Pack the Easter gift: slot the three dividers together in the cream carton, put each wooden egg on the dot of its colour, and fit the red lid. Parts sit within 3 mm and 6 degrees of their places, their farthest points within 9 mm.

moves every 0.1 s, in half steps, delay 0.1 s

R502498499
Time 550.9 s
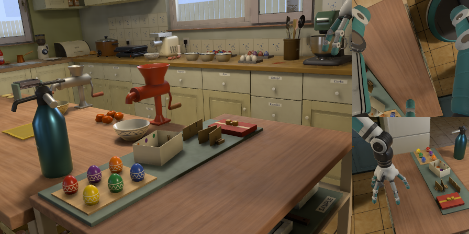C516 R632534513500600500455500411158t500410647i585472647m553573647r447573647l415472647e656407438

B503502500
B511509500
B522518500
B532526500
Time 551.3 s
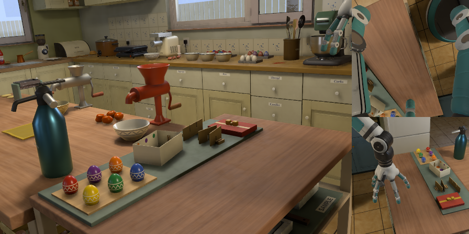C516 R629534513500600500455500411158t500410647i585472647m553573647r447573647l415472647e654407438

B539532500
B544537500
B547539500
B547538500
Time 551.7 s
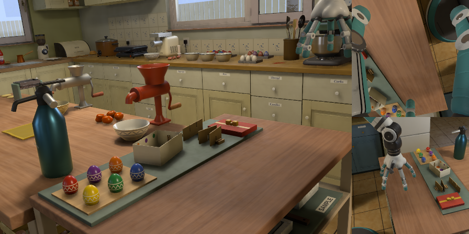C516 R602534506500600500455500411158t500410647i585472647m553573647r447573647l415472647e627407431

B543535500
B538531500
B530524500
B520516500
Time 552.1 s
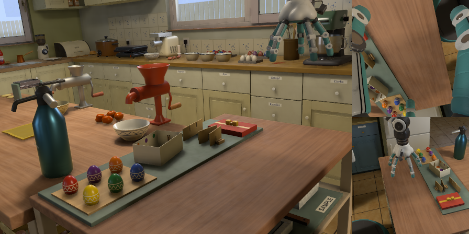C516 R580534502500600500455500411158t500410647i585472647m553573647r447573647l415472647e605407427

B510508500
hold
R504500501
hold
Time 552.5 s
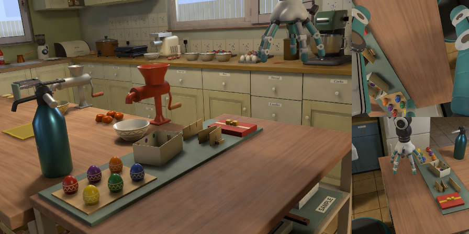C516 R578534501500600500455500411158t500410647i585472647m553573647r447573647l415472647e602407426

hold
hold
hold
hold
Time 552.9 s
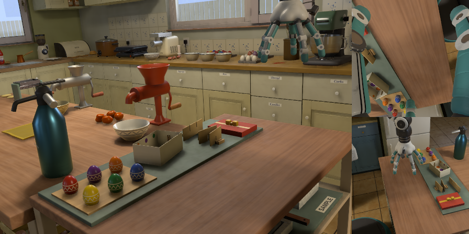C516 R578534501500600500455500411158t500410647i585472647m553573647r447573647l415472647e602407426

hold
R502500499
R502510499e500512500
R501526498e500528500
R501540498e500540500
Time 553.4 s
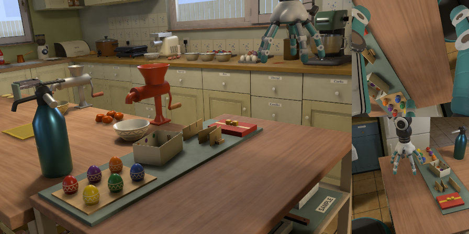C516 R578536501500600500455500411158t500410647i585472647m553573647r447573647l415472647e602410426

R500548500e499544504
R502550499e497544505
R501544498e499542502
R501538498e499540498
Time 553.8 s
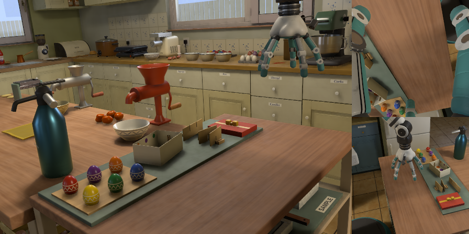C516 R578545501500600500455500411158t500410647i585472647m553573647r447573647l415472647e602417427

R501536498e499540498
R502538499e500540500
R502534499e501540498
R500520500e502532493
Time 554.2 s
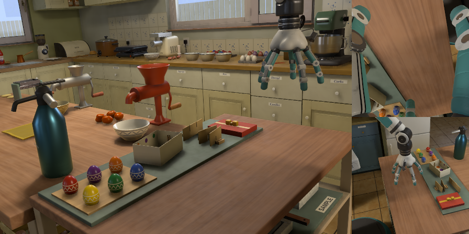C516 R578555501500600500455500411158t500410647i585472647m553573647r447573647l415472647e602428427

hold
hold
hold
hold
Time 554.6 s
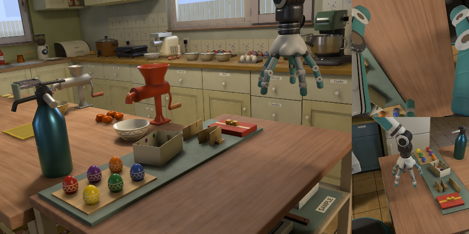C516 R578557501500600500455500411158t500410647i585472647m553573647r447573647l415472647e602430426

hold
Ri501500499l499500499
Ri508498496l492498496
Ri516495491l484495491
Ri523492486l477492486
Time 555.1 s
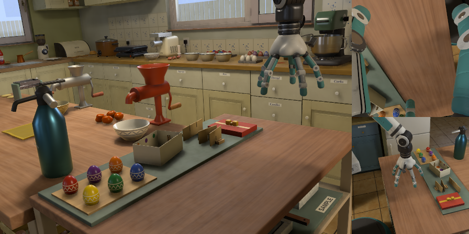C516 R578557501500600500455500411158t500410647i593470643m553573647r447573647l407470643e602430426

Ri517494489l483494489
Ri512496491l488496491
hold
hold
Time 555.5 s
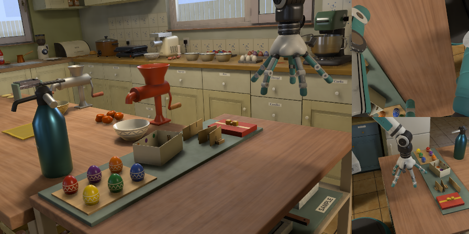C516 R578557501500600500455500411158t500410647i611464631m553573647r447573647l389464631e602430426

hold
R495502504500506500500t500503500m498498500r502498500
R485506511500512500500t500507500m496495500r504495500
R470512524498520501500t500509500m495493500r505493500
R457516532498528501500t500510500m494492500r506492500
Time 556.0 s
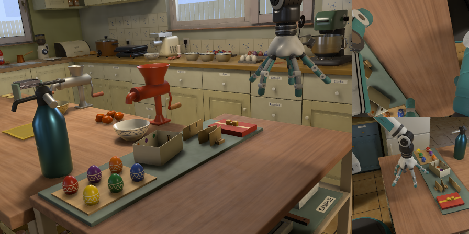C516 R574558504500600499447499415150t500417647i611464631m549567647r451567647l389464631e600432430

R451518538499534502500t500509500m494492500r506492500
R449518538501536502500t500507500m494491500r506491500
R449518538501536502500t500505500m494491500r506491500
R448518537499534502500t500505500m494491500r506491500
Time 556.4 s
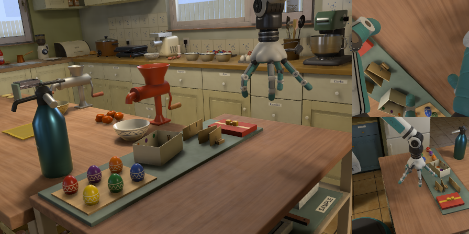C516 R564562512499600499429498430128t500427647i611464631m542558647r458558647l389464631e596436437

R450518536499534502500t500506500m494491500r506491500
R450518536501536502500t500507500m494491500r506491500
R448518537501536502500t500508500m493491500r507491500
R451518538501536502500t500508500m493491500r507491500
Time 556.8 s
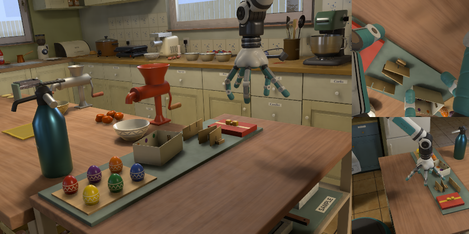C516 R551567521498600498411497454102t500436647i611464631m534546647r466546647l389464631e588445447

R451516538501534502500t500508500m493491500r507491500
R448516537501534504500t500508500m493491500r507491500
R450518536501536504500t500509500m493491500r507491500
R451518538501536502500t500509500m493490500r507490500
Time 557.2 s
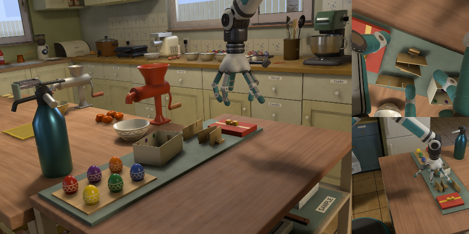C516 R540571530496600499402496480077t500446647i611464631m525535647r475535647l389464631e582454454

R448518537501534502500t500510500m493490500r507490500
R448518537501534504500t500511499m493490499r507490499
R450518536501536504500t500511499m493491499r507491499
R450518536501536502500t500511500m493491500r507491500
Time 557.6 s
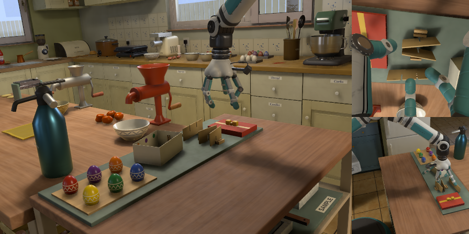C516 R530575538494600500400494503052t500458647i611464631m518525647r482525647l389464631e577462459

R450520536501534502500t500511500m493491500r507491500
R450522536501534504500t500511500m497496500r503496500
R452524535503536503500t500511500m497495500r503495500
R452524533502536501500t500511500m498497500r502497500
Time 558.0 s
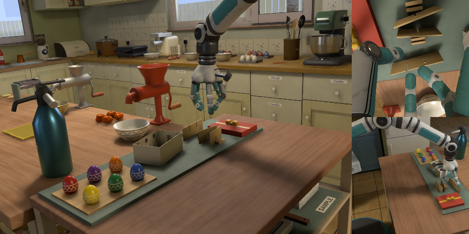C516 R517581547493600502406493533028t500474647i611464631m511516647r489516647l389464631e570479465

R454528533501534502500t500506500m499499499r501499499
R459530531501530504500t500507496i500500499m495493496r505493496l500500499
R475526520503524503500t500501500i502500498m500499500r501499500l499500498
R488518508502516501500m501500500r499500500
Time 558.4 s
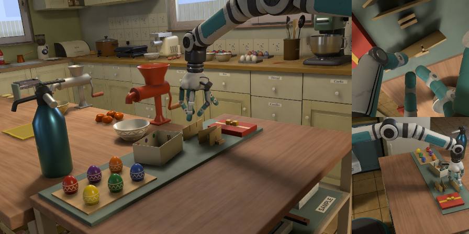C516 R509588554493600504416492554014t500482645i610464632m508511645r492511645l391464632e566496468

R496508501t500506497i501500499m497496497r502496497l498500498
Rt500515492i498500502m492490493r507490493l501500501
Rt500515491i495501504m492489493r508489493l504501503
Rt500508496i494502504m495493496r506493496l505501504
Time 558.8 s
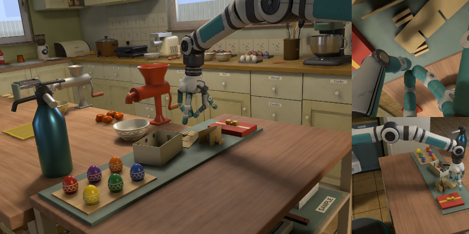C516 R508589554493600505418491556000t500493640i607465634m506505642r494505642l394465635e565498468

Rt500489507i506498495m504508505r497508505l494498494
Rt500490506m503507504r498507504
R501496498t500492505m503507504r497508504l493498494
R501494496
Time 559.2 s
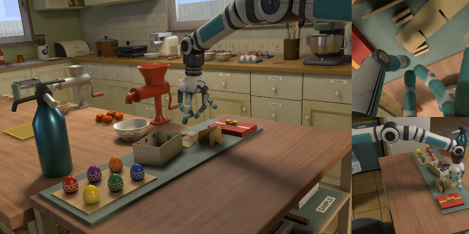C516 R508589554493600505418491556012t500485645i611464631m509511645r492511645l392465634e565498468

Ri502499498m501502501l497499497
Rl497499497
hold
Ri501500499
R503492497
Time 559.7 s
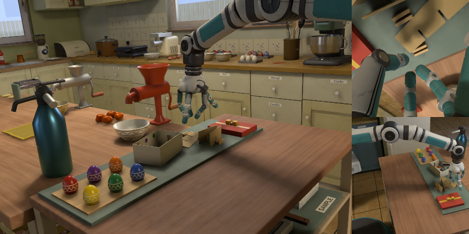C516 R508589554493600505417491556017t500483647i613463629m510513647r490513647l389464631e565497468

R503482497
R511478488
R524482470
R538486453500498500500i502499498
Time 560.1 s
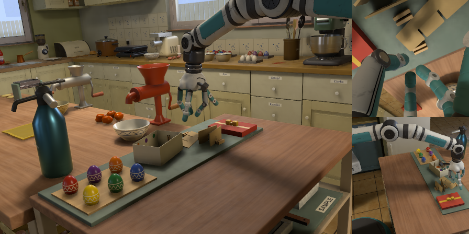C516 R509586552493600505418491556017t500483647i611464631m510513647r490513647l389464631e567488467

R550492439500496500500
R556496431500496500500
R555504433500496500500
R550512439499496498500
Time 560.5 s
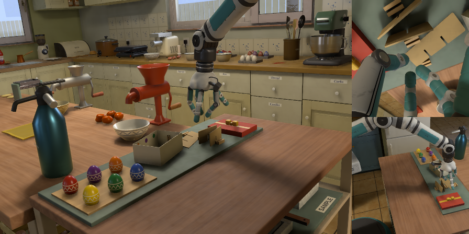C516 R520585539492600505416490554017t500483647i613463629m510513647r490513647l389464631e572469460

R535518456
R518518478498498501500
R508512491
hold
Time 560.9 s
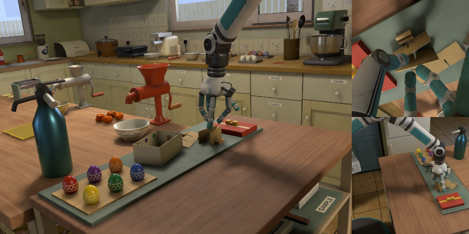C516 R526588532492600505415491552017t500483647i613463629m510513647r490513647l389464631e573465459

hold
R501504498t500501500m499499500r501499500
R501514498t500502499m498498499r501498499l499500499
R499524498501500498500t500505498i498501502m497496498r503496498l501500500
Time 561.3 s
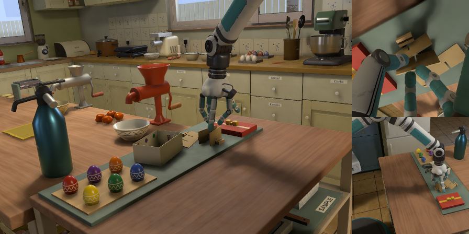C516 R526589532492600504415491552017t500483646i613463629m510513647r490513647l389464631e573465459

R499530498t500502500i500501500m499498500r501498500l498499498
R499528498t500503501m498497501r502497501l497499497
R502518499t500502501i501500499m498497501r502497501
Rt500504501i501499499m497496500r503496500
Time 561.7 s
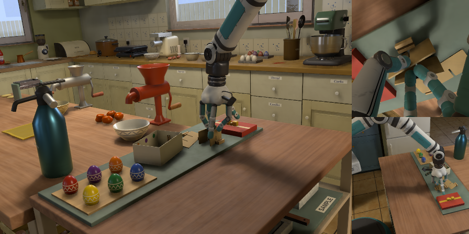C516 R526596532493600505415492552010t500487646i612464630m508510647r492511647l389464631e572469461

Rt500505500m496495501r504495500
R501498498t500505500m495494502r505494502
Rt500502499
Rt500504497i498501501m495495494r504495494l499500499
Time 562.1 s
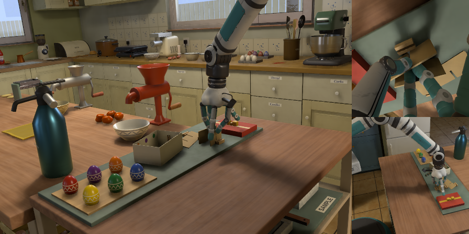C516 R526597532493600505415492552003t500491647i613463629m507507650r493508650l389464631e572470461

Rt500507495i496502504m494493491r506493491l502501502
Rt500509494i494502505m493493491r507494491l505502504
Ri494502505l506502505
Rt500506497i494502505r506492494l506502505
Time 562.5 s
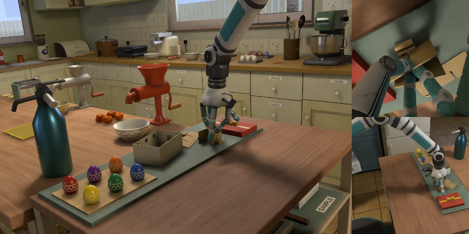C516 R526597531493600505415492552001t500493646i610465632m506507648r494507648l392465634e572470461

Ri494502505m494492494l506502505
R502496499i494502504r506492494
R502490499i494502504m493492494
R499482496i493502504
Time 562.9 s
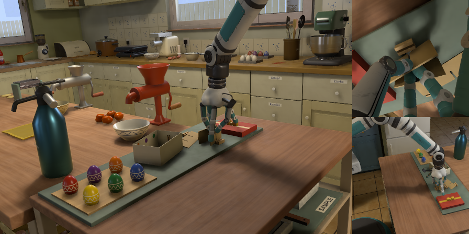C516 R526597532493600505415492552001t500493646i602467638m506507648r494507648l399467639e572470461

R490474482i493502504
R481472466i493502504
R464480444t500506496i494502503
R452492425
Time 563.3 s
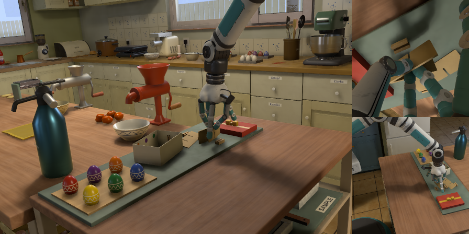C516 R523592527493600505415492552001t500493646i593470643m506507648r494507648l400468640e570464456

R445498416
R445498414499504502500
R447500414499508502500
R447500414501512502500
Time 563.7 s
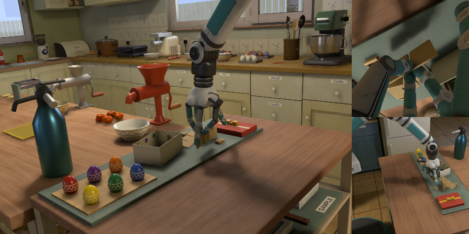C516 R511592509493600505416491554001t500493645i590471645m506507648r494507648l400468640e564460448

R447500414501512502500
R447498414499512502500
R445500416499512504500
R448502418501512502500
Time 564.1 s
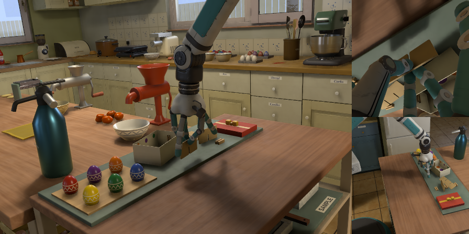C516 R498592490492599506422490561001t500493645i590471645m506507648r494507648l400468640e558457438

R455506426501510502500
R463512440499510502500
R481518466499506502500
R494518487501502502500
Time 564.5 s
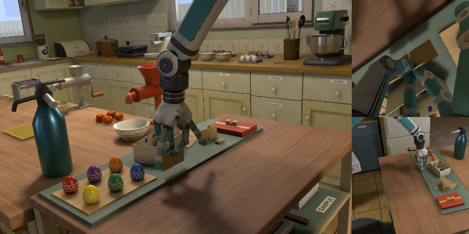C516 R489594475491599507427489567001t500493645i590471645m506507648r494507648l400468640e553458433

R501510498
R502502501
R502498501
hold
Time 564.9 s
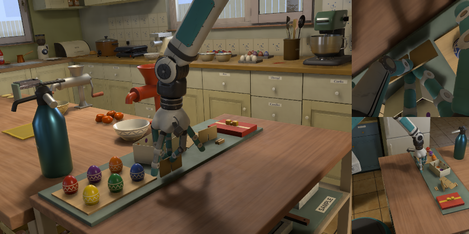C516 R488596475491599508427488568001t500493645i590471645m506507648r494507648l400468640e552459433

hold
hold
R502498501
hold
hold
R502498501500502500500
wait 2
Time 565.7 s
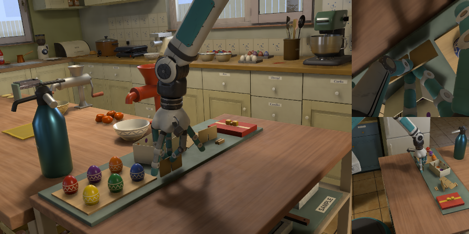C516 R488596475491599508428488568001t500493645i590471645m506507648r494507648l400468640e552459433

R502502501498498501500
R502506501498498499500
R502506501t500507496i499500501r506493495
hold
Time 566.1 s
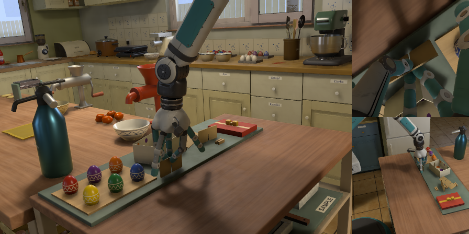C516 R488597475491599506427489568001t500493645i590471645m506507648r494507648l400468640e552460434

R502500499
R502500499t500505497i499500500m495494496r505495496
Rt500502499i500500499m498498499r502498499
Rt500499500i501500500m501500500r499500500
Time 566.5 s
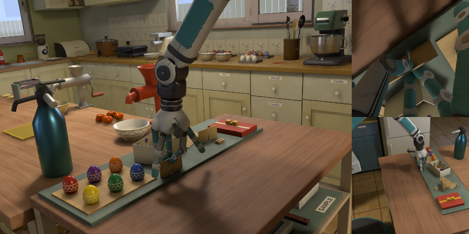C516 R488598475491599506427489568001t500493645i589471645m506507648r494508648l400468640e552460434

Ri501500500
Rt500499500m501500499r500500499
Rt500499499m500501499r500501499
Rt500497500m502503500r499503500
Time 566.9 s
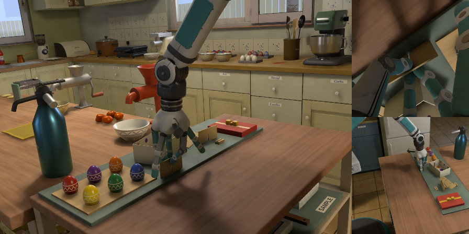C516 R488598475492599506427489568004t500491645i590471645m507508648r493508648l400468640e552460434

Rt500495500m502504500r498503500
Ri504499498r498503500l498499498
Rt500498501i512496493l493498495
Ri513496492m500501499r500501499l490497492
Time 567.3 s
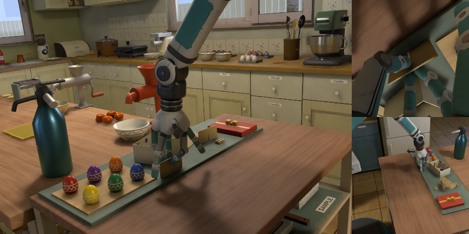C516 R488598475491599506427489568012t500487645i591471645m509511647r491511648l400468640e552460434

Ri512496491l491497493
Rt500499500i511496492l493498494
Ri509497492
Ri507498495l498499498
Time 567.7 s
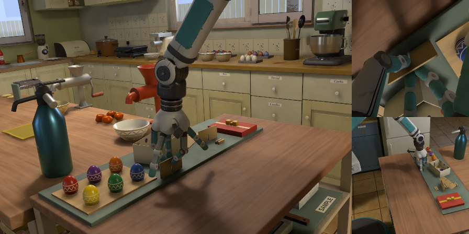C516 R488598475491599506427489568013t500486646i606466635m509512646r491512647l390464632e552460434

R502496499
R502488499i502499498
R503476503t500498500m501501500r499501500
R508458512
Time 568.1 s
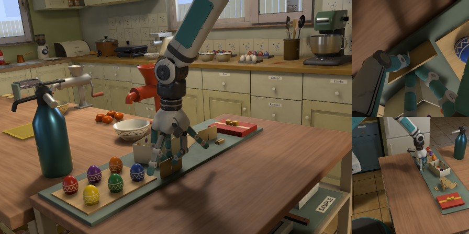C516 R488597475491599506427489568014t500485646i612464629m509512646r491512647l388464630e552460433

R516444526
R531450553500502500500
R542466577499504498500
R546482590499504498500
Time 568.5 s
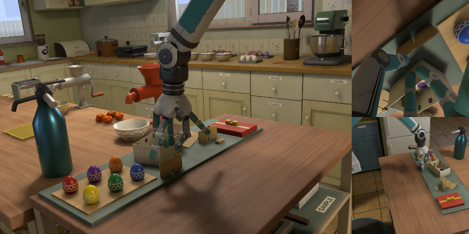C516 R493586484492599507428489568016t500483646i613463629m510513646r490513647l388464630e559455436

R547492592500504500500t500500501
R549498592500506500500
R549498592499506498500
R549498592501504498500
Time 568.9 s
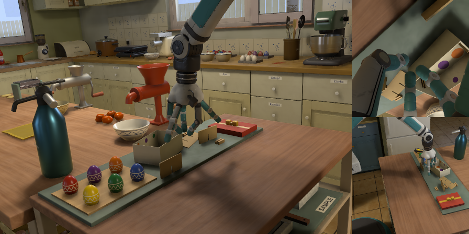C516 R503585504492600506430490571017t500483647i613463629m510513646r490513647l388464630e564458445

R549500592501504498500
R549500592500504500500
R548502590500506500500
R543508579
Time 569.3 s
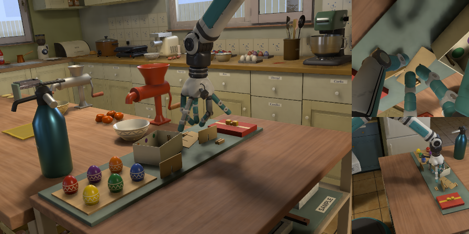C516 R513585524493600506432491573017t500483647i613463629m510513646r490513647l388464630e568465455

R534512563502504499500
R523514541
R512514519
R504508505
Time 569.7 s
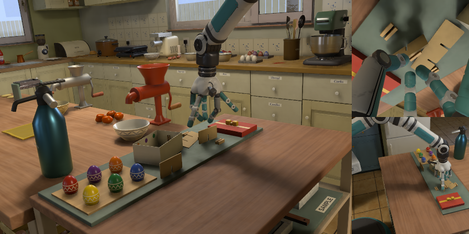C516 R520588537494600506434491575017t500483647i613463629m510513646r490513647l388464630e570471461

R502500499
R501498498
hold
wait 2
R501498496
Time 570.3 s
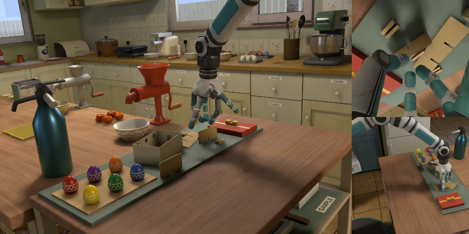C516 R520589537494600507434491575017t500483647i613463629m510513646r490513647l388464630e570471461

hold
hold
hold
R499504498t500502499m499499500r501499500
R499514498t500505497i498501502m497497498r503497498l501500501
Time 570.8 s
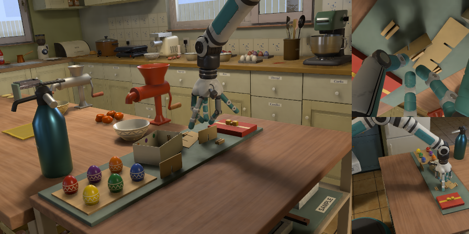C516 R520589537494600507434491575016t500483647i613463629m510513646r490513647l388464630e570471461

R501524498t500501500i500500501m499500500r501500500l500500499
R501530498t500503499i498501502m498498499r502498499l501500500
R501526498500502500500t500499501i501500499m501500501r500500501l499500499
R501516498t500502501m499497501r502497501l497499497
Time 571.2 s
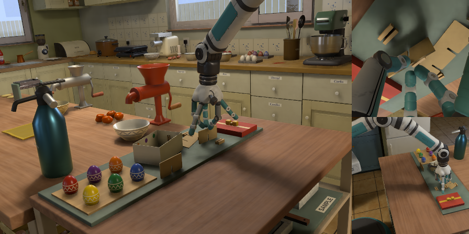C516 R520595537494600507434491575011t500487646i611464630m508511646r492511646l391464633e569474462

R502506499500500500500t500503501m498497501r502497501
Rt500504500m497496500r503496500
Rt500505500m496495500r504495500
Rt500505500m495495501r505494502
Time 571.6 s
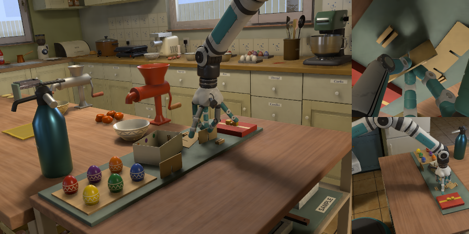C516 R520597537494600506435491575004t500491647i613464629m507508648r494508648l390464632e569476462

Rt500502500m495494501r505494501
Rt500503498i499500501m496496496r504496495l497499498
Rt500506495i496501503m494494492r506493491l501500500
Rt500509493i494502505m493494491r507493490l504501504
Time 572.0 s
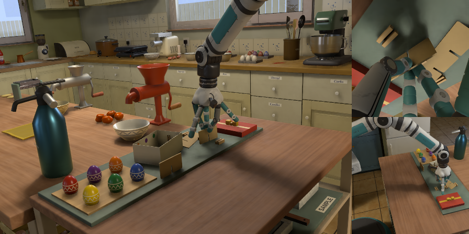C516 R520597537494600506435492575001t500492647i612464630m506506649r494506649l390464632e569476462

Rt500508495i494502505r507493492l506502505
Rt500506497i494502505l506502505
Ri494502505m494493495l506502505
Ri494502504l506502504
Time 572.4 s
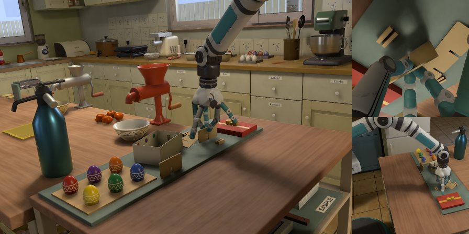C516 R520597537494600506435491575001t500493645i605466635m506507647r494507647l396466637e569476462

Ri494502504l506502504
Ri494502504
Ri493502504r506492495l505502503
Ri493502504l505502503
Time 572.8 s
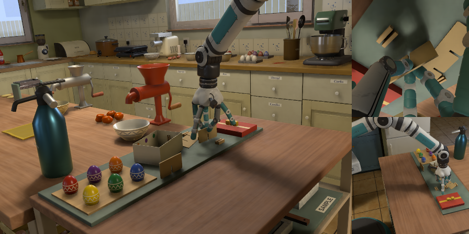C516 R520597537494600506435491575001t500493645i597469641m506507647r494507647l403468641e569476462

R499490498i494502503
R501480496i495502503r507492494l503501502
R502474480
R502474460500498500500
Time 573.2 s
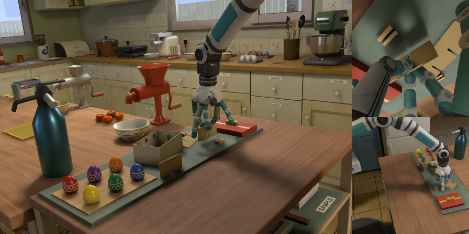C516 R520594536494600506435491575001t500493646i591471644m506507647r494507648l407470644e569474462

R502482430500496500500
R502492410500494500500
R494498399500492500500
R482500399499492502500
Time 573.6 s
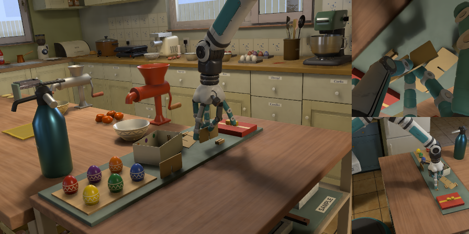C516 R519592518494600507432491572001t500493646i589471645m506507647r494507648l408470644e569461453

R465500404499492502500
R453500414499492502500
R449506430498492501500
R456512444498494501500
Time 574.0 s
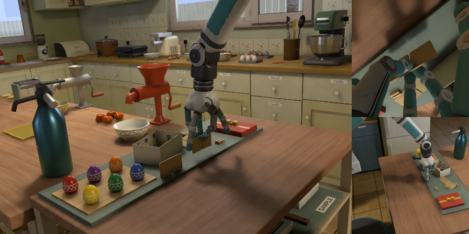C516 R511592501492600506428490569001t500493646i589471645m506507647r494507648l408470644e566457446

R473516466
R492518486501498502500
R499512498
hold
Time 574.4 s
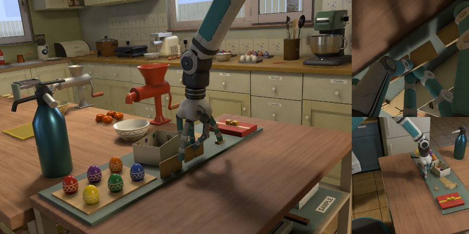C516 R506596494492599506426490567001t500493646i589471645m506507647r494507648l408470644e561459443

hold
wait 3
R503498503
hold
Rt500507496r507493495l499500499
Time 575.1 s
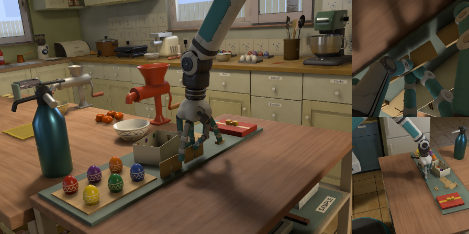C516 R506596495491599506426490567001t500493646i589471645m506507647r494507648l408470644e561459444

hold
hold
R502502499499498498500t500506496l502500501
R499504498499498496500
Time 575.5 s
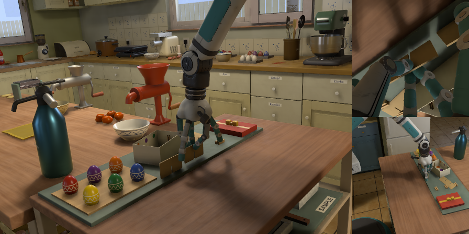C516 R506596495492599506426490567001t500493645i589471645m506507647r494508648l407470644e561459444

R499504498
R502504499
hold
Rt500505497m495495496r505494495
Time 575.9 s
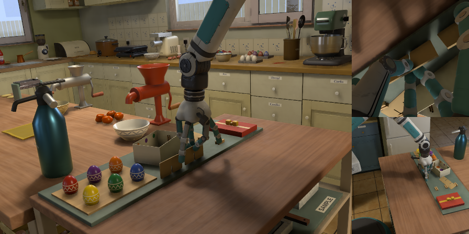C516 R505598495493600505426492566001t500493645i589471645m506507647r494507648l409470645e560460444

Rt500502499m498498499r502498499
Rt500499500m500501500r500501500
hold
Rt500499500m501500500r500500499
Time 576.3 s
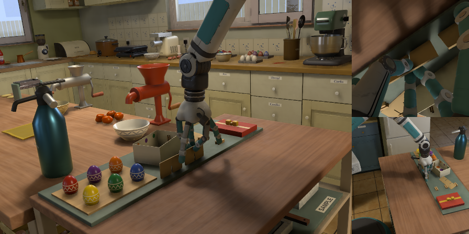C516 R505598495493600505426492566004t500492645i589471645m507509648r493509648l409470645e560460444

Rt500499500m501501500r500501500
Rt500497500m502502500r498502500
Rt500496500m502503500r498503500
Ri507498497m501503499r498503499l494498496
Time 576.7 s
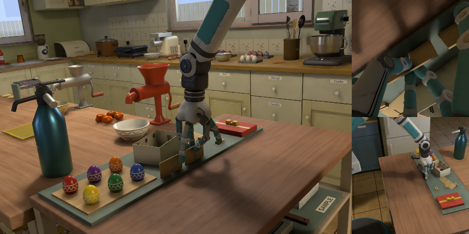C516 R505598495493600505426492566009t500489645i589471645m509510648r492510648l409470645e560460444

Rt500498501i513496492m500502499l487496492
Rt500498501i516495490m500501499r500501499l484495490
Ri515495489l487496491
Ri510496492l491497492
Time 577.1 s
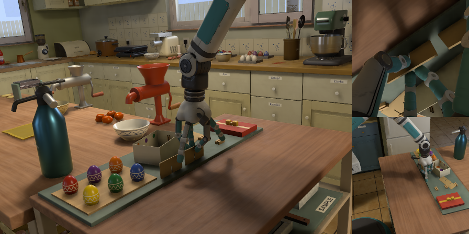C516 R506598495493600505426492566013t500486646i604466637m509512646r491512647l395466636e560460444

Ri505498495l494498495
Rl496499496
R502496499i504499496m499500500
R502488499i502499498
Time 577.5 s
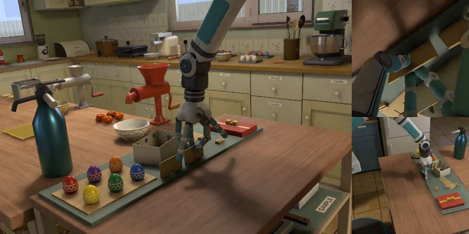C516 R505598495493600505426492566013t500486646i609465633m509512646r491512647l388464630e560460444

R502478501t500498500m501501500r499501500l499500499
R501460510t500494500i503499498m503504500r497504500
R499446523502496501500t500491500i504499496m505507500r495507500
R499450552506490505500t500490500m506509500r494509500
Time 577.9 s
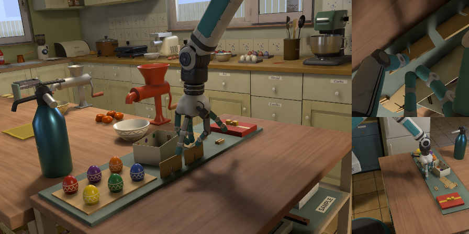C516 R505590498493600506425491565022t500480646i611464631m511515646r489515647l388464629e563457443

R499464580506484506500t500489500m507509500r493509500
R497482595505480509500t500489500m507510500r493510500
R497492599507480508500t500492500m506507500r494508500
R499500599507482508500
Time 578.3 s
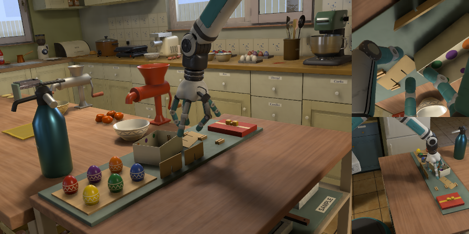C516 R504585517486599508417484554049t500467646i613463629m519526646r481526646l387464629e565461450

R497504595507482510500t500498500
R497514580505484509500
R498520563504486507500
R500520540504490507500
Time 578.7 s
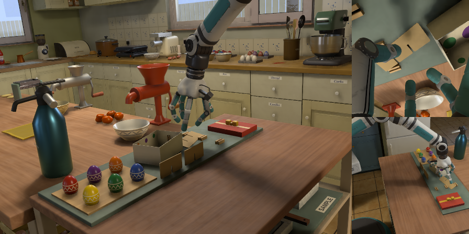C516 R503587534480598509413478544053t500465646i613463629m521528646r479529646l387464629e566469457

R501516516504494505500
R501508504
hold
R501498498
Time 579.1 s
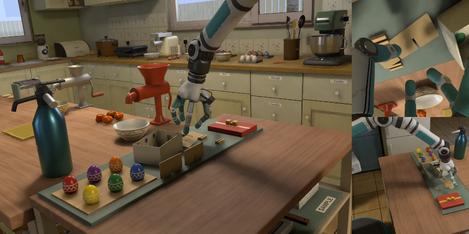C516 R503591538477597510412475540054t500465646i613463629m521528646r479529646l387464629e567475461

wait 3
R501498498
R501498496
hold
hold
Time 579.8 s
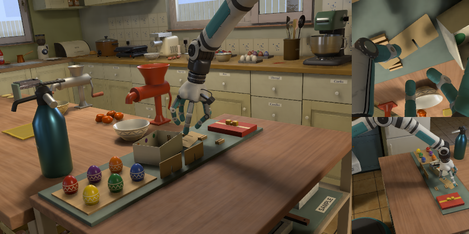C516 R503591537477597510412475540054t500465646i613463629m521528646r479529646l387464629e567474460

hold
R502510499
R504522501
R506536500
R505542503
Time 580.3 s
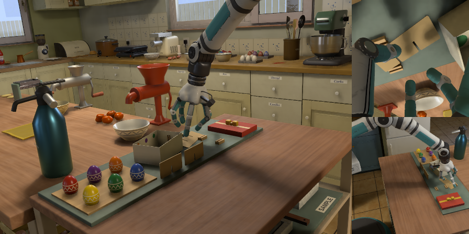C516 R503593537477597510412475540054t500465646i613463629m521528646r479529646l387464629e566476461

R504540501
R504526501
hold
hold
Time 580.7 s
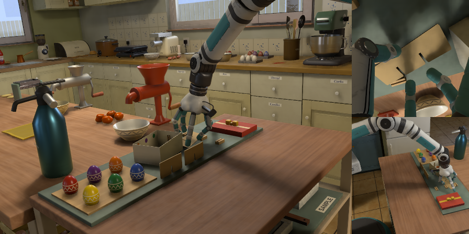C516 R504602538477597510412475540054t500465646i613463629m521528646r479529646l387464629e565481463

R501498498
hold
hold
R499500498
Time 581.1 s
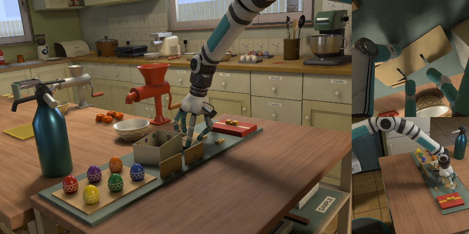C516 R504602538477597510412475540054t500465646i613463629m521528646r479529646l387464629e565481463

R498504499
R500506500
R500504500
hold
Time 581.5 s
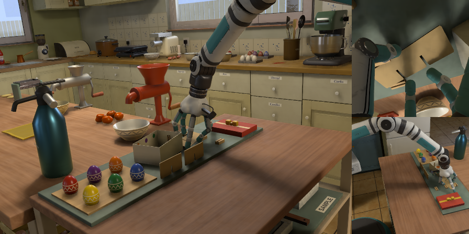C516 R504603538477597510412475540054t500465646i613463629m521528646r479529646l387464629e565482463

R499502498
hold
R501498498
hold
Rt500499501
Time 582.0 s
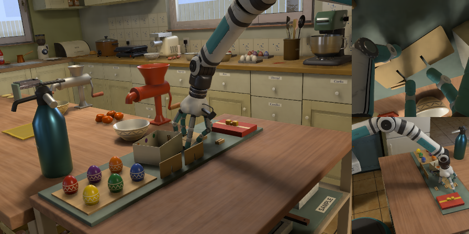C516 R504603538477597510412475540053t500465646i613463629m521528646r479529646l387464629e565483464

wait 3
R501502498t500502500m499500500r501499500
R499504498502500501500t500505500m497497500r503496500
R500504500t500508500m495494500r505493500
Rt500511500m494492500r506491500
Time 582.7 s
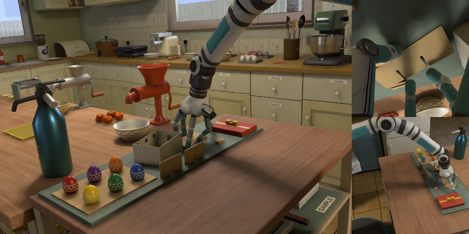C516 R504603538477597511412474540048t500468647i613463629m519526646r481526647l387464629e565483463

Rt500510500m494491500r507491500
R501502498t500501499i499501502m500499499r501498499l501500501
Ri496501504l503501503
Ri494502505m500500498r500499497l504501504
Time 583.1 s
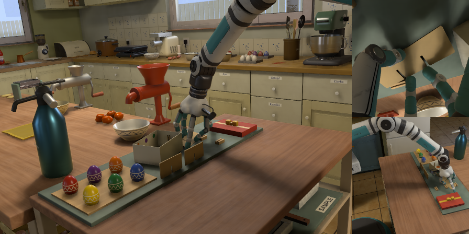C516 R504603538477597511412474540038t500474647i613463629m517523648r484523648l388464629e565483463

Ri494502505l506502505
Ri495501504
Ri495502504l506502505
R500494500
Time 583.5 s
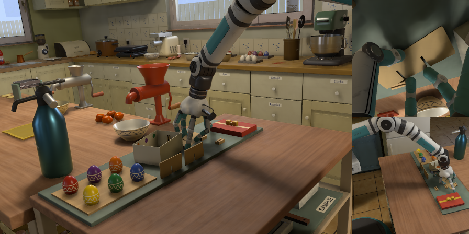C516 R504604538477597512412474539040t500474646i606465635m517523646r484524646l389464631e565483463

R500486500
R500476500l506502505
R502466499i499500501l505501504
R501450502t500501500m499499500r501498500l504501503
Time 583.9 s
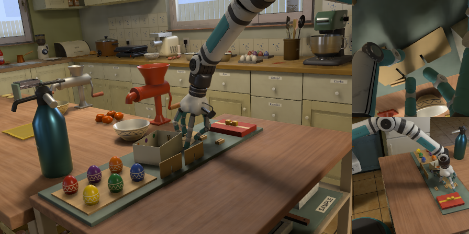C516 R503601539477597511412474540039t500474646i603467638m517523646r484523646l394466635e565481463

R502440501t500499501i510496491m500500501r499501501l491497493
R504460499t500503501m498498501r501498501
Rm498497501r502497501
Rt500505500m497496500
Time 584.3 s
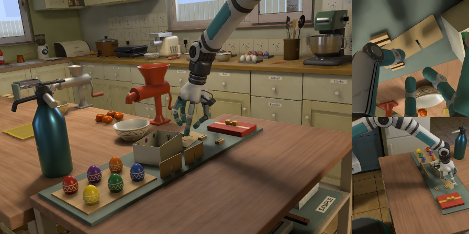C516 R504591539476596511412474540038t500474647i609464632m516523647r484522646l390464632e567475461

Rt500504500m497495500r503496500
Rt500502499i500501500m498498499r501498499
Rt500503498i498501502m498497498r502497498l500500499
R499504498498500494500t500500499m500500499r500500499
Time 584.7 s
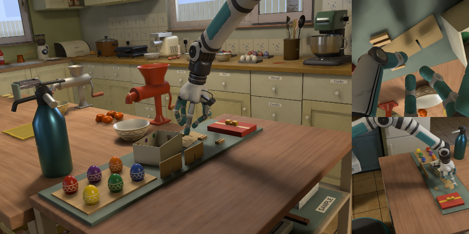C516 R504592539476597511412474540027t500480646i612463629m513518647r487518647l389464631e567475461

R498514499493502485500t500492501i500500501m504506501r496506501l498499498
R494524502489502478500t500484501i502499499m508511501r492511501l498499498
R493530504486504473500t500485501m508511501r492511501
R494532502488504474500l496499496
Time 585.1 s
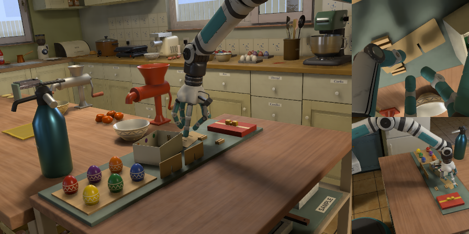C516 R503596539489599505410487542044t500469646i613463629m517524647r483524646l391464633e562488463

R496532499493502483500l496499496
R499526498498500492500
R502520499499500496500l497499498
R501516498
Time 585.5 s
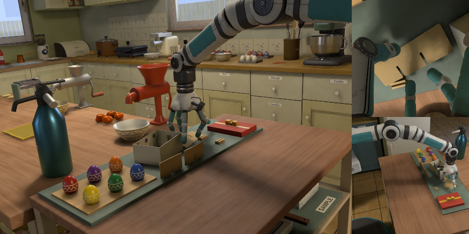C516 R502602540500600500410500543056t500463647i612464630m521529647r479529647l391464632e559499464

R499512498l497499497
R501508498
hold
hold
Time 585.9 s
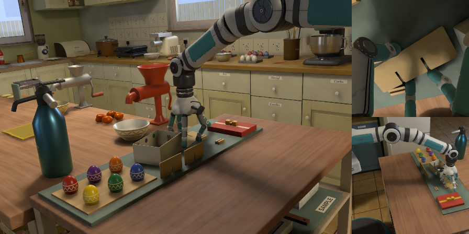C516 R502605540500600500410500543057t500463647i612464630m521530647r479529647l388464630e559502465

Rt500501500m499499500r501499500
Rt500505500m497496500r503496500
Rt500508500m495493500r505493500
R502498499t500510500m494491500r506492500
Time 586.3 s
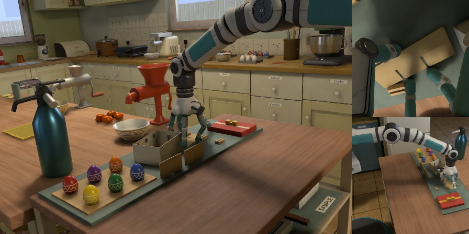C516 R502605540500600500410500543049t500468647i612464630m519527647r481526647l387463629e559502465

Rt500510500m493490500r506491500
Rt500505500m496494499r503495500
Rt500501499m496493498r500499499
Rt500505497m497495497r503496497l501500501
Rt500508496i498501502m495493496r504494496l505502505
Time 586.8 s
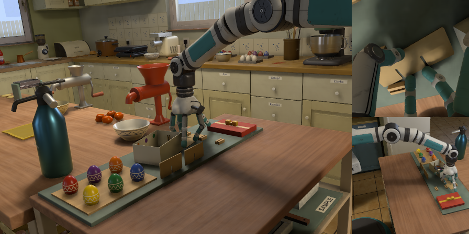C516 R502605540500600500410500543037t500473647i612464630m516522648r485521647l387463629e559502465

Ri495502505r504494498l506502505
Ri493502506l506502505
Ri494502505l506502505
Ri495501504l506502505
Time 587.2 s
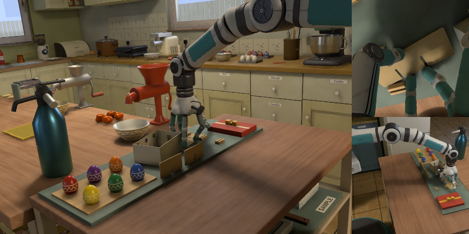C516 R502605540500600500410500543037t500473647i606465635m516522648r486521647l394465635e559502465

hold
Ri498501501l502501501
hold
hold
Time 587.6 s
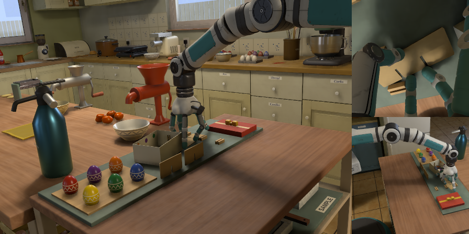C516 R502605540500600500410500543037t500473647i602467638m516522648r486521647l399467639e559502465

R504500499501506502500t500508497i496501503r503495497l504501502
R504498499502510506500i495502503m496494497r502495497
R504496501504510507500t500507498i497501502r502495498l505501503
R504496501504510507500r501495498l502500501
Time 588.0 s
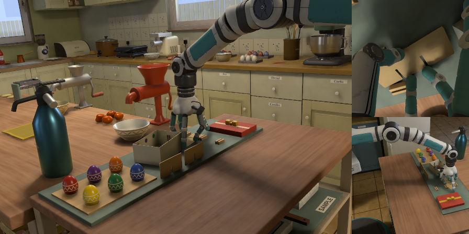C516 R502605540498600501412497547037t500473647i598468641m516522648r487521647l402468640e560500465

R504496499505508509500l499500500
R503494497508506512500t500506498i501499499m496495498l497499498
R505490496508502514500i502499498r501496499l497499498
R505486496508500514500
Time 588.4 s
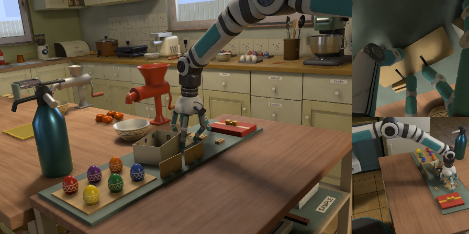C516 R503604540489599507415487551037t500473648i599468640m515522648r486521647l401468640e562491464

R505484496508500514500i502499498l498499499
R505484496508500512500
R505482496507500510500
R505484496505500509500
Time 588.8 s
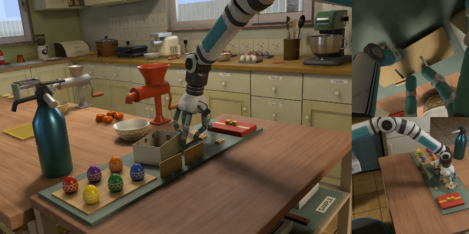C516 R503601540480597512417476550037t500473648i600467638m515522648r486521647l399467639e564482463

R503488497i501500500l499500499
hold
hold
hold
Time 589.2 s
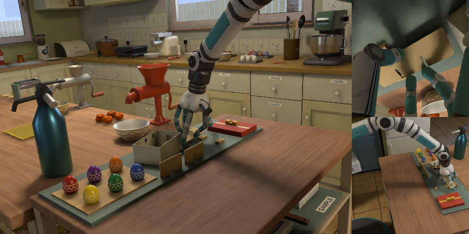C516 R504599540478597513417474550037t500473648i602467638m515522648r486521647l398467638e565480462

R504490499
R506482500
R509468502
R513460502500502500500
R518458499501512502500
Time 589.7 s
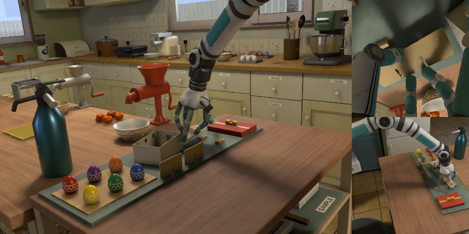C516 R505596540478597513417474550037t500473648i601467638m515522648r486521647l398467638e566478462

R520464492501522502500
R517474488502530501500
R517484487502534501500
R518492484502536501500
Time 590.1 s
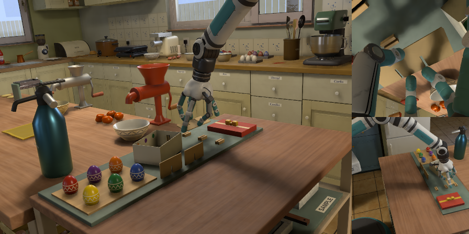C516 R508589539479596517426473562037t500473648i601467638m515522648r486521647l398467638e569470459

R518496482502536501500
R518496482502536501500
R518496484502536501500
R518498484502536501500
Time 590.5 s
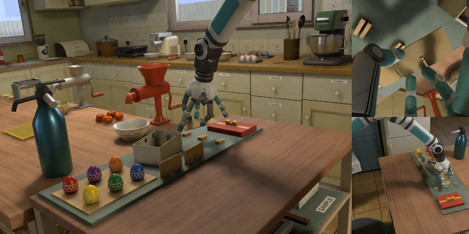C516 R512588536484596525449470580037t500473648i601467638m515522648r486521647l398467638e569464455

R518500482502536499500
R518498482504536499500
R518498482504538501500
R518498482502538501500
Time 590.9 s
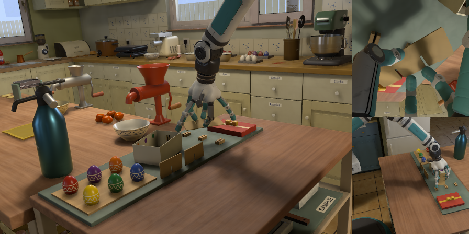C516 R516588533491595530469469590037t500473648i601467638m515522648r486521647l398467638e568461452

R518498482502536499500
R518498482502536499500
R518498484504538499500
R518500484504538499500
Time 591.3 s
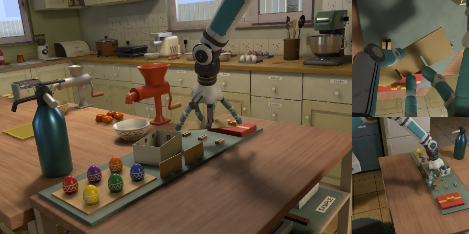C516 R520588529499594533495467594037t500473648i601467638m515522648r486521647l398467638e567459450

R516500485502536499500
R516504485502536499500
R514510485504536499500
R511516488504536499500
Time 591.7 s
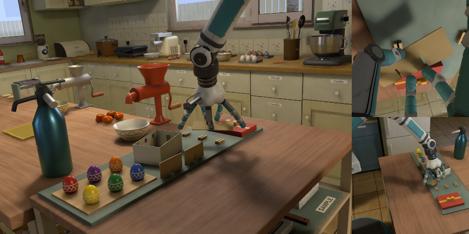C516 R523588526510594534521465591037t500473648i601467638m515522648r486521647l398467638e566459449

R508518491502536499500
R505520494502536499500
R503524497501534498500
R502528499501526498500
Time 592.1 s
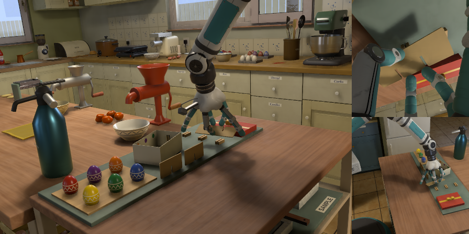C516 R525593524521593531547463580037t500473648i601467638m515522648r486521647l398467638e561466450

R502532499502518499500
R502526499
R502516499
R502506499
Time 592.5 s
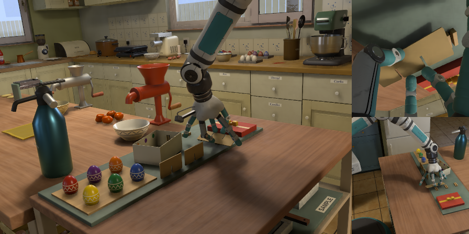C516 R525600524525592529555462574037t500473648i601467638m515522648r486521647l398467638e559470452

hold
hold
R500502500
R500506500
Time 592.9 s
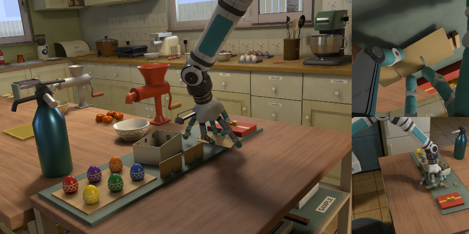C516 R525600524525592530555462574037t500473648i601467638m515522648r486521647l398467638e559471452

R502506499
R502504499
hold
hold
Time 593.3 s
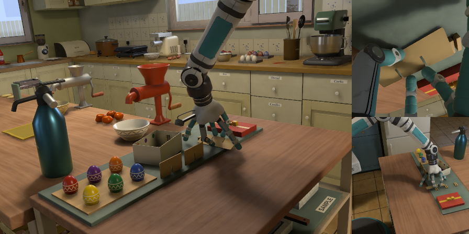C516 R525602524525592530555462574037t500473648i601467638m515522648r486521647l398467638e559472453

Rt500502498i503499498m499498498r500499499l498499498
Rt500497499i508498494m503502499r496504499l493498495
Rt500493499i510497492m505506499r494507499l490497492
Rt500492500i508497493r494507500
Rt500495500
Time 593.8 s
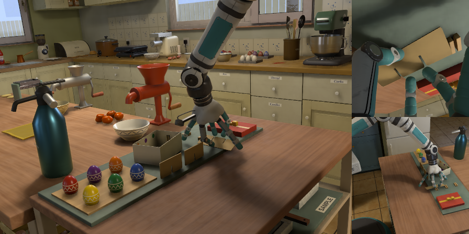C516 R525602524525592530555462574046t500468647i610464632m518525647r482525646l390464632e559472453

hold
Ri501500499m501501500
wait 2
R505498503501508504500
R507498504500516506500
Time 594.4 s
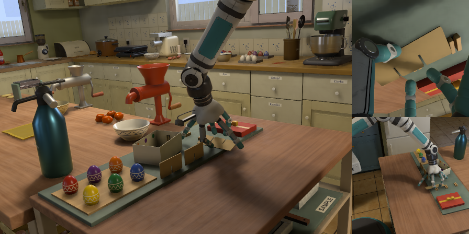C516 R525602524525592529556462574054t500465647i613463629m520528647r480529647l388463630e559472453

R508502506489512512500
R508506506480504517500
R508506506477500522500
R507506504475500522500
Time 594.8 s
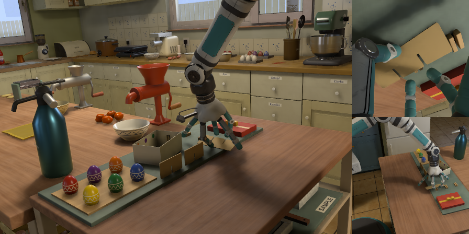C516 R526603525519596521563472572054t500465647i613463629m521528647r479529647l388463630e562472455

R505506503477500522500
R503506503481500518500
R502502501488500510500
R502498499495500504500
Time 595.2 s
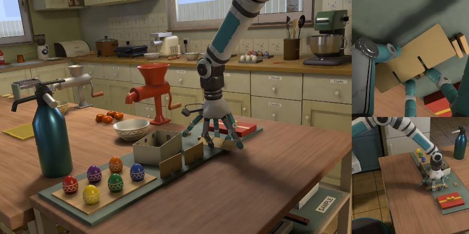C516 R527605526503600504566495575054t500465647i613463629m521528647r479529647l388463630e568474461

hold
Rt500502500m499498500r501498500
Rm499499500
Rt500504499i499501501m498497499r502497499l501500501
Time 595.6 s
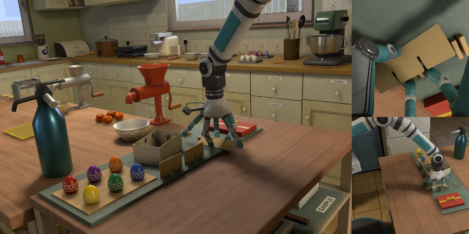C516 R527605526502600502566497575051t500467647i613463629m520527647r480527647l388463630e568474461

Rt500501500i501500500m499499500r501499500l499500500
hold
Rt500503499i498500502m498497499r502497499l501500501
Rt500501500i499500501m499499500r501499500l500500499
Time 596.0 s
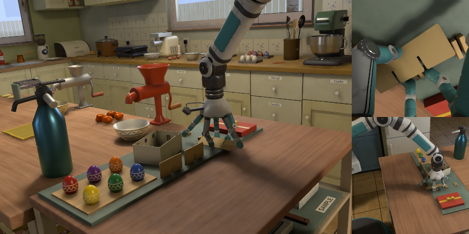C516 R527605526502600502566497575047t500468646i612464630m519526646r481526646l388464630e568474461

Rt500501500m499499500r501499500l499500499
R501498498t500504499i499500500m498497499r502497499l501500500
R495498491t500508497i496501504m496494497r504494497l503501503
R488498483i494502505l505502505
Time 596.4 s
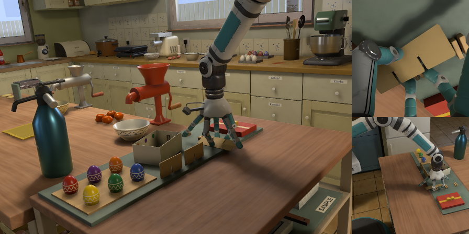C516 R527605526502600502566497575041t500472646i611464631m517523646r483523646l391465633e568474461

R485498477t500496502i503499498m502502502r498502502l496499496
R483498478l494498494
R483498478m503505502r497504502l492497493
R485498479m501502501
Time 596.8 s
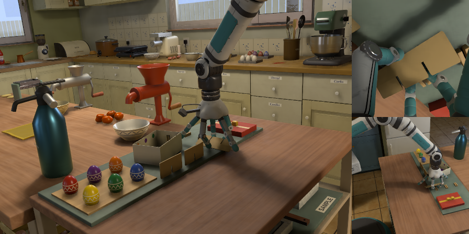C516 R523605522502600503566497575043t500470646i612464630m518524647r483523647l392465634e566473459

R492498488497500503500m500501500l496499496
R499500496495500506500l497499497
R502500499
hold
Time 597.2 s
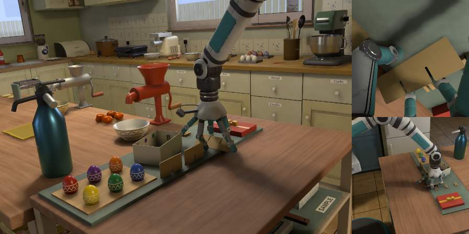C516 R521605520500600501566500575045t500470647i613463629m518525647r482525647l389464631e565473459

hold
Rt500504500m498497500r502497500l499499499
Rt500508500m496494500r504495500
Rt500510500m494492500r506492500l499500499
Rt500511500m493491500r507491500l499500499
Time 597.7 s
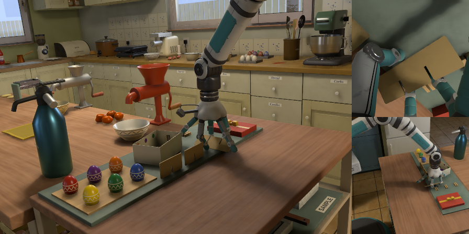C516 R521605520500600501566500575033t500477647i613463629m515520647r485520647l388463630e565473459

Rt500506500m497495500r506491500
Rt500505500m496495500r503496500
Rt500502499m498498499r501499499
Rt500506497i498501502m497495497r502497497l499500499
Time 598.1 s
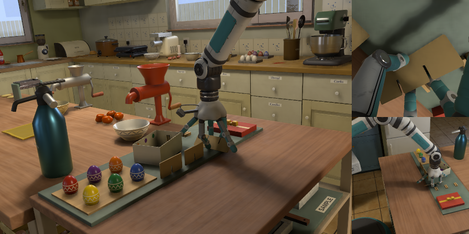C516 R521605519500600501566500575017t500484647i613463629m510514647r490513647l389464631e565473459

Rt500509495i494502505m495493496r504494496l503501502
Rt500509496r505494497l506502505
Rt500505498i494502505m497496498r503496498l506502505
Ri494502505l504501503
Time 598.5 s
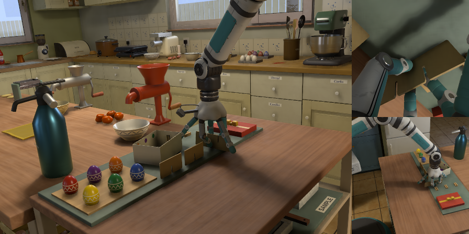C516 R521605520500600501566500575004t500492643i607465634m507509644r493509644l396466637e565473459

Ri494502505l502501502
Rt500501500i494502504r501499500
Rt500500501i494502504m499500500r501500500
Rt500499500i494502504
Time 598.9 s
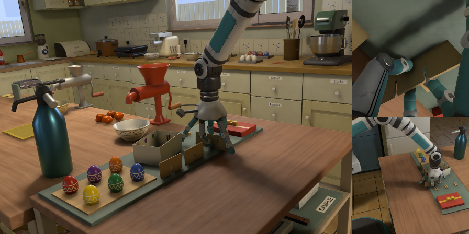C516 R521605520500600501566500575004t500492644i600467639m507508644r493509644l400468640e565473459

Rt500499500m500501500r501500500l499499499
R501500498501500498500t500498501i499500500m500501501r500501501l497499498
R501498496508500493500t500497501i504499497r500502501l496499497
R499498496512500490500i506498496m500501501r500501501l496499496
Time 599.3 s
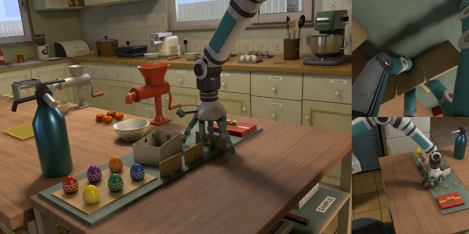C516 R521605519501600502566498575007t500490645i596469642m507510645r493510645l397467638e565473459

R499498496510500491500t500496502i513496491m501502501r499502501l494498495
R499500496506500494500i512496491l493497494
Ri510497492
R502498499502500499500
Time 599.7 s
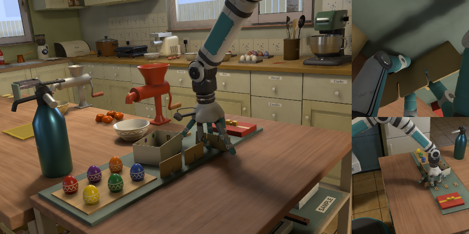C516 R521605519507599508566489575012t500486646i610464632m508511646r492511646l391464633e563472456

Rl496499496
hold
hold
Rl496499496
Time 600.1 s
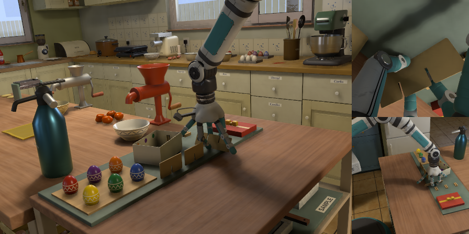C516 R521605519507599508566489575012t500486646i613463629m508511646r492512646l390464632e563472456

Rl497499497
hold
hold
Rl496499497
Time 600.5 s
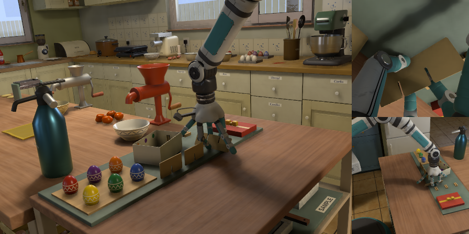C516 R521605519507599508566489575012t500486646i613463629m508511646r492512646l390464631e563472456

Rt500499500
R502496499l498499498
R502490499
R501486498
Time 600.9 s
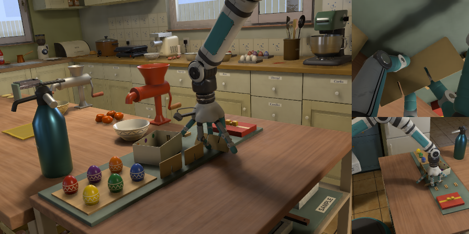C516 R521604519507599508566489575013t500485646i613463629m508511646r492512646l386463628e563472456

R501486498
R502486499
R502490499
hold
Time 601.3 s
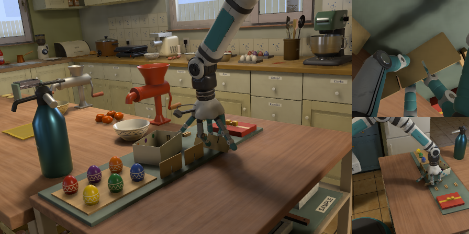C516 R521602519507599509566489575013t500485646i613463629m508511646r492512646l387463629e563470455

hold
Rt500504500m498497500r502497500
Rt500505500m497497500
Rt500505500m497496500r503496500
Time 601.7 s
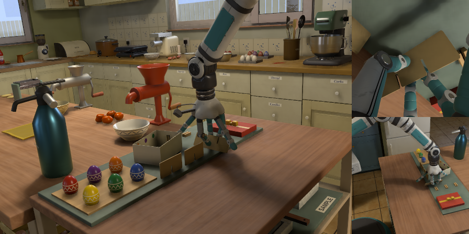C516 R521602519507599508566489575010t500487647i613463629m508511647r492511647l387463629e563470455

Rt500501500m497496500r503496500
Rt500501499m499499499r501499499
Rt500504497i499500501m497497497r502497497l501501501
R502498499t500508496i497501503m496495496r504495496l504501503
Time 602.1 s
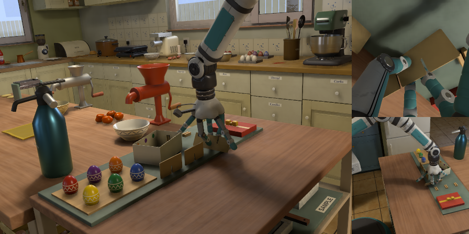C516 R521602519507599508566489575005t500489646i613463629m507508647r493508647l387463629e563470455

Rt500509495i494502506m495494495r505494495l506502506
Ri493502506m495495496r505495496l506502505
Rt500506497i493502506l506502505
Ri494502505l506502505
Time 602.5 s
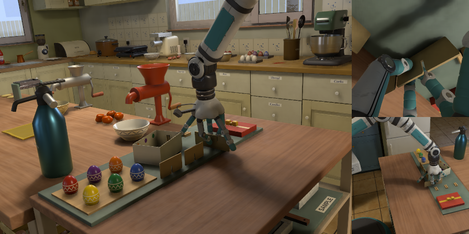C516 R521602519507599508566489575002t500492645i606466636m506507646r494507645l394465635e563470455

Ri494502504l506502504
Rl506502504
Ri498501502l506502504
Ri495502503l507502504
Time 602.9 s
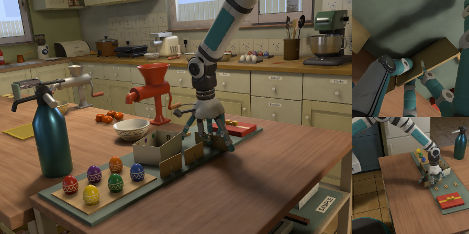C516 R521602519507599508566489575002t500492645i600468640m506507646r494507645l401467640e563470455

hold
hold
R502498499495500504500i497501502m495495496l504502502
R502498501490500509500
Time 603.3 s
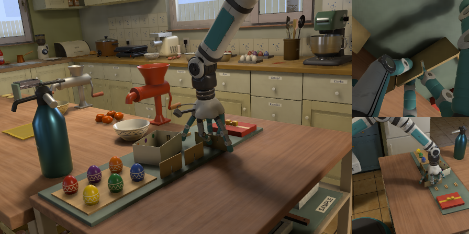C516 R521602519506600507566491575002t500492645i595469643m506507646r494507645l407470643e564470456

hold
R502500501l502501501
hold
hold
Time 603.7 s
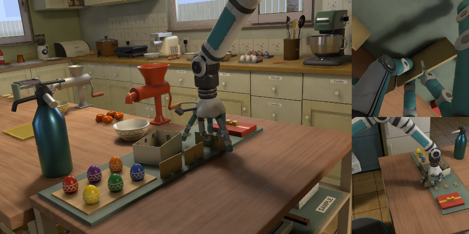C516 R521602519503600504566495575001t500492645i593470644m506507645r493507645l410471645e565471457

Rt500504498i501500499m497497498r504497498
Rt500501499i501500500m499499499r501499499
Rt500499500i501500500m500501500r500501500l499500500
Ri499500500
Rt500499500i499500500m500501500r500501500
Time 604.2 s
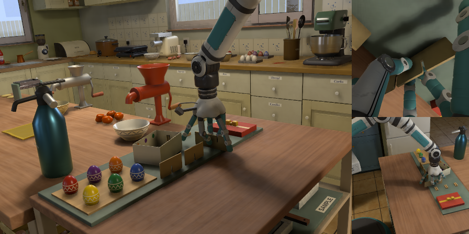C516 R521602519503600504566495575004t500491646i595469643m507508646r493508646l410471645e565471457

Ri499500500m501501500r499501500
Rt500498500l501500500
hold
Rt500498500i507498496m501502500r500501500l493497496
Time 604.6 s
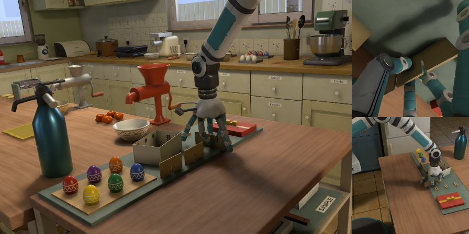C516 R521602519503600504566495575007t500489646i593470644m508509646r492509646l410471645e565471457

Rt500498500i512496492r500502500l487495492
Rt500498501i514495490l484495490
Rt500498501i512496491m500502501r500502501l487496491
Rl490497492
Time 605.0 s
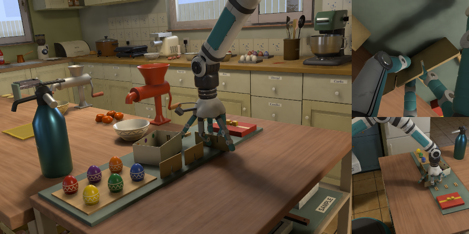C516 R521602519503600504566495575011t500486646i608465634m508511646r492511646l394466635e565471457

Ri504499496
Ri504499496l497499497
Rl496499496
Ri502499498
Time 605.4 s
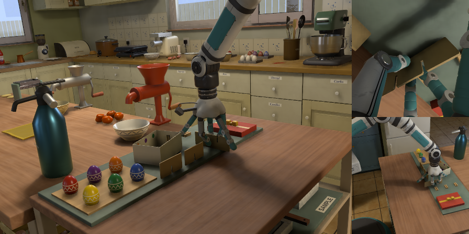C516 R521602519503600504566495575012t500486647i609465633m508512647r492512647l390464632e565471457

R503496497
hold
R501492498i504499496
R501488498502500499500
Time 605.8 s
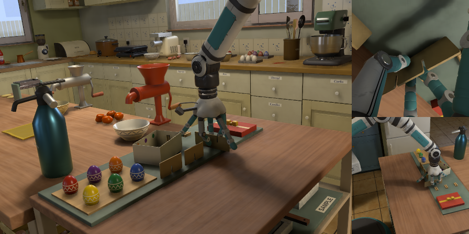C516 R521602519503600504566495575012t500486647i609465633m508512647r492512647l390464632e565470457

R501484498503500497500
R501482498i502499498
R501482498501500498500
R502482499
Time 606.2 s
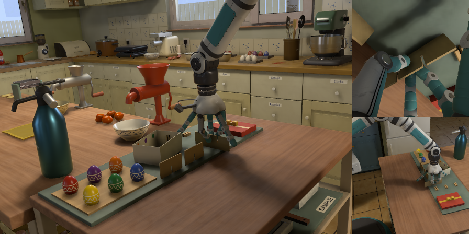C516 R521598519505600506566492575012t500486647i608465633m508512647r492512647l390464632e565468455

R500488500502500499500i504499496
hold
R501498498
Rt500502500m499498500r501498500l498499497
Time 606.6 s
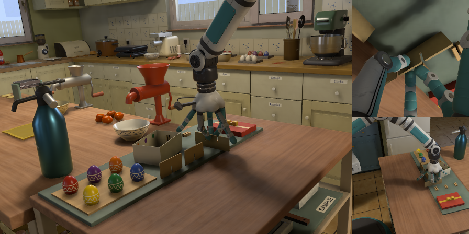C516 R521597519506600507566491575012t500486647i609465633m508512647r492512647l390464632e565467455

Rt500505500m497496500r503496500
Rt500505500m497495500r503495500
Rt500505500m496495500r504495500
Rt500505500m495494502r505494502
Rt500502499m495495501
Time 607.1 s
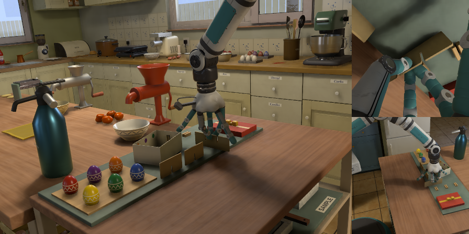C516 R521597519505600507566491575004t500491647i609465633m507508649r493508649l391465633e565467455

Rt500504497i503499497m495495494r505495494l497499497
Rt500507494i499500500m494493490r506492490l501500500
Rt500509494i496501503m493493490r507493490l503501503
Rt500507496i495501504m494493493l505501504
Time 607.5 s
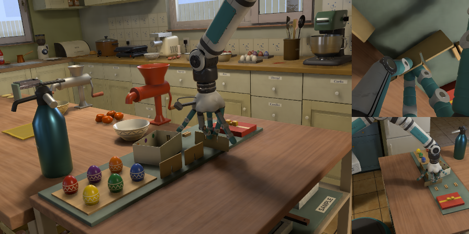C516 R521597519506600507566491575001t500492646i608465634m506506649r494506649l393465634e565467455

Ri497501502r506492494l504501503
Ri498501501l504501503
Rl503501502
hold
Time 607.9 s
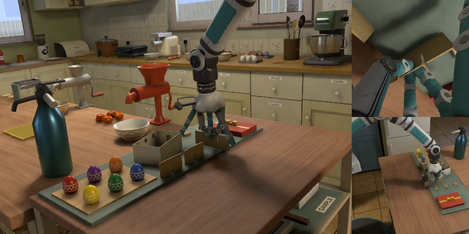C516 R521597519505600507566491575001t500493645i599468641m506508648r494507648l398467638e565467455

hold
Ri504499498l503501502
hold
hold
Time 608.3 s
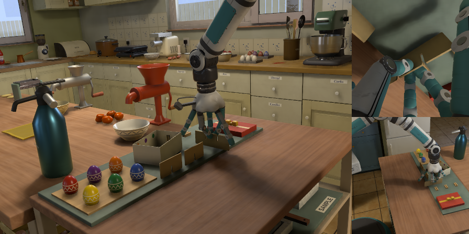C516 R521597519505600507566491575001t500493645i598468641m506508648r494507648l402468641e565467455

R502488499t500510494m492489492r508489492
R502476499t500512493i499500500m491488491r509488491
R501456498t500512492m490487490r510487490
R499440498i497501501
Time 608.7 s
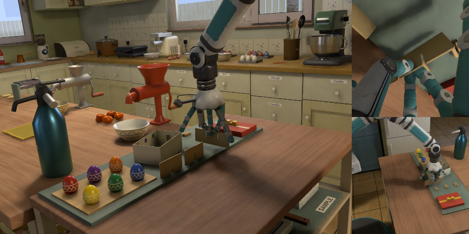C516 R521592519505600507566491575001t500494645i598468641m506508648r494507647l403468642e566464453

R488438495500494500500i496501502
R477446492499486498500t500511493i495502503
R470464492499476498500i494502503
R470482492500468500500
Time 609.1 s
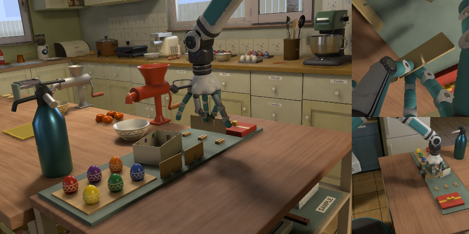C516 R517581518505600507558491581001t500494645i593470644m506508648r494508647l403468642e567460449

R472492492500464500500
R475494493502464499500
R475496493502464499500
R473496494500464500500
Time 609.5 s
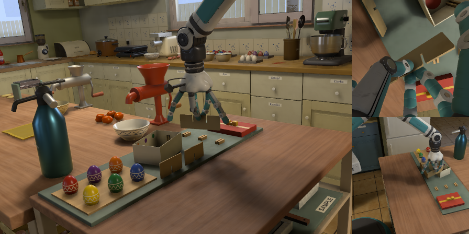C516 R511580517504600509537490592001t500494645i590471645m506508648r494508647l403468642e565460448

R473496494500464500500
R475498493501464502500
R472498492502464501500
R472496492502464501500
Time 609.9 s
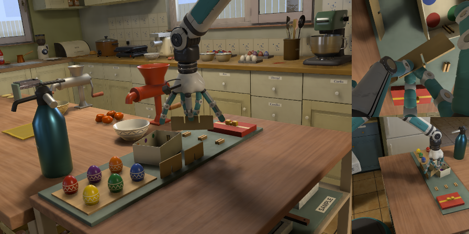C516 R504580515501599510507490599001t500494645i590471645m506508648r494508647l403468642e562461447

R473496494500464500500
R475498493500464500500
R475500493500466500500
R473498494501466502500
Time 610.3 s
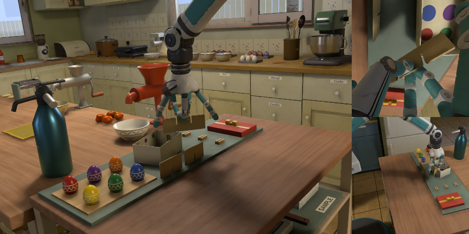C516 R498580514498599510483489598001t500494645i590471645m506508648r494508647l403468642e561462447

R473498494501464502500
R473498494502464501500
R475498493502464499500
R474498491500464500500
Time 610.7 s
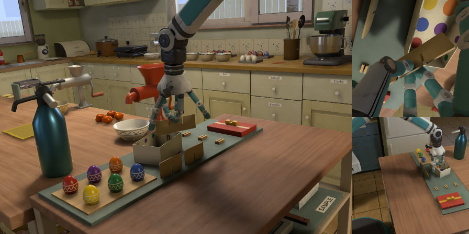C516 R491580513495599510454488588001t500494645i590471645m506508648r494508647l403468642e558465446

R473498494501464502500
R473498494501464502500
R475498493501464502500
R475500493501464502500
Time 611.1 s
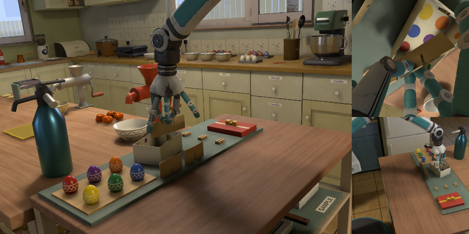C516 R486580512492599509434488574001t500494645i590471645m506508648r494508647l403468642e556466446

R475502493500464500500
R475502493500466500500
R479504494501470502500
R484506496501474502500
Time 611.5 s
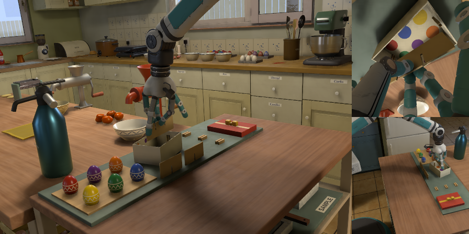C516 R480580510490599507417488554001t500494645i590471645m506508648r494508647l403468642e554470446

R491502498i499500501m490488491r510488491
R499500498500496500500
hold
hold
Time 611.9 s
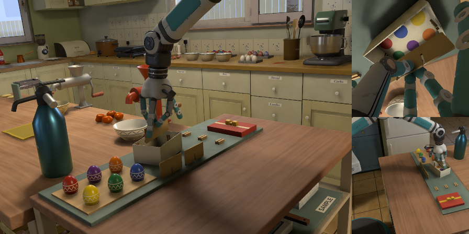C516 R478582510489599506412487547001t500494645i589471646m506508648r494508648l403468642e553472447

hold
hold
R502498501
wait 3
R502500499502498501500
R502502499504496505500
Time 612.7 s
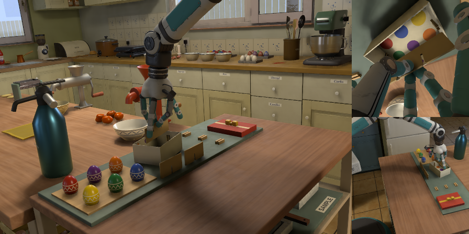C516 R478582510488599506412487546001t500494645i589471646m506508648r494508648l403468642e553471447

R502504499502496506500
R502506499
R502510499
R502510499
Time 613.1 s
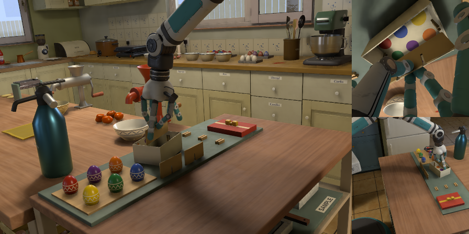C516 R478584510486599507412484544001t500494645i589471646m506508648r494508648l403468642e553471447

R502508499
R504508499
R504508499
R502508499
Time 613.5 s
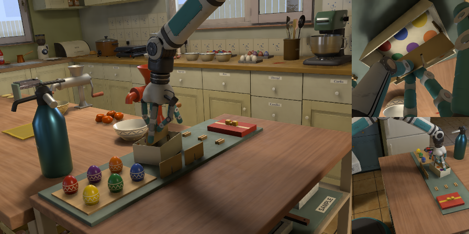C516 R478586510486599507412484544001t500494645i589471646m506508648r494508648l403468642e553472447

R500508500
R502508499
R502508499
R502508499
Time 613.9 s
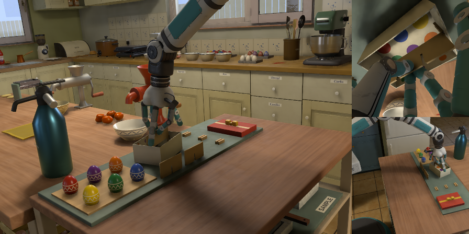C516 R478588510486599507412484544001t500494645i589471646m506508648r494508648l403468642e553473447

R502508499
R501508498
R501510498
R502510499
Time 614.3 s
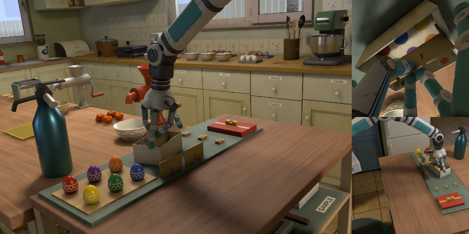C516 R478591510486599507412484544001t500494645i589471646m506508648r494508648l403468642e552475448

R502508499t500512492i500500499
R502506499
R502508499
R502508499
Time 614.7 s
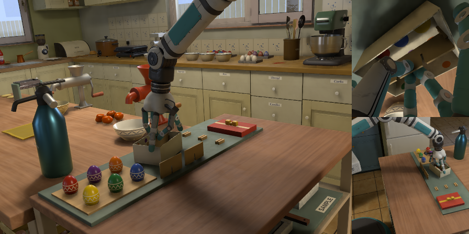C516 R478593510486599507412484544001t500495645i589471645m506508648r494508648l403468642e552476448

R502508499
R502508499
R502508499
R502508499
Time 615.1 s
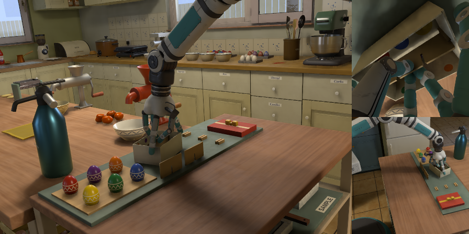C516 R478595510486599507412484544001t500495645i589471645m506508648r494508648l403468642e551478449

R502508499
R504508499
R504506499
hold
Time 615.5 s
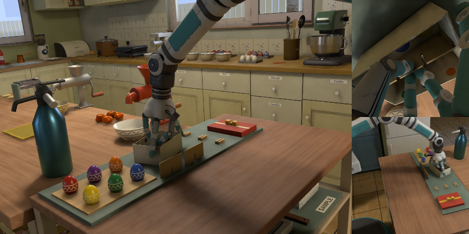C516 R478597510486599507412484544001t500495644i589471645m506508648r494508648l403468642e551479449

hold
Rt500506497m495494496r506494496
Rt500499500m500499500r500499500
Rm500501500r499500500
R502502499m500500499r500500499
Rt500500499m500501499r500501499
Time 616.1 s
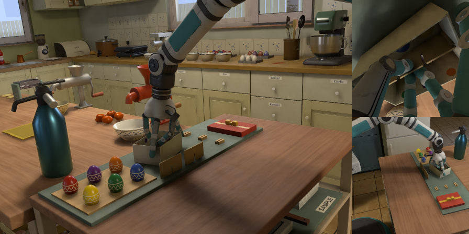C516 R478597510486599507412484544003t500493645i589471645m507509648r493509648l403468642e551479449

Rt500499500i502500499m501501499r500501499l499500499
Rt500495500m502503500r498503500
hold
Ri506498497m501502500r499502500l496499497
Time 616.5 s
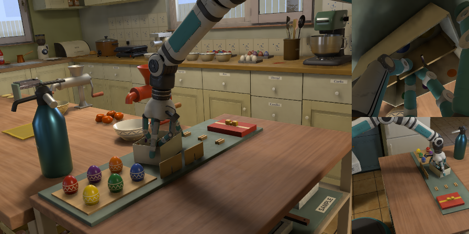C516 R478597510486599507412484544009t500490645i591471644m508511648r492511648l402468641e551479449

Rt500498501i509497495l493498495
R502492499i508497495l494498496
R502484499i505498497
R505468496t500497501i507497496m501502499r499502499l495498496
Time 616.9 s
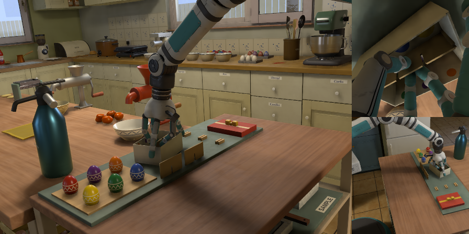C516 R478597510486599507412484544012t500487645i599468639m509512648r491512648l396466637e551478449

R512450492500502500500i510497493m501501499l494498495
R533444484499508498500t500497501i509497493l494498495
R560454469499516496500i507498494r499500500l495499496
R577472458496520495500l497499497
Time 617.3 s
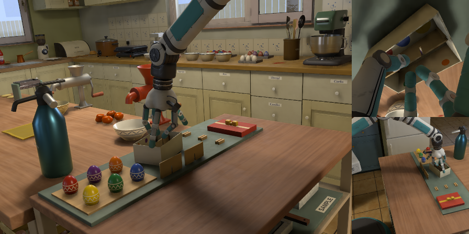C516 R481588508487599507413485547016t500485646i608465633m510513647r490514647l390464632e554471447

R585488455496520495500i503499498
R581502459496520495500
R571512464496518495500l497499497
R550516472496514495500
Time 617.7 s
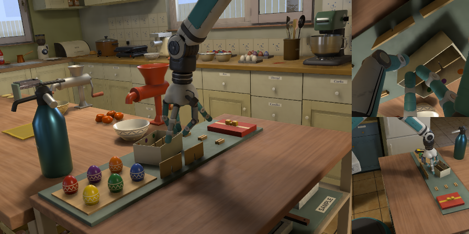C516 R498585499491599507421488560017t500484647i613464629m510513647r490513647l390464632e561457442

R527516486499508496500
R511512495499504498500
hold
R502500499
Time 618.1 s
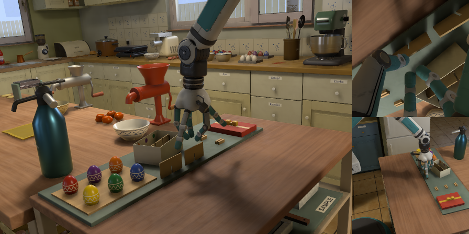C516 R505589495494600506425491566017t500484647i613464629m510513647r490513647l388464630e563455441

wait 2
R502506499t500502499m499499499r501499499l499500499
R502516499t500505498i498500501m498497498r503497498l501500500
R502526499t500501500i500500499m500499500r501500500l499500499
R501530498t500502499i499500501m499498499r502498499l499500499
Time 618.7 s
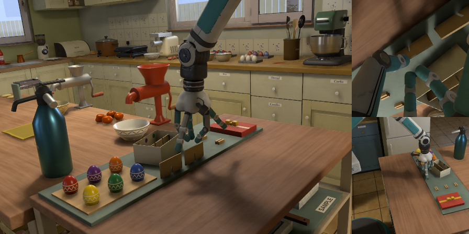C516 R505592495494600506425491566012t500487645i611464630m509512645r491512646l390464632e562457442

R501526498t500499501i502500499m500501501r499501501l496499497
R502518499t500503501i501500499m498498501r502498501
Rm498498501r502497501
R502500499t500505500m497496500r503496500
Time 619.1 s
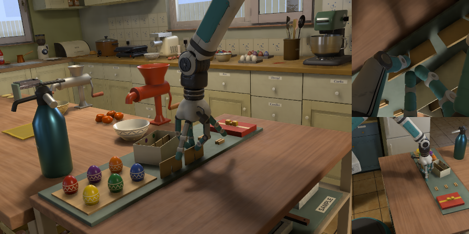C516 R505597495494600506425491565011t500488647i612464630m508511647r492511647l388464630e560460444

Rt500505500m497496500r503495500
Rt500505500m497496500r504495500
Rt500501500m495495502r505494502
Rt500503498m497497498r503497497
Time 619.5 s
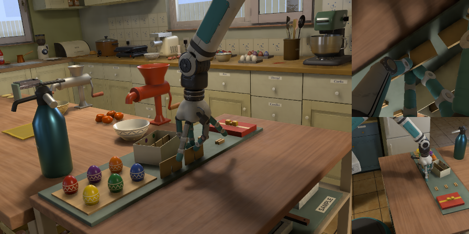C516 R505597495494600506425491565003t500492648i609465633m507508648r493508649l387464629e560460444

R502500499t500506496i502499498m495495494r505495493l503501503
Rt500510494i499500501m494493492r506493491l506502505
Ri496501504l506502505
Rt500507496i495502504l506502505
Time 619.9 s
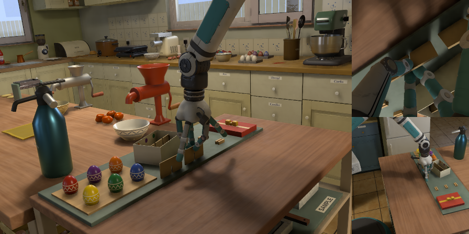C516 R505597495494600506425491565001t500494646i607465634m506508648r494508648l391465633e560460444

R502496499t500509495i495502504m493491493r507490493l506502505
R502488499t500516489i496501503m489486488r511485488l506502505
R502476499t500520485i496501502m487482485r514482485l506502504
R502454499t500520485m487482485l505501503
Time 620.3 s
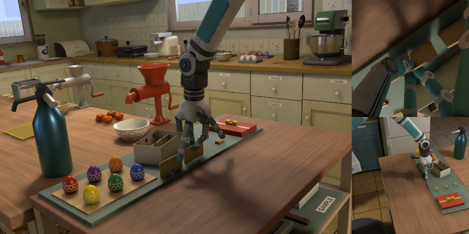C516 R505596495494600506425491565001t500494646i602467638m506508647r494508647l397467638e560459443

R501436502i497501502l504501502
R494436506498508501500i494502504l505501503
R483450513498518501500i493502504l505502503
R479468519500526500500i496501502l505502503
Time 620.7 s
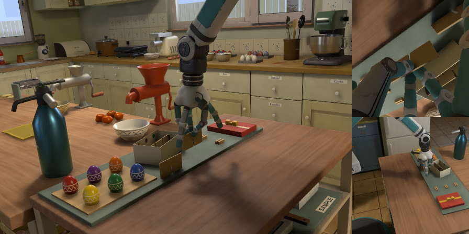C516 R504583496493600506428491569000t500495645i596469642m506508647r494508647l404469642e564453440

R477484520500534500500
R478492517500538500500i498501501m486482485
R478492517500538500500
R479494519501536502500
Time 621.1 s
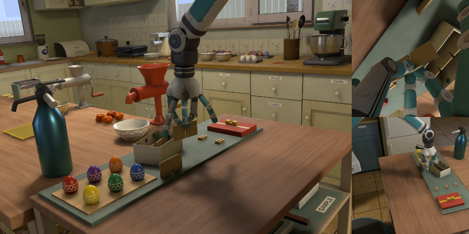C516 R499580500496600507448492585000t500495645i592470644m506508647r494508647l408470644e561456441

R479496519501536502500
R479496519500538500500i498501501l501500500
R479498519500538500500
R477498520501536502500
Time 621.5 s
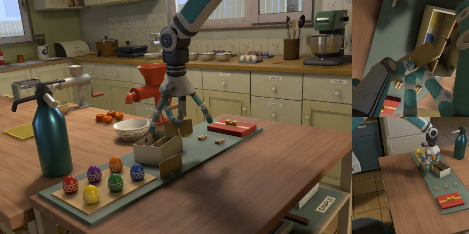C516 R494580504497600508470492595000t500495645i591471645m506508647r494508647l408470644e559460442

R478498517499536502500i499500500l502501501
R478498517498538501500
R477498520500538500500
R479500519501536502500
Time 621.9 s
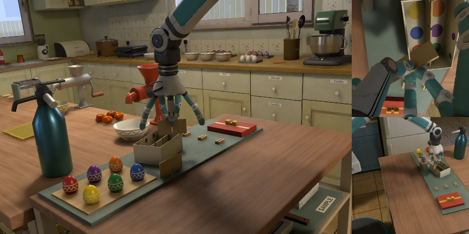C516 R488580509499600508502493600000t500495645i589471645m506508647r494508647l410471645e555467445

R478500517501536502500
R479500519501538502500
R478502517500536500500
R481504514500532500500
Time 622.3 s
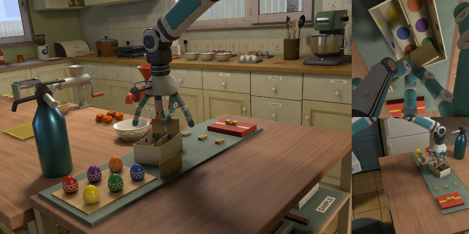C516 R483580513501600508530493595000t500495645i589471645m506508647r494508647l411471645e552475448

R486506510501526502500
R495504506501516502500
hold
hold
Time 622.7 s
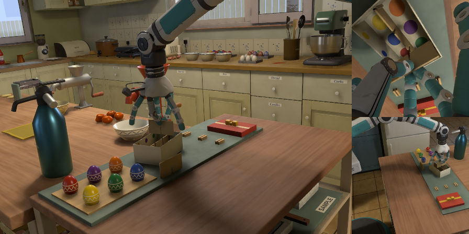C516 R481581515502600507545493589000t500495645i589471645m506508647r494508647l411471645e551479449

R502500499503498497500
R500504500506498494500
R499508498
R501510498
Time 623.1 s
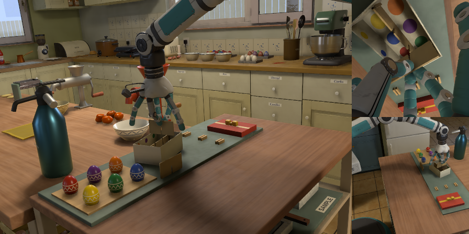C516 R480582515504599510544489589000t500495645i589471645m506508647r494508647l411471645e549480448

R504514499m485482484
R504518499
R502520499
R502520499
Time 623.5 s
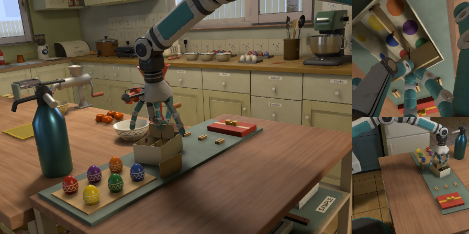C516 R481586515504599510544489589000t500495645i589471645m506508647r494508647l411471645e549482448

R502522499
R502524499
R502522499
R504520499
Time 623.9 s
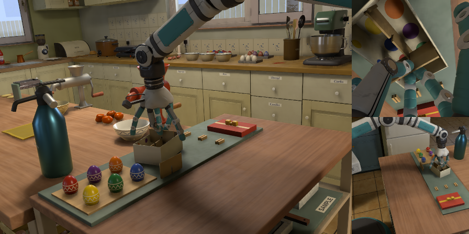C516 R480590515504599510544489589000t500495645i589471645m505508647r494508647l411471645e548484449

R504512499
R502504499
Rr513483487
Rr512484487
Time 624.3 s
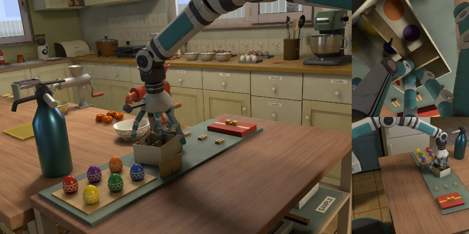C516 R480593515504599510544489589000t500495645i589471645m506508647r494508647l411471645e548486449

hold
R502500499
R502498499t500515490m488486488r510488491
Rt500505497m496495496r503496497
R502498499500500500500t500499500m500501500r500501500
hold
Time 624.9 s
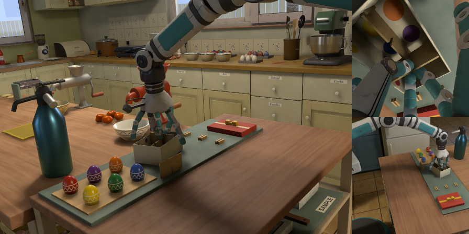C516 R480593515504599510544489589001t500494645i589471645m506508647r494508647l411471645e548486449

Rt500499500m500500499r500500499
Rm500500499r500500499
Rt500497500m501501499r499501499
Rt500491500i508497496m503504499r497504499l492497496
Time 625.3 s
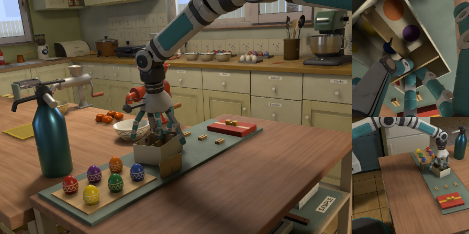C516 R480593515505599510544489589005t500493645i589471645m507510647r493510648l411471645e548486449

Rt500489501i515495491m503503500l487496492
Rt500489502i515495490l486495491
R502496499t500491502i513496491m501501500r499501500l487496491
R504486499t500493502i509497493l489496492
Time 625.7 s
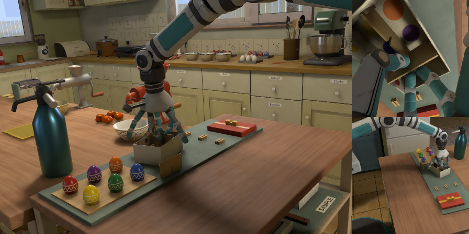C516 R480592515504599510544489589018t500482645i605466635m510513647r490514647l395466636e548485449

R504476501i507498494l492497493
R502470501t500502501
R502472499498500499500t500505500l497499497
R502480493489500499500
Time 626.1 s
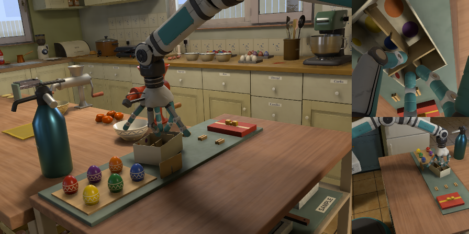C516 R481588515505599510544489589020t500480647i612464630m510513646r490514647l390464632e549483449

R503492489482502497500
R503498489478502496500
R502500487478500496500
R503498491487500498500
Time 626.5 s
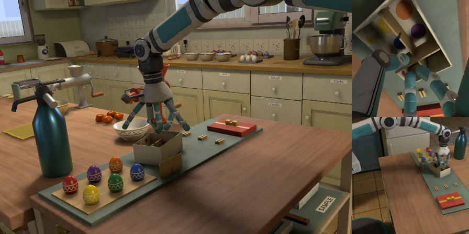C516 R481586513507600497545500589017t500483647i612464629m510513646r490514646l389464631e548487451

hold
hold
hold
R500502500
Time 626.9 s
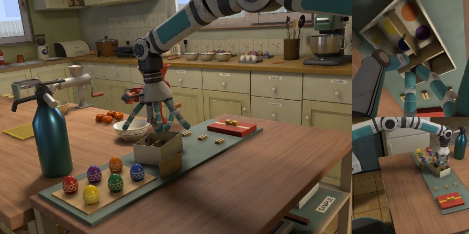C516 R481586512508599493545503589017t500483647i612464629m510513646r490514646l389464630e548491452

R500508500498502501500
R501514498
R504516499
R504518499
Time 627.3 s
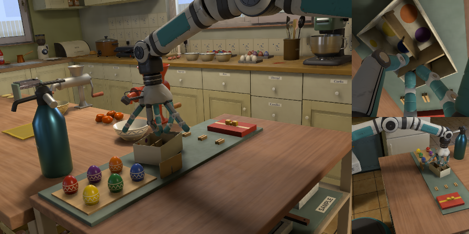C516 R481589512507599492546504589017t500483647i612464629m510513646r490514646l389464630e548493452

R502520499
R501520498
R501516498
R504510499m500501501
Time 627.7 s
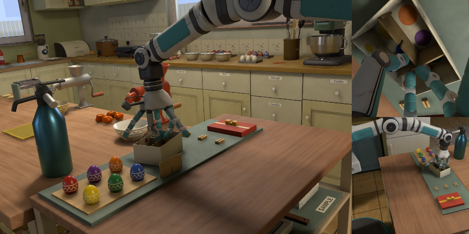C516 R480593512507599492546504589016t500483647i612464629m508512645r490513646l389464630e547496453

R503506497
R503492497m502503503r501501501
R503478497
R502480499m502503502
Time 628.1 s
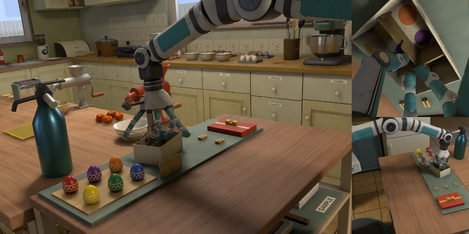C516 R481592512507599492546504589017t500483647i612464629m510513647r490514647l389464630e548495453

R502488499m500501500
Rm499499499
Rm499499499
R504496499
R504486499
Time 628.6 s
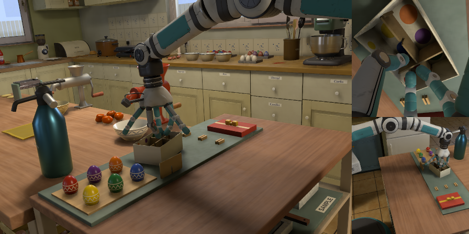C516 R480590512507599492546504589017t500483647i612464629m510514647r490514647l388464630e548494452

R503476495501498502500
R506474479502492501500
R510478464502482501500
R510486457502472501500
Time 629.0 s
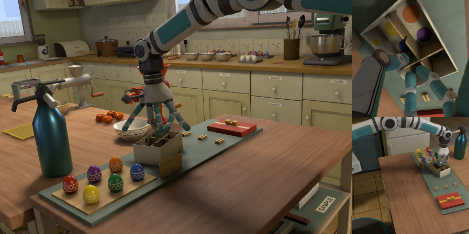C516 R481586509507600493541503591017t500483647i612464629m510514647r491514647l388464630e549484450

R509494460504466501500
R508498464504464501500
R508496464502462501500
R510496464502462501500
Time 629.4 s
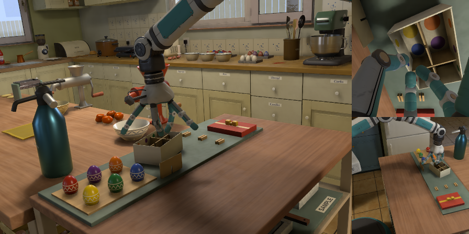C516 R483585501507600498517501599017t500483647i612464629m510514647r491514647l388464630e549475445

R510498464503464503500
R510498464503464503500
R510498465503462503500
R510498465503462503500
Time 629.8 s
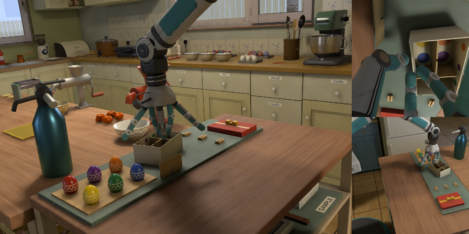C516 R484585494505600502492499600017t500483647i612464629m510514647r491514647l388464630e550468441

R510498464503462503500
R508500464503462503500
R509500466501464504500
R510502465501464504500
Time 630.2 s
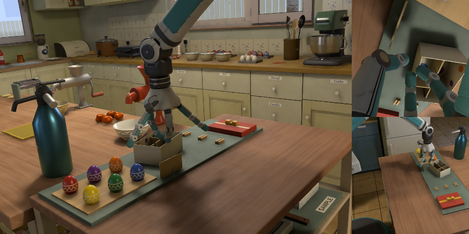C516 R486585486501600506460495592017t500483647i612464629m510514647r491514647l388464630e553461435

R510502465501462504500
R509506466501462504500
R508508470500464506500
R509514476499468504500
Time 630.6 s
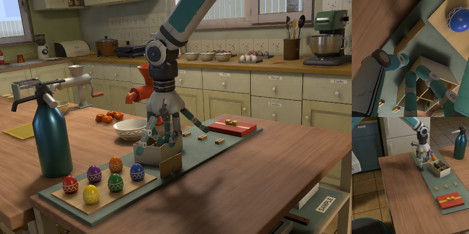C516 R487586478496600506436493577017t500483647i612464629m510514647r491514647l388464630e554456432

R508514485501474502500
R504508493501486502500
R501502498
hold
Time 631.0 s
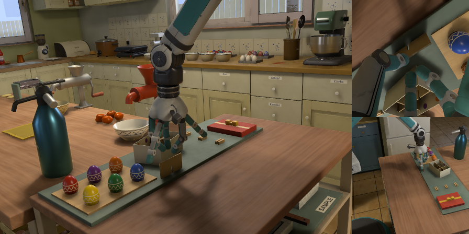C516 R488589475494600506425491566017t500483647i612464629m510514647r491514647l388464630e554456432

hold
R502506501t500502499m499499499r501498499l499500499
R502514501t500505498i498500502m498496498r503495498l500501500
R502524501t500501500i501500500m500499500r501498499l499500499
R502530501t500502499i498500502m499498499r502497499l499499499
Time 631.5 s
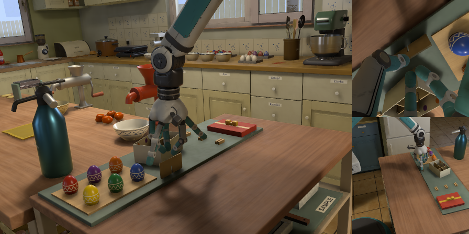C516 R488591475493600506425491566014t500485646i612464629m509512646r492512646l390464631e554457432

R504528499t500499501i500500499m500501501r500500501l497498497
R502518499t500503501m498498501r502497501l497499497
R502508499
Rt500505500m497496500r503496500
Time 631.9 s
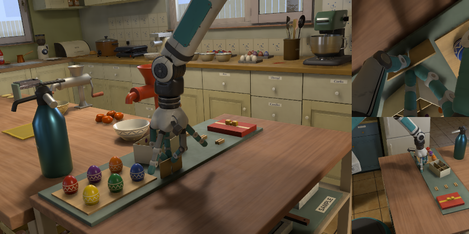C516 R488597475493600506425491566011t500486646i609464632m508512646r493510647l388463630e552460433

Rt500505500m497495500r504494501
Rt500505500m496495500r505494502
Rt500501500m495494502
Rt500503498i504499496m495495499r504495496
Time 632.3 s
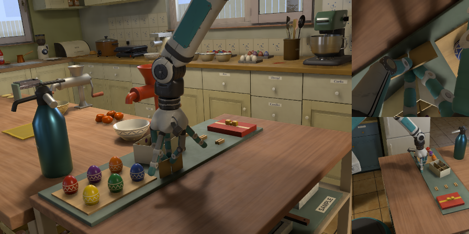C516 R488597475493600506425491566003t500491648i609465633m507508649r494507651l389464631e551461434

Rt500506495i502499498m495494493r506493493l500500499
Rt500510494i499500501m493493490r508491492l503501503
Ri496501503l506502505
Ri495502504l506502504
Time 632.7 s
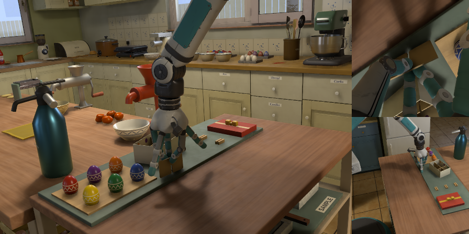C516 R488597475493600506425491566001t500492646i608465634m507507648r494506649l392465634e551461434

Rt500510494m492491493r509489492l505501503
R502488501t500517489i495502503m488486488r513483487l505501503
R502476501t500521485i495502503m486482485r515480483l506502504
R504456499i495502503l506502504
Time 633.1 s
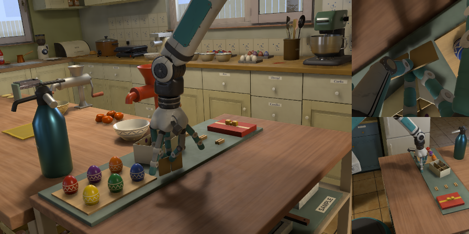C516 R488595476493600506425491566000t500493646i600468639m506507647r495506649l401467640e552459433

R502442501500502500500i493502504m486482485r515479483l507502504
R497438511500506500500i493502504l505502503
R494446521500514500500i494502503l504502502
R491464526500524500500i496501502l504501502
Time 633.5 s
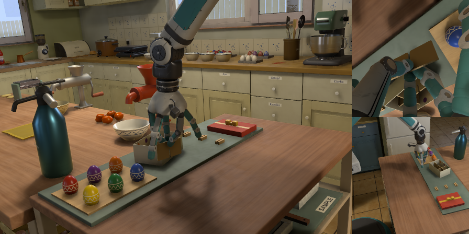C516 R487583478494600506429491570000t500494645i593470644m506507647r495506649l407470644e556454431

R489480526502532499500i497501501l503501501
R490490528502536499500
R490492528502536499500
R490496528502536499500
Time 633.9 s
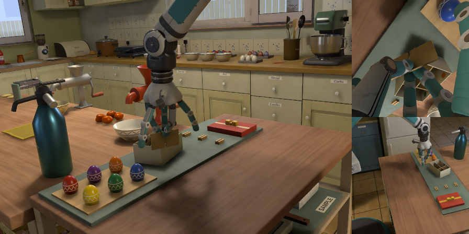C516 R484580484496600509449490586000t500494645i589471645m506507647r495506649l410471645e555456433

R490496528502536499500
R488496529504536501500
R490498528504536501500
R490498528502534499500
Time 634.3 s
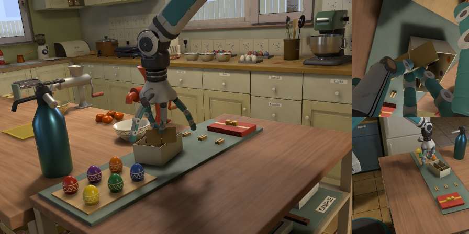C516 R482579489499599511471489595000t500494645i589471645m506507647r495506649l410471645e553459434

R490498528502534499500m485483484l501500501
R488498529502536499500
R488500529502536499500
R490500528502536499500
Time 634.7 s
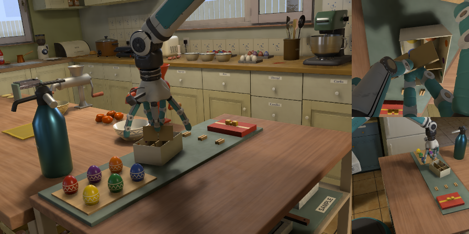C516 R479580496503599512501488599000t500494645i589471645m506507647r495506649l411471645e550467438

R490500528502536499500
R490500528502536499500
R490502528501534498500
R491504524501530498500
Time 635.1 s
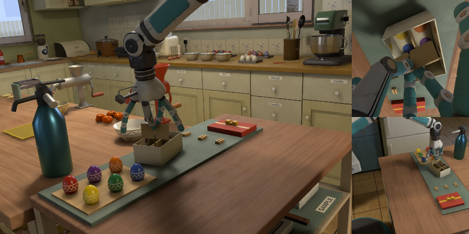C516 R476580502507599512525487596000t500494645i589471645m506507647r495506649l411471646e548473440

R495506516502524499500
R498504509500514500500
hold
hold
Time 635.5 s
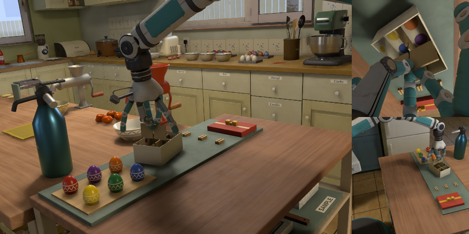C516 R475581505510599511539486591000t500494645i589471645m506507647r495506649l411471646e545480443

hold
R501502498501498498500
R501504498503498495500
R499506498
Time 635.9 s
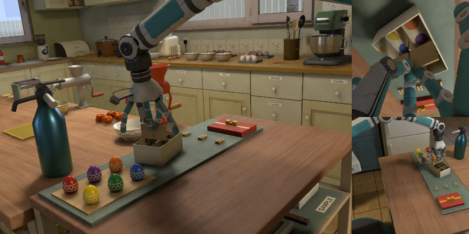C516 R475582505512599512537485591000t500494645i589471645m506507647r495506649l411471646e545481443

R502508499499500498500
R504514499t500519487m485482484r514479483
R504518501
R502520501
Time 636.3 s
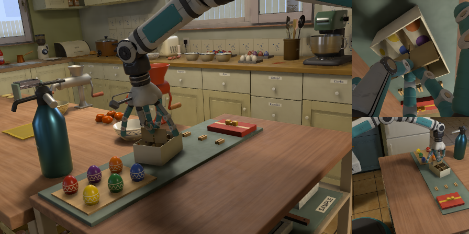C516 R475585505513599511537485591000t500493646i589471645m506507647r495505649l411471646e544484443

R502522499
R502522499
R502522499
R502522499
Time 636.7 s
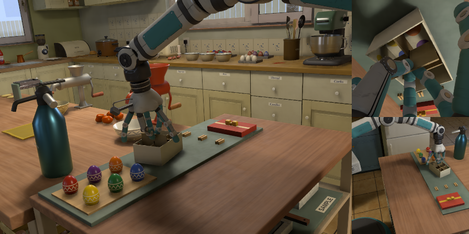C516 R475590505513599511537484591000t500493646i589471645m506507647r494505649l411471646e543487444

R502522499
R504514499
hold
hold
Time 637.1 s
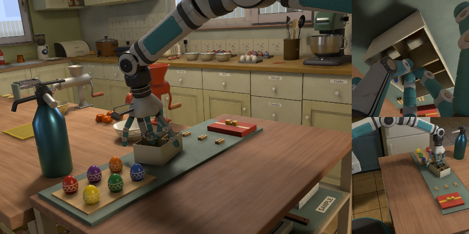C516 R475593505513598512537484591000t500493646i589471645m506507647r495505649l411471646e543488444

hold
R502500499
R502498499t500515490m488486488r510484488
Rt500505497m496495496r504494496
Rt500499500m500501500r500500499
Rr500501499
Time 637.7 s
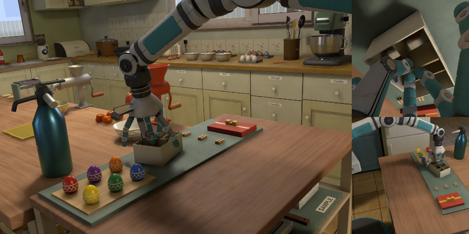C516 R475593505513598512537484591000t500493646i589471645m506507647r494506649l411471646e543488444

Rt500499500m500500499r500501499
Rm500500499r500500499
Rt500497500m501501499r499501499
Rt500492500i508498496m503504499r496506498l492498496
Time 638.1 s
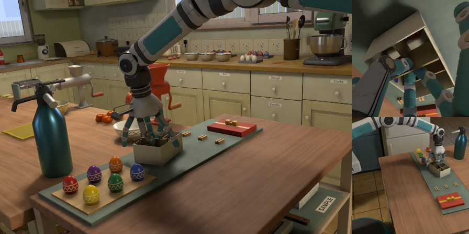C516 R475593505513599511537484591004t500492646i589471645m507509647r493508649l411471646e543488444

Rt500489501i513496493m503504500r497506499l487496492
Rt500489501i513496492r498505499l487496492
R502496499t500492501i513496491l487496491
R502488501t500494502i510496492l489496492
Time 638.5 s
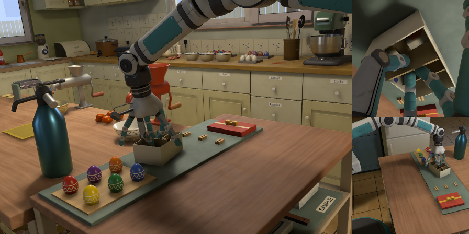C516 R475592505513599511537485591018t500482645i602467638m510513647r490513647l399467638e543488444

R505476503i508497494l491497493
R504470501t500502501i505498496
R504472499t500505500l498499498
R502482493490504503500i501500499
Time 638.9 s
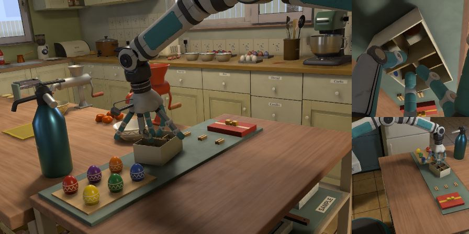C516 R475589505513599511537485591021t500478647i612464630m510513647r490514646l389464631e543486444

R503492489481510506500t500503499l499500499
R504498486475512508500
R504498486478510509500t500501500i502499498l498500498
R506498492485506507500
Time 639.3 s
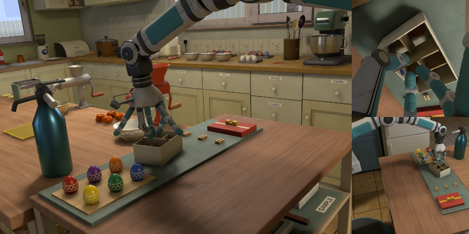C516 R475586503510600499543497590018t500483646i611464631m510513647r490514646l389464631e545486446

hold
Ri501500499l497499497
hold
hold
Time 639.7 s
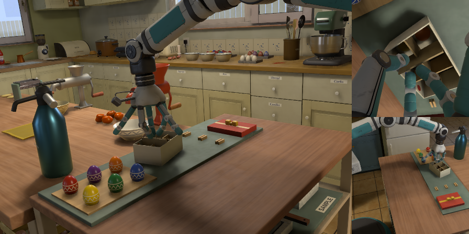C516 R475586501507599493545504589017t500484647i613463629m510513647r490514646l389464631e546486447

R502502499
R502506499
R502512499
R504516499
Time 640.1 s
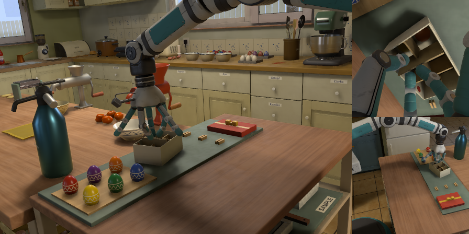C516 R475588502507600493545504589017t500484647i611464631m510513647r490514646l388464630e545487447

R504520499
R502520499m500501500
R502520499
R502518499
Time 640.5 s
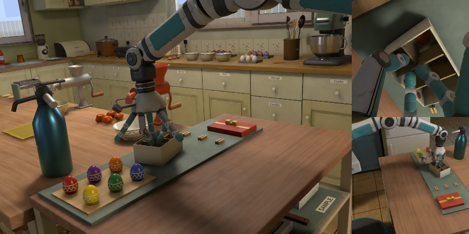C516 R475592502507600493545504589016t500484647i611464631m509512646r490514646l388464630e545489448

R504512499
R503506497m501503502
R503492497
R503478497m502504503
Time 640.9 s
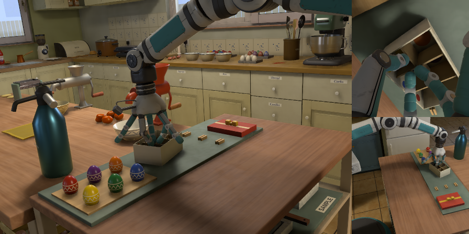C516 R475593502507600493545503589016t500483647i611464631m508512645r490513646l388464630e545490448

R502478499
R502488499500500500500m501500500
Rm500499499
hold
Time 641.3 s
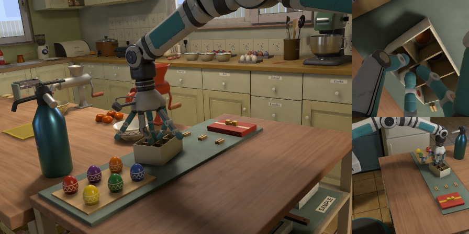C516 R475590501507599493545503589018t500483647i611464631m510514647r490514646l388464630e545489447

R502496499
R502488499
R502478499
R504474499
R504476499
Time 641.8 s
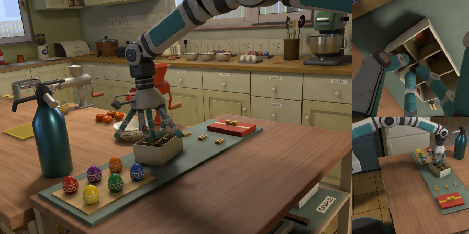C516 R475587501507600493545503589017t500483647i611464631m510514646r490514646l388464630e546486447

R502484499
hold
hold
hold
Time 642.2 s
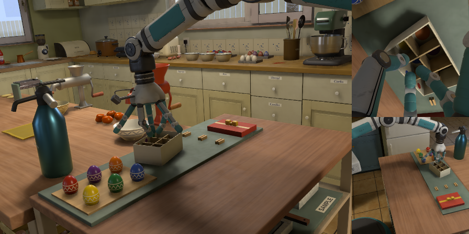C516 R475585501507599493545503589017t500483647i611464631m510514646r490514646l388464630e546486447

Rt500499500
Rt500489504i498500501m506508504r494508504l502500502
Rt500466508i490503508m520528508r480528508l511503509
Rt500450506i481506513m534546504r467546504l520506514
Rt500448498i481507511m535549496r465549496l522507513
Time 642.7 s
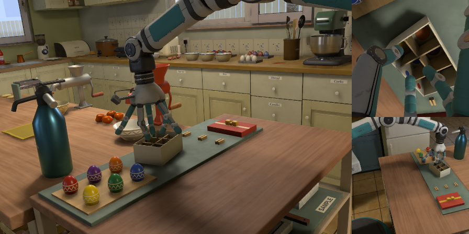C516 R475585501507599493545503589081t500450655i599468641m528539654r472539654l399467639e546486447

Rt500458491i487504506m525534492r475534492l515505507
Ri495502501
hold
hold
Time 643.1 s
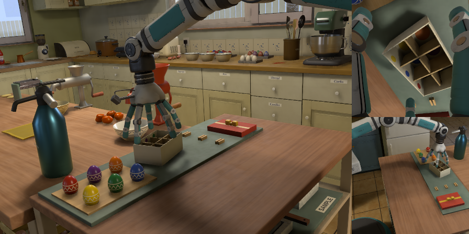C516 R475585501507599493545503589158t500410647i584473648m552571647r448571647l416472648e546486447

Rt500501500
R503498497t500506501i499500500m499499500r501498500l501501500
R501498489t500510501i495501500m497496500r503495500l505502500
R496496480t500511500i492502500m495493500r505493500l508503500
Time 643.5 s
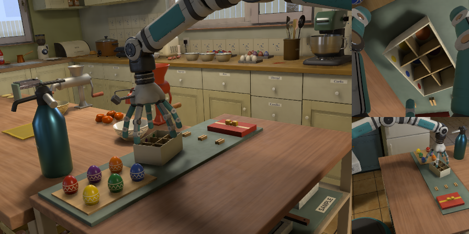C516 R475585501507599493545503589158t500413647i584473647m552572647r448571647l416473647e546485447

R493496469502500501500t500510500i491503500m494492500r506492500l509503500
R492498461503500503500t500507500i491503500m494492500r506492500l509503500
R491498457503500503500t500505500i491503500m494492500r506492500l509503500
R492498459t500504500i491503500m494491500r506492500l510503500
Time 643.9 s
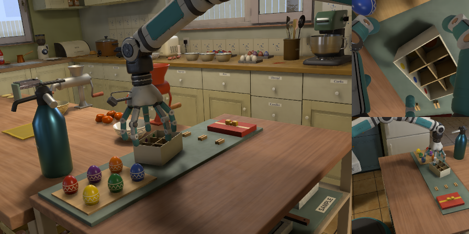C516 R473585493505600495545502589132t500426647i571477647m544560647r456560647l429477647e545479442

R490498459502500501500t500505500i491503500m493491500r507491500l510503500
R490498459503500503500t500506500i491503500m493491500r507491500l510503500
R489498457t500507500i491503500m493491500r507491500l510503500
R492498459501500502500t500507500i490503500m493491500r507491500l510503500
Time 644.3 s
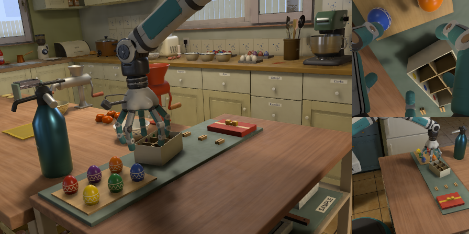C516 R470585485504600496545501589112t500432647i561480647m537551647r463550647l440480647e544476439

R490500459503500503500t500508500i490503500m493491500r507491500l511504500
R492500459t500508500i490504500m493491500r507491500l511504500
R492502459501500504500t500508500i490504500m494490500r507491500l511504500
R490504459501500504500t500508500i489504500m493490500r507490500l511503500
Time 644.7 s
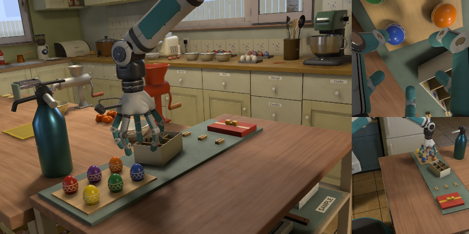C516 R468585476502600498545501589087t500442647i550484647m528540647r472540647l452485647e544472434

R492506461502500501500t500509500i489503500m493490500r507490500l511503500
R491508463502500501500t500510500i489503500m493491500r507490500l511504500
R494512473t500511500i489503500m494491500r506491500l511504500
R497514484501500502500t500511499i493502499m497495499r503495499l506502499
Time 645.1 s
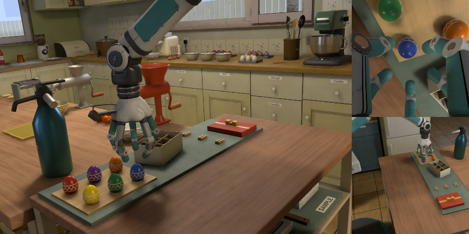C516 R465587468501600500545500589061t500454647i537488647m520528647r480528647l465489647e542470430

R502510493t500511499i493502499m497496499r502497499l506502499
Rt500511500i495502500r501498500
Rt500502500i495502499m497497499r503497499l504501499
Rt500508496i485505493m491488494r509488494l515505494
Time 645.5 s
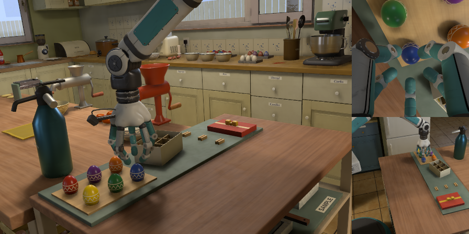C516 R465589466500600500545500589044t500467647i529490647m517523646r483524646l472491646e542471429

Rt500503500i499500500m500500501r500500501l500500501
Rt500504499i497501499m499498499r501498499l502501499
Rt500509497i490503496m495492496r506492496l509503496
R501496502t500500501i504499502m503504502r497504502l496498502
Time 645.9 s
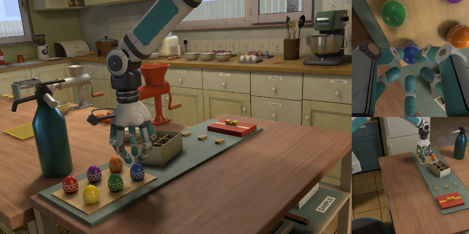C516 R465589466500600500545500589029t500474644i520493644m512517644r488517644l480494644e542471429

hold
R502498501
Rl496499501
Rr499501500
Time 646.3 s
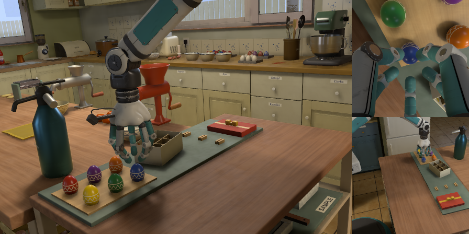C516 R465589466500600500545500589040t500472646i526492647m516522647r484523647l474491647e542471429

R504504501t500503500i498501500m498498500r502498500l502501500
R504512501t500503499i495502498m497496498r503496498l505502498
R504522501t500501500i498500500m499499500r501499500l501501500
R502534501501500502500t500501499i498500499m499498499r501498499l502501499
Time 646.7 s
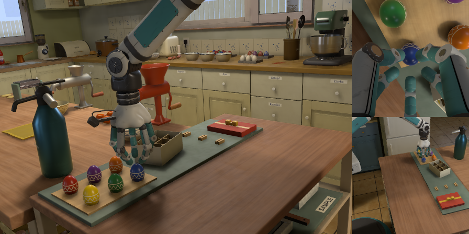C516 R465591466500600500545500589035t500474646i524492646m515520646r485521646l476492646e541471429

R502536501t500504499i495502498m496495498r504495498l506502498
R502524501t500502500i498501500m499498500r501498500l502500500
R502512501t500503501i498501501m498498501r502498501l503501501
R502504499t500502501i503499501m502502501r498502501l497499501
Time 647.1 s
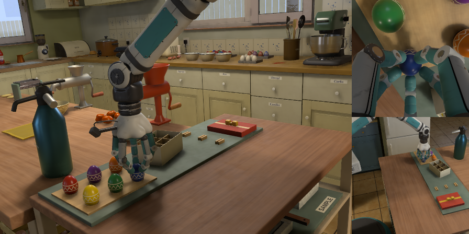C516 R465598467500600500545500589030t500476646i522493646m513518646r487518646l478493646e540475430

Rt500504501
Rt500502499i495502498m497496498r503495498l505502498
Rt500505496i489504495m492490494r508490494l512504495
Rt500505496
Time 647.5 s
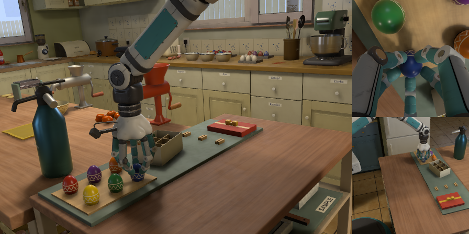C516 R465598466500600500545500589029t500478647i521493646m514519646r486519646l479493646e540476430

Ri492503496m493491495r507491495l509503496
R504492501m493492496
R504482501r507492496
R502464501l509504496
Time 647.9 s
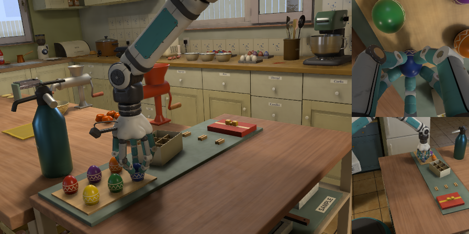C516 R465597466500600500545500589027t500478645i520493645m513517646r487518646l479493646e540475430

R502442501
R510430520
R526432551
R536452579
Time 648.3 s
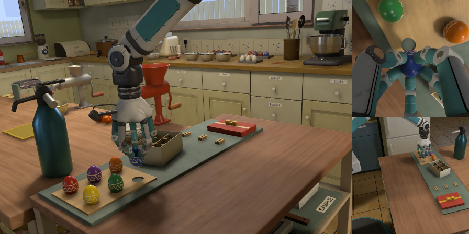C516 R467584471500600500545500589027t500478645i520493645m513517646r488518646l479493646e545467430

R543474594
R545492599
R547498599
R543498594
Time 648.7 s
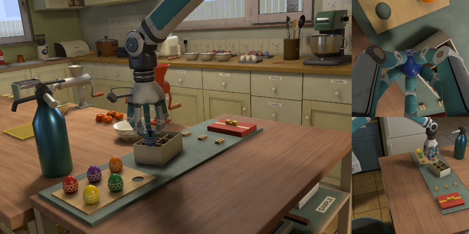C516 R476581492500600500545500589027t500478645i520493645m513517646r488518646l479493646e550469440

R540500584i492504496m492493495r506492495l509504495
R532504563
R520508540
R510506520
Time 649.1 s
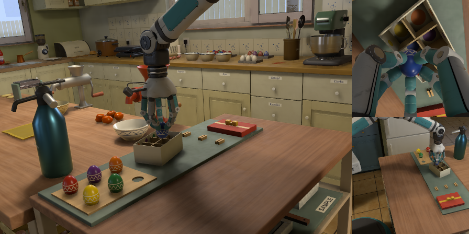C516 R483581506500600500545500589027t500478645i521493645m512517646r488518646l480493646e552472446

R504502507
hold
hold
hold
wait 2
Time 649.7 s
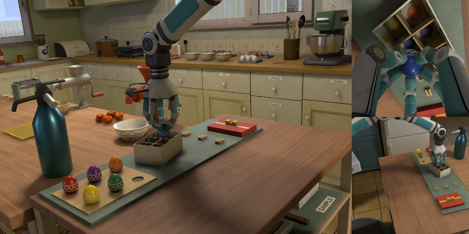C516 R483582508500600500545500589027t500478645i521494645m512518646r488517646l480493646e552474447

R501498498
hold
R501498498
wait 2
R502504499
R501514498
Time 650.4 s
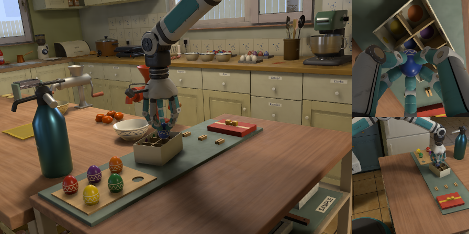C516 R483582507500600500545500589027t500478645i521494645m512518646r488517646l480493646e552474447

R501526498
R502530499
R502526499t500504498i492504496m494492495l508505495
R502518499t500503499i494503498m495494497r505494497l506504497
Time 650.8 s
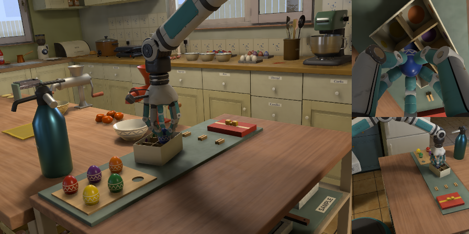C516 R483588507500600500545500589027t500478645i521494645m512518646r488517646l480493646e551477448

Rt500501500i498501499m498498499r502498499l502501499
R502500499t500499500i501500500m500501500r499500500l500499500
Rr499500500l499499500
Rm500501500r499501500
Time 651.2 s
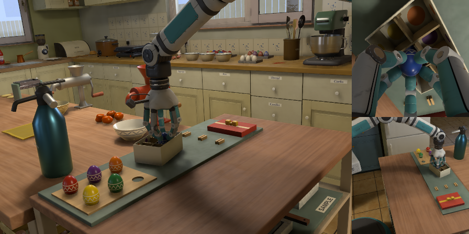C516 R483590507500600500545500589028t500477646i521493646m513518646r487518646l479493646e551478448

Rt500497500i503499500m502503500r498503500l497499500
Rt500497501i503499501m503503501l496499501
Rt500497501i503499501r498503501
Ri502499501
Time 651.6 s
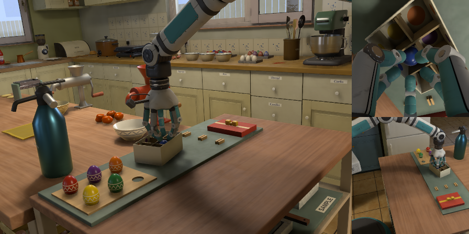C516 R483590507500600500545500589034t500475646i524493646m514521646r485520646l476492646e551478448

Rm501501500r499501500
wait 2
R500496500t500503500i497501500m498497500r502497500l503501500
R498494499t500507500i493502500m496494500r505494500l507502500
Rt500510500i490503500m494491500r506492500l510503500
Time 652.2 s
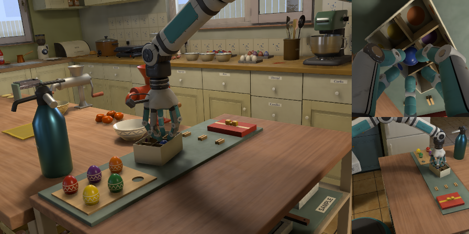C516 R483590507500600500545500589031t500477647i522493647m514519647r486519647l478493647e550478448

Rt500511500i489503500m493490500r507491500l511503500
Rt500502499i496501498m498497498r502497498l504501498
Rt500506497i491503495m495493495r505493495l509503495
R502504499t500503500i497501500m498498500r501498500l503501500
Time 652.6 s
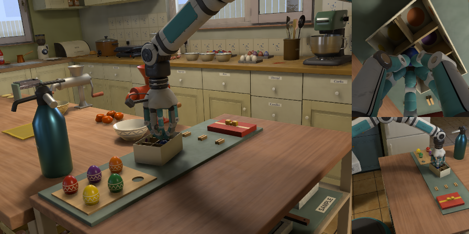C516 R482590507500600500545500589012t500485645i513496645m508511645r492511645l487496645e550478448

R502510499t500501500i499500500m499499500r500500501l501500500
R502512499t500501500i499500500m499498500r501499500l501501500
R502508499t500501501i500500501m500500501r500500501l500500501
R502506499t500499501i501500501m501501501r499501501l499500501
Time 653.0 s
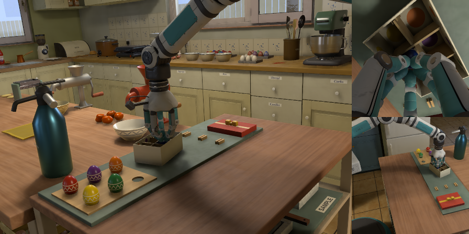C516 R482592507500600500545500589010t500487646i512496646m507510646r492511646l488496646e550480449

R502504499500498500500t500504498i495502497m497495497r503495497l505502497
R502502499500484500500t500502499i499500500m499499500r501499500l501500500
R504498501500470500500t500502499i498501499m499498499r501499499l502500499
R504498501500464500500t500503499i497501499m498497499r502498499l503501499
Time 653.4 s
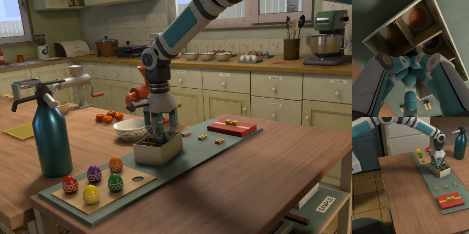C516 R482593507500600500538500593009t500487646i511496646m507510646r492510646l489496646e550480449

R504498501500464500500m498497498r502497498
R504498499500464500500t500505497i494502496m496494496r504495496l506502496
R504498499500464500500
R504500499500462500500i494502497l506502497
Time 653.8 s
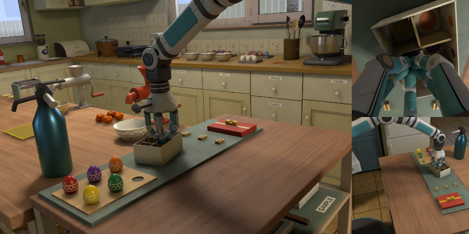C516 R483593507500600500508500600006t500489646i510497645m506509645r493509645l490497645e550480449

R502500499500466500500t500504498
R502500499500480500500
R502498499r503495498
R502494499
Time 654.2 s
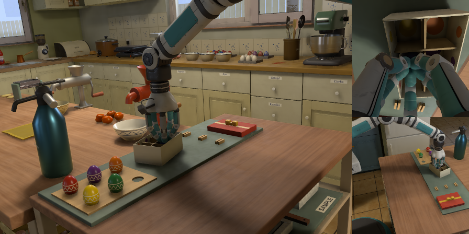C516 R483593507500600500491500600006t500489646i510497645m506509645r493509645l490497645e550480449

R502492499500500500500
Rt500505498i494502497r504495497l506502497
R504496499t500506497i493502496m495493496r504494496l507502496
Rt500507497i491503495m495492495r505493495l509503495
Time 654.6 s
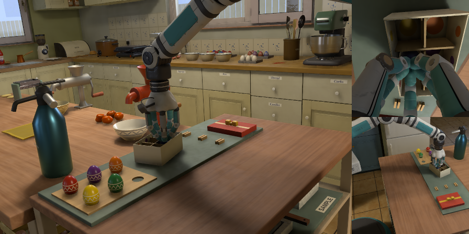C516 R483592507500600500491500600005t500489646i509497645m506509645r494509645l491497645e550479449

Rt500498501i503499501m502502501r499502501l497499501
R502492499t500494500i507498501m504505501r497505501l493498501
R502484499t500491500i509497501m506507501r495507501l491497501
R502482499t500490500i510497501m506509501r494508501l490497501
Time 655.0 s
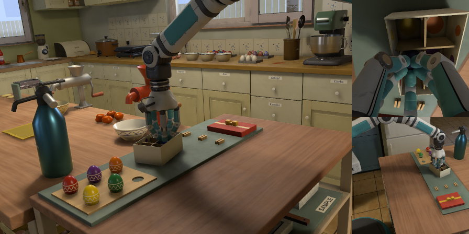C516 R483591507500600500491500600015t500484646i515495646m509513646r491513646l485495646e551478448

R502484499t500489501i511496501m507509501r493509501l489496501
R502488499t500491500i510497500m506508500r494508500l490497500
R502492499
R501494498
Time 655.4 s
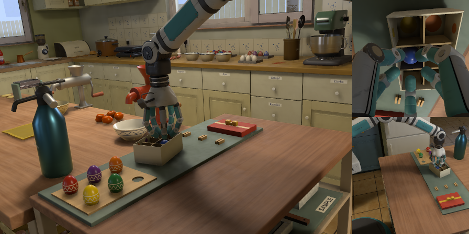C516 R483588507500600500491500600037t500473647i525492646m516521647r485521646l475492646e551477448

hold
hold
hold
R501490498
R498482492
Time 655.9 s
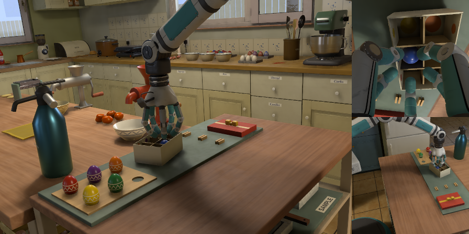C516 R483587507500600500491500600041t500471646i528491646m517523647r483523646l473491646e551477448

R485482471
R473488445
R461492426
R455496413
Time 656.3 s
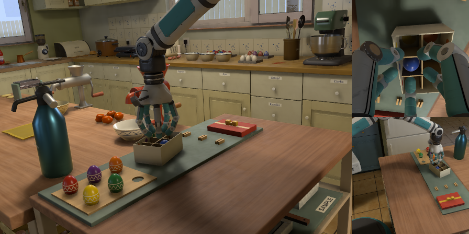C516 R477585497500600500491500600041t500471646i528491646m517523647r483523646l472491646e549473443

R452496410
R452498410
R452498410
R454498410
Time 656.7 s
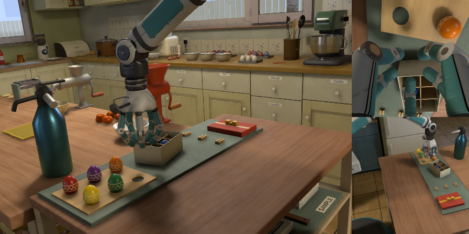C516 R467585480500600500491500600041t500471646i528491646m517523647r483523646l472491646e545472436

R454500410
R455504413
R458508425
R467512439
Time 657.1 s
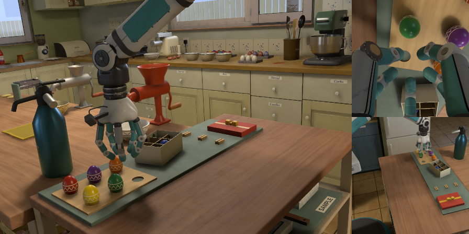C516 R457586460500600500491500600041t500471646i528491646m517523647r483523646l472491646e539473426

R481514460
R492514480
R498508494
hold
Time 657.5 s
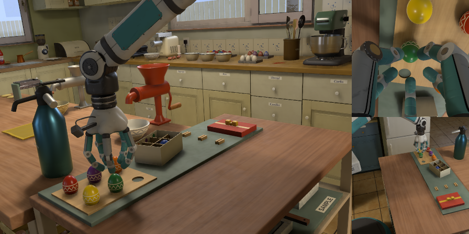C516 R452589452500600500491500600041t500471646i528491646m517523647r483523646l472491646e536476422

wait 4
R505496503
hold
hold
hold
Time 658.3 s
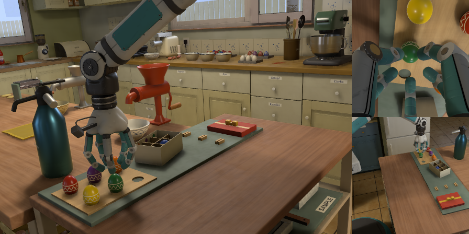C516 R452589453500600500491500600041t500471646i528491646m517523647r483523646l472491646e536476422

R502508499t500503500i497501500m498497500r502498500l503501500
R502518499t500502499i497501499m498497499r502498499l503501499
R502530499t500505498i492502497m495493497r505493497l508502497
R502536501t500502500i498500500m499499500r501498500l502500500
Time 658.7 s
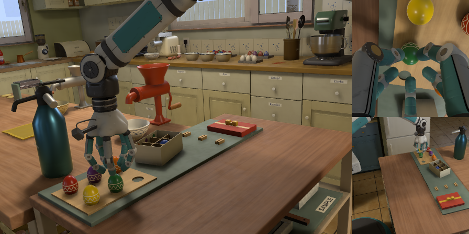C516 R452592453500600500491500600036t500474646i525492646m515521646r485521646l475492646e535478422

R502530501501500502500t500502501i498501501m498498501r501498501l502501501
R502520501t500502502i499501502r501499502l501501502
Rt500503501i497501501m498497501r502497501l503501501
R502500499t500505500i496501500m497496500r503496500l505501500
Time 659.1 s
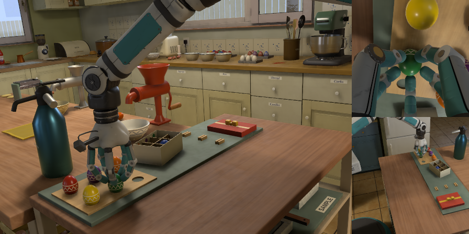C516 R452598453500600500491500600030t500476647i522493647m513518647r487519647l478493647e534481423

Rt500503498i496501498m497496498r502496498l504501498
Rt500507496i490503495m494492495r506492495l510503495
Rt500511494i485505492m491487491r509487491l515505491
hold
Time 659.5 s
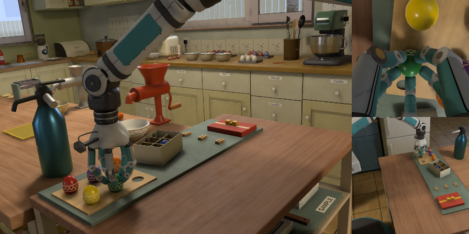C516 R452598453500600500491500600028t500477647i521493647m513517647r487518647l479493647e534481423

R502496501
R502488501
R502476501
R504456501
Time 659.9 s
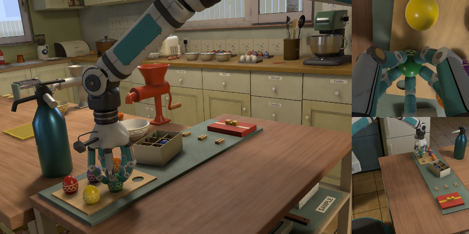C516 R452597453500600500491500600026t500478646i520493646m512517646r488517646l479493646e534481423

R506438505
R513432529
R522436558
R531458582
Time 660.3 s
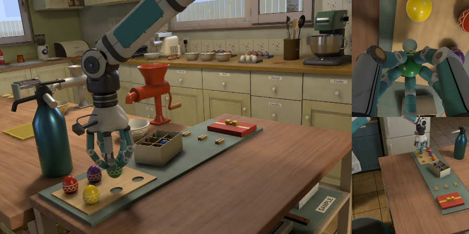C516 R454584457499600501491499600026t500478646i520493646m512517646r488517646l479493646e539472424

R535480594
R538494597
R538496597
R537496600
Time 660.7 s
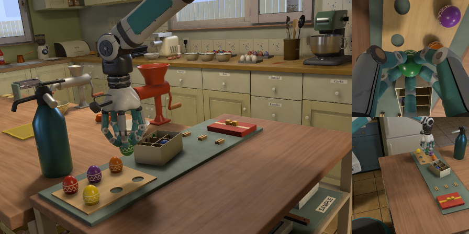C516 R461580477500600500491500600026t500478646i520493646m512517646r488517646l479493646e543474434

R538498599
R538500597
R536498598
R538498597
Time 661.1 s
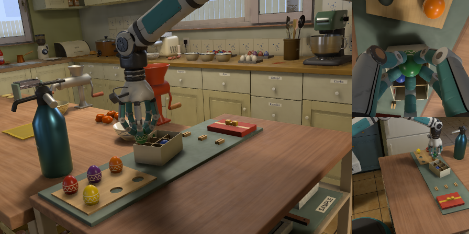C516 R469580498500600500491500600026t500478646i520493646m512517646r488517646l479493646e546480444

R537498595
R532500584
R527504569
R518506547
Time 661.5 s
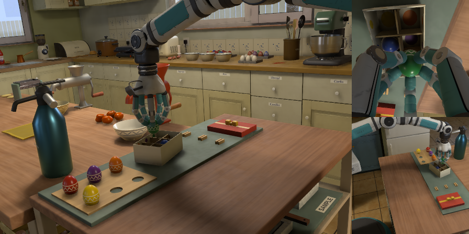C516 R475580516500600500491500600026t500478646i520493646m512517646r488517646l479493646e549488451

R513506528
R507504508
R502500501
hold
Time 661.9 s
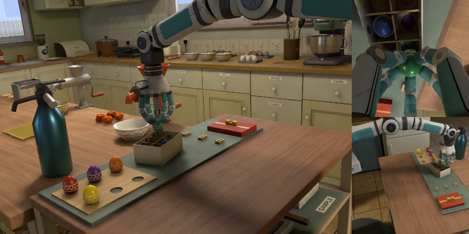C516 R478582524500600500491500600026t500478646i520493646m512517646r488517646l479493646e550495455

hold
hold
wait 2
R501498496
Ri486504492r508489493
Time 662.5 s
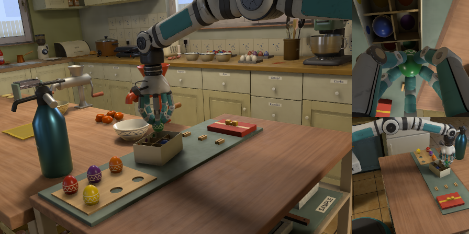C516 R478582524500600500491500600026t500478646i520493646m512517646r488517646l479493646e550495455

hold
hold
R504504499
R506514498
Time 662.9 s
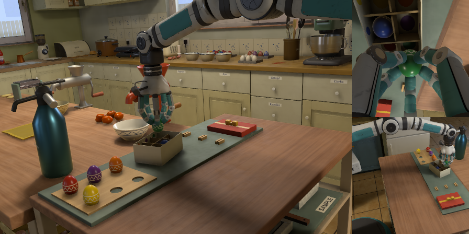C516 R477582523500600500491500600026t500478646i520493646m512517646r488517646l479493646e549495455

R506526498
R504532499
R502528499
R502516499t500508496i489503494m493491494r507492495l510504494
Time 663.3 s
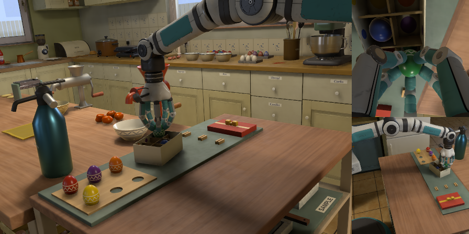C516 R478589523500600500491500600026t500478646i520493646m512517646r488517646l479493646e549497455

R503508497t500503498i496501498m498497498r502497498l504501498
Rt500499500i501500500m501500500r499500500l500500501
Rl499500500
R502496499t500499500m500501500r500501500
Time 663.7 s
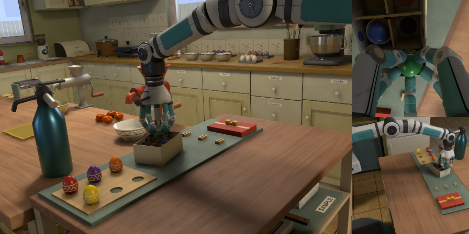C516 R478590523500600500491500600028t500477646i521493646m513517646r487517646l478493647e549499455

Rt500497500i503499500m502503500r498503500l497499500
Rt500497500i504499500m502504500r498504500l496499500
Rm502503500l497499500
Rt500499500
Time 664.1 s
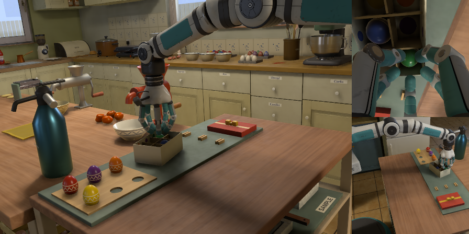C516 R478590523500600500491500600036t500474646i525492646m515521646r485521646l475492646e549499455

hold
hold
R501488498
R500478494t500498500i502499500m501502500r498502500l498499500
R493474477
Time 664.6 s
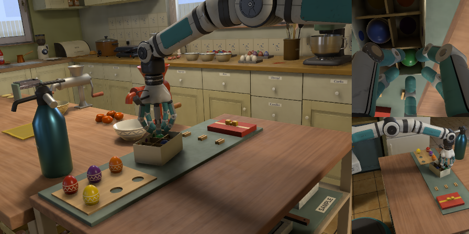C516 R478589523500600500491500600037t500473646i525492646m515521646r485521646l475492646e549499455

R484476455t500498500m501502500
R472482429
R463490413
R461496407
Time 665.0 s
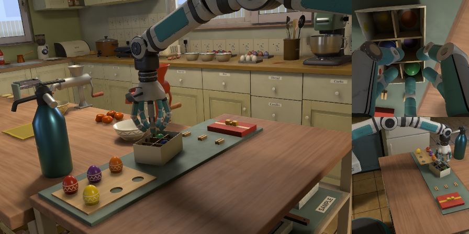C516 R472585509500600500491500600041t500471646i527491646m517523646r483523646l473491646e546487448

R461496407
R461496407
R461498405
R461498407
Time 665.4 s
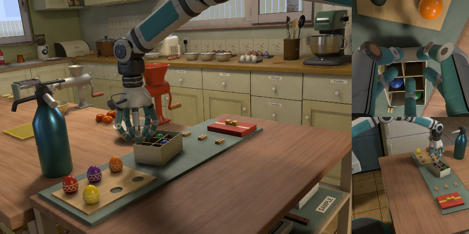C516 R463585489500600501491499600041t500471646i527491646m517523646r483523646l473491646e542481439

R461498407
R461498407
R463498407
R462498409
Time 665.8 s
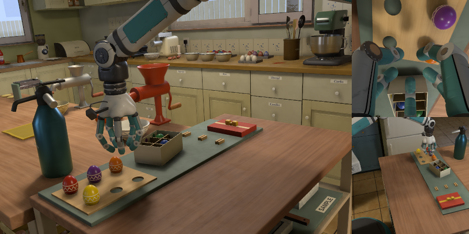C516 R455585471500600501491499600041t500471646i527491646m517523646r483523646l473491646e539479431

R462498409
R462500409
R463502411
R468508422
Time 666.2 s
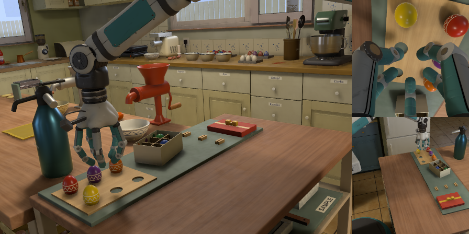C516 R444585448500600501491499600041t500471646i527491646m517523646r483523646l473491646e533480420

R474512437
R486514460
R494514481
R500506494
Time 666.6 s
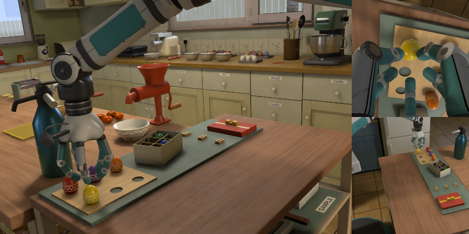C516 R440589439500600501491499600041t500471646i527491646m517523646r483523646l473491646e531484415

hold
hold
R502498501
R502500501t500501500i499500500m499499500r501499500l501500500
R502508501t500501500i500501500m500499500
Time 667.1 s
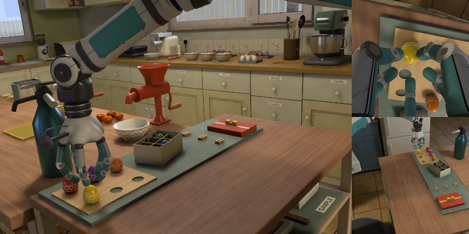C516 R440589438500600500491500600041t500471646i527491646m517523646r483523646l473491646e531484415

R502516501t500504499i495502498m497495498r503496498l505502498
R501528502t500501500i500500501m500499500r501499500l501500500
R500536500t500503501i497501501m498497501r502497501l503501501
R502530499t500503501i497501501l502501501
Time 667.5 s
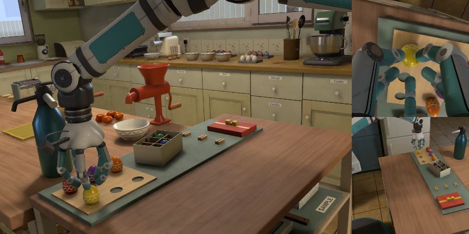C516 R440594439500600500491500600036t500474646i525492646m515521646r485521646l475492646e529489416

R504520501t500505500i495501500m497497500r503497500l504502500
R502508501500500500500t500506500i495501500m496495500r503495500l505502500
Rt500505500i495501500r503495500l505501500
Rt500503498i496502498m498496498r503496498l504501498
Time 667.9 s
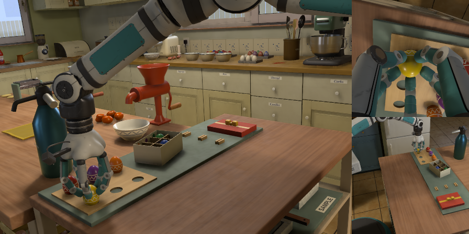C516 R440598438500600500491500600029t500478648i521493647m513518648r486519648l478493647e529491416

Rt500507495i491503494m494492494r506492494l510503494
Rt500511493i485505491m491487490r510487490l515505491
Rm491487492
R504496501r509488492
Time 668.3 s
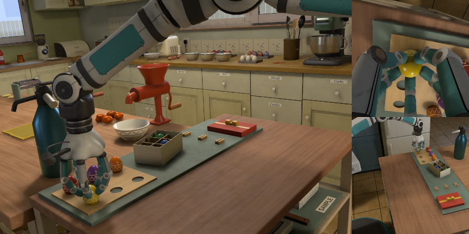C516 R440598438500600500491500600027t500479646i520493646m513517646r487518646l479493646e529491416

R504488501t500510495m491488493
R502478501
R502460501
R505444503
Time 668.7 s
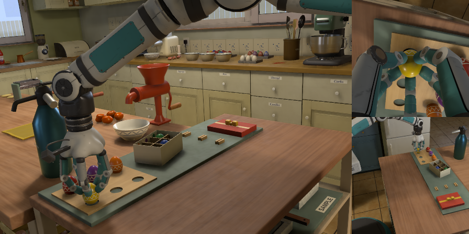C516 R440595439500600500491500600027t500479646i520493646m513517646r487518646l479493646e530488416

R517432520
R529434541
R543452564
R551476579
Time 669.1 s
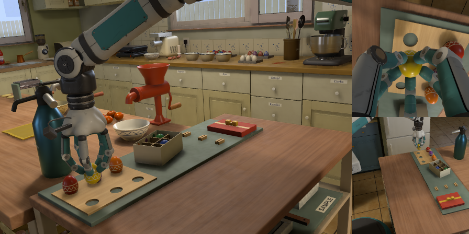C516 R443583443500600500491500600027t500479646i520493646m513517646r487518646l479493646e533479417

R555490584
R557496583
R557498583
R557498583
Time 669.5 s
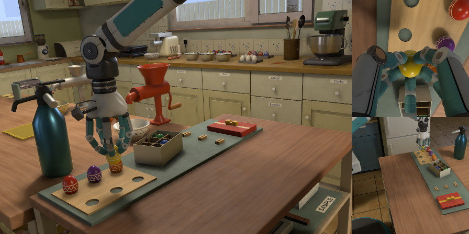C516 R455581462500600500491500600027t500479646i520493646m513517646r487517646l479493646e540472427

R557498583
R557498583
R556498581
R554498580
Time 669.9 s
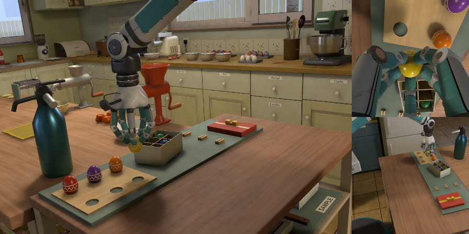C516 R466581478500600500491500600027t500479646i520493646m513517646r487518646l479493646e544470433

R547500571500500500500
R539502559
R526504538
R517506520
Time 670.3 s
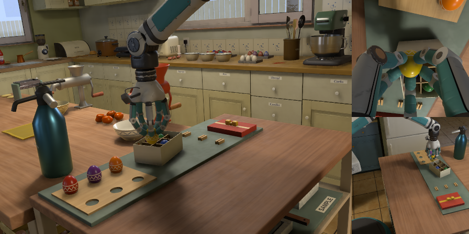C516 R476581495500600500491500600027t500479646i520493646m513517646r487518646l479493646e549471442

R509504508
hold
hold
R501506498
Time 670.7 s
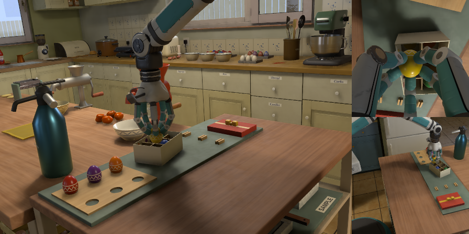C516 R478582497500600500491500600027t500479646i520493646m513517646r487518646l479493646e550471442

R501516498
R502526499
R502530499
R504526499
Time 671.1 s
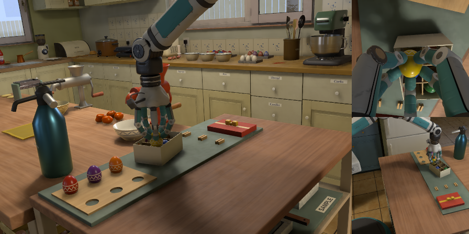C516 R477588497500600500491500600027t500479646i520493646m513517646r487518646l479493646e548474443

R504518499t500508497i490503495m493491495r507491495l511504495
R502508499t500503499i496501498m498497498r502497498l504501498
Rt500499500i501500500m500501500r500501500l499500500
hold
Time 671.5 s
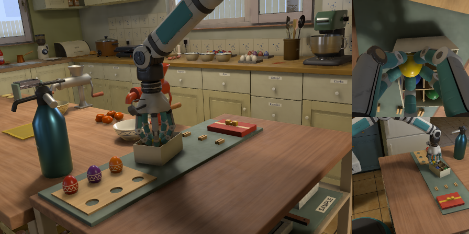C516 R478590497500600500491500600029t500478647i521493646m513518647r487519647l478493647e548476443

Rm500500499r500500499
Rt500499500i501500500m501500500r499500500l499500500
Rt500497500i503499500m502503500r498502500l497499500
Rm502503500
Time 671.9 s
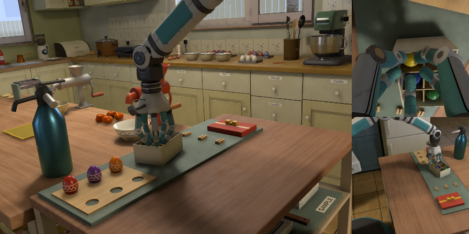C516 R478590497500600500491500600031t500477646i522493646m514519646r486519646l477493646e548476443

hold
Rt500499500
hold
Rt500499500i501499500r499501500
hold
Rl499500500
hold
Rt500501500i499501500m500499500r501499500l501500500
R502496499t500505500i496502500m498497500r503497500l505501500
R500494500t500508500i493503500m496494500r505494500l508502500
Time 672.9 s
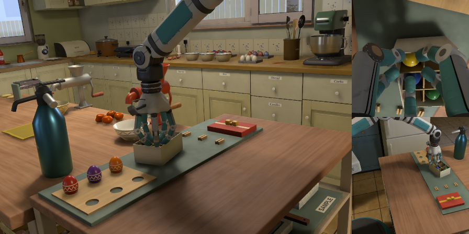C516 R478590497500600500491500600034t500476646i524492646m515520646r485520646l476492646e548476443

Rt500510500i490503500m494492500r506492500l510503500
Rt500510500i489503500m493491500r507491500l510503500
Rt500503499i496501498m498497498r502496498l504502498
R502500499t500500501i499500500m500499500r500499500l501500500
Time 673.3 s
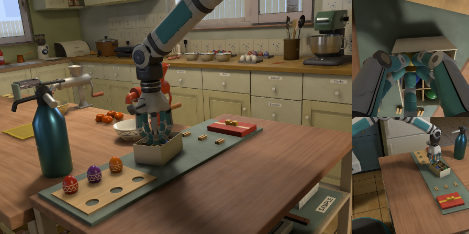C516 R477590497500600500491500600012t500486646i513496646m509512646r492512646l486496646e548476443

R502504499t500502500i498501500m499499500r501498500l502501500
R502508499i497501501m498498501r502498501l503501501
R502510499t500501500i499500500m499500500r501500500l501500500
R502510499t500505497i494502496m496495496r504495496l507502496
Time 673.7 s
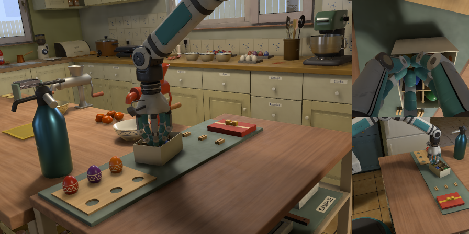C516 R477591497500600500491500600010t500488647i512496647m508511647r492511647l488496647e548476443

R502508499t500501500i499500500m499499500r501499500l501500500
R502504499500498500500t500501499i497501499m499498499r501498499l503501499
R504500501500484500500t500502499i496501499m498497499r502497499l504501498
R504500501500470500500t500505497i493502496m496494496r504494496l507502496
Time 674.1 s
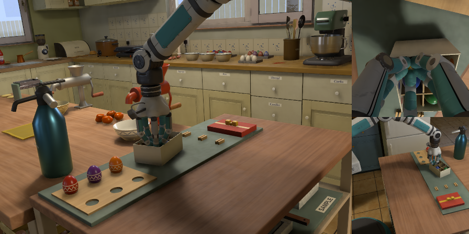C516 R477593497500600500486500599008t500488646i511497646m507510646r493510646l489496646e547478444

R504500501500464500500t500504498i494501497m497496497r503495497l506502497
R504500501500464500500i494502496m497496497l506502496
R504500501500464500500r503495497
R504500501500462500500
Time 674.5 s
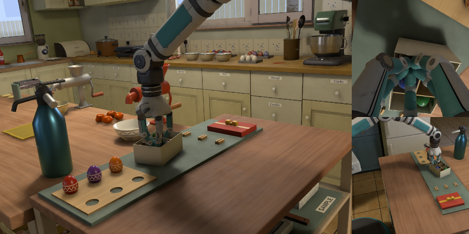C516 R478593497500600500460500592006t500489645i510497645m506509645r493509645l490497645e547477444

R502500499500462500500l506502497
R502500499500466500500
R502500499500478500500
Rr503496497
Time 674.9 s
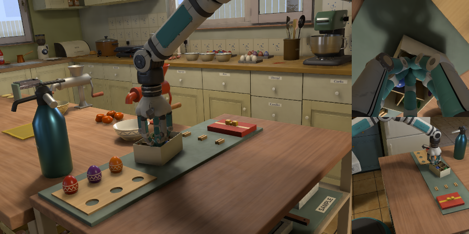C516 R478593497500600500440500580006t500489645i510497645m506509645r493509645l490497646e547477444

R502494499t500498499i500500498m501500499r500500498l500500498
R502486499t500489501i510496501m506508501r494509501l490497501
R502482499t500483501i516495501m510513501r490514501l484495501
R504484499i515495502m509512502r491513502l485495502
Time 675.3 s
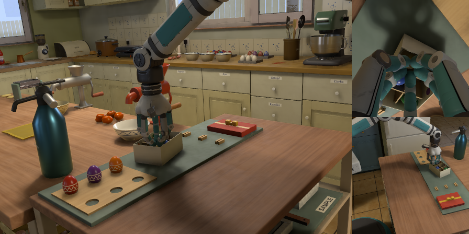C516 R478591497500600500439500579017t500483646i515495645m509513645r490513645l485495645e548477444

R504486499t500492500l490497501
R502486499m503504501
R502488499r499501500
R502492499
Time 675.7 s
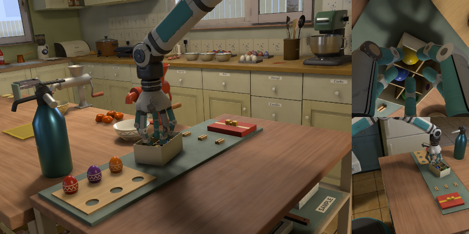C516 R478589497500600500439500580041t500471646i527491647m517523647r483523647l473491647e548475443

hold
hold
hold
B501504500
B504514500
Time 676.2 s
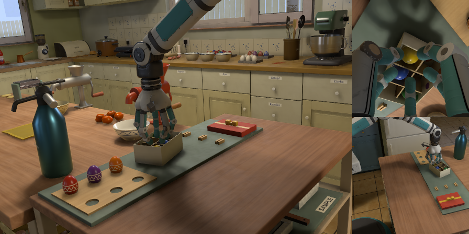C516 R478588497500600500439500580041t500471646i528491647m517523647r483523646l472491647e548475443

R499498498 B508529500
B512542500
B514551500
B515554500
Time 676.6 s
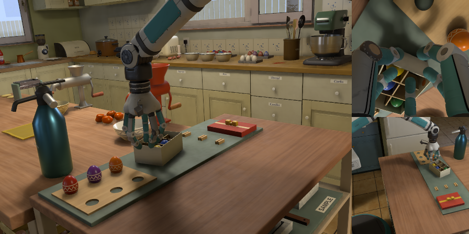C516 R468588486500600500439500580042t500471646i528491647m517523647r483523646l472491647e540475435

R504496501 B514551500
B512544500
B509533500
B505519500
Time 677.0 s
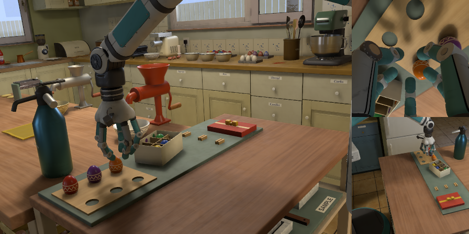C516 R453588469500600500439500580042t500471646i528491647m517523647r483523646l472491647e525475418

hold
hold
hold
hold
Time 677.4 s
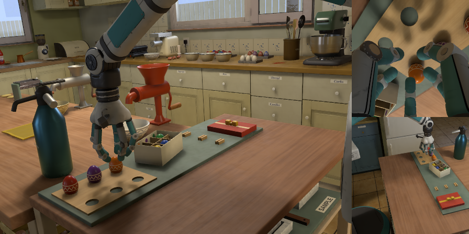C516 R452588468500600500440500580042t500471646i528491647m517523647r483523646l472491647e522474414

hold
hold
hold
hold
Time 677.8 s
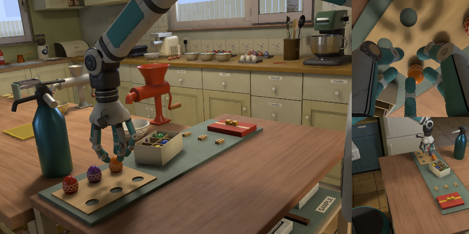C516 R451588468500600500439500580042t500471646i528491647m517523647r483523646l472491647e522475414

R500498506
R498500515
R495500531
R492500544
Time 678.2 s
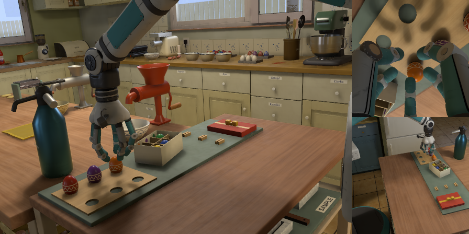C516 R451588470500600500439500580042t500471646i528491647m517523647r483523646l472491647e522476415

R490502549
R489502547
R492500536
R496500520
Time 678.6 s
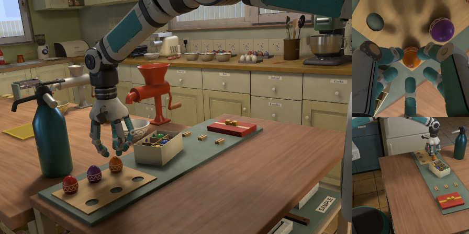C516 R448589481500600500439500580042t500471646i528491647m517523647r483523646l472491647e520488420

R500498508
hold
hold
hold
R501508498t500502501i497501500m498497500r502497500l504501500
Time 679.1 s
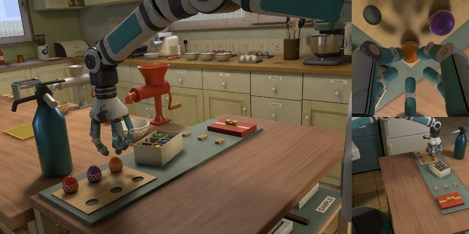C516 R448589482500600500439500580042t500471646i528491647m517523647r483523646l472491647e520490421

R501518498t500501500i497501499m498497499r502498499l503501499
R502530499t500505498i491503497m495493497r505493497l508503497
R502536499t500502500i498501500m499498500r501499500l502501500
R502530499t500503501i497501501m498498501r501498501l503501501
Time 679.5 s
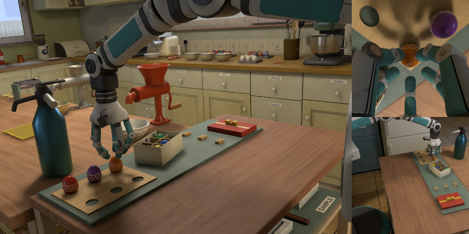C516 R447593482500600500439500580035t500474646i524492646m515520646r485520645l476492646e520492421

R502518499t500502501i498501501m499498501r501499501l502500501
R502508499t500504500i496501500m497497500r502497500l504501500
Rt500505500i499500500m497496500r502497500l501500500
Rt500501499i497501499m499498499r501499499l503501499
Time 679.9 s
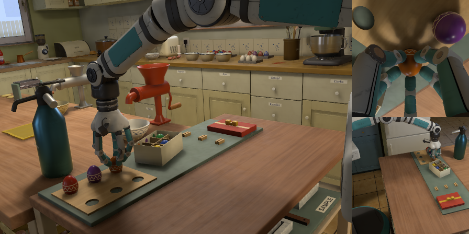C516 R447598482500600500439500580029t500477647i521493647m513518647r487518646l478493647e519495421

Rt500505497i491503496m495493496r504494497l509503496
Rt500509494i486505492m492489492r508490493l514505492
Rt500511495i485505492m491488492r508488493l516505492
R503498497t500510495r508489493
R503490497t500509496
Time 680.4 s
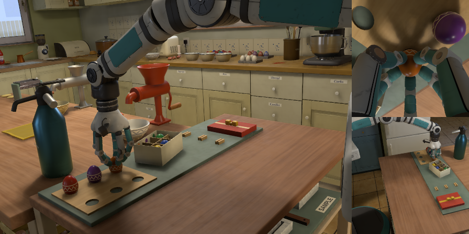C516 R447598482500600500439500580026t500478646i520494646m512517646r488517646l479494646e519496421

R502478499l515505492
R502456499
R505438503
R522430518
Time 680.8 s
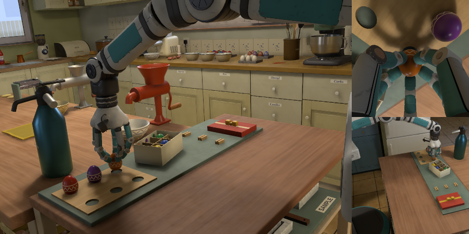C516 R447592482500600500439500580026t500478646i520494646m512517646r488517646l479493646e520490421

R540434536
R557454556
R568480565
R565496562
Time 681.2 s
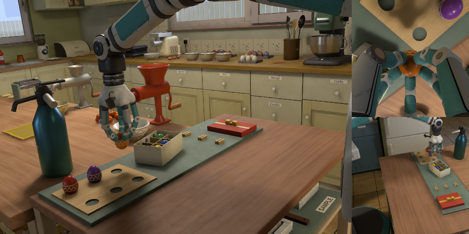C516 R457580491500600500439500580026t500478646i520494646m512517646r488517646l479493646e527484425

R553502551
R538506535500500500500
R522508518
R510504505
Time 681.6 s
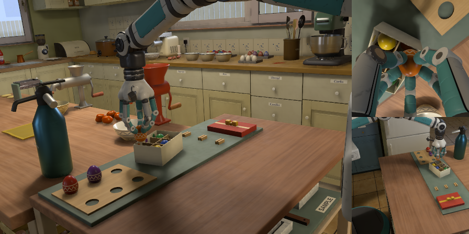C516 R467581501500600500439500580026t500478646i520494646m512517646r487517646l479493646e530485429

hold
hold
hold
R501506498i485503493m493488493
R501516498
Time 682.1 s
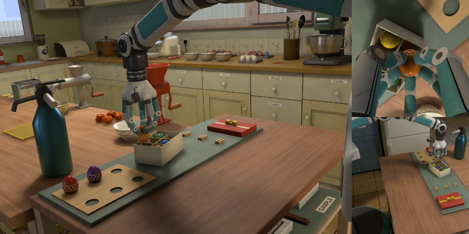C516 R467582502500600500439500580026t500478646i520494646m512517646r488517646l479493646e530485429

R501526498
R501530498
R503528497
R502518499t500507497i489503494m494491495r506492495l512504494
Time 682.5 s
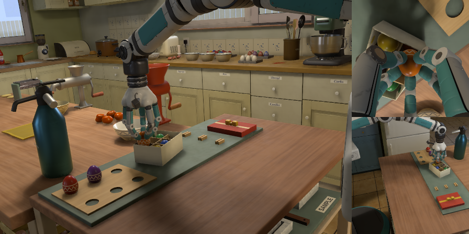C516 R467588502500600500439500580026t500478646i520493646m512516646r488517645l479493646e530488430

R502506499t500502499i496501498m498497498r502497498l504501498
Rt500499500i501500500m500501500r500501500l499500500
hold
Rt500499500m500501500r500501500
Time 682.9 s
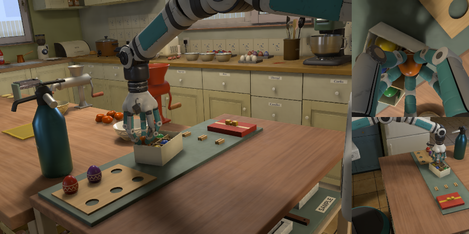C516 R467590502500600500439500580028t500477646i521493647m513517646r487518646l478493647e530490430

Rt500497500i504499500m502503500r498502500l497499500
Rm503504500r497503500l496499500
Rt500498500r497503501l497499500
Rt500499500i502499500l498499500
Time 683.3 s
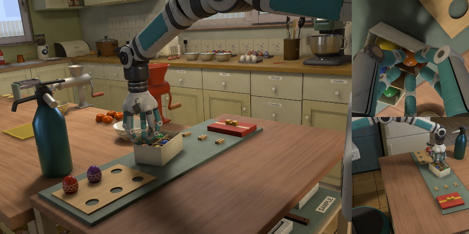C516 R467590502500600500439500580033t500475646i524493647m514520646r486519646l476493646e530490430

hold
hold
R501490498
R499480496t500497500i502499500m501502500r499502500l498499500
R487474483
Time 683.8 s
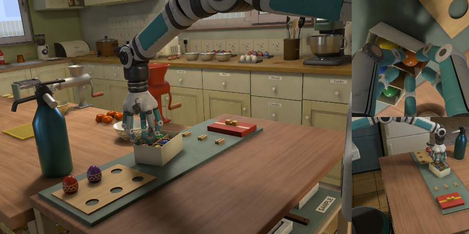C516 R467589502500600500439500580037t500474646i525492647m516522646r484521647l474492647e530489430

R471474467
R452482446
R440492433
R432494427
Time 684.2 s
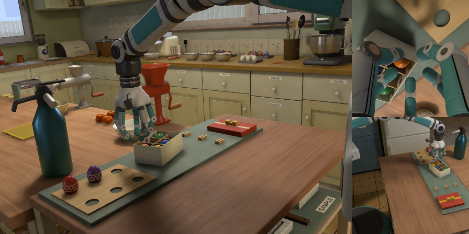C516 R461585495500600500439500580041t500471646i527491647m516523646r483523647l473491647e527486426

R432496427
R434500428
R437504429
R445508437
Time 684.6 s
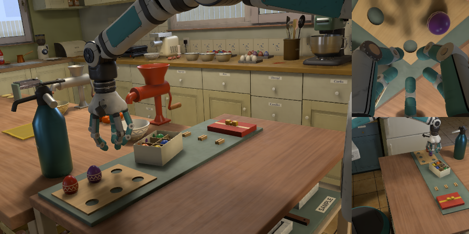C516 R444585478500600500439500580041t500471646i527491647m516523646r483523647l473491647e518487417

R456512451
R472514471
R487514485
R498508494
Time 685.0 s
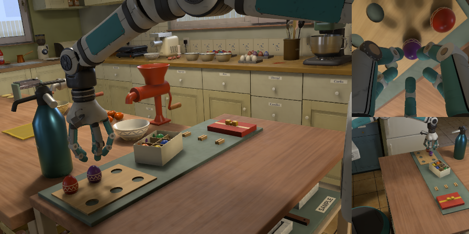C516 R435588469500600500440500580041t500471646i527491647m516523646r483523647l473491647e515491414

hold
hold
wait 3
R502498501
hold
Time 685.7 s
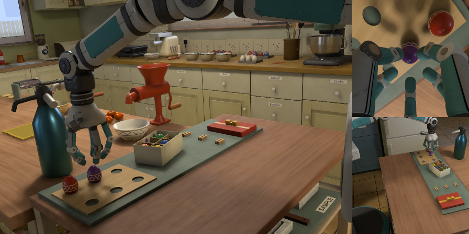C516 R435589468500600500439500580041t500471646i527491647m516523646r483523647l473491647e514492414

hold
hold
R504506499t500503500i497501500m499498500r502497500l503501500
R504516499t500501500i497501499r501498499l503501499
R504530499t500505498i492503497m496494497r505493497l508503497
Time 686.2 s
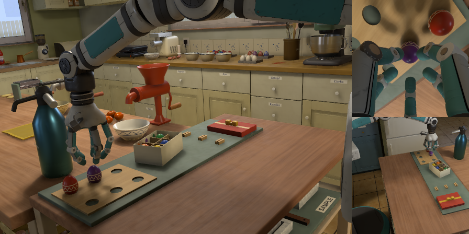C516 R435590468500600500439500580040t500472646i527491647m516523646r484523647l473491647e514492414

R504536499t500501500i498501500m499499500r501498500l502501500
R504532499t500503501i498501501m499498501r501498501l502501501
R502520499i498501502r501499502l502500502
R502508499t500504501i496501501m498497501r502497501l503501501
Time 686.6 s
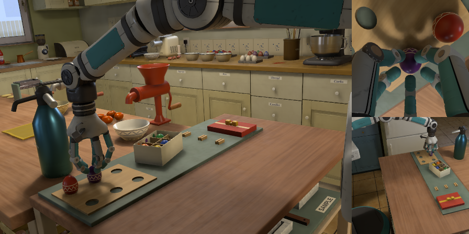C516 R435598468500600500439500580032t500475646i522493646m514520646r486519646l478493646e514498415

Rt500505500i498501500m497496500r503496500
Rt500501500i500500499m497496500r500500499l500500499
Rt500503498i493502497m497496498r504495497l506502497
Rt500508496i487504494m494492494r507490494l512504494
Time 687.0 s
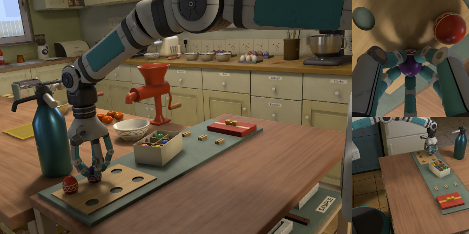C516 R435598468500600500439500580029t500477647i521493647m513518647r487518647l478493647e514498415

Rt500512494i483505491m491488491r510486491l517505491
R502498499m491488492
R502490501l516505492
R502478501i484505492
R504458499
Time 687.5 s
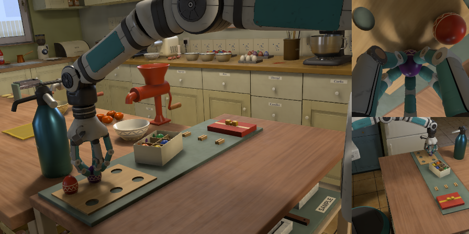C516 R435597468500600500439500580026t500478646i520493647m512517646r488517646l480493646e514497415

R504442501
R518434518
R534434536
R550452556
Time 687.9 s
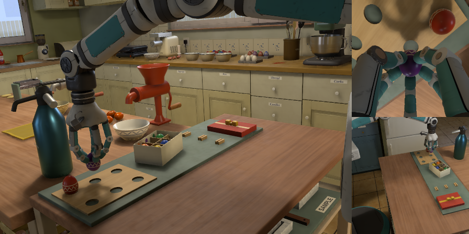C516 R437585471500600500439500580026t500478646i520493647m512517646r488517646l480493647e517487415

R561474569
R566492574
R566496574
R566498574
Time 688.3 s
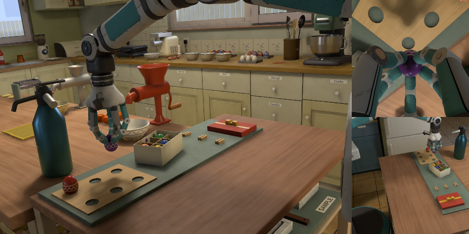C516 R450580486500600500439500580026t500478646i520493647m512517646r488517646l480493647e523485422

R566498574
R566498574
R564498573
R557500562
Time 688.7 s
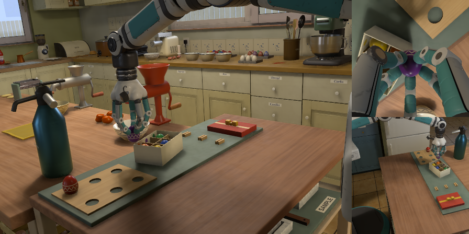C516 R464580502500600500439500580026t500478646i520493647m512517646r488517646l480493647e530489430

R547502551
R531506532
R518506518
R508504506
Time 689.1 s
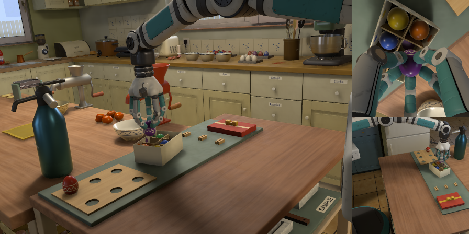C516 R473582512500600499439500580026t500478646i520493647m512517646r488517646l480493647e533493434

R504500499
hold
hold
hold
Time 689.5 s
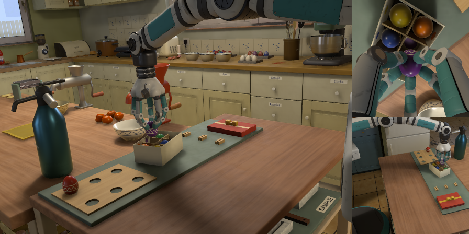C516 R473582513500600500439500580026t500478646i520493647m512517646r488517646l480493647e533493434

hold
R501498496
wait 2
R501496498
hold
R501498498
R501506498
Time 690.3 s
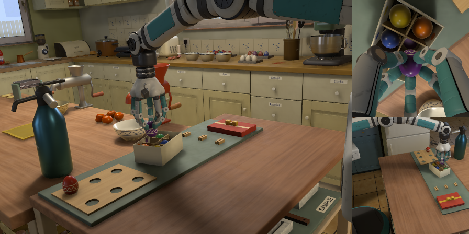C516 R473582512500600500439500580026t500478646i520493647m512517646r488517646l480493647e533493434

R502514499
R502526499
R502532499
R501528498r508487493
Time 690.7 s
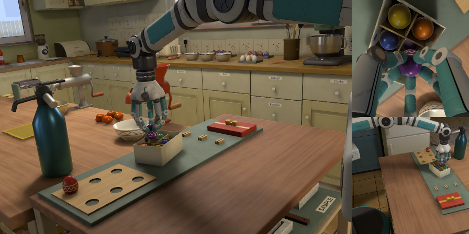C516 R473585513500600500439500580026t500478646i520493647m512517646r488517646l480493647e533496434

R501516498t500509496i488504494m494491495r506490495l512503494
R501508498t500503498i496501498m498497498r502496498l504501498
Rt500499500i501500500m501500500r500500499l499500500
Rr500501500
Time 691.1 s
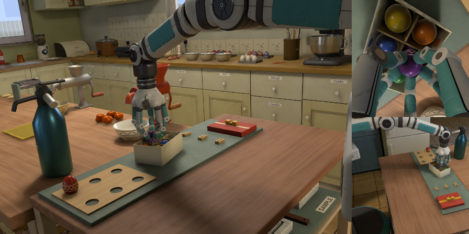C516 R473590513500600500439500580027t500478646i521493647m512517646r487517647l479493647e532499435

Rt500499500m500501500r500501500
Rt500499500i502499500m501502500r499501500l498499500
Rt500496500i504498500m502504500r497503500l496499500
hold
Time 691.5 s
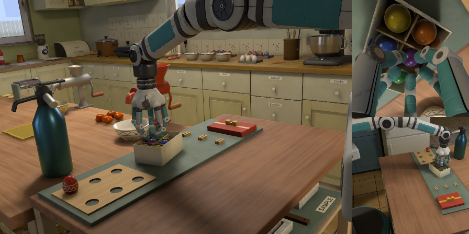C516 R473590513500600500439500580030t500477647i522493647m513518646r487518647l478493647e532499435

hold
Ri501500500
Rr500501500
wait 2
R503486497
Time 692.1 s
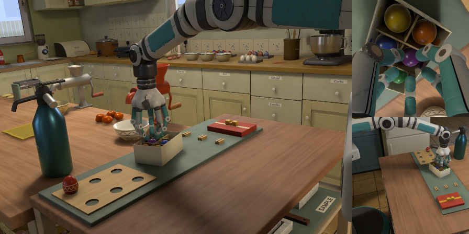C516 R473590513500600500439500580037t500473647i525492647m515521646r484522647l475492647e532499435

R500474494t500498500i502499500m501502500r499502500l498499500
R482472476m502502500
R463476453
R446484433
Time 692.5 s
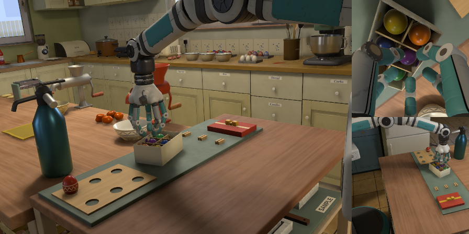C516 R470586509500600500439500580040t500472647i527491647m516523646r484523647l473491647e532495434

R436492421
R431496417
R431496417
R433498416
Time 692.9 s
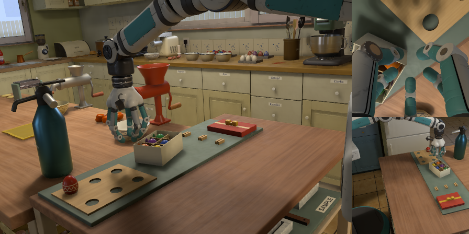C516 R454585490500600500439500580041t500471647i527491647m517523646r483523647l473491647e524488424

R433498418
R431498418
R431498417
R431500417
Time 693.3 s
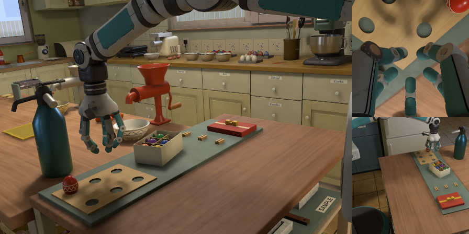C516 R440585475500600500439500580041t500471647i527491647m517523646r483523647l473491647e518489418

R434502420
R442508428
R452512439501500502500
R469516461
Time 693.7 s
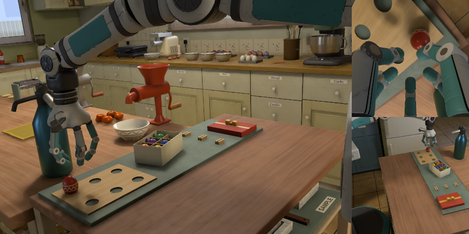C516 R426586458500600500440500580041t500471647i527491647m517523646r483523647l473491647e511494410

R486514481
R498508492
hold
hold
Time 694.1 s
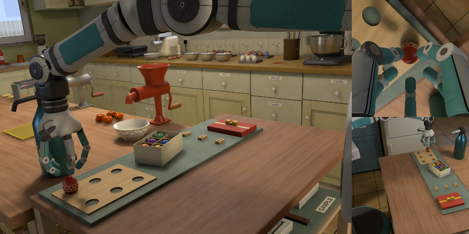C516 R422589454500600500440500580041t500471647i527491647m517523646r483523647l473491647e509498407

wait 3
R505498503
hold
R505498503
hold
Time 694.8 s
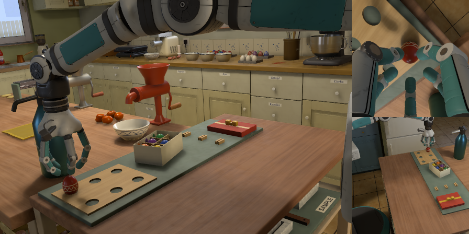C516 R422589454500600500440500580041t500471647i527491647m517523646r483523647l473491647e509498407

hold
R502506499t500502500i498501500m499499500r501499500l502501500
R502518499t500501500i499501500r500499500l501500500
R504530499t500504499i494502498m497496498r503495498l506502498
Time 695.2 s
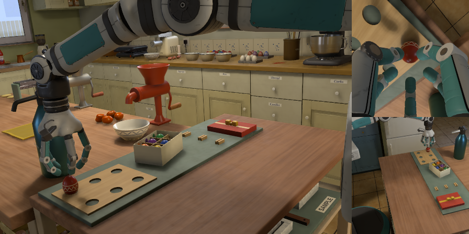C516 R422590454500600500440500580040t500472647i526491647m517523646r484523647l473491647e509500407

R504534499t500501500i498501500m500499500r501499500l502500500
R504530499t500504500i496501500m498498500r502497500l504501500
R502520499t500504501i496501501m499498501r502498501l503501501
R502508499t500504500i495501500m498497500r502497500l504502500
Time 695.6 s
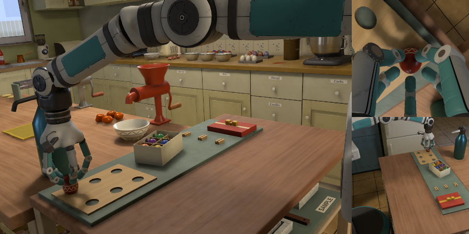C516 R422597454500600500440500580035t500475646i523492647m516521646r485521646l476492646e508503407

Rt500505500i495502500m498497500r503496500l505502500
Rt500501500i499500500m497497501r500499500l501500500
Ri497501499m500501500r501499499l502501499
Rt500505497i491503496m497496497r504494496l508503496
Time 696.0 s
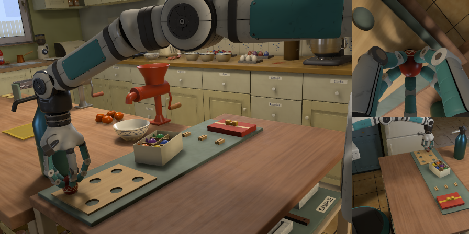C516 R422598454500600500440500580030t500478647i521493648m514519647r486519647l478493647e508504407

Rt500510495i486504493m494491494r508489494l514505493
Rt500512494i483505490m491487492r510486492l517505491
R504488501m492488493
R504474501t500510495
R504450501
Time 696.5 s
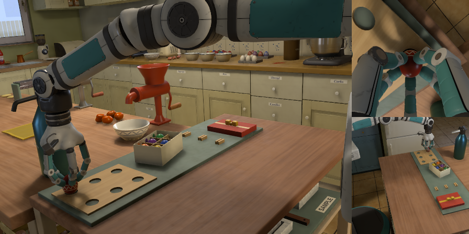C516 R422597454500600500440500580027t500480646i520494647m513518646r487518646l480494647e508504407

R507432504
R528428525
R554440546
R570462565
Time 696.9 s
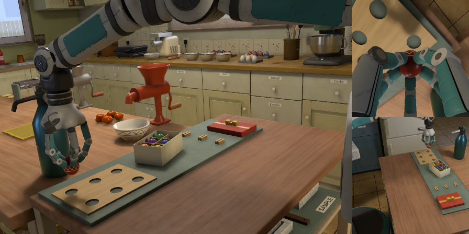C516 R428582459500600501440499580027t500480646i520494647m513518646r487518646l480494647e512489409

R576482573
R581494576499500498500
R581496576
R581498576
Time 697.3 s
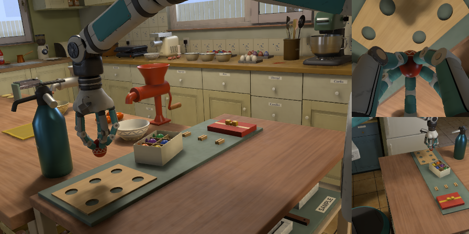C516 R442580474500600500439500580027t500480646i520494647m513518646r487518646l480494647e518483415

R581498574
R579498574
R579498574
R579498574
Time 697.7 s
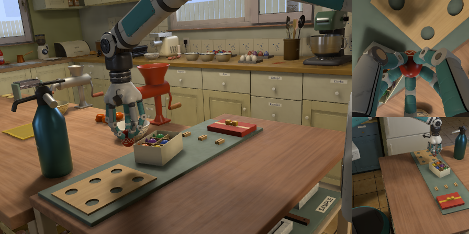C516 R462580492500600500439500580027t500480646i520494647m513518646r487518646l480494647e528479424

R581498574
R581498574
R578498572
R570500565
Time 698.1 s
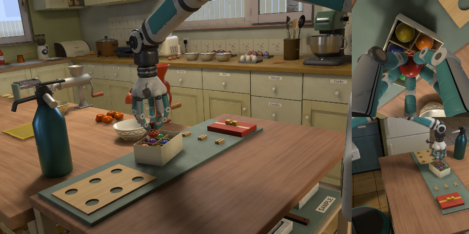C516 R479580509500600500439500580027t500480646i520494647m513518646r487518646l480494647e536481432

R559502555
R543506537
R525506520
R511502507
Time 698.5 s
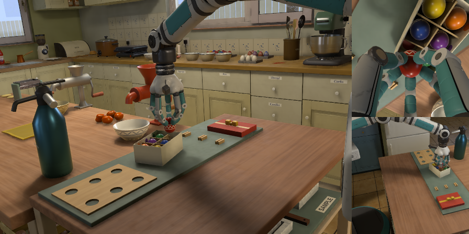C516 R489582518500600500439500580027t500480646i520494647m513518646r487518646l480494647e540485436

hold
hold
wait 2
R499498496
R498498494
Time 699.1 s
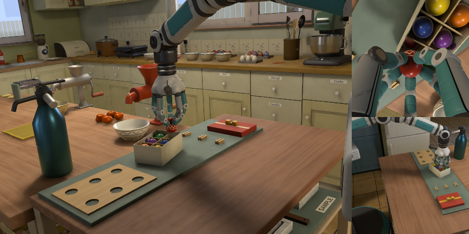C516 R489582518500600500440500580027t500480646i520494647m513518646r487518646l480494647e541485437

hold
hold
hold
R501506498
R501514498
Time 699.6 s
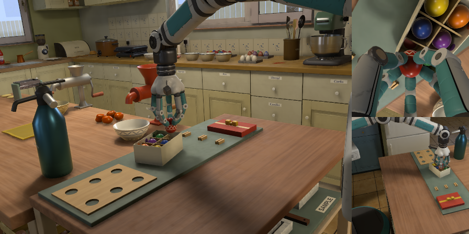C516 R489582518500600500439500580027t500480646i520494647m513518646r487518646l480494647e540485436

R503526495
R503530497
R501528498
R501518498t500507496i487503494m494492495r507490494l513504493
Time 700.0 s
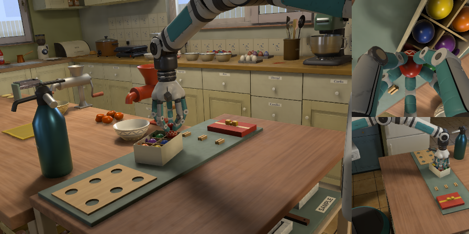C516 R489587517500600500439500580027t500480646i520494647m513518646r487518646l480494647e540488437

R501508498t500503499i496501498m498497498r502497498l504501498
Rt500499500i501500500m500501500r500501500l499500500
hold
Rt500499500m501500500r499500500
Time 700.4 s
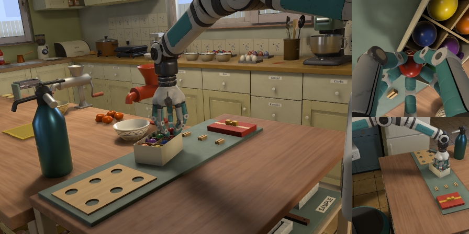C516 R489590517500600500439500580030t500479646i521493647m514519646r486519647l478493647e540489437

Rt500498500i502499500m501501500r499501500l498499500
Rt500495500i505498500m503504500r498503500l496498500
Rm502503501r499502500
Rr499501500
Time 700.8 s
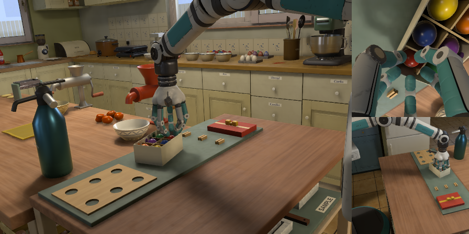C516 R489590517500600500440500580033t500476646i523493647m515520646r485520647l477493647e540489437

hold
hold
hold
R498496499t500503500i496501500m498497500r502497500l504502500
R496494499t500506500i492502500m496494500r504494500l508503500
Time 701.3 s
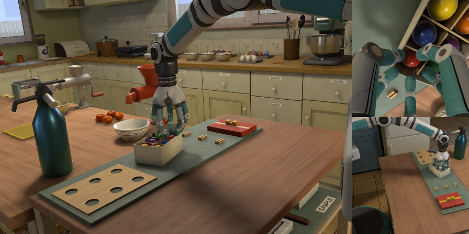C516 R488590517500600500440500580036t500474646i525492647m516521647r485521647l475492647e540489437

Rt500509500i490503500m494492500r506492500l510503500
R499496498t500511500i489504499m493491499r507491499l511503499
Rt500505500i494502499m496495499r503495499l506502499
R501498498t500505500i495502499m496495499r503496500l505502499
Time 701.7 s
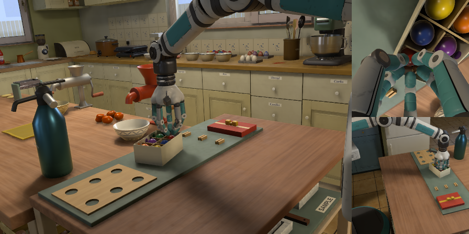C516 R488590518500600500439500580015t500485647i515495647m510513647r491513647l485495647e539490437

R501504498t500502499i497501499m498498499r501498499l503501499
R501510498t500505497i492503496m496494496r505494496l508502496
R501510498t500502500i499501500m499499500r501499500l501500500
R501508498t500502500i497501499m498498499r502497499l503501499
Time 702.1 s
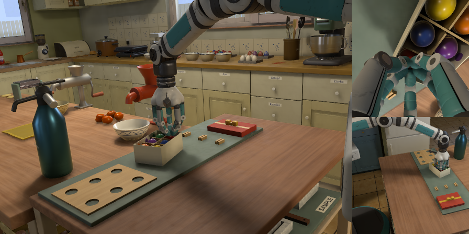C516 R488592517500600500439500580008t500488646i511497646m507510645r493510646l489496646e539491438

R501506498m498498499
R502504499501502502500t500501500i500500501m500499500r500499500l500500501
R502500499501516502500t500503498i496501498m498497498r502497498l503501498
R504500499500530500500t500501500i499500500m500500501r500500501l499500500
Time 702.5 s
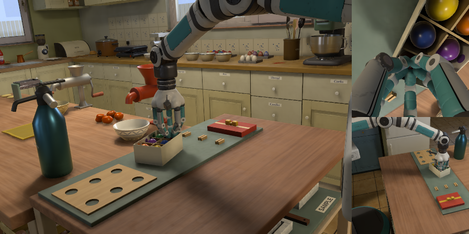C516 R488593518500600500441500581008t500488647i511496647m507510646r493510646l489496647e539492438

R503498497500536500500i499500500m500499501l501500500
R504498499500536500500m500499500r501499500l501500500
R504498499500536500500t500504497i494502496m497495496r503495496l506502496
R504498499500536500500i493502496r503495496
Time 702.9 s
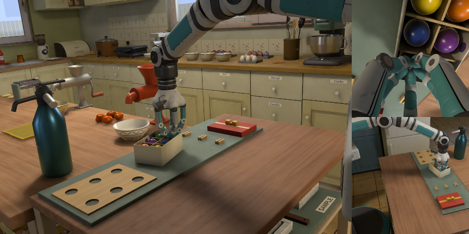C516 R488593518500600500465500594008t500488647i512496647m508510647r493510647l489496647e539491438

R502498499500536500500t500503498i495502497m497497497r502496497l505501497
R501500498500534500500l504501498
R501500498500522500500t500504498i493502496m496495497r504495497l506502497
R501498498r503495497
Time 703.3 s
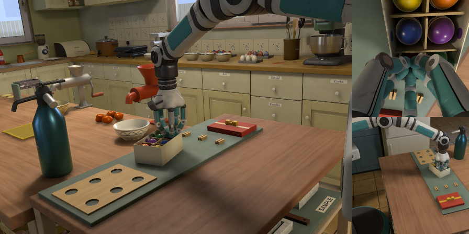C516 R488593518500600500491500600006t500489646i510497646m507509645r494509646l490497645e539492438

R501492498t500499500i499501498m500500499r500499499l501500499
R501486498t500489500i510497500m506508500r494508500l490497500
R501482498t500484501i517495501m510514501r490514501l484495501
R501482498t500485501r490513501l485495501
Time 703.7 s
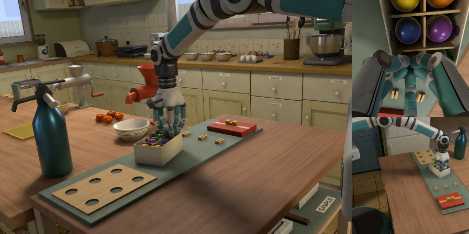C516 R488591518500600500491500600022t500479646i518494646m511515645r489515645l483494645e540490438

R501484498i510497501
R501486498
R501490498
R502492499
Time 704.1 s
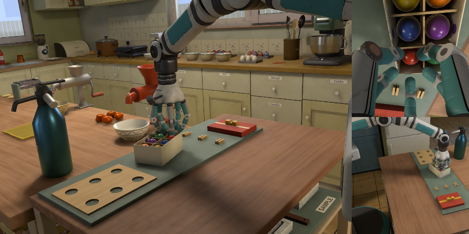C516 R488589518500600500491500600041t500471647i527491647m516523646r483523646l473491646e540489437

hold
hold
R499496498
hold
hold
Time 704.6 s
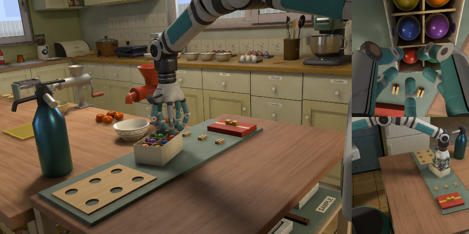C516 R488588518500600500491500600042t500471647i527491647m517523646r483523646l473491646e540489437

hold
B499497500
B497488500
R504498499 B493476500
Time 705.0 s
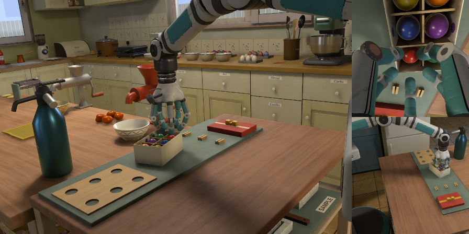C516 R489588518500600500491500600042t500471647i527491647m517523646r483523646l473491646e540489438

B490464500
B487455500
B486450500
B486449500
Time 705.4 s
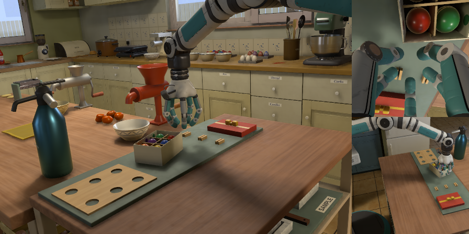C516 R503588533500600500491500600042t500471647i527491647m517523646r483523646l473491646e554489453

B486451500
B488456500
B490465500
B493476500
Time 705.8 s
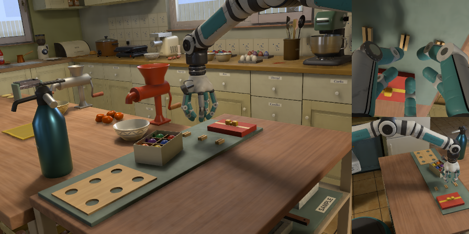C516 R515588547500600500491500600042t500471647i527491647m517523646r483523646l473491646e565489465

B496489500
hold
hold
hold
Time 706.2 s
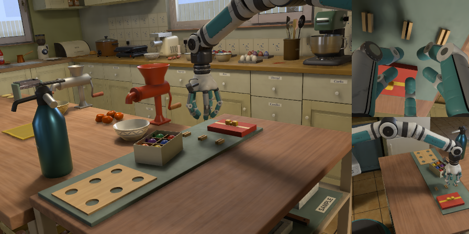C516 R518588550500600500491500600042t500471647i527491647m517523646r483524646l473491646e570488470

hold
hold
hold
hold
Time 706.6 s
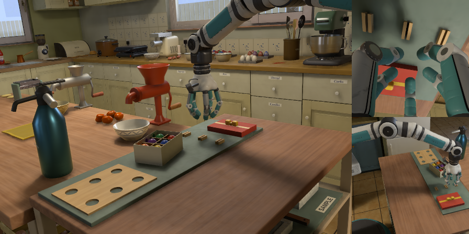C516 R518588550500600500491500600042t500471647i527491647m517523646r483524646l473491646e570489470

R503488497
R508480500t500498500i502499500m501502500r499501500l498499500
R526480509500506500500t500495500i505498500m504505500r497504500l495498500
R540490515500516500500t500492500i508497500m505507500r496506500l492498500
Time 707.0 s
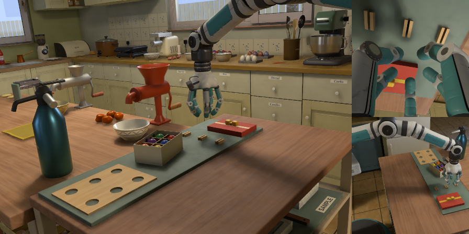C516 R521585551500600500492500600045t500469647i529491647m518525646r482525646l471490646e571486470

R544494516500526500500t500494500i506498500
R540496515500532500500
R535496512500534500500r499502500
R537498512500536500500
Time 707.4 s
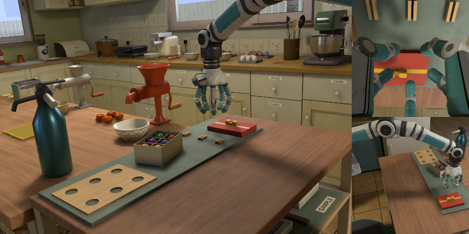C516 R528585555500600500511500599057t500463647i535489647m522530646r479529646l465489646e574485471

R537498512500536500500
R537500512500536500500
R535500512500536500500
R535502512500536500500
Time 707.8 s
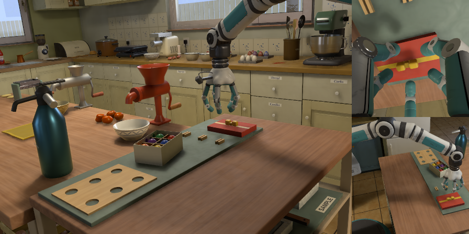C516 R537585558500600500541500591058t500463647i535489647m522530646r478530646l465489646e579484473

R535506512502536499500
R533510511502534499500
R523512508500528500500
R516514504500522500500
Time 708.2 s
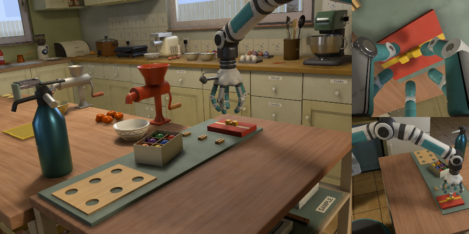C516 R544587561500600500563500578058t500463647i535489647m522530646r478530646l465489646e582485475

R506510500500514500500
hold
hold
hold
R501508498
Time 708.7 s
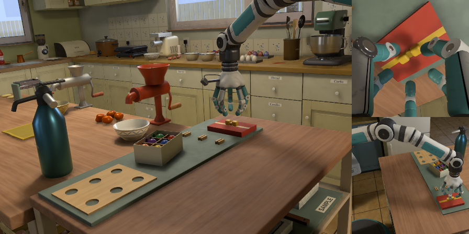C516 R544589561500600500568500574058t500463647i535489647m522530646r478530646l465489646e582486475

R501520496t500502500i498501500m499499500r501499500l501500500
R501536496500498500500t500505500i495502500m497496500r503496500l504501500
R501544498t500505500
R501538498t500505500i495501500m497496500r503496500l504501500
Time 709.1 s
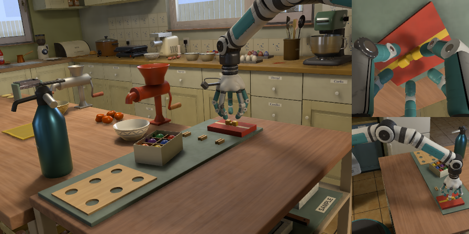C516 R544594561500600500567500574055t500465647i533489647m521529646r479529646l466489646e581489476

R501524498t500505500i495501500m497496500r503496500l504501500
R499510498502500499500t500505500i499500500m497496500r503496500l500499500
Rt500505500i501500500m497496500r503496500l499500500
Rt500505500m497496500r503496500
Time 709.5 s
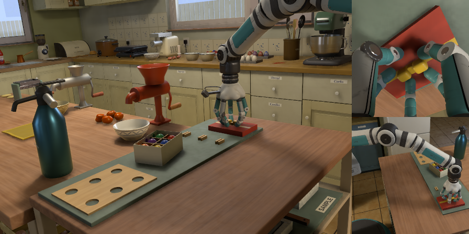C516 R544600561500600500567500574042t500472647i529490647m517524647r483524647l470490647e581493477

Rt500505500m497496500r503496500l499500500
Rt500505500m497496500r503496500
Rt500505500m497496500r503496500
Rt500505500m497496500r503496500
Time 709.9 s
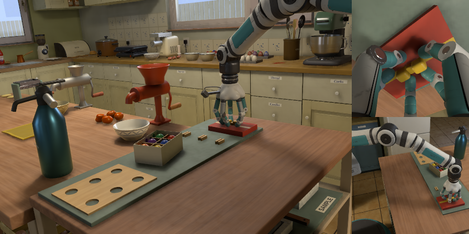C516 R544600561500600500567500574029t500479647i530490647m514519647r486519647l468489647e581493477

Rt500505500m497495500r503495500
Rt500505500m497495500r500500499
Rt500505500m499499500
Rt500505500m500500499
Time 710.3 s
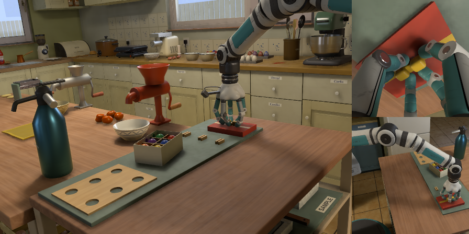C516 R544600561500600500567500574020t500485647i531490647m511515648r488517647l467489647e581493477

Rt500503498i495502498m496495497r503496498l504502498
Rt500507495i487504495m491487492r508489494l512504495
Rt500512492i480506491m487480487r512483490l519506492
Rt500509494i486505494m490485491r508488493l514505495
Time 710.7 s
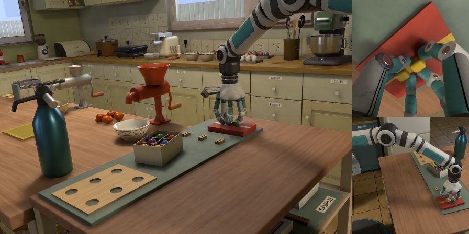C516 R544600561500600500567500574016t500487646i528490646m510514646r490516645l470489645e581493477

Rt500509495m492486492r505488494l506506498
Rt500510495l499506500
Ri488506495m493485491r504487494l499507500
R501496498
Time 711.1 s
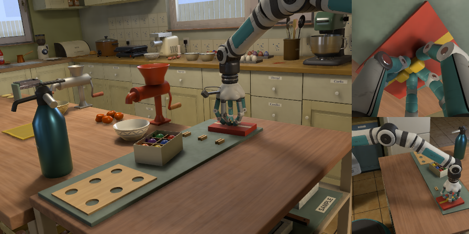C516 R544600561500600500567500574015t500487646i527490646m509514647r492516645l477489644e581493477

R501486498
R501474496i490507495m494484491r504486493l501507499
R498454494500498500500
R493438490500492500500
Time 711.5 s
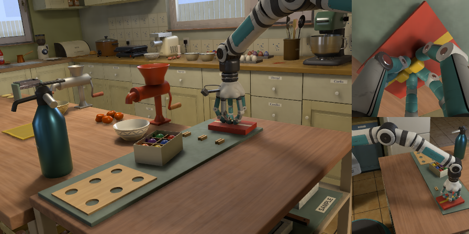C516 R544597561500600500567500575015t500487646i526491646m509514647r491516646l476490644e581489476

R480434481500482500500t501510494i490507495m495484491r504485492l501508499
R467442473500472500500
R459458469500466500500
R456472465500464500500t501510494m496483491l500509499
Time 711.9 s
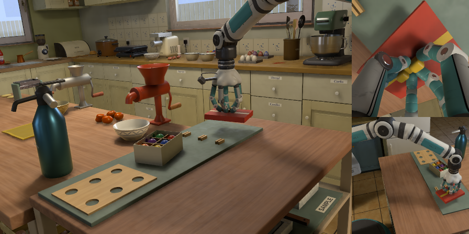C516 R539584557500600501554499584015t500487646i526492646m509514646r491516646l476490645e579480472

R453484462500464500500
R450492461500462500500
R453496462500464500500
R453496462500464500500t501510494i490507495r503484492
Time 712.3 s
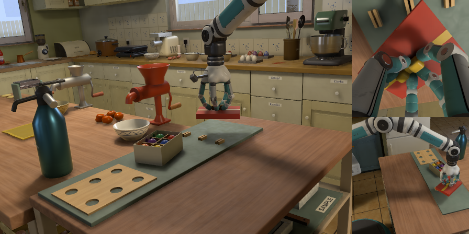C516 R529582550500600501532499595015t500487646i526492646m509513646r492516646l475491645e575478469

R451498463500464500500
R451498463500464500500
R450498461500464500500t501510494m496483491r502484492
R453498462501464502500t501510494r502483492
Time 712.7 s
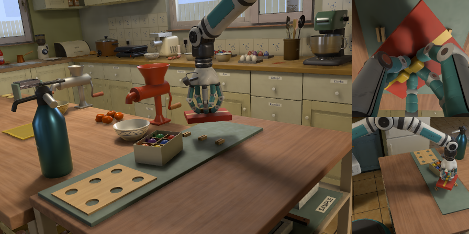C516 R518582543500600501505499600015t500487646i526492646m509513646r492516646l475491645e570477465

R453498462499464502500t501510494
R451496463498464501500t501511494
R451498463500464500500t502511494r501483492
R453498462500464500500t502511494
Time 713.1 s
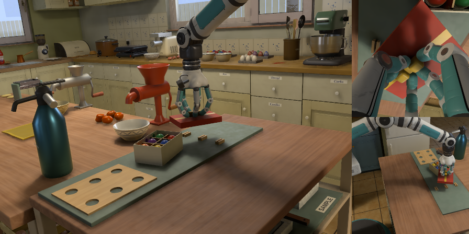C516 R506582534500600500474500596015t500487646i526492646m510513646r492516645l475491645e564477460

R453498462500464500500t502511494
R451498463501464502500t502511494m497483491
R451498463501464502500t502511494
R453496462500464500500t502511494
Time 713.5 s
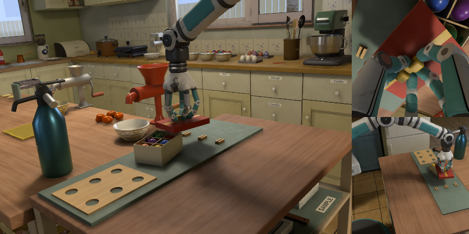C516 R495582526499600501448499586015t500487646i526492646m510513646r492516645l475491645e559478457

R453498462500464500500t502511494r501482492
R452498465500464500500t502511494
R454500464500464500500t502511494
R456502465501466502500t502511494
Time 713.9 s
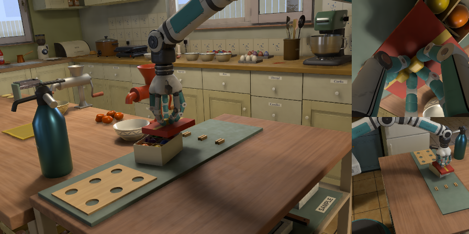C516 R484582518500600500427499568015t500487646i526492646m510513646r492516646l475491645e554481453

R467506473501472502500t502511494
R480506483500482500500t502511494
R493504492500492500500t502511494
Rt502511494
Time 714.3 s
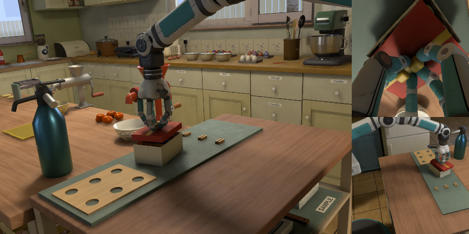C516 R477583513499600501416499554015t500487646i526492646m510513646r492516646l475491645e551484451

Rt502511494
Rt502511494
Rt502511494
Rt502511494
R502498501t502511494
Rt502511494
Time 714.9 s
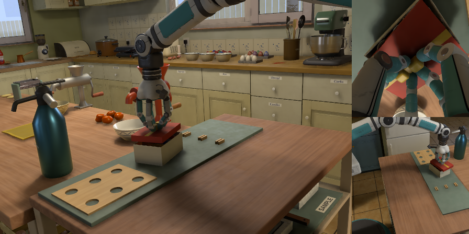C516 R477584513499600501416499554015t500487646i526492646m510513646r492516646l475491645e551484451

R504498501t502511494
Rt502511494r501482491
Rt502511494
Rt502511494
R501498498t502514492i486508493m494479488r503478488l504511497
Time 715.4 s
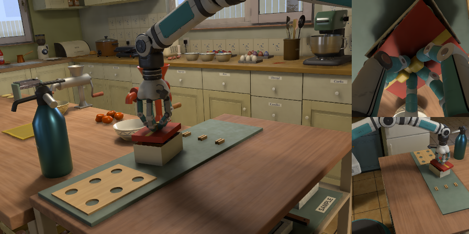C516 R477584513499600501416499554015t500487646i526492646m510513646r492516645l475491645e551484452

R502498493500502500500t502515491i485509492m493479486r504477487l505512496
R505498488502506499500t503515491
R504498486502506499500t503515491
R502500487501506498500t503515491m494479487
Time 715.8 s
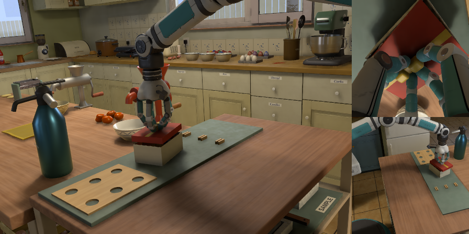C516 R478584511499600501417499556015t500487646i526492645m509512646r492516645l476491644e551482450

R503504489501506498500t503515491l504512497
R503504491500506500500t503515491r503477487
R504504493500504500500t503515491
R503506495t503515491i485508492
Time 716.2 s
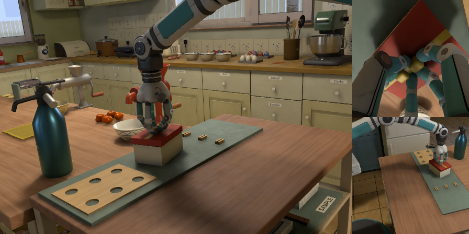C516 R478585509500600502420499560015t500487646i526492645m509512646r492515645l476491645e551481450

R503508497t503516491m494478487
R502508499t503516491
R502508501t503517489i484509491m493477485r504475485l505513495
R502510499t503518488i481509489m492475483r505473483l508514494
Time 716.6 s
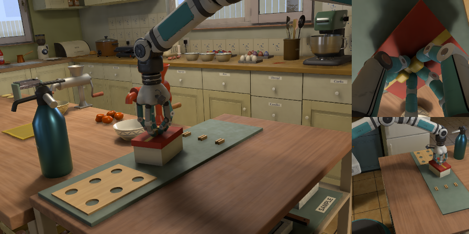C516 R478587509501600502420499560015t500487646i526492645m510512646r492515645l476491644e550482450

R502510499t503516489i484509491m493477485r503475485l504513496
R502512499t503518489i481509490m492475483r505473483l507514495
R502512499t503520487i478510488m490473481r506471481l509515494
R502512499t504521486i477510486m489472479r507470479l511516492
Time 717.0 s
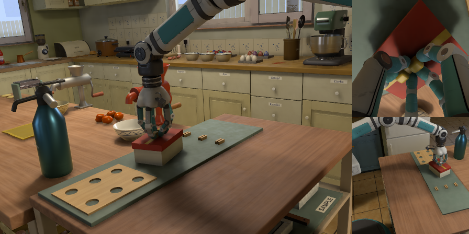C516 R478589509501600502420499560014t500487646i526492645m509512646r492515645l476491644e550484450

R502512499t504520486
R504512499t504520486
R504512499t504520487m490473480l510516493
R502498499t504520487
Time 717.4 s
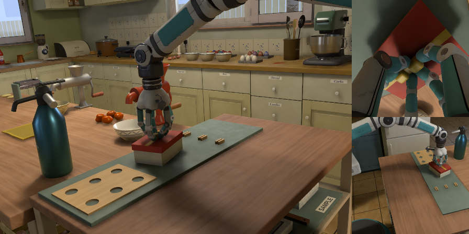C516 R478590509500600502420499560014t500487645i525492645m509512646r492515645l476491644e550484450

Rt504520487r506470480l510517493
Rt504520487
R504498499t504521487m490472480
Rt504521486r506469479
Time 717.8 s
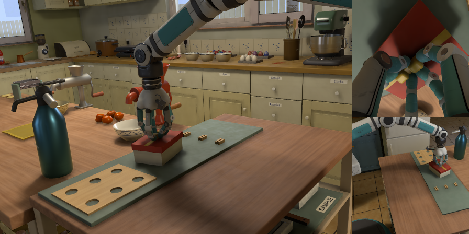C516 R478590509501600502420499560014t500487646i525492645m509512646r492515645l476491644e550484450

Rt504521486
R504500499t502513492i486507493m494482489r507481488l507506496
Rt500502499i497501499m499497499r501496499l501502500
Rt500499500i501500500m500501500r499500500l499500500
Rr499500500
Rt500500499m501500500r499500500l499501500
Rt500499500i500500499m501500500l498501500
Rt500496500i503499500m503503500r497502499l495500500
Rt500488500i509497501m508510500r492506500l489498501
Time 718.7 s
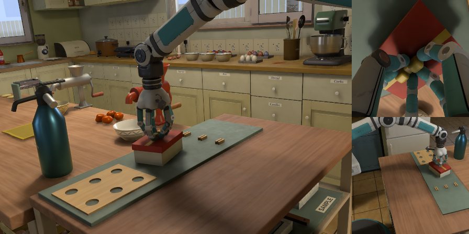C516 R478590509501600502420499560019t500484646i528491645m510514646r491518645l474489644e550484450

Rt500480500i513496501m512515500r488511500l483497501
Rt500476499i516495501m514518499r489511501l484496501
Rt500478499i518494501m512516500r492509501l489497501
Rt500491500i516494501m504506501r496505501l495498501
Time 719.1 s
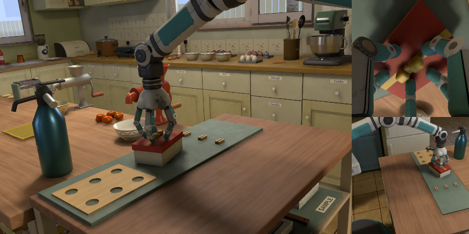C516 R478590509501600502420499560062t500458645i541487645m524532645r479529646l456486646e550484450

Rt500502502i514495501m499500502l499500501
R501506498t500507502m497497501l501500501
R503512497t500505501l502501500
R504516499t500501500i506498501m499499500l501500500
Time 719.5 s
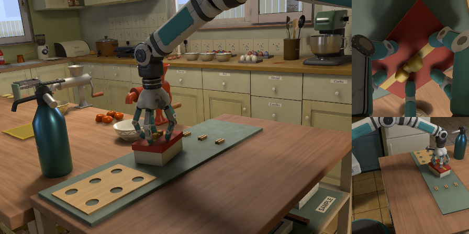C516 R477590509500600502420499560064t500460647i551483646m524533647r477531646l455485647e550484450

R504518499t500501500i497501501m499498500l504501500
R504518499i492502501l505502500
R504514499i489504501m499499500l505502500
R504506499l505502500
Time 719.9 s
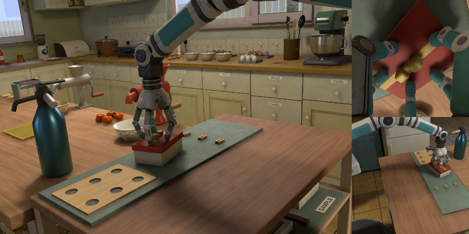C516 R477590509500600501420500560062t500461647i551483646m523532646r477531646l458487647e550485450

R504498501i489504500l505501500
R505492503504502499500i488504500l503501500
R504490501t500506498i494502498m495493498r505494498l508502498
Rt500501500i498500500m501500500r500501500l501500500
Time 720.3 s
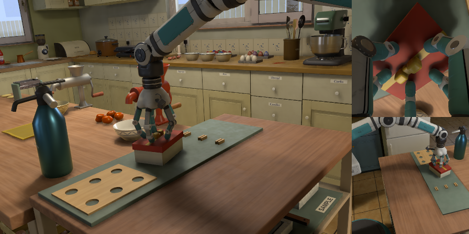C516 R478589509501600501420500560061t500461647i540487647m523531646r478531646l463488647e550484450

Rt500499500i497501500m501501500r499501500
Rm502503501
hold
R502494499t500497500i502499500m502503500r498503500l496499500
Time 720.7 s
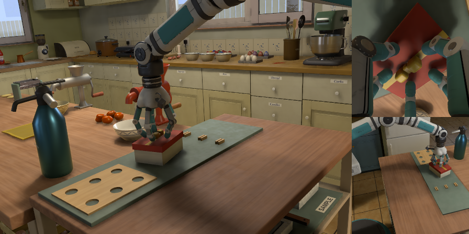C516 R478589509501600502420499560060t500461646i537488646m523531646r478531646l464488647e550483450

R502486499t500493500i506498500m504505500r496506500l493498500
R502472499t500491500i509497500m506508500r494508500l491497500
R504454499t500490500i510497500m506509500r493509500l490497500
R505438494t500489500i511496500m507509500r493509500l489497500
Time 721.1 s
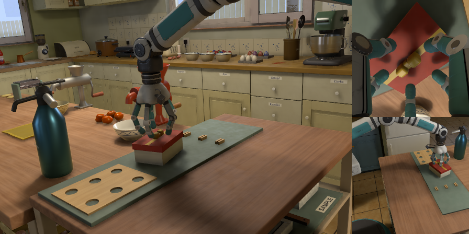C516 R478583509501600502420499560079t500452646i545485646m528538647r472539646l455485647e551480449

R506422486t500490500i510497500m506509500r494508500l490497500
R508416479
R509426476m502503500
R508444479
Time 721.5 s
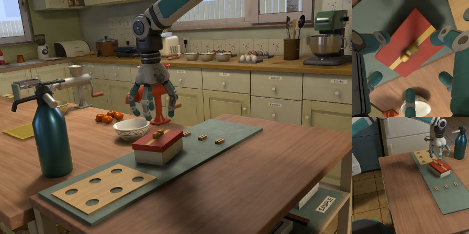C516 R479568506500600502420499560098t500443646i554483646m533546647r467546646l446483647e554471446

R504462486
R504478493
R503490497
hold
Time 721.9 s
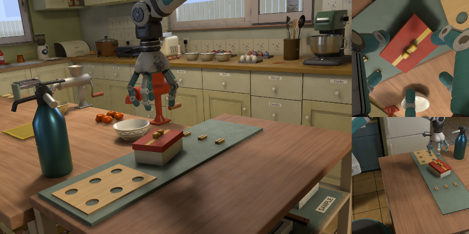C516 R479561503501600502420499560099t500442646i555482646m534547647r466546646l445482647e556465443

hold
hold
hold
hold
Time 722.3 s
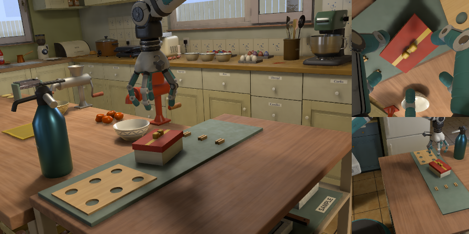C516 R479561503501600502420499560099t500442646i555482646m534547647r466546646l445482647e556465443

hold
hold
hold
hold
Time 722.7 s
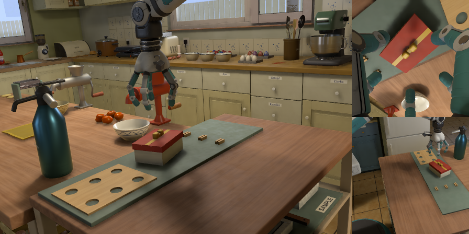C516 R479561503501600502420499560099t500442646i555482646m534547647r466546646l445482647e556465443

done
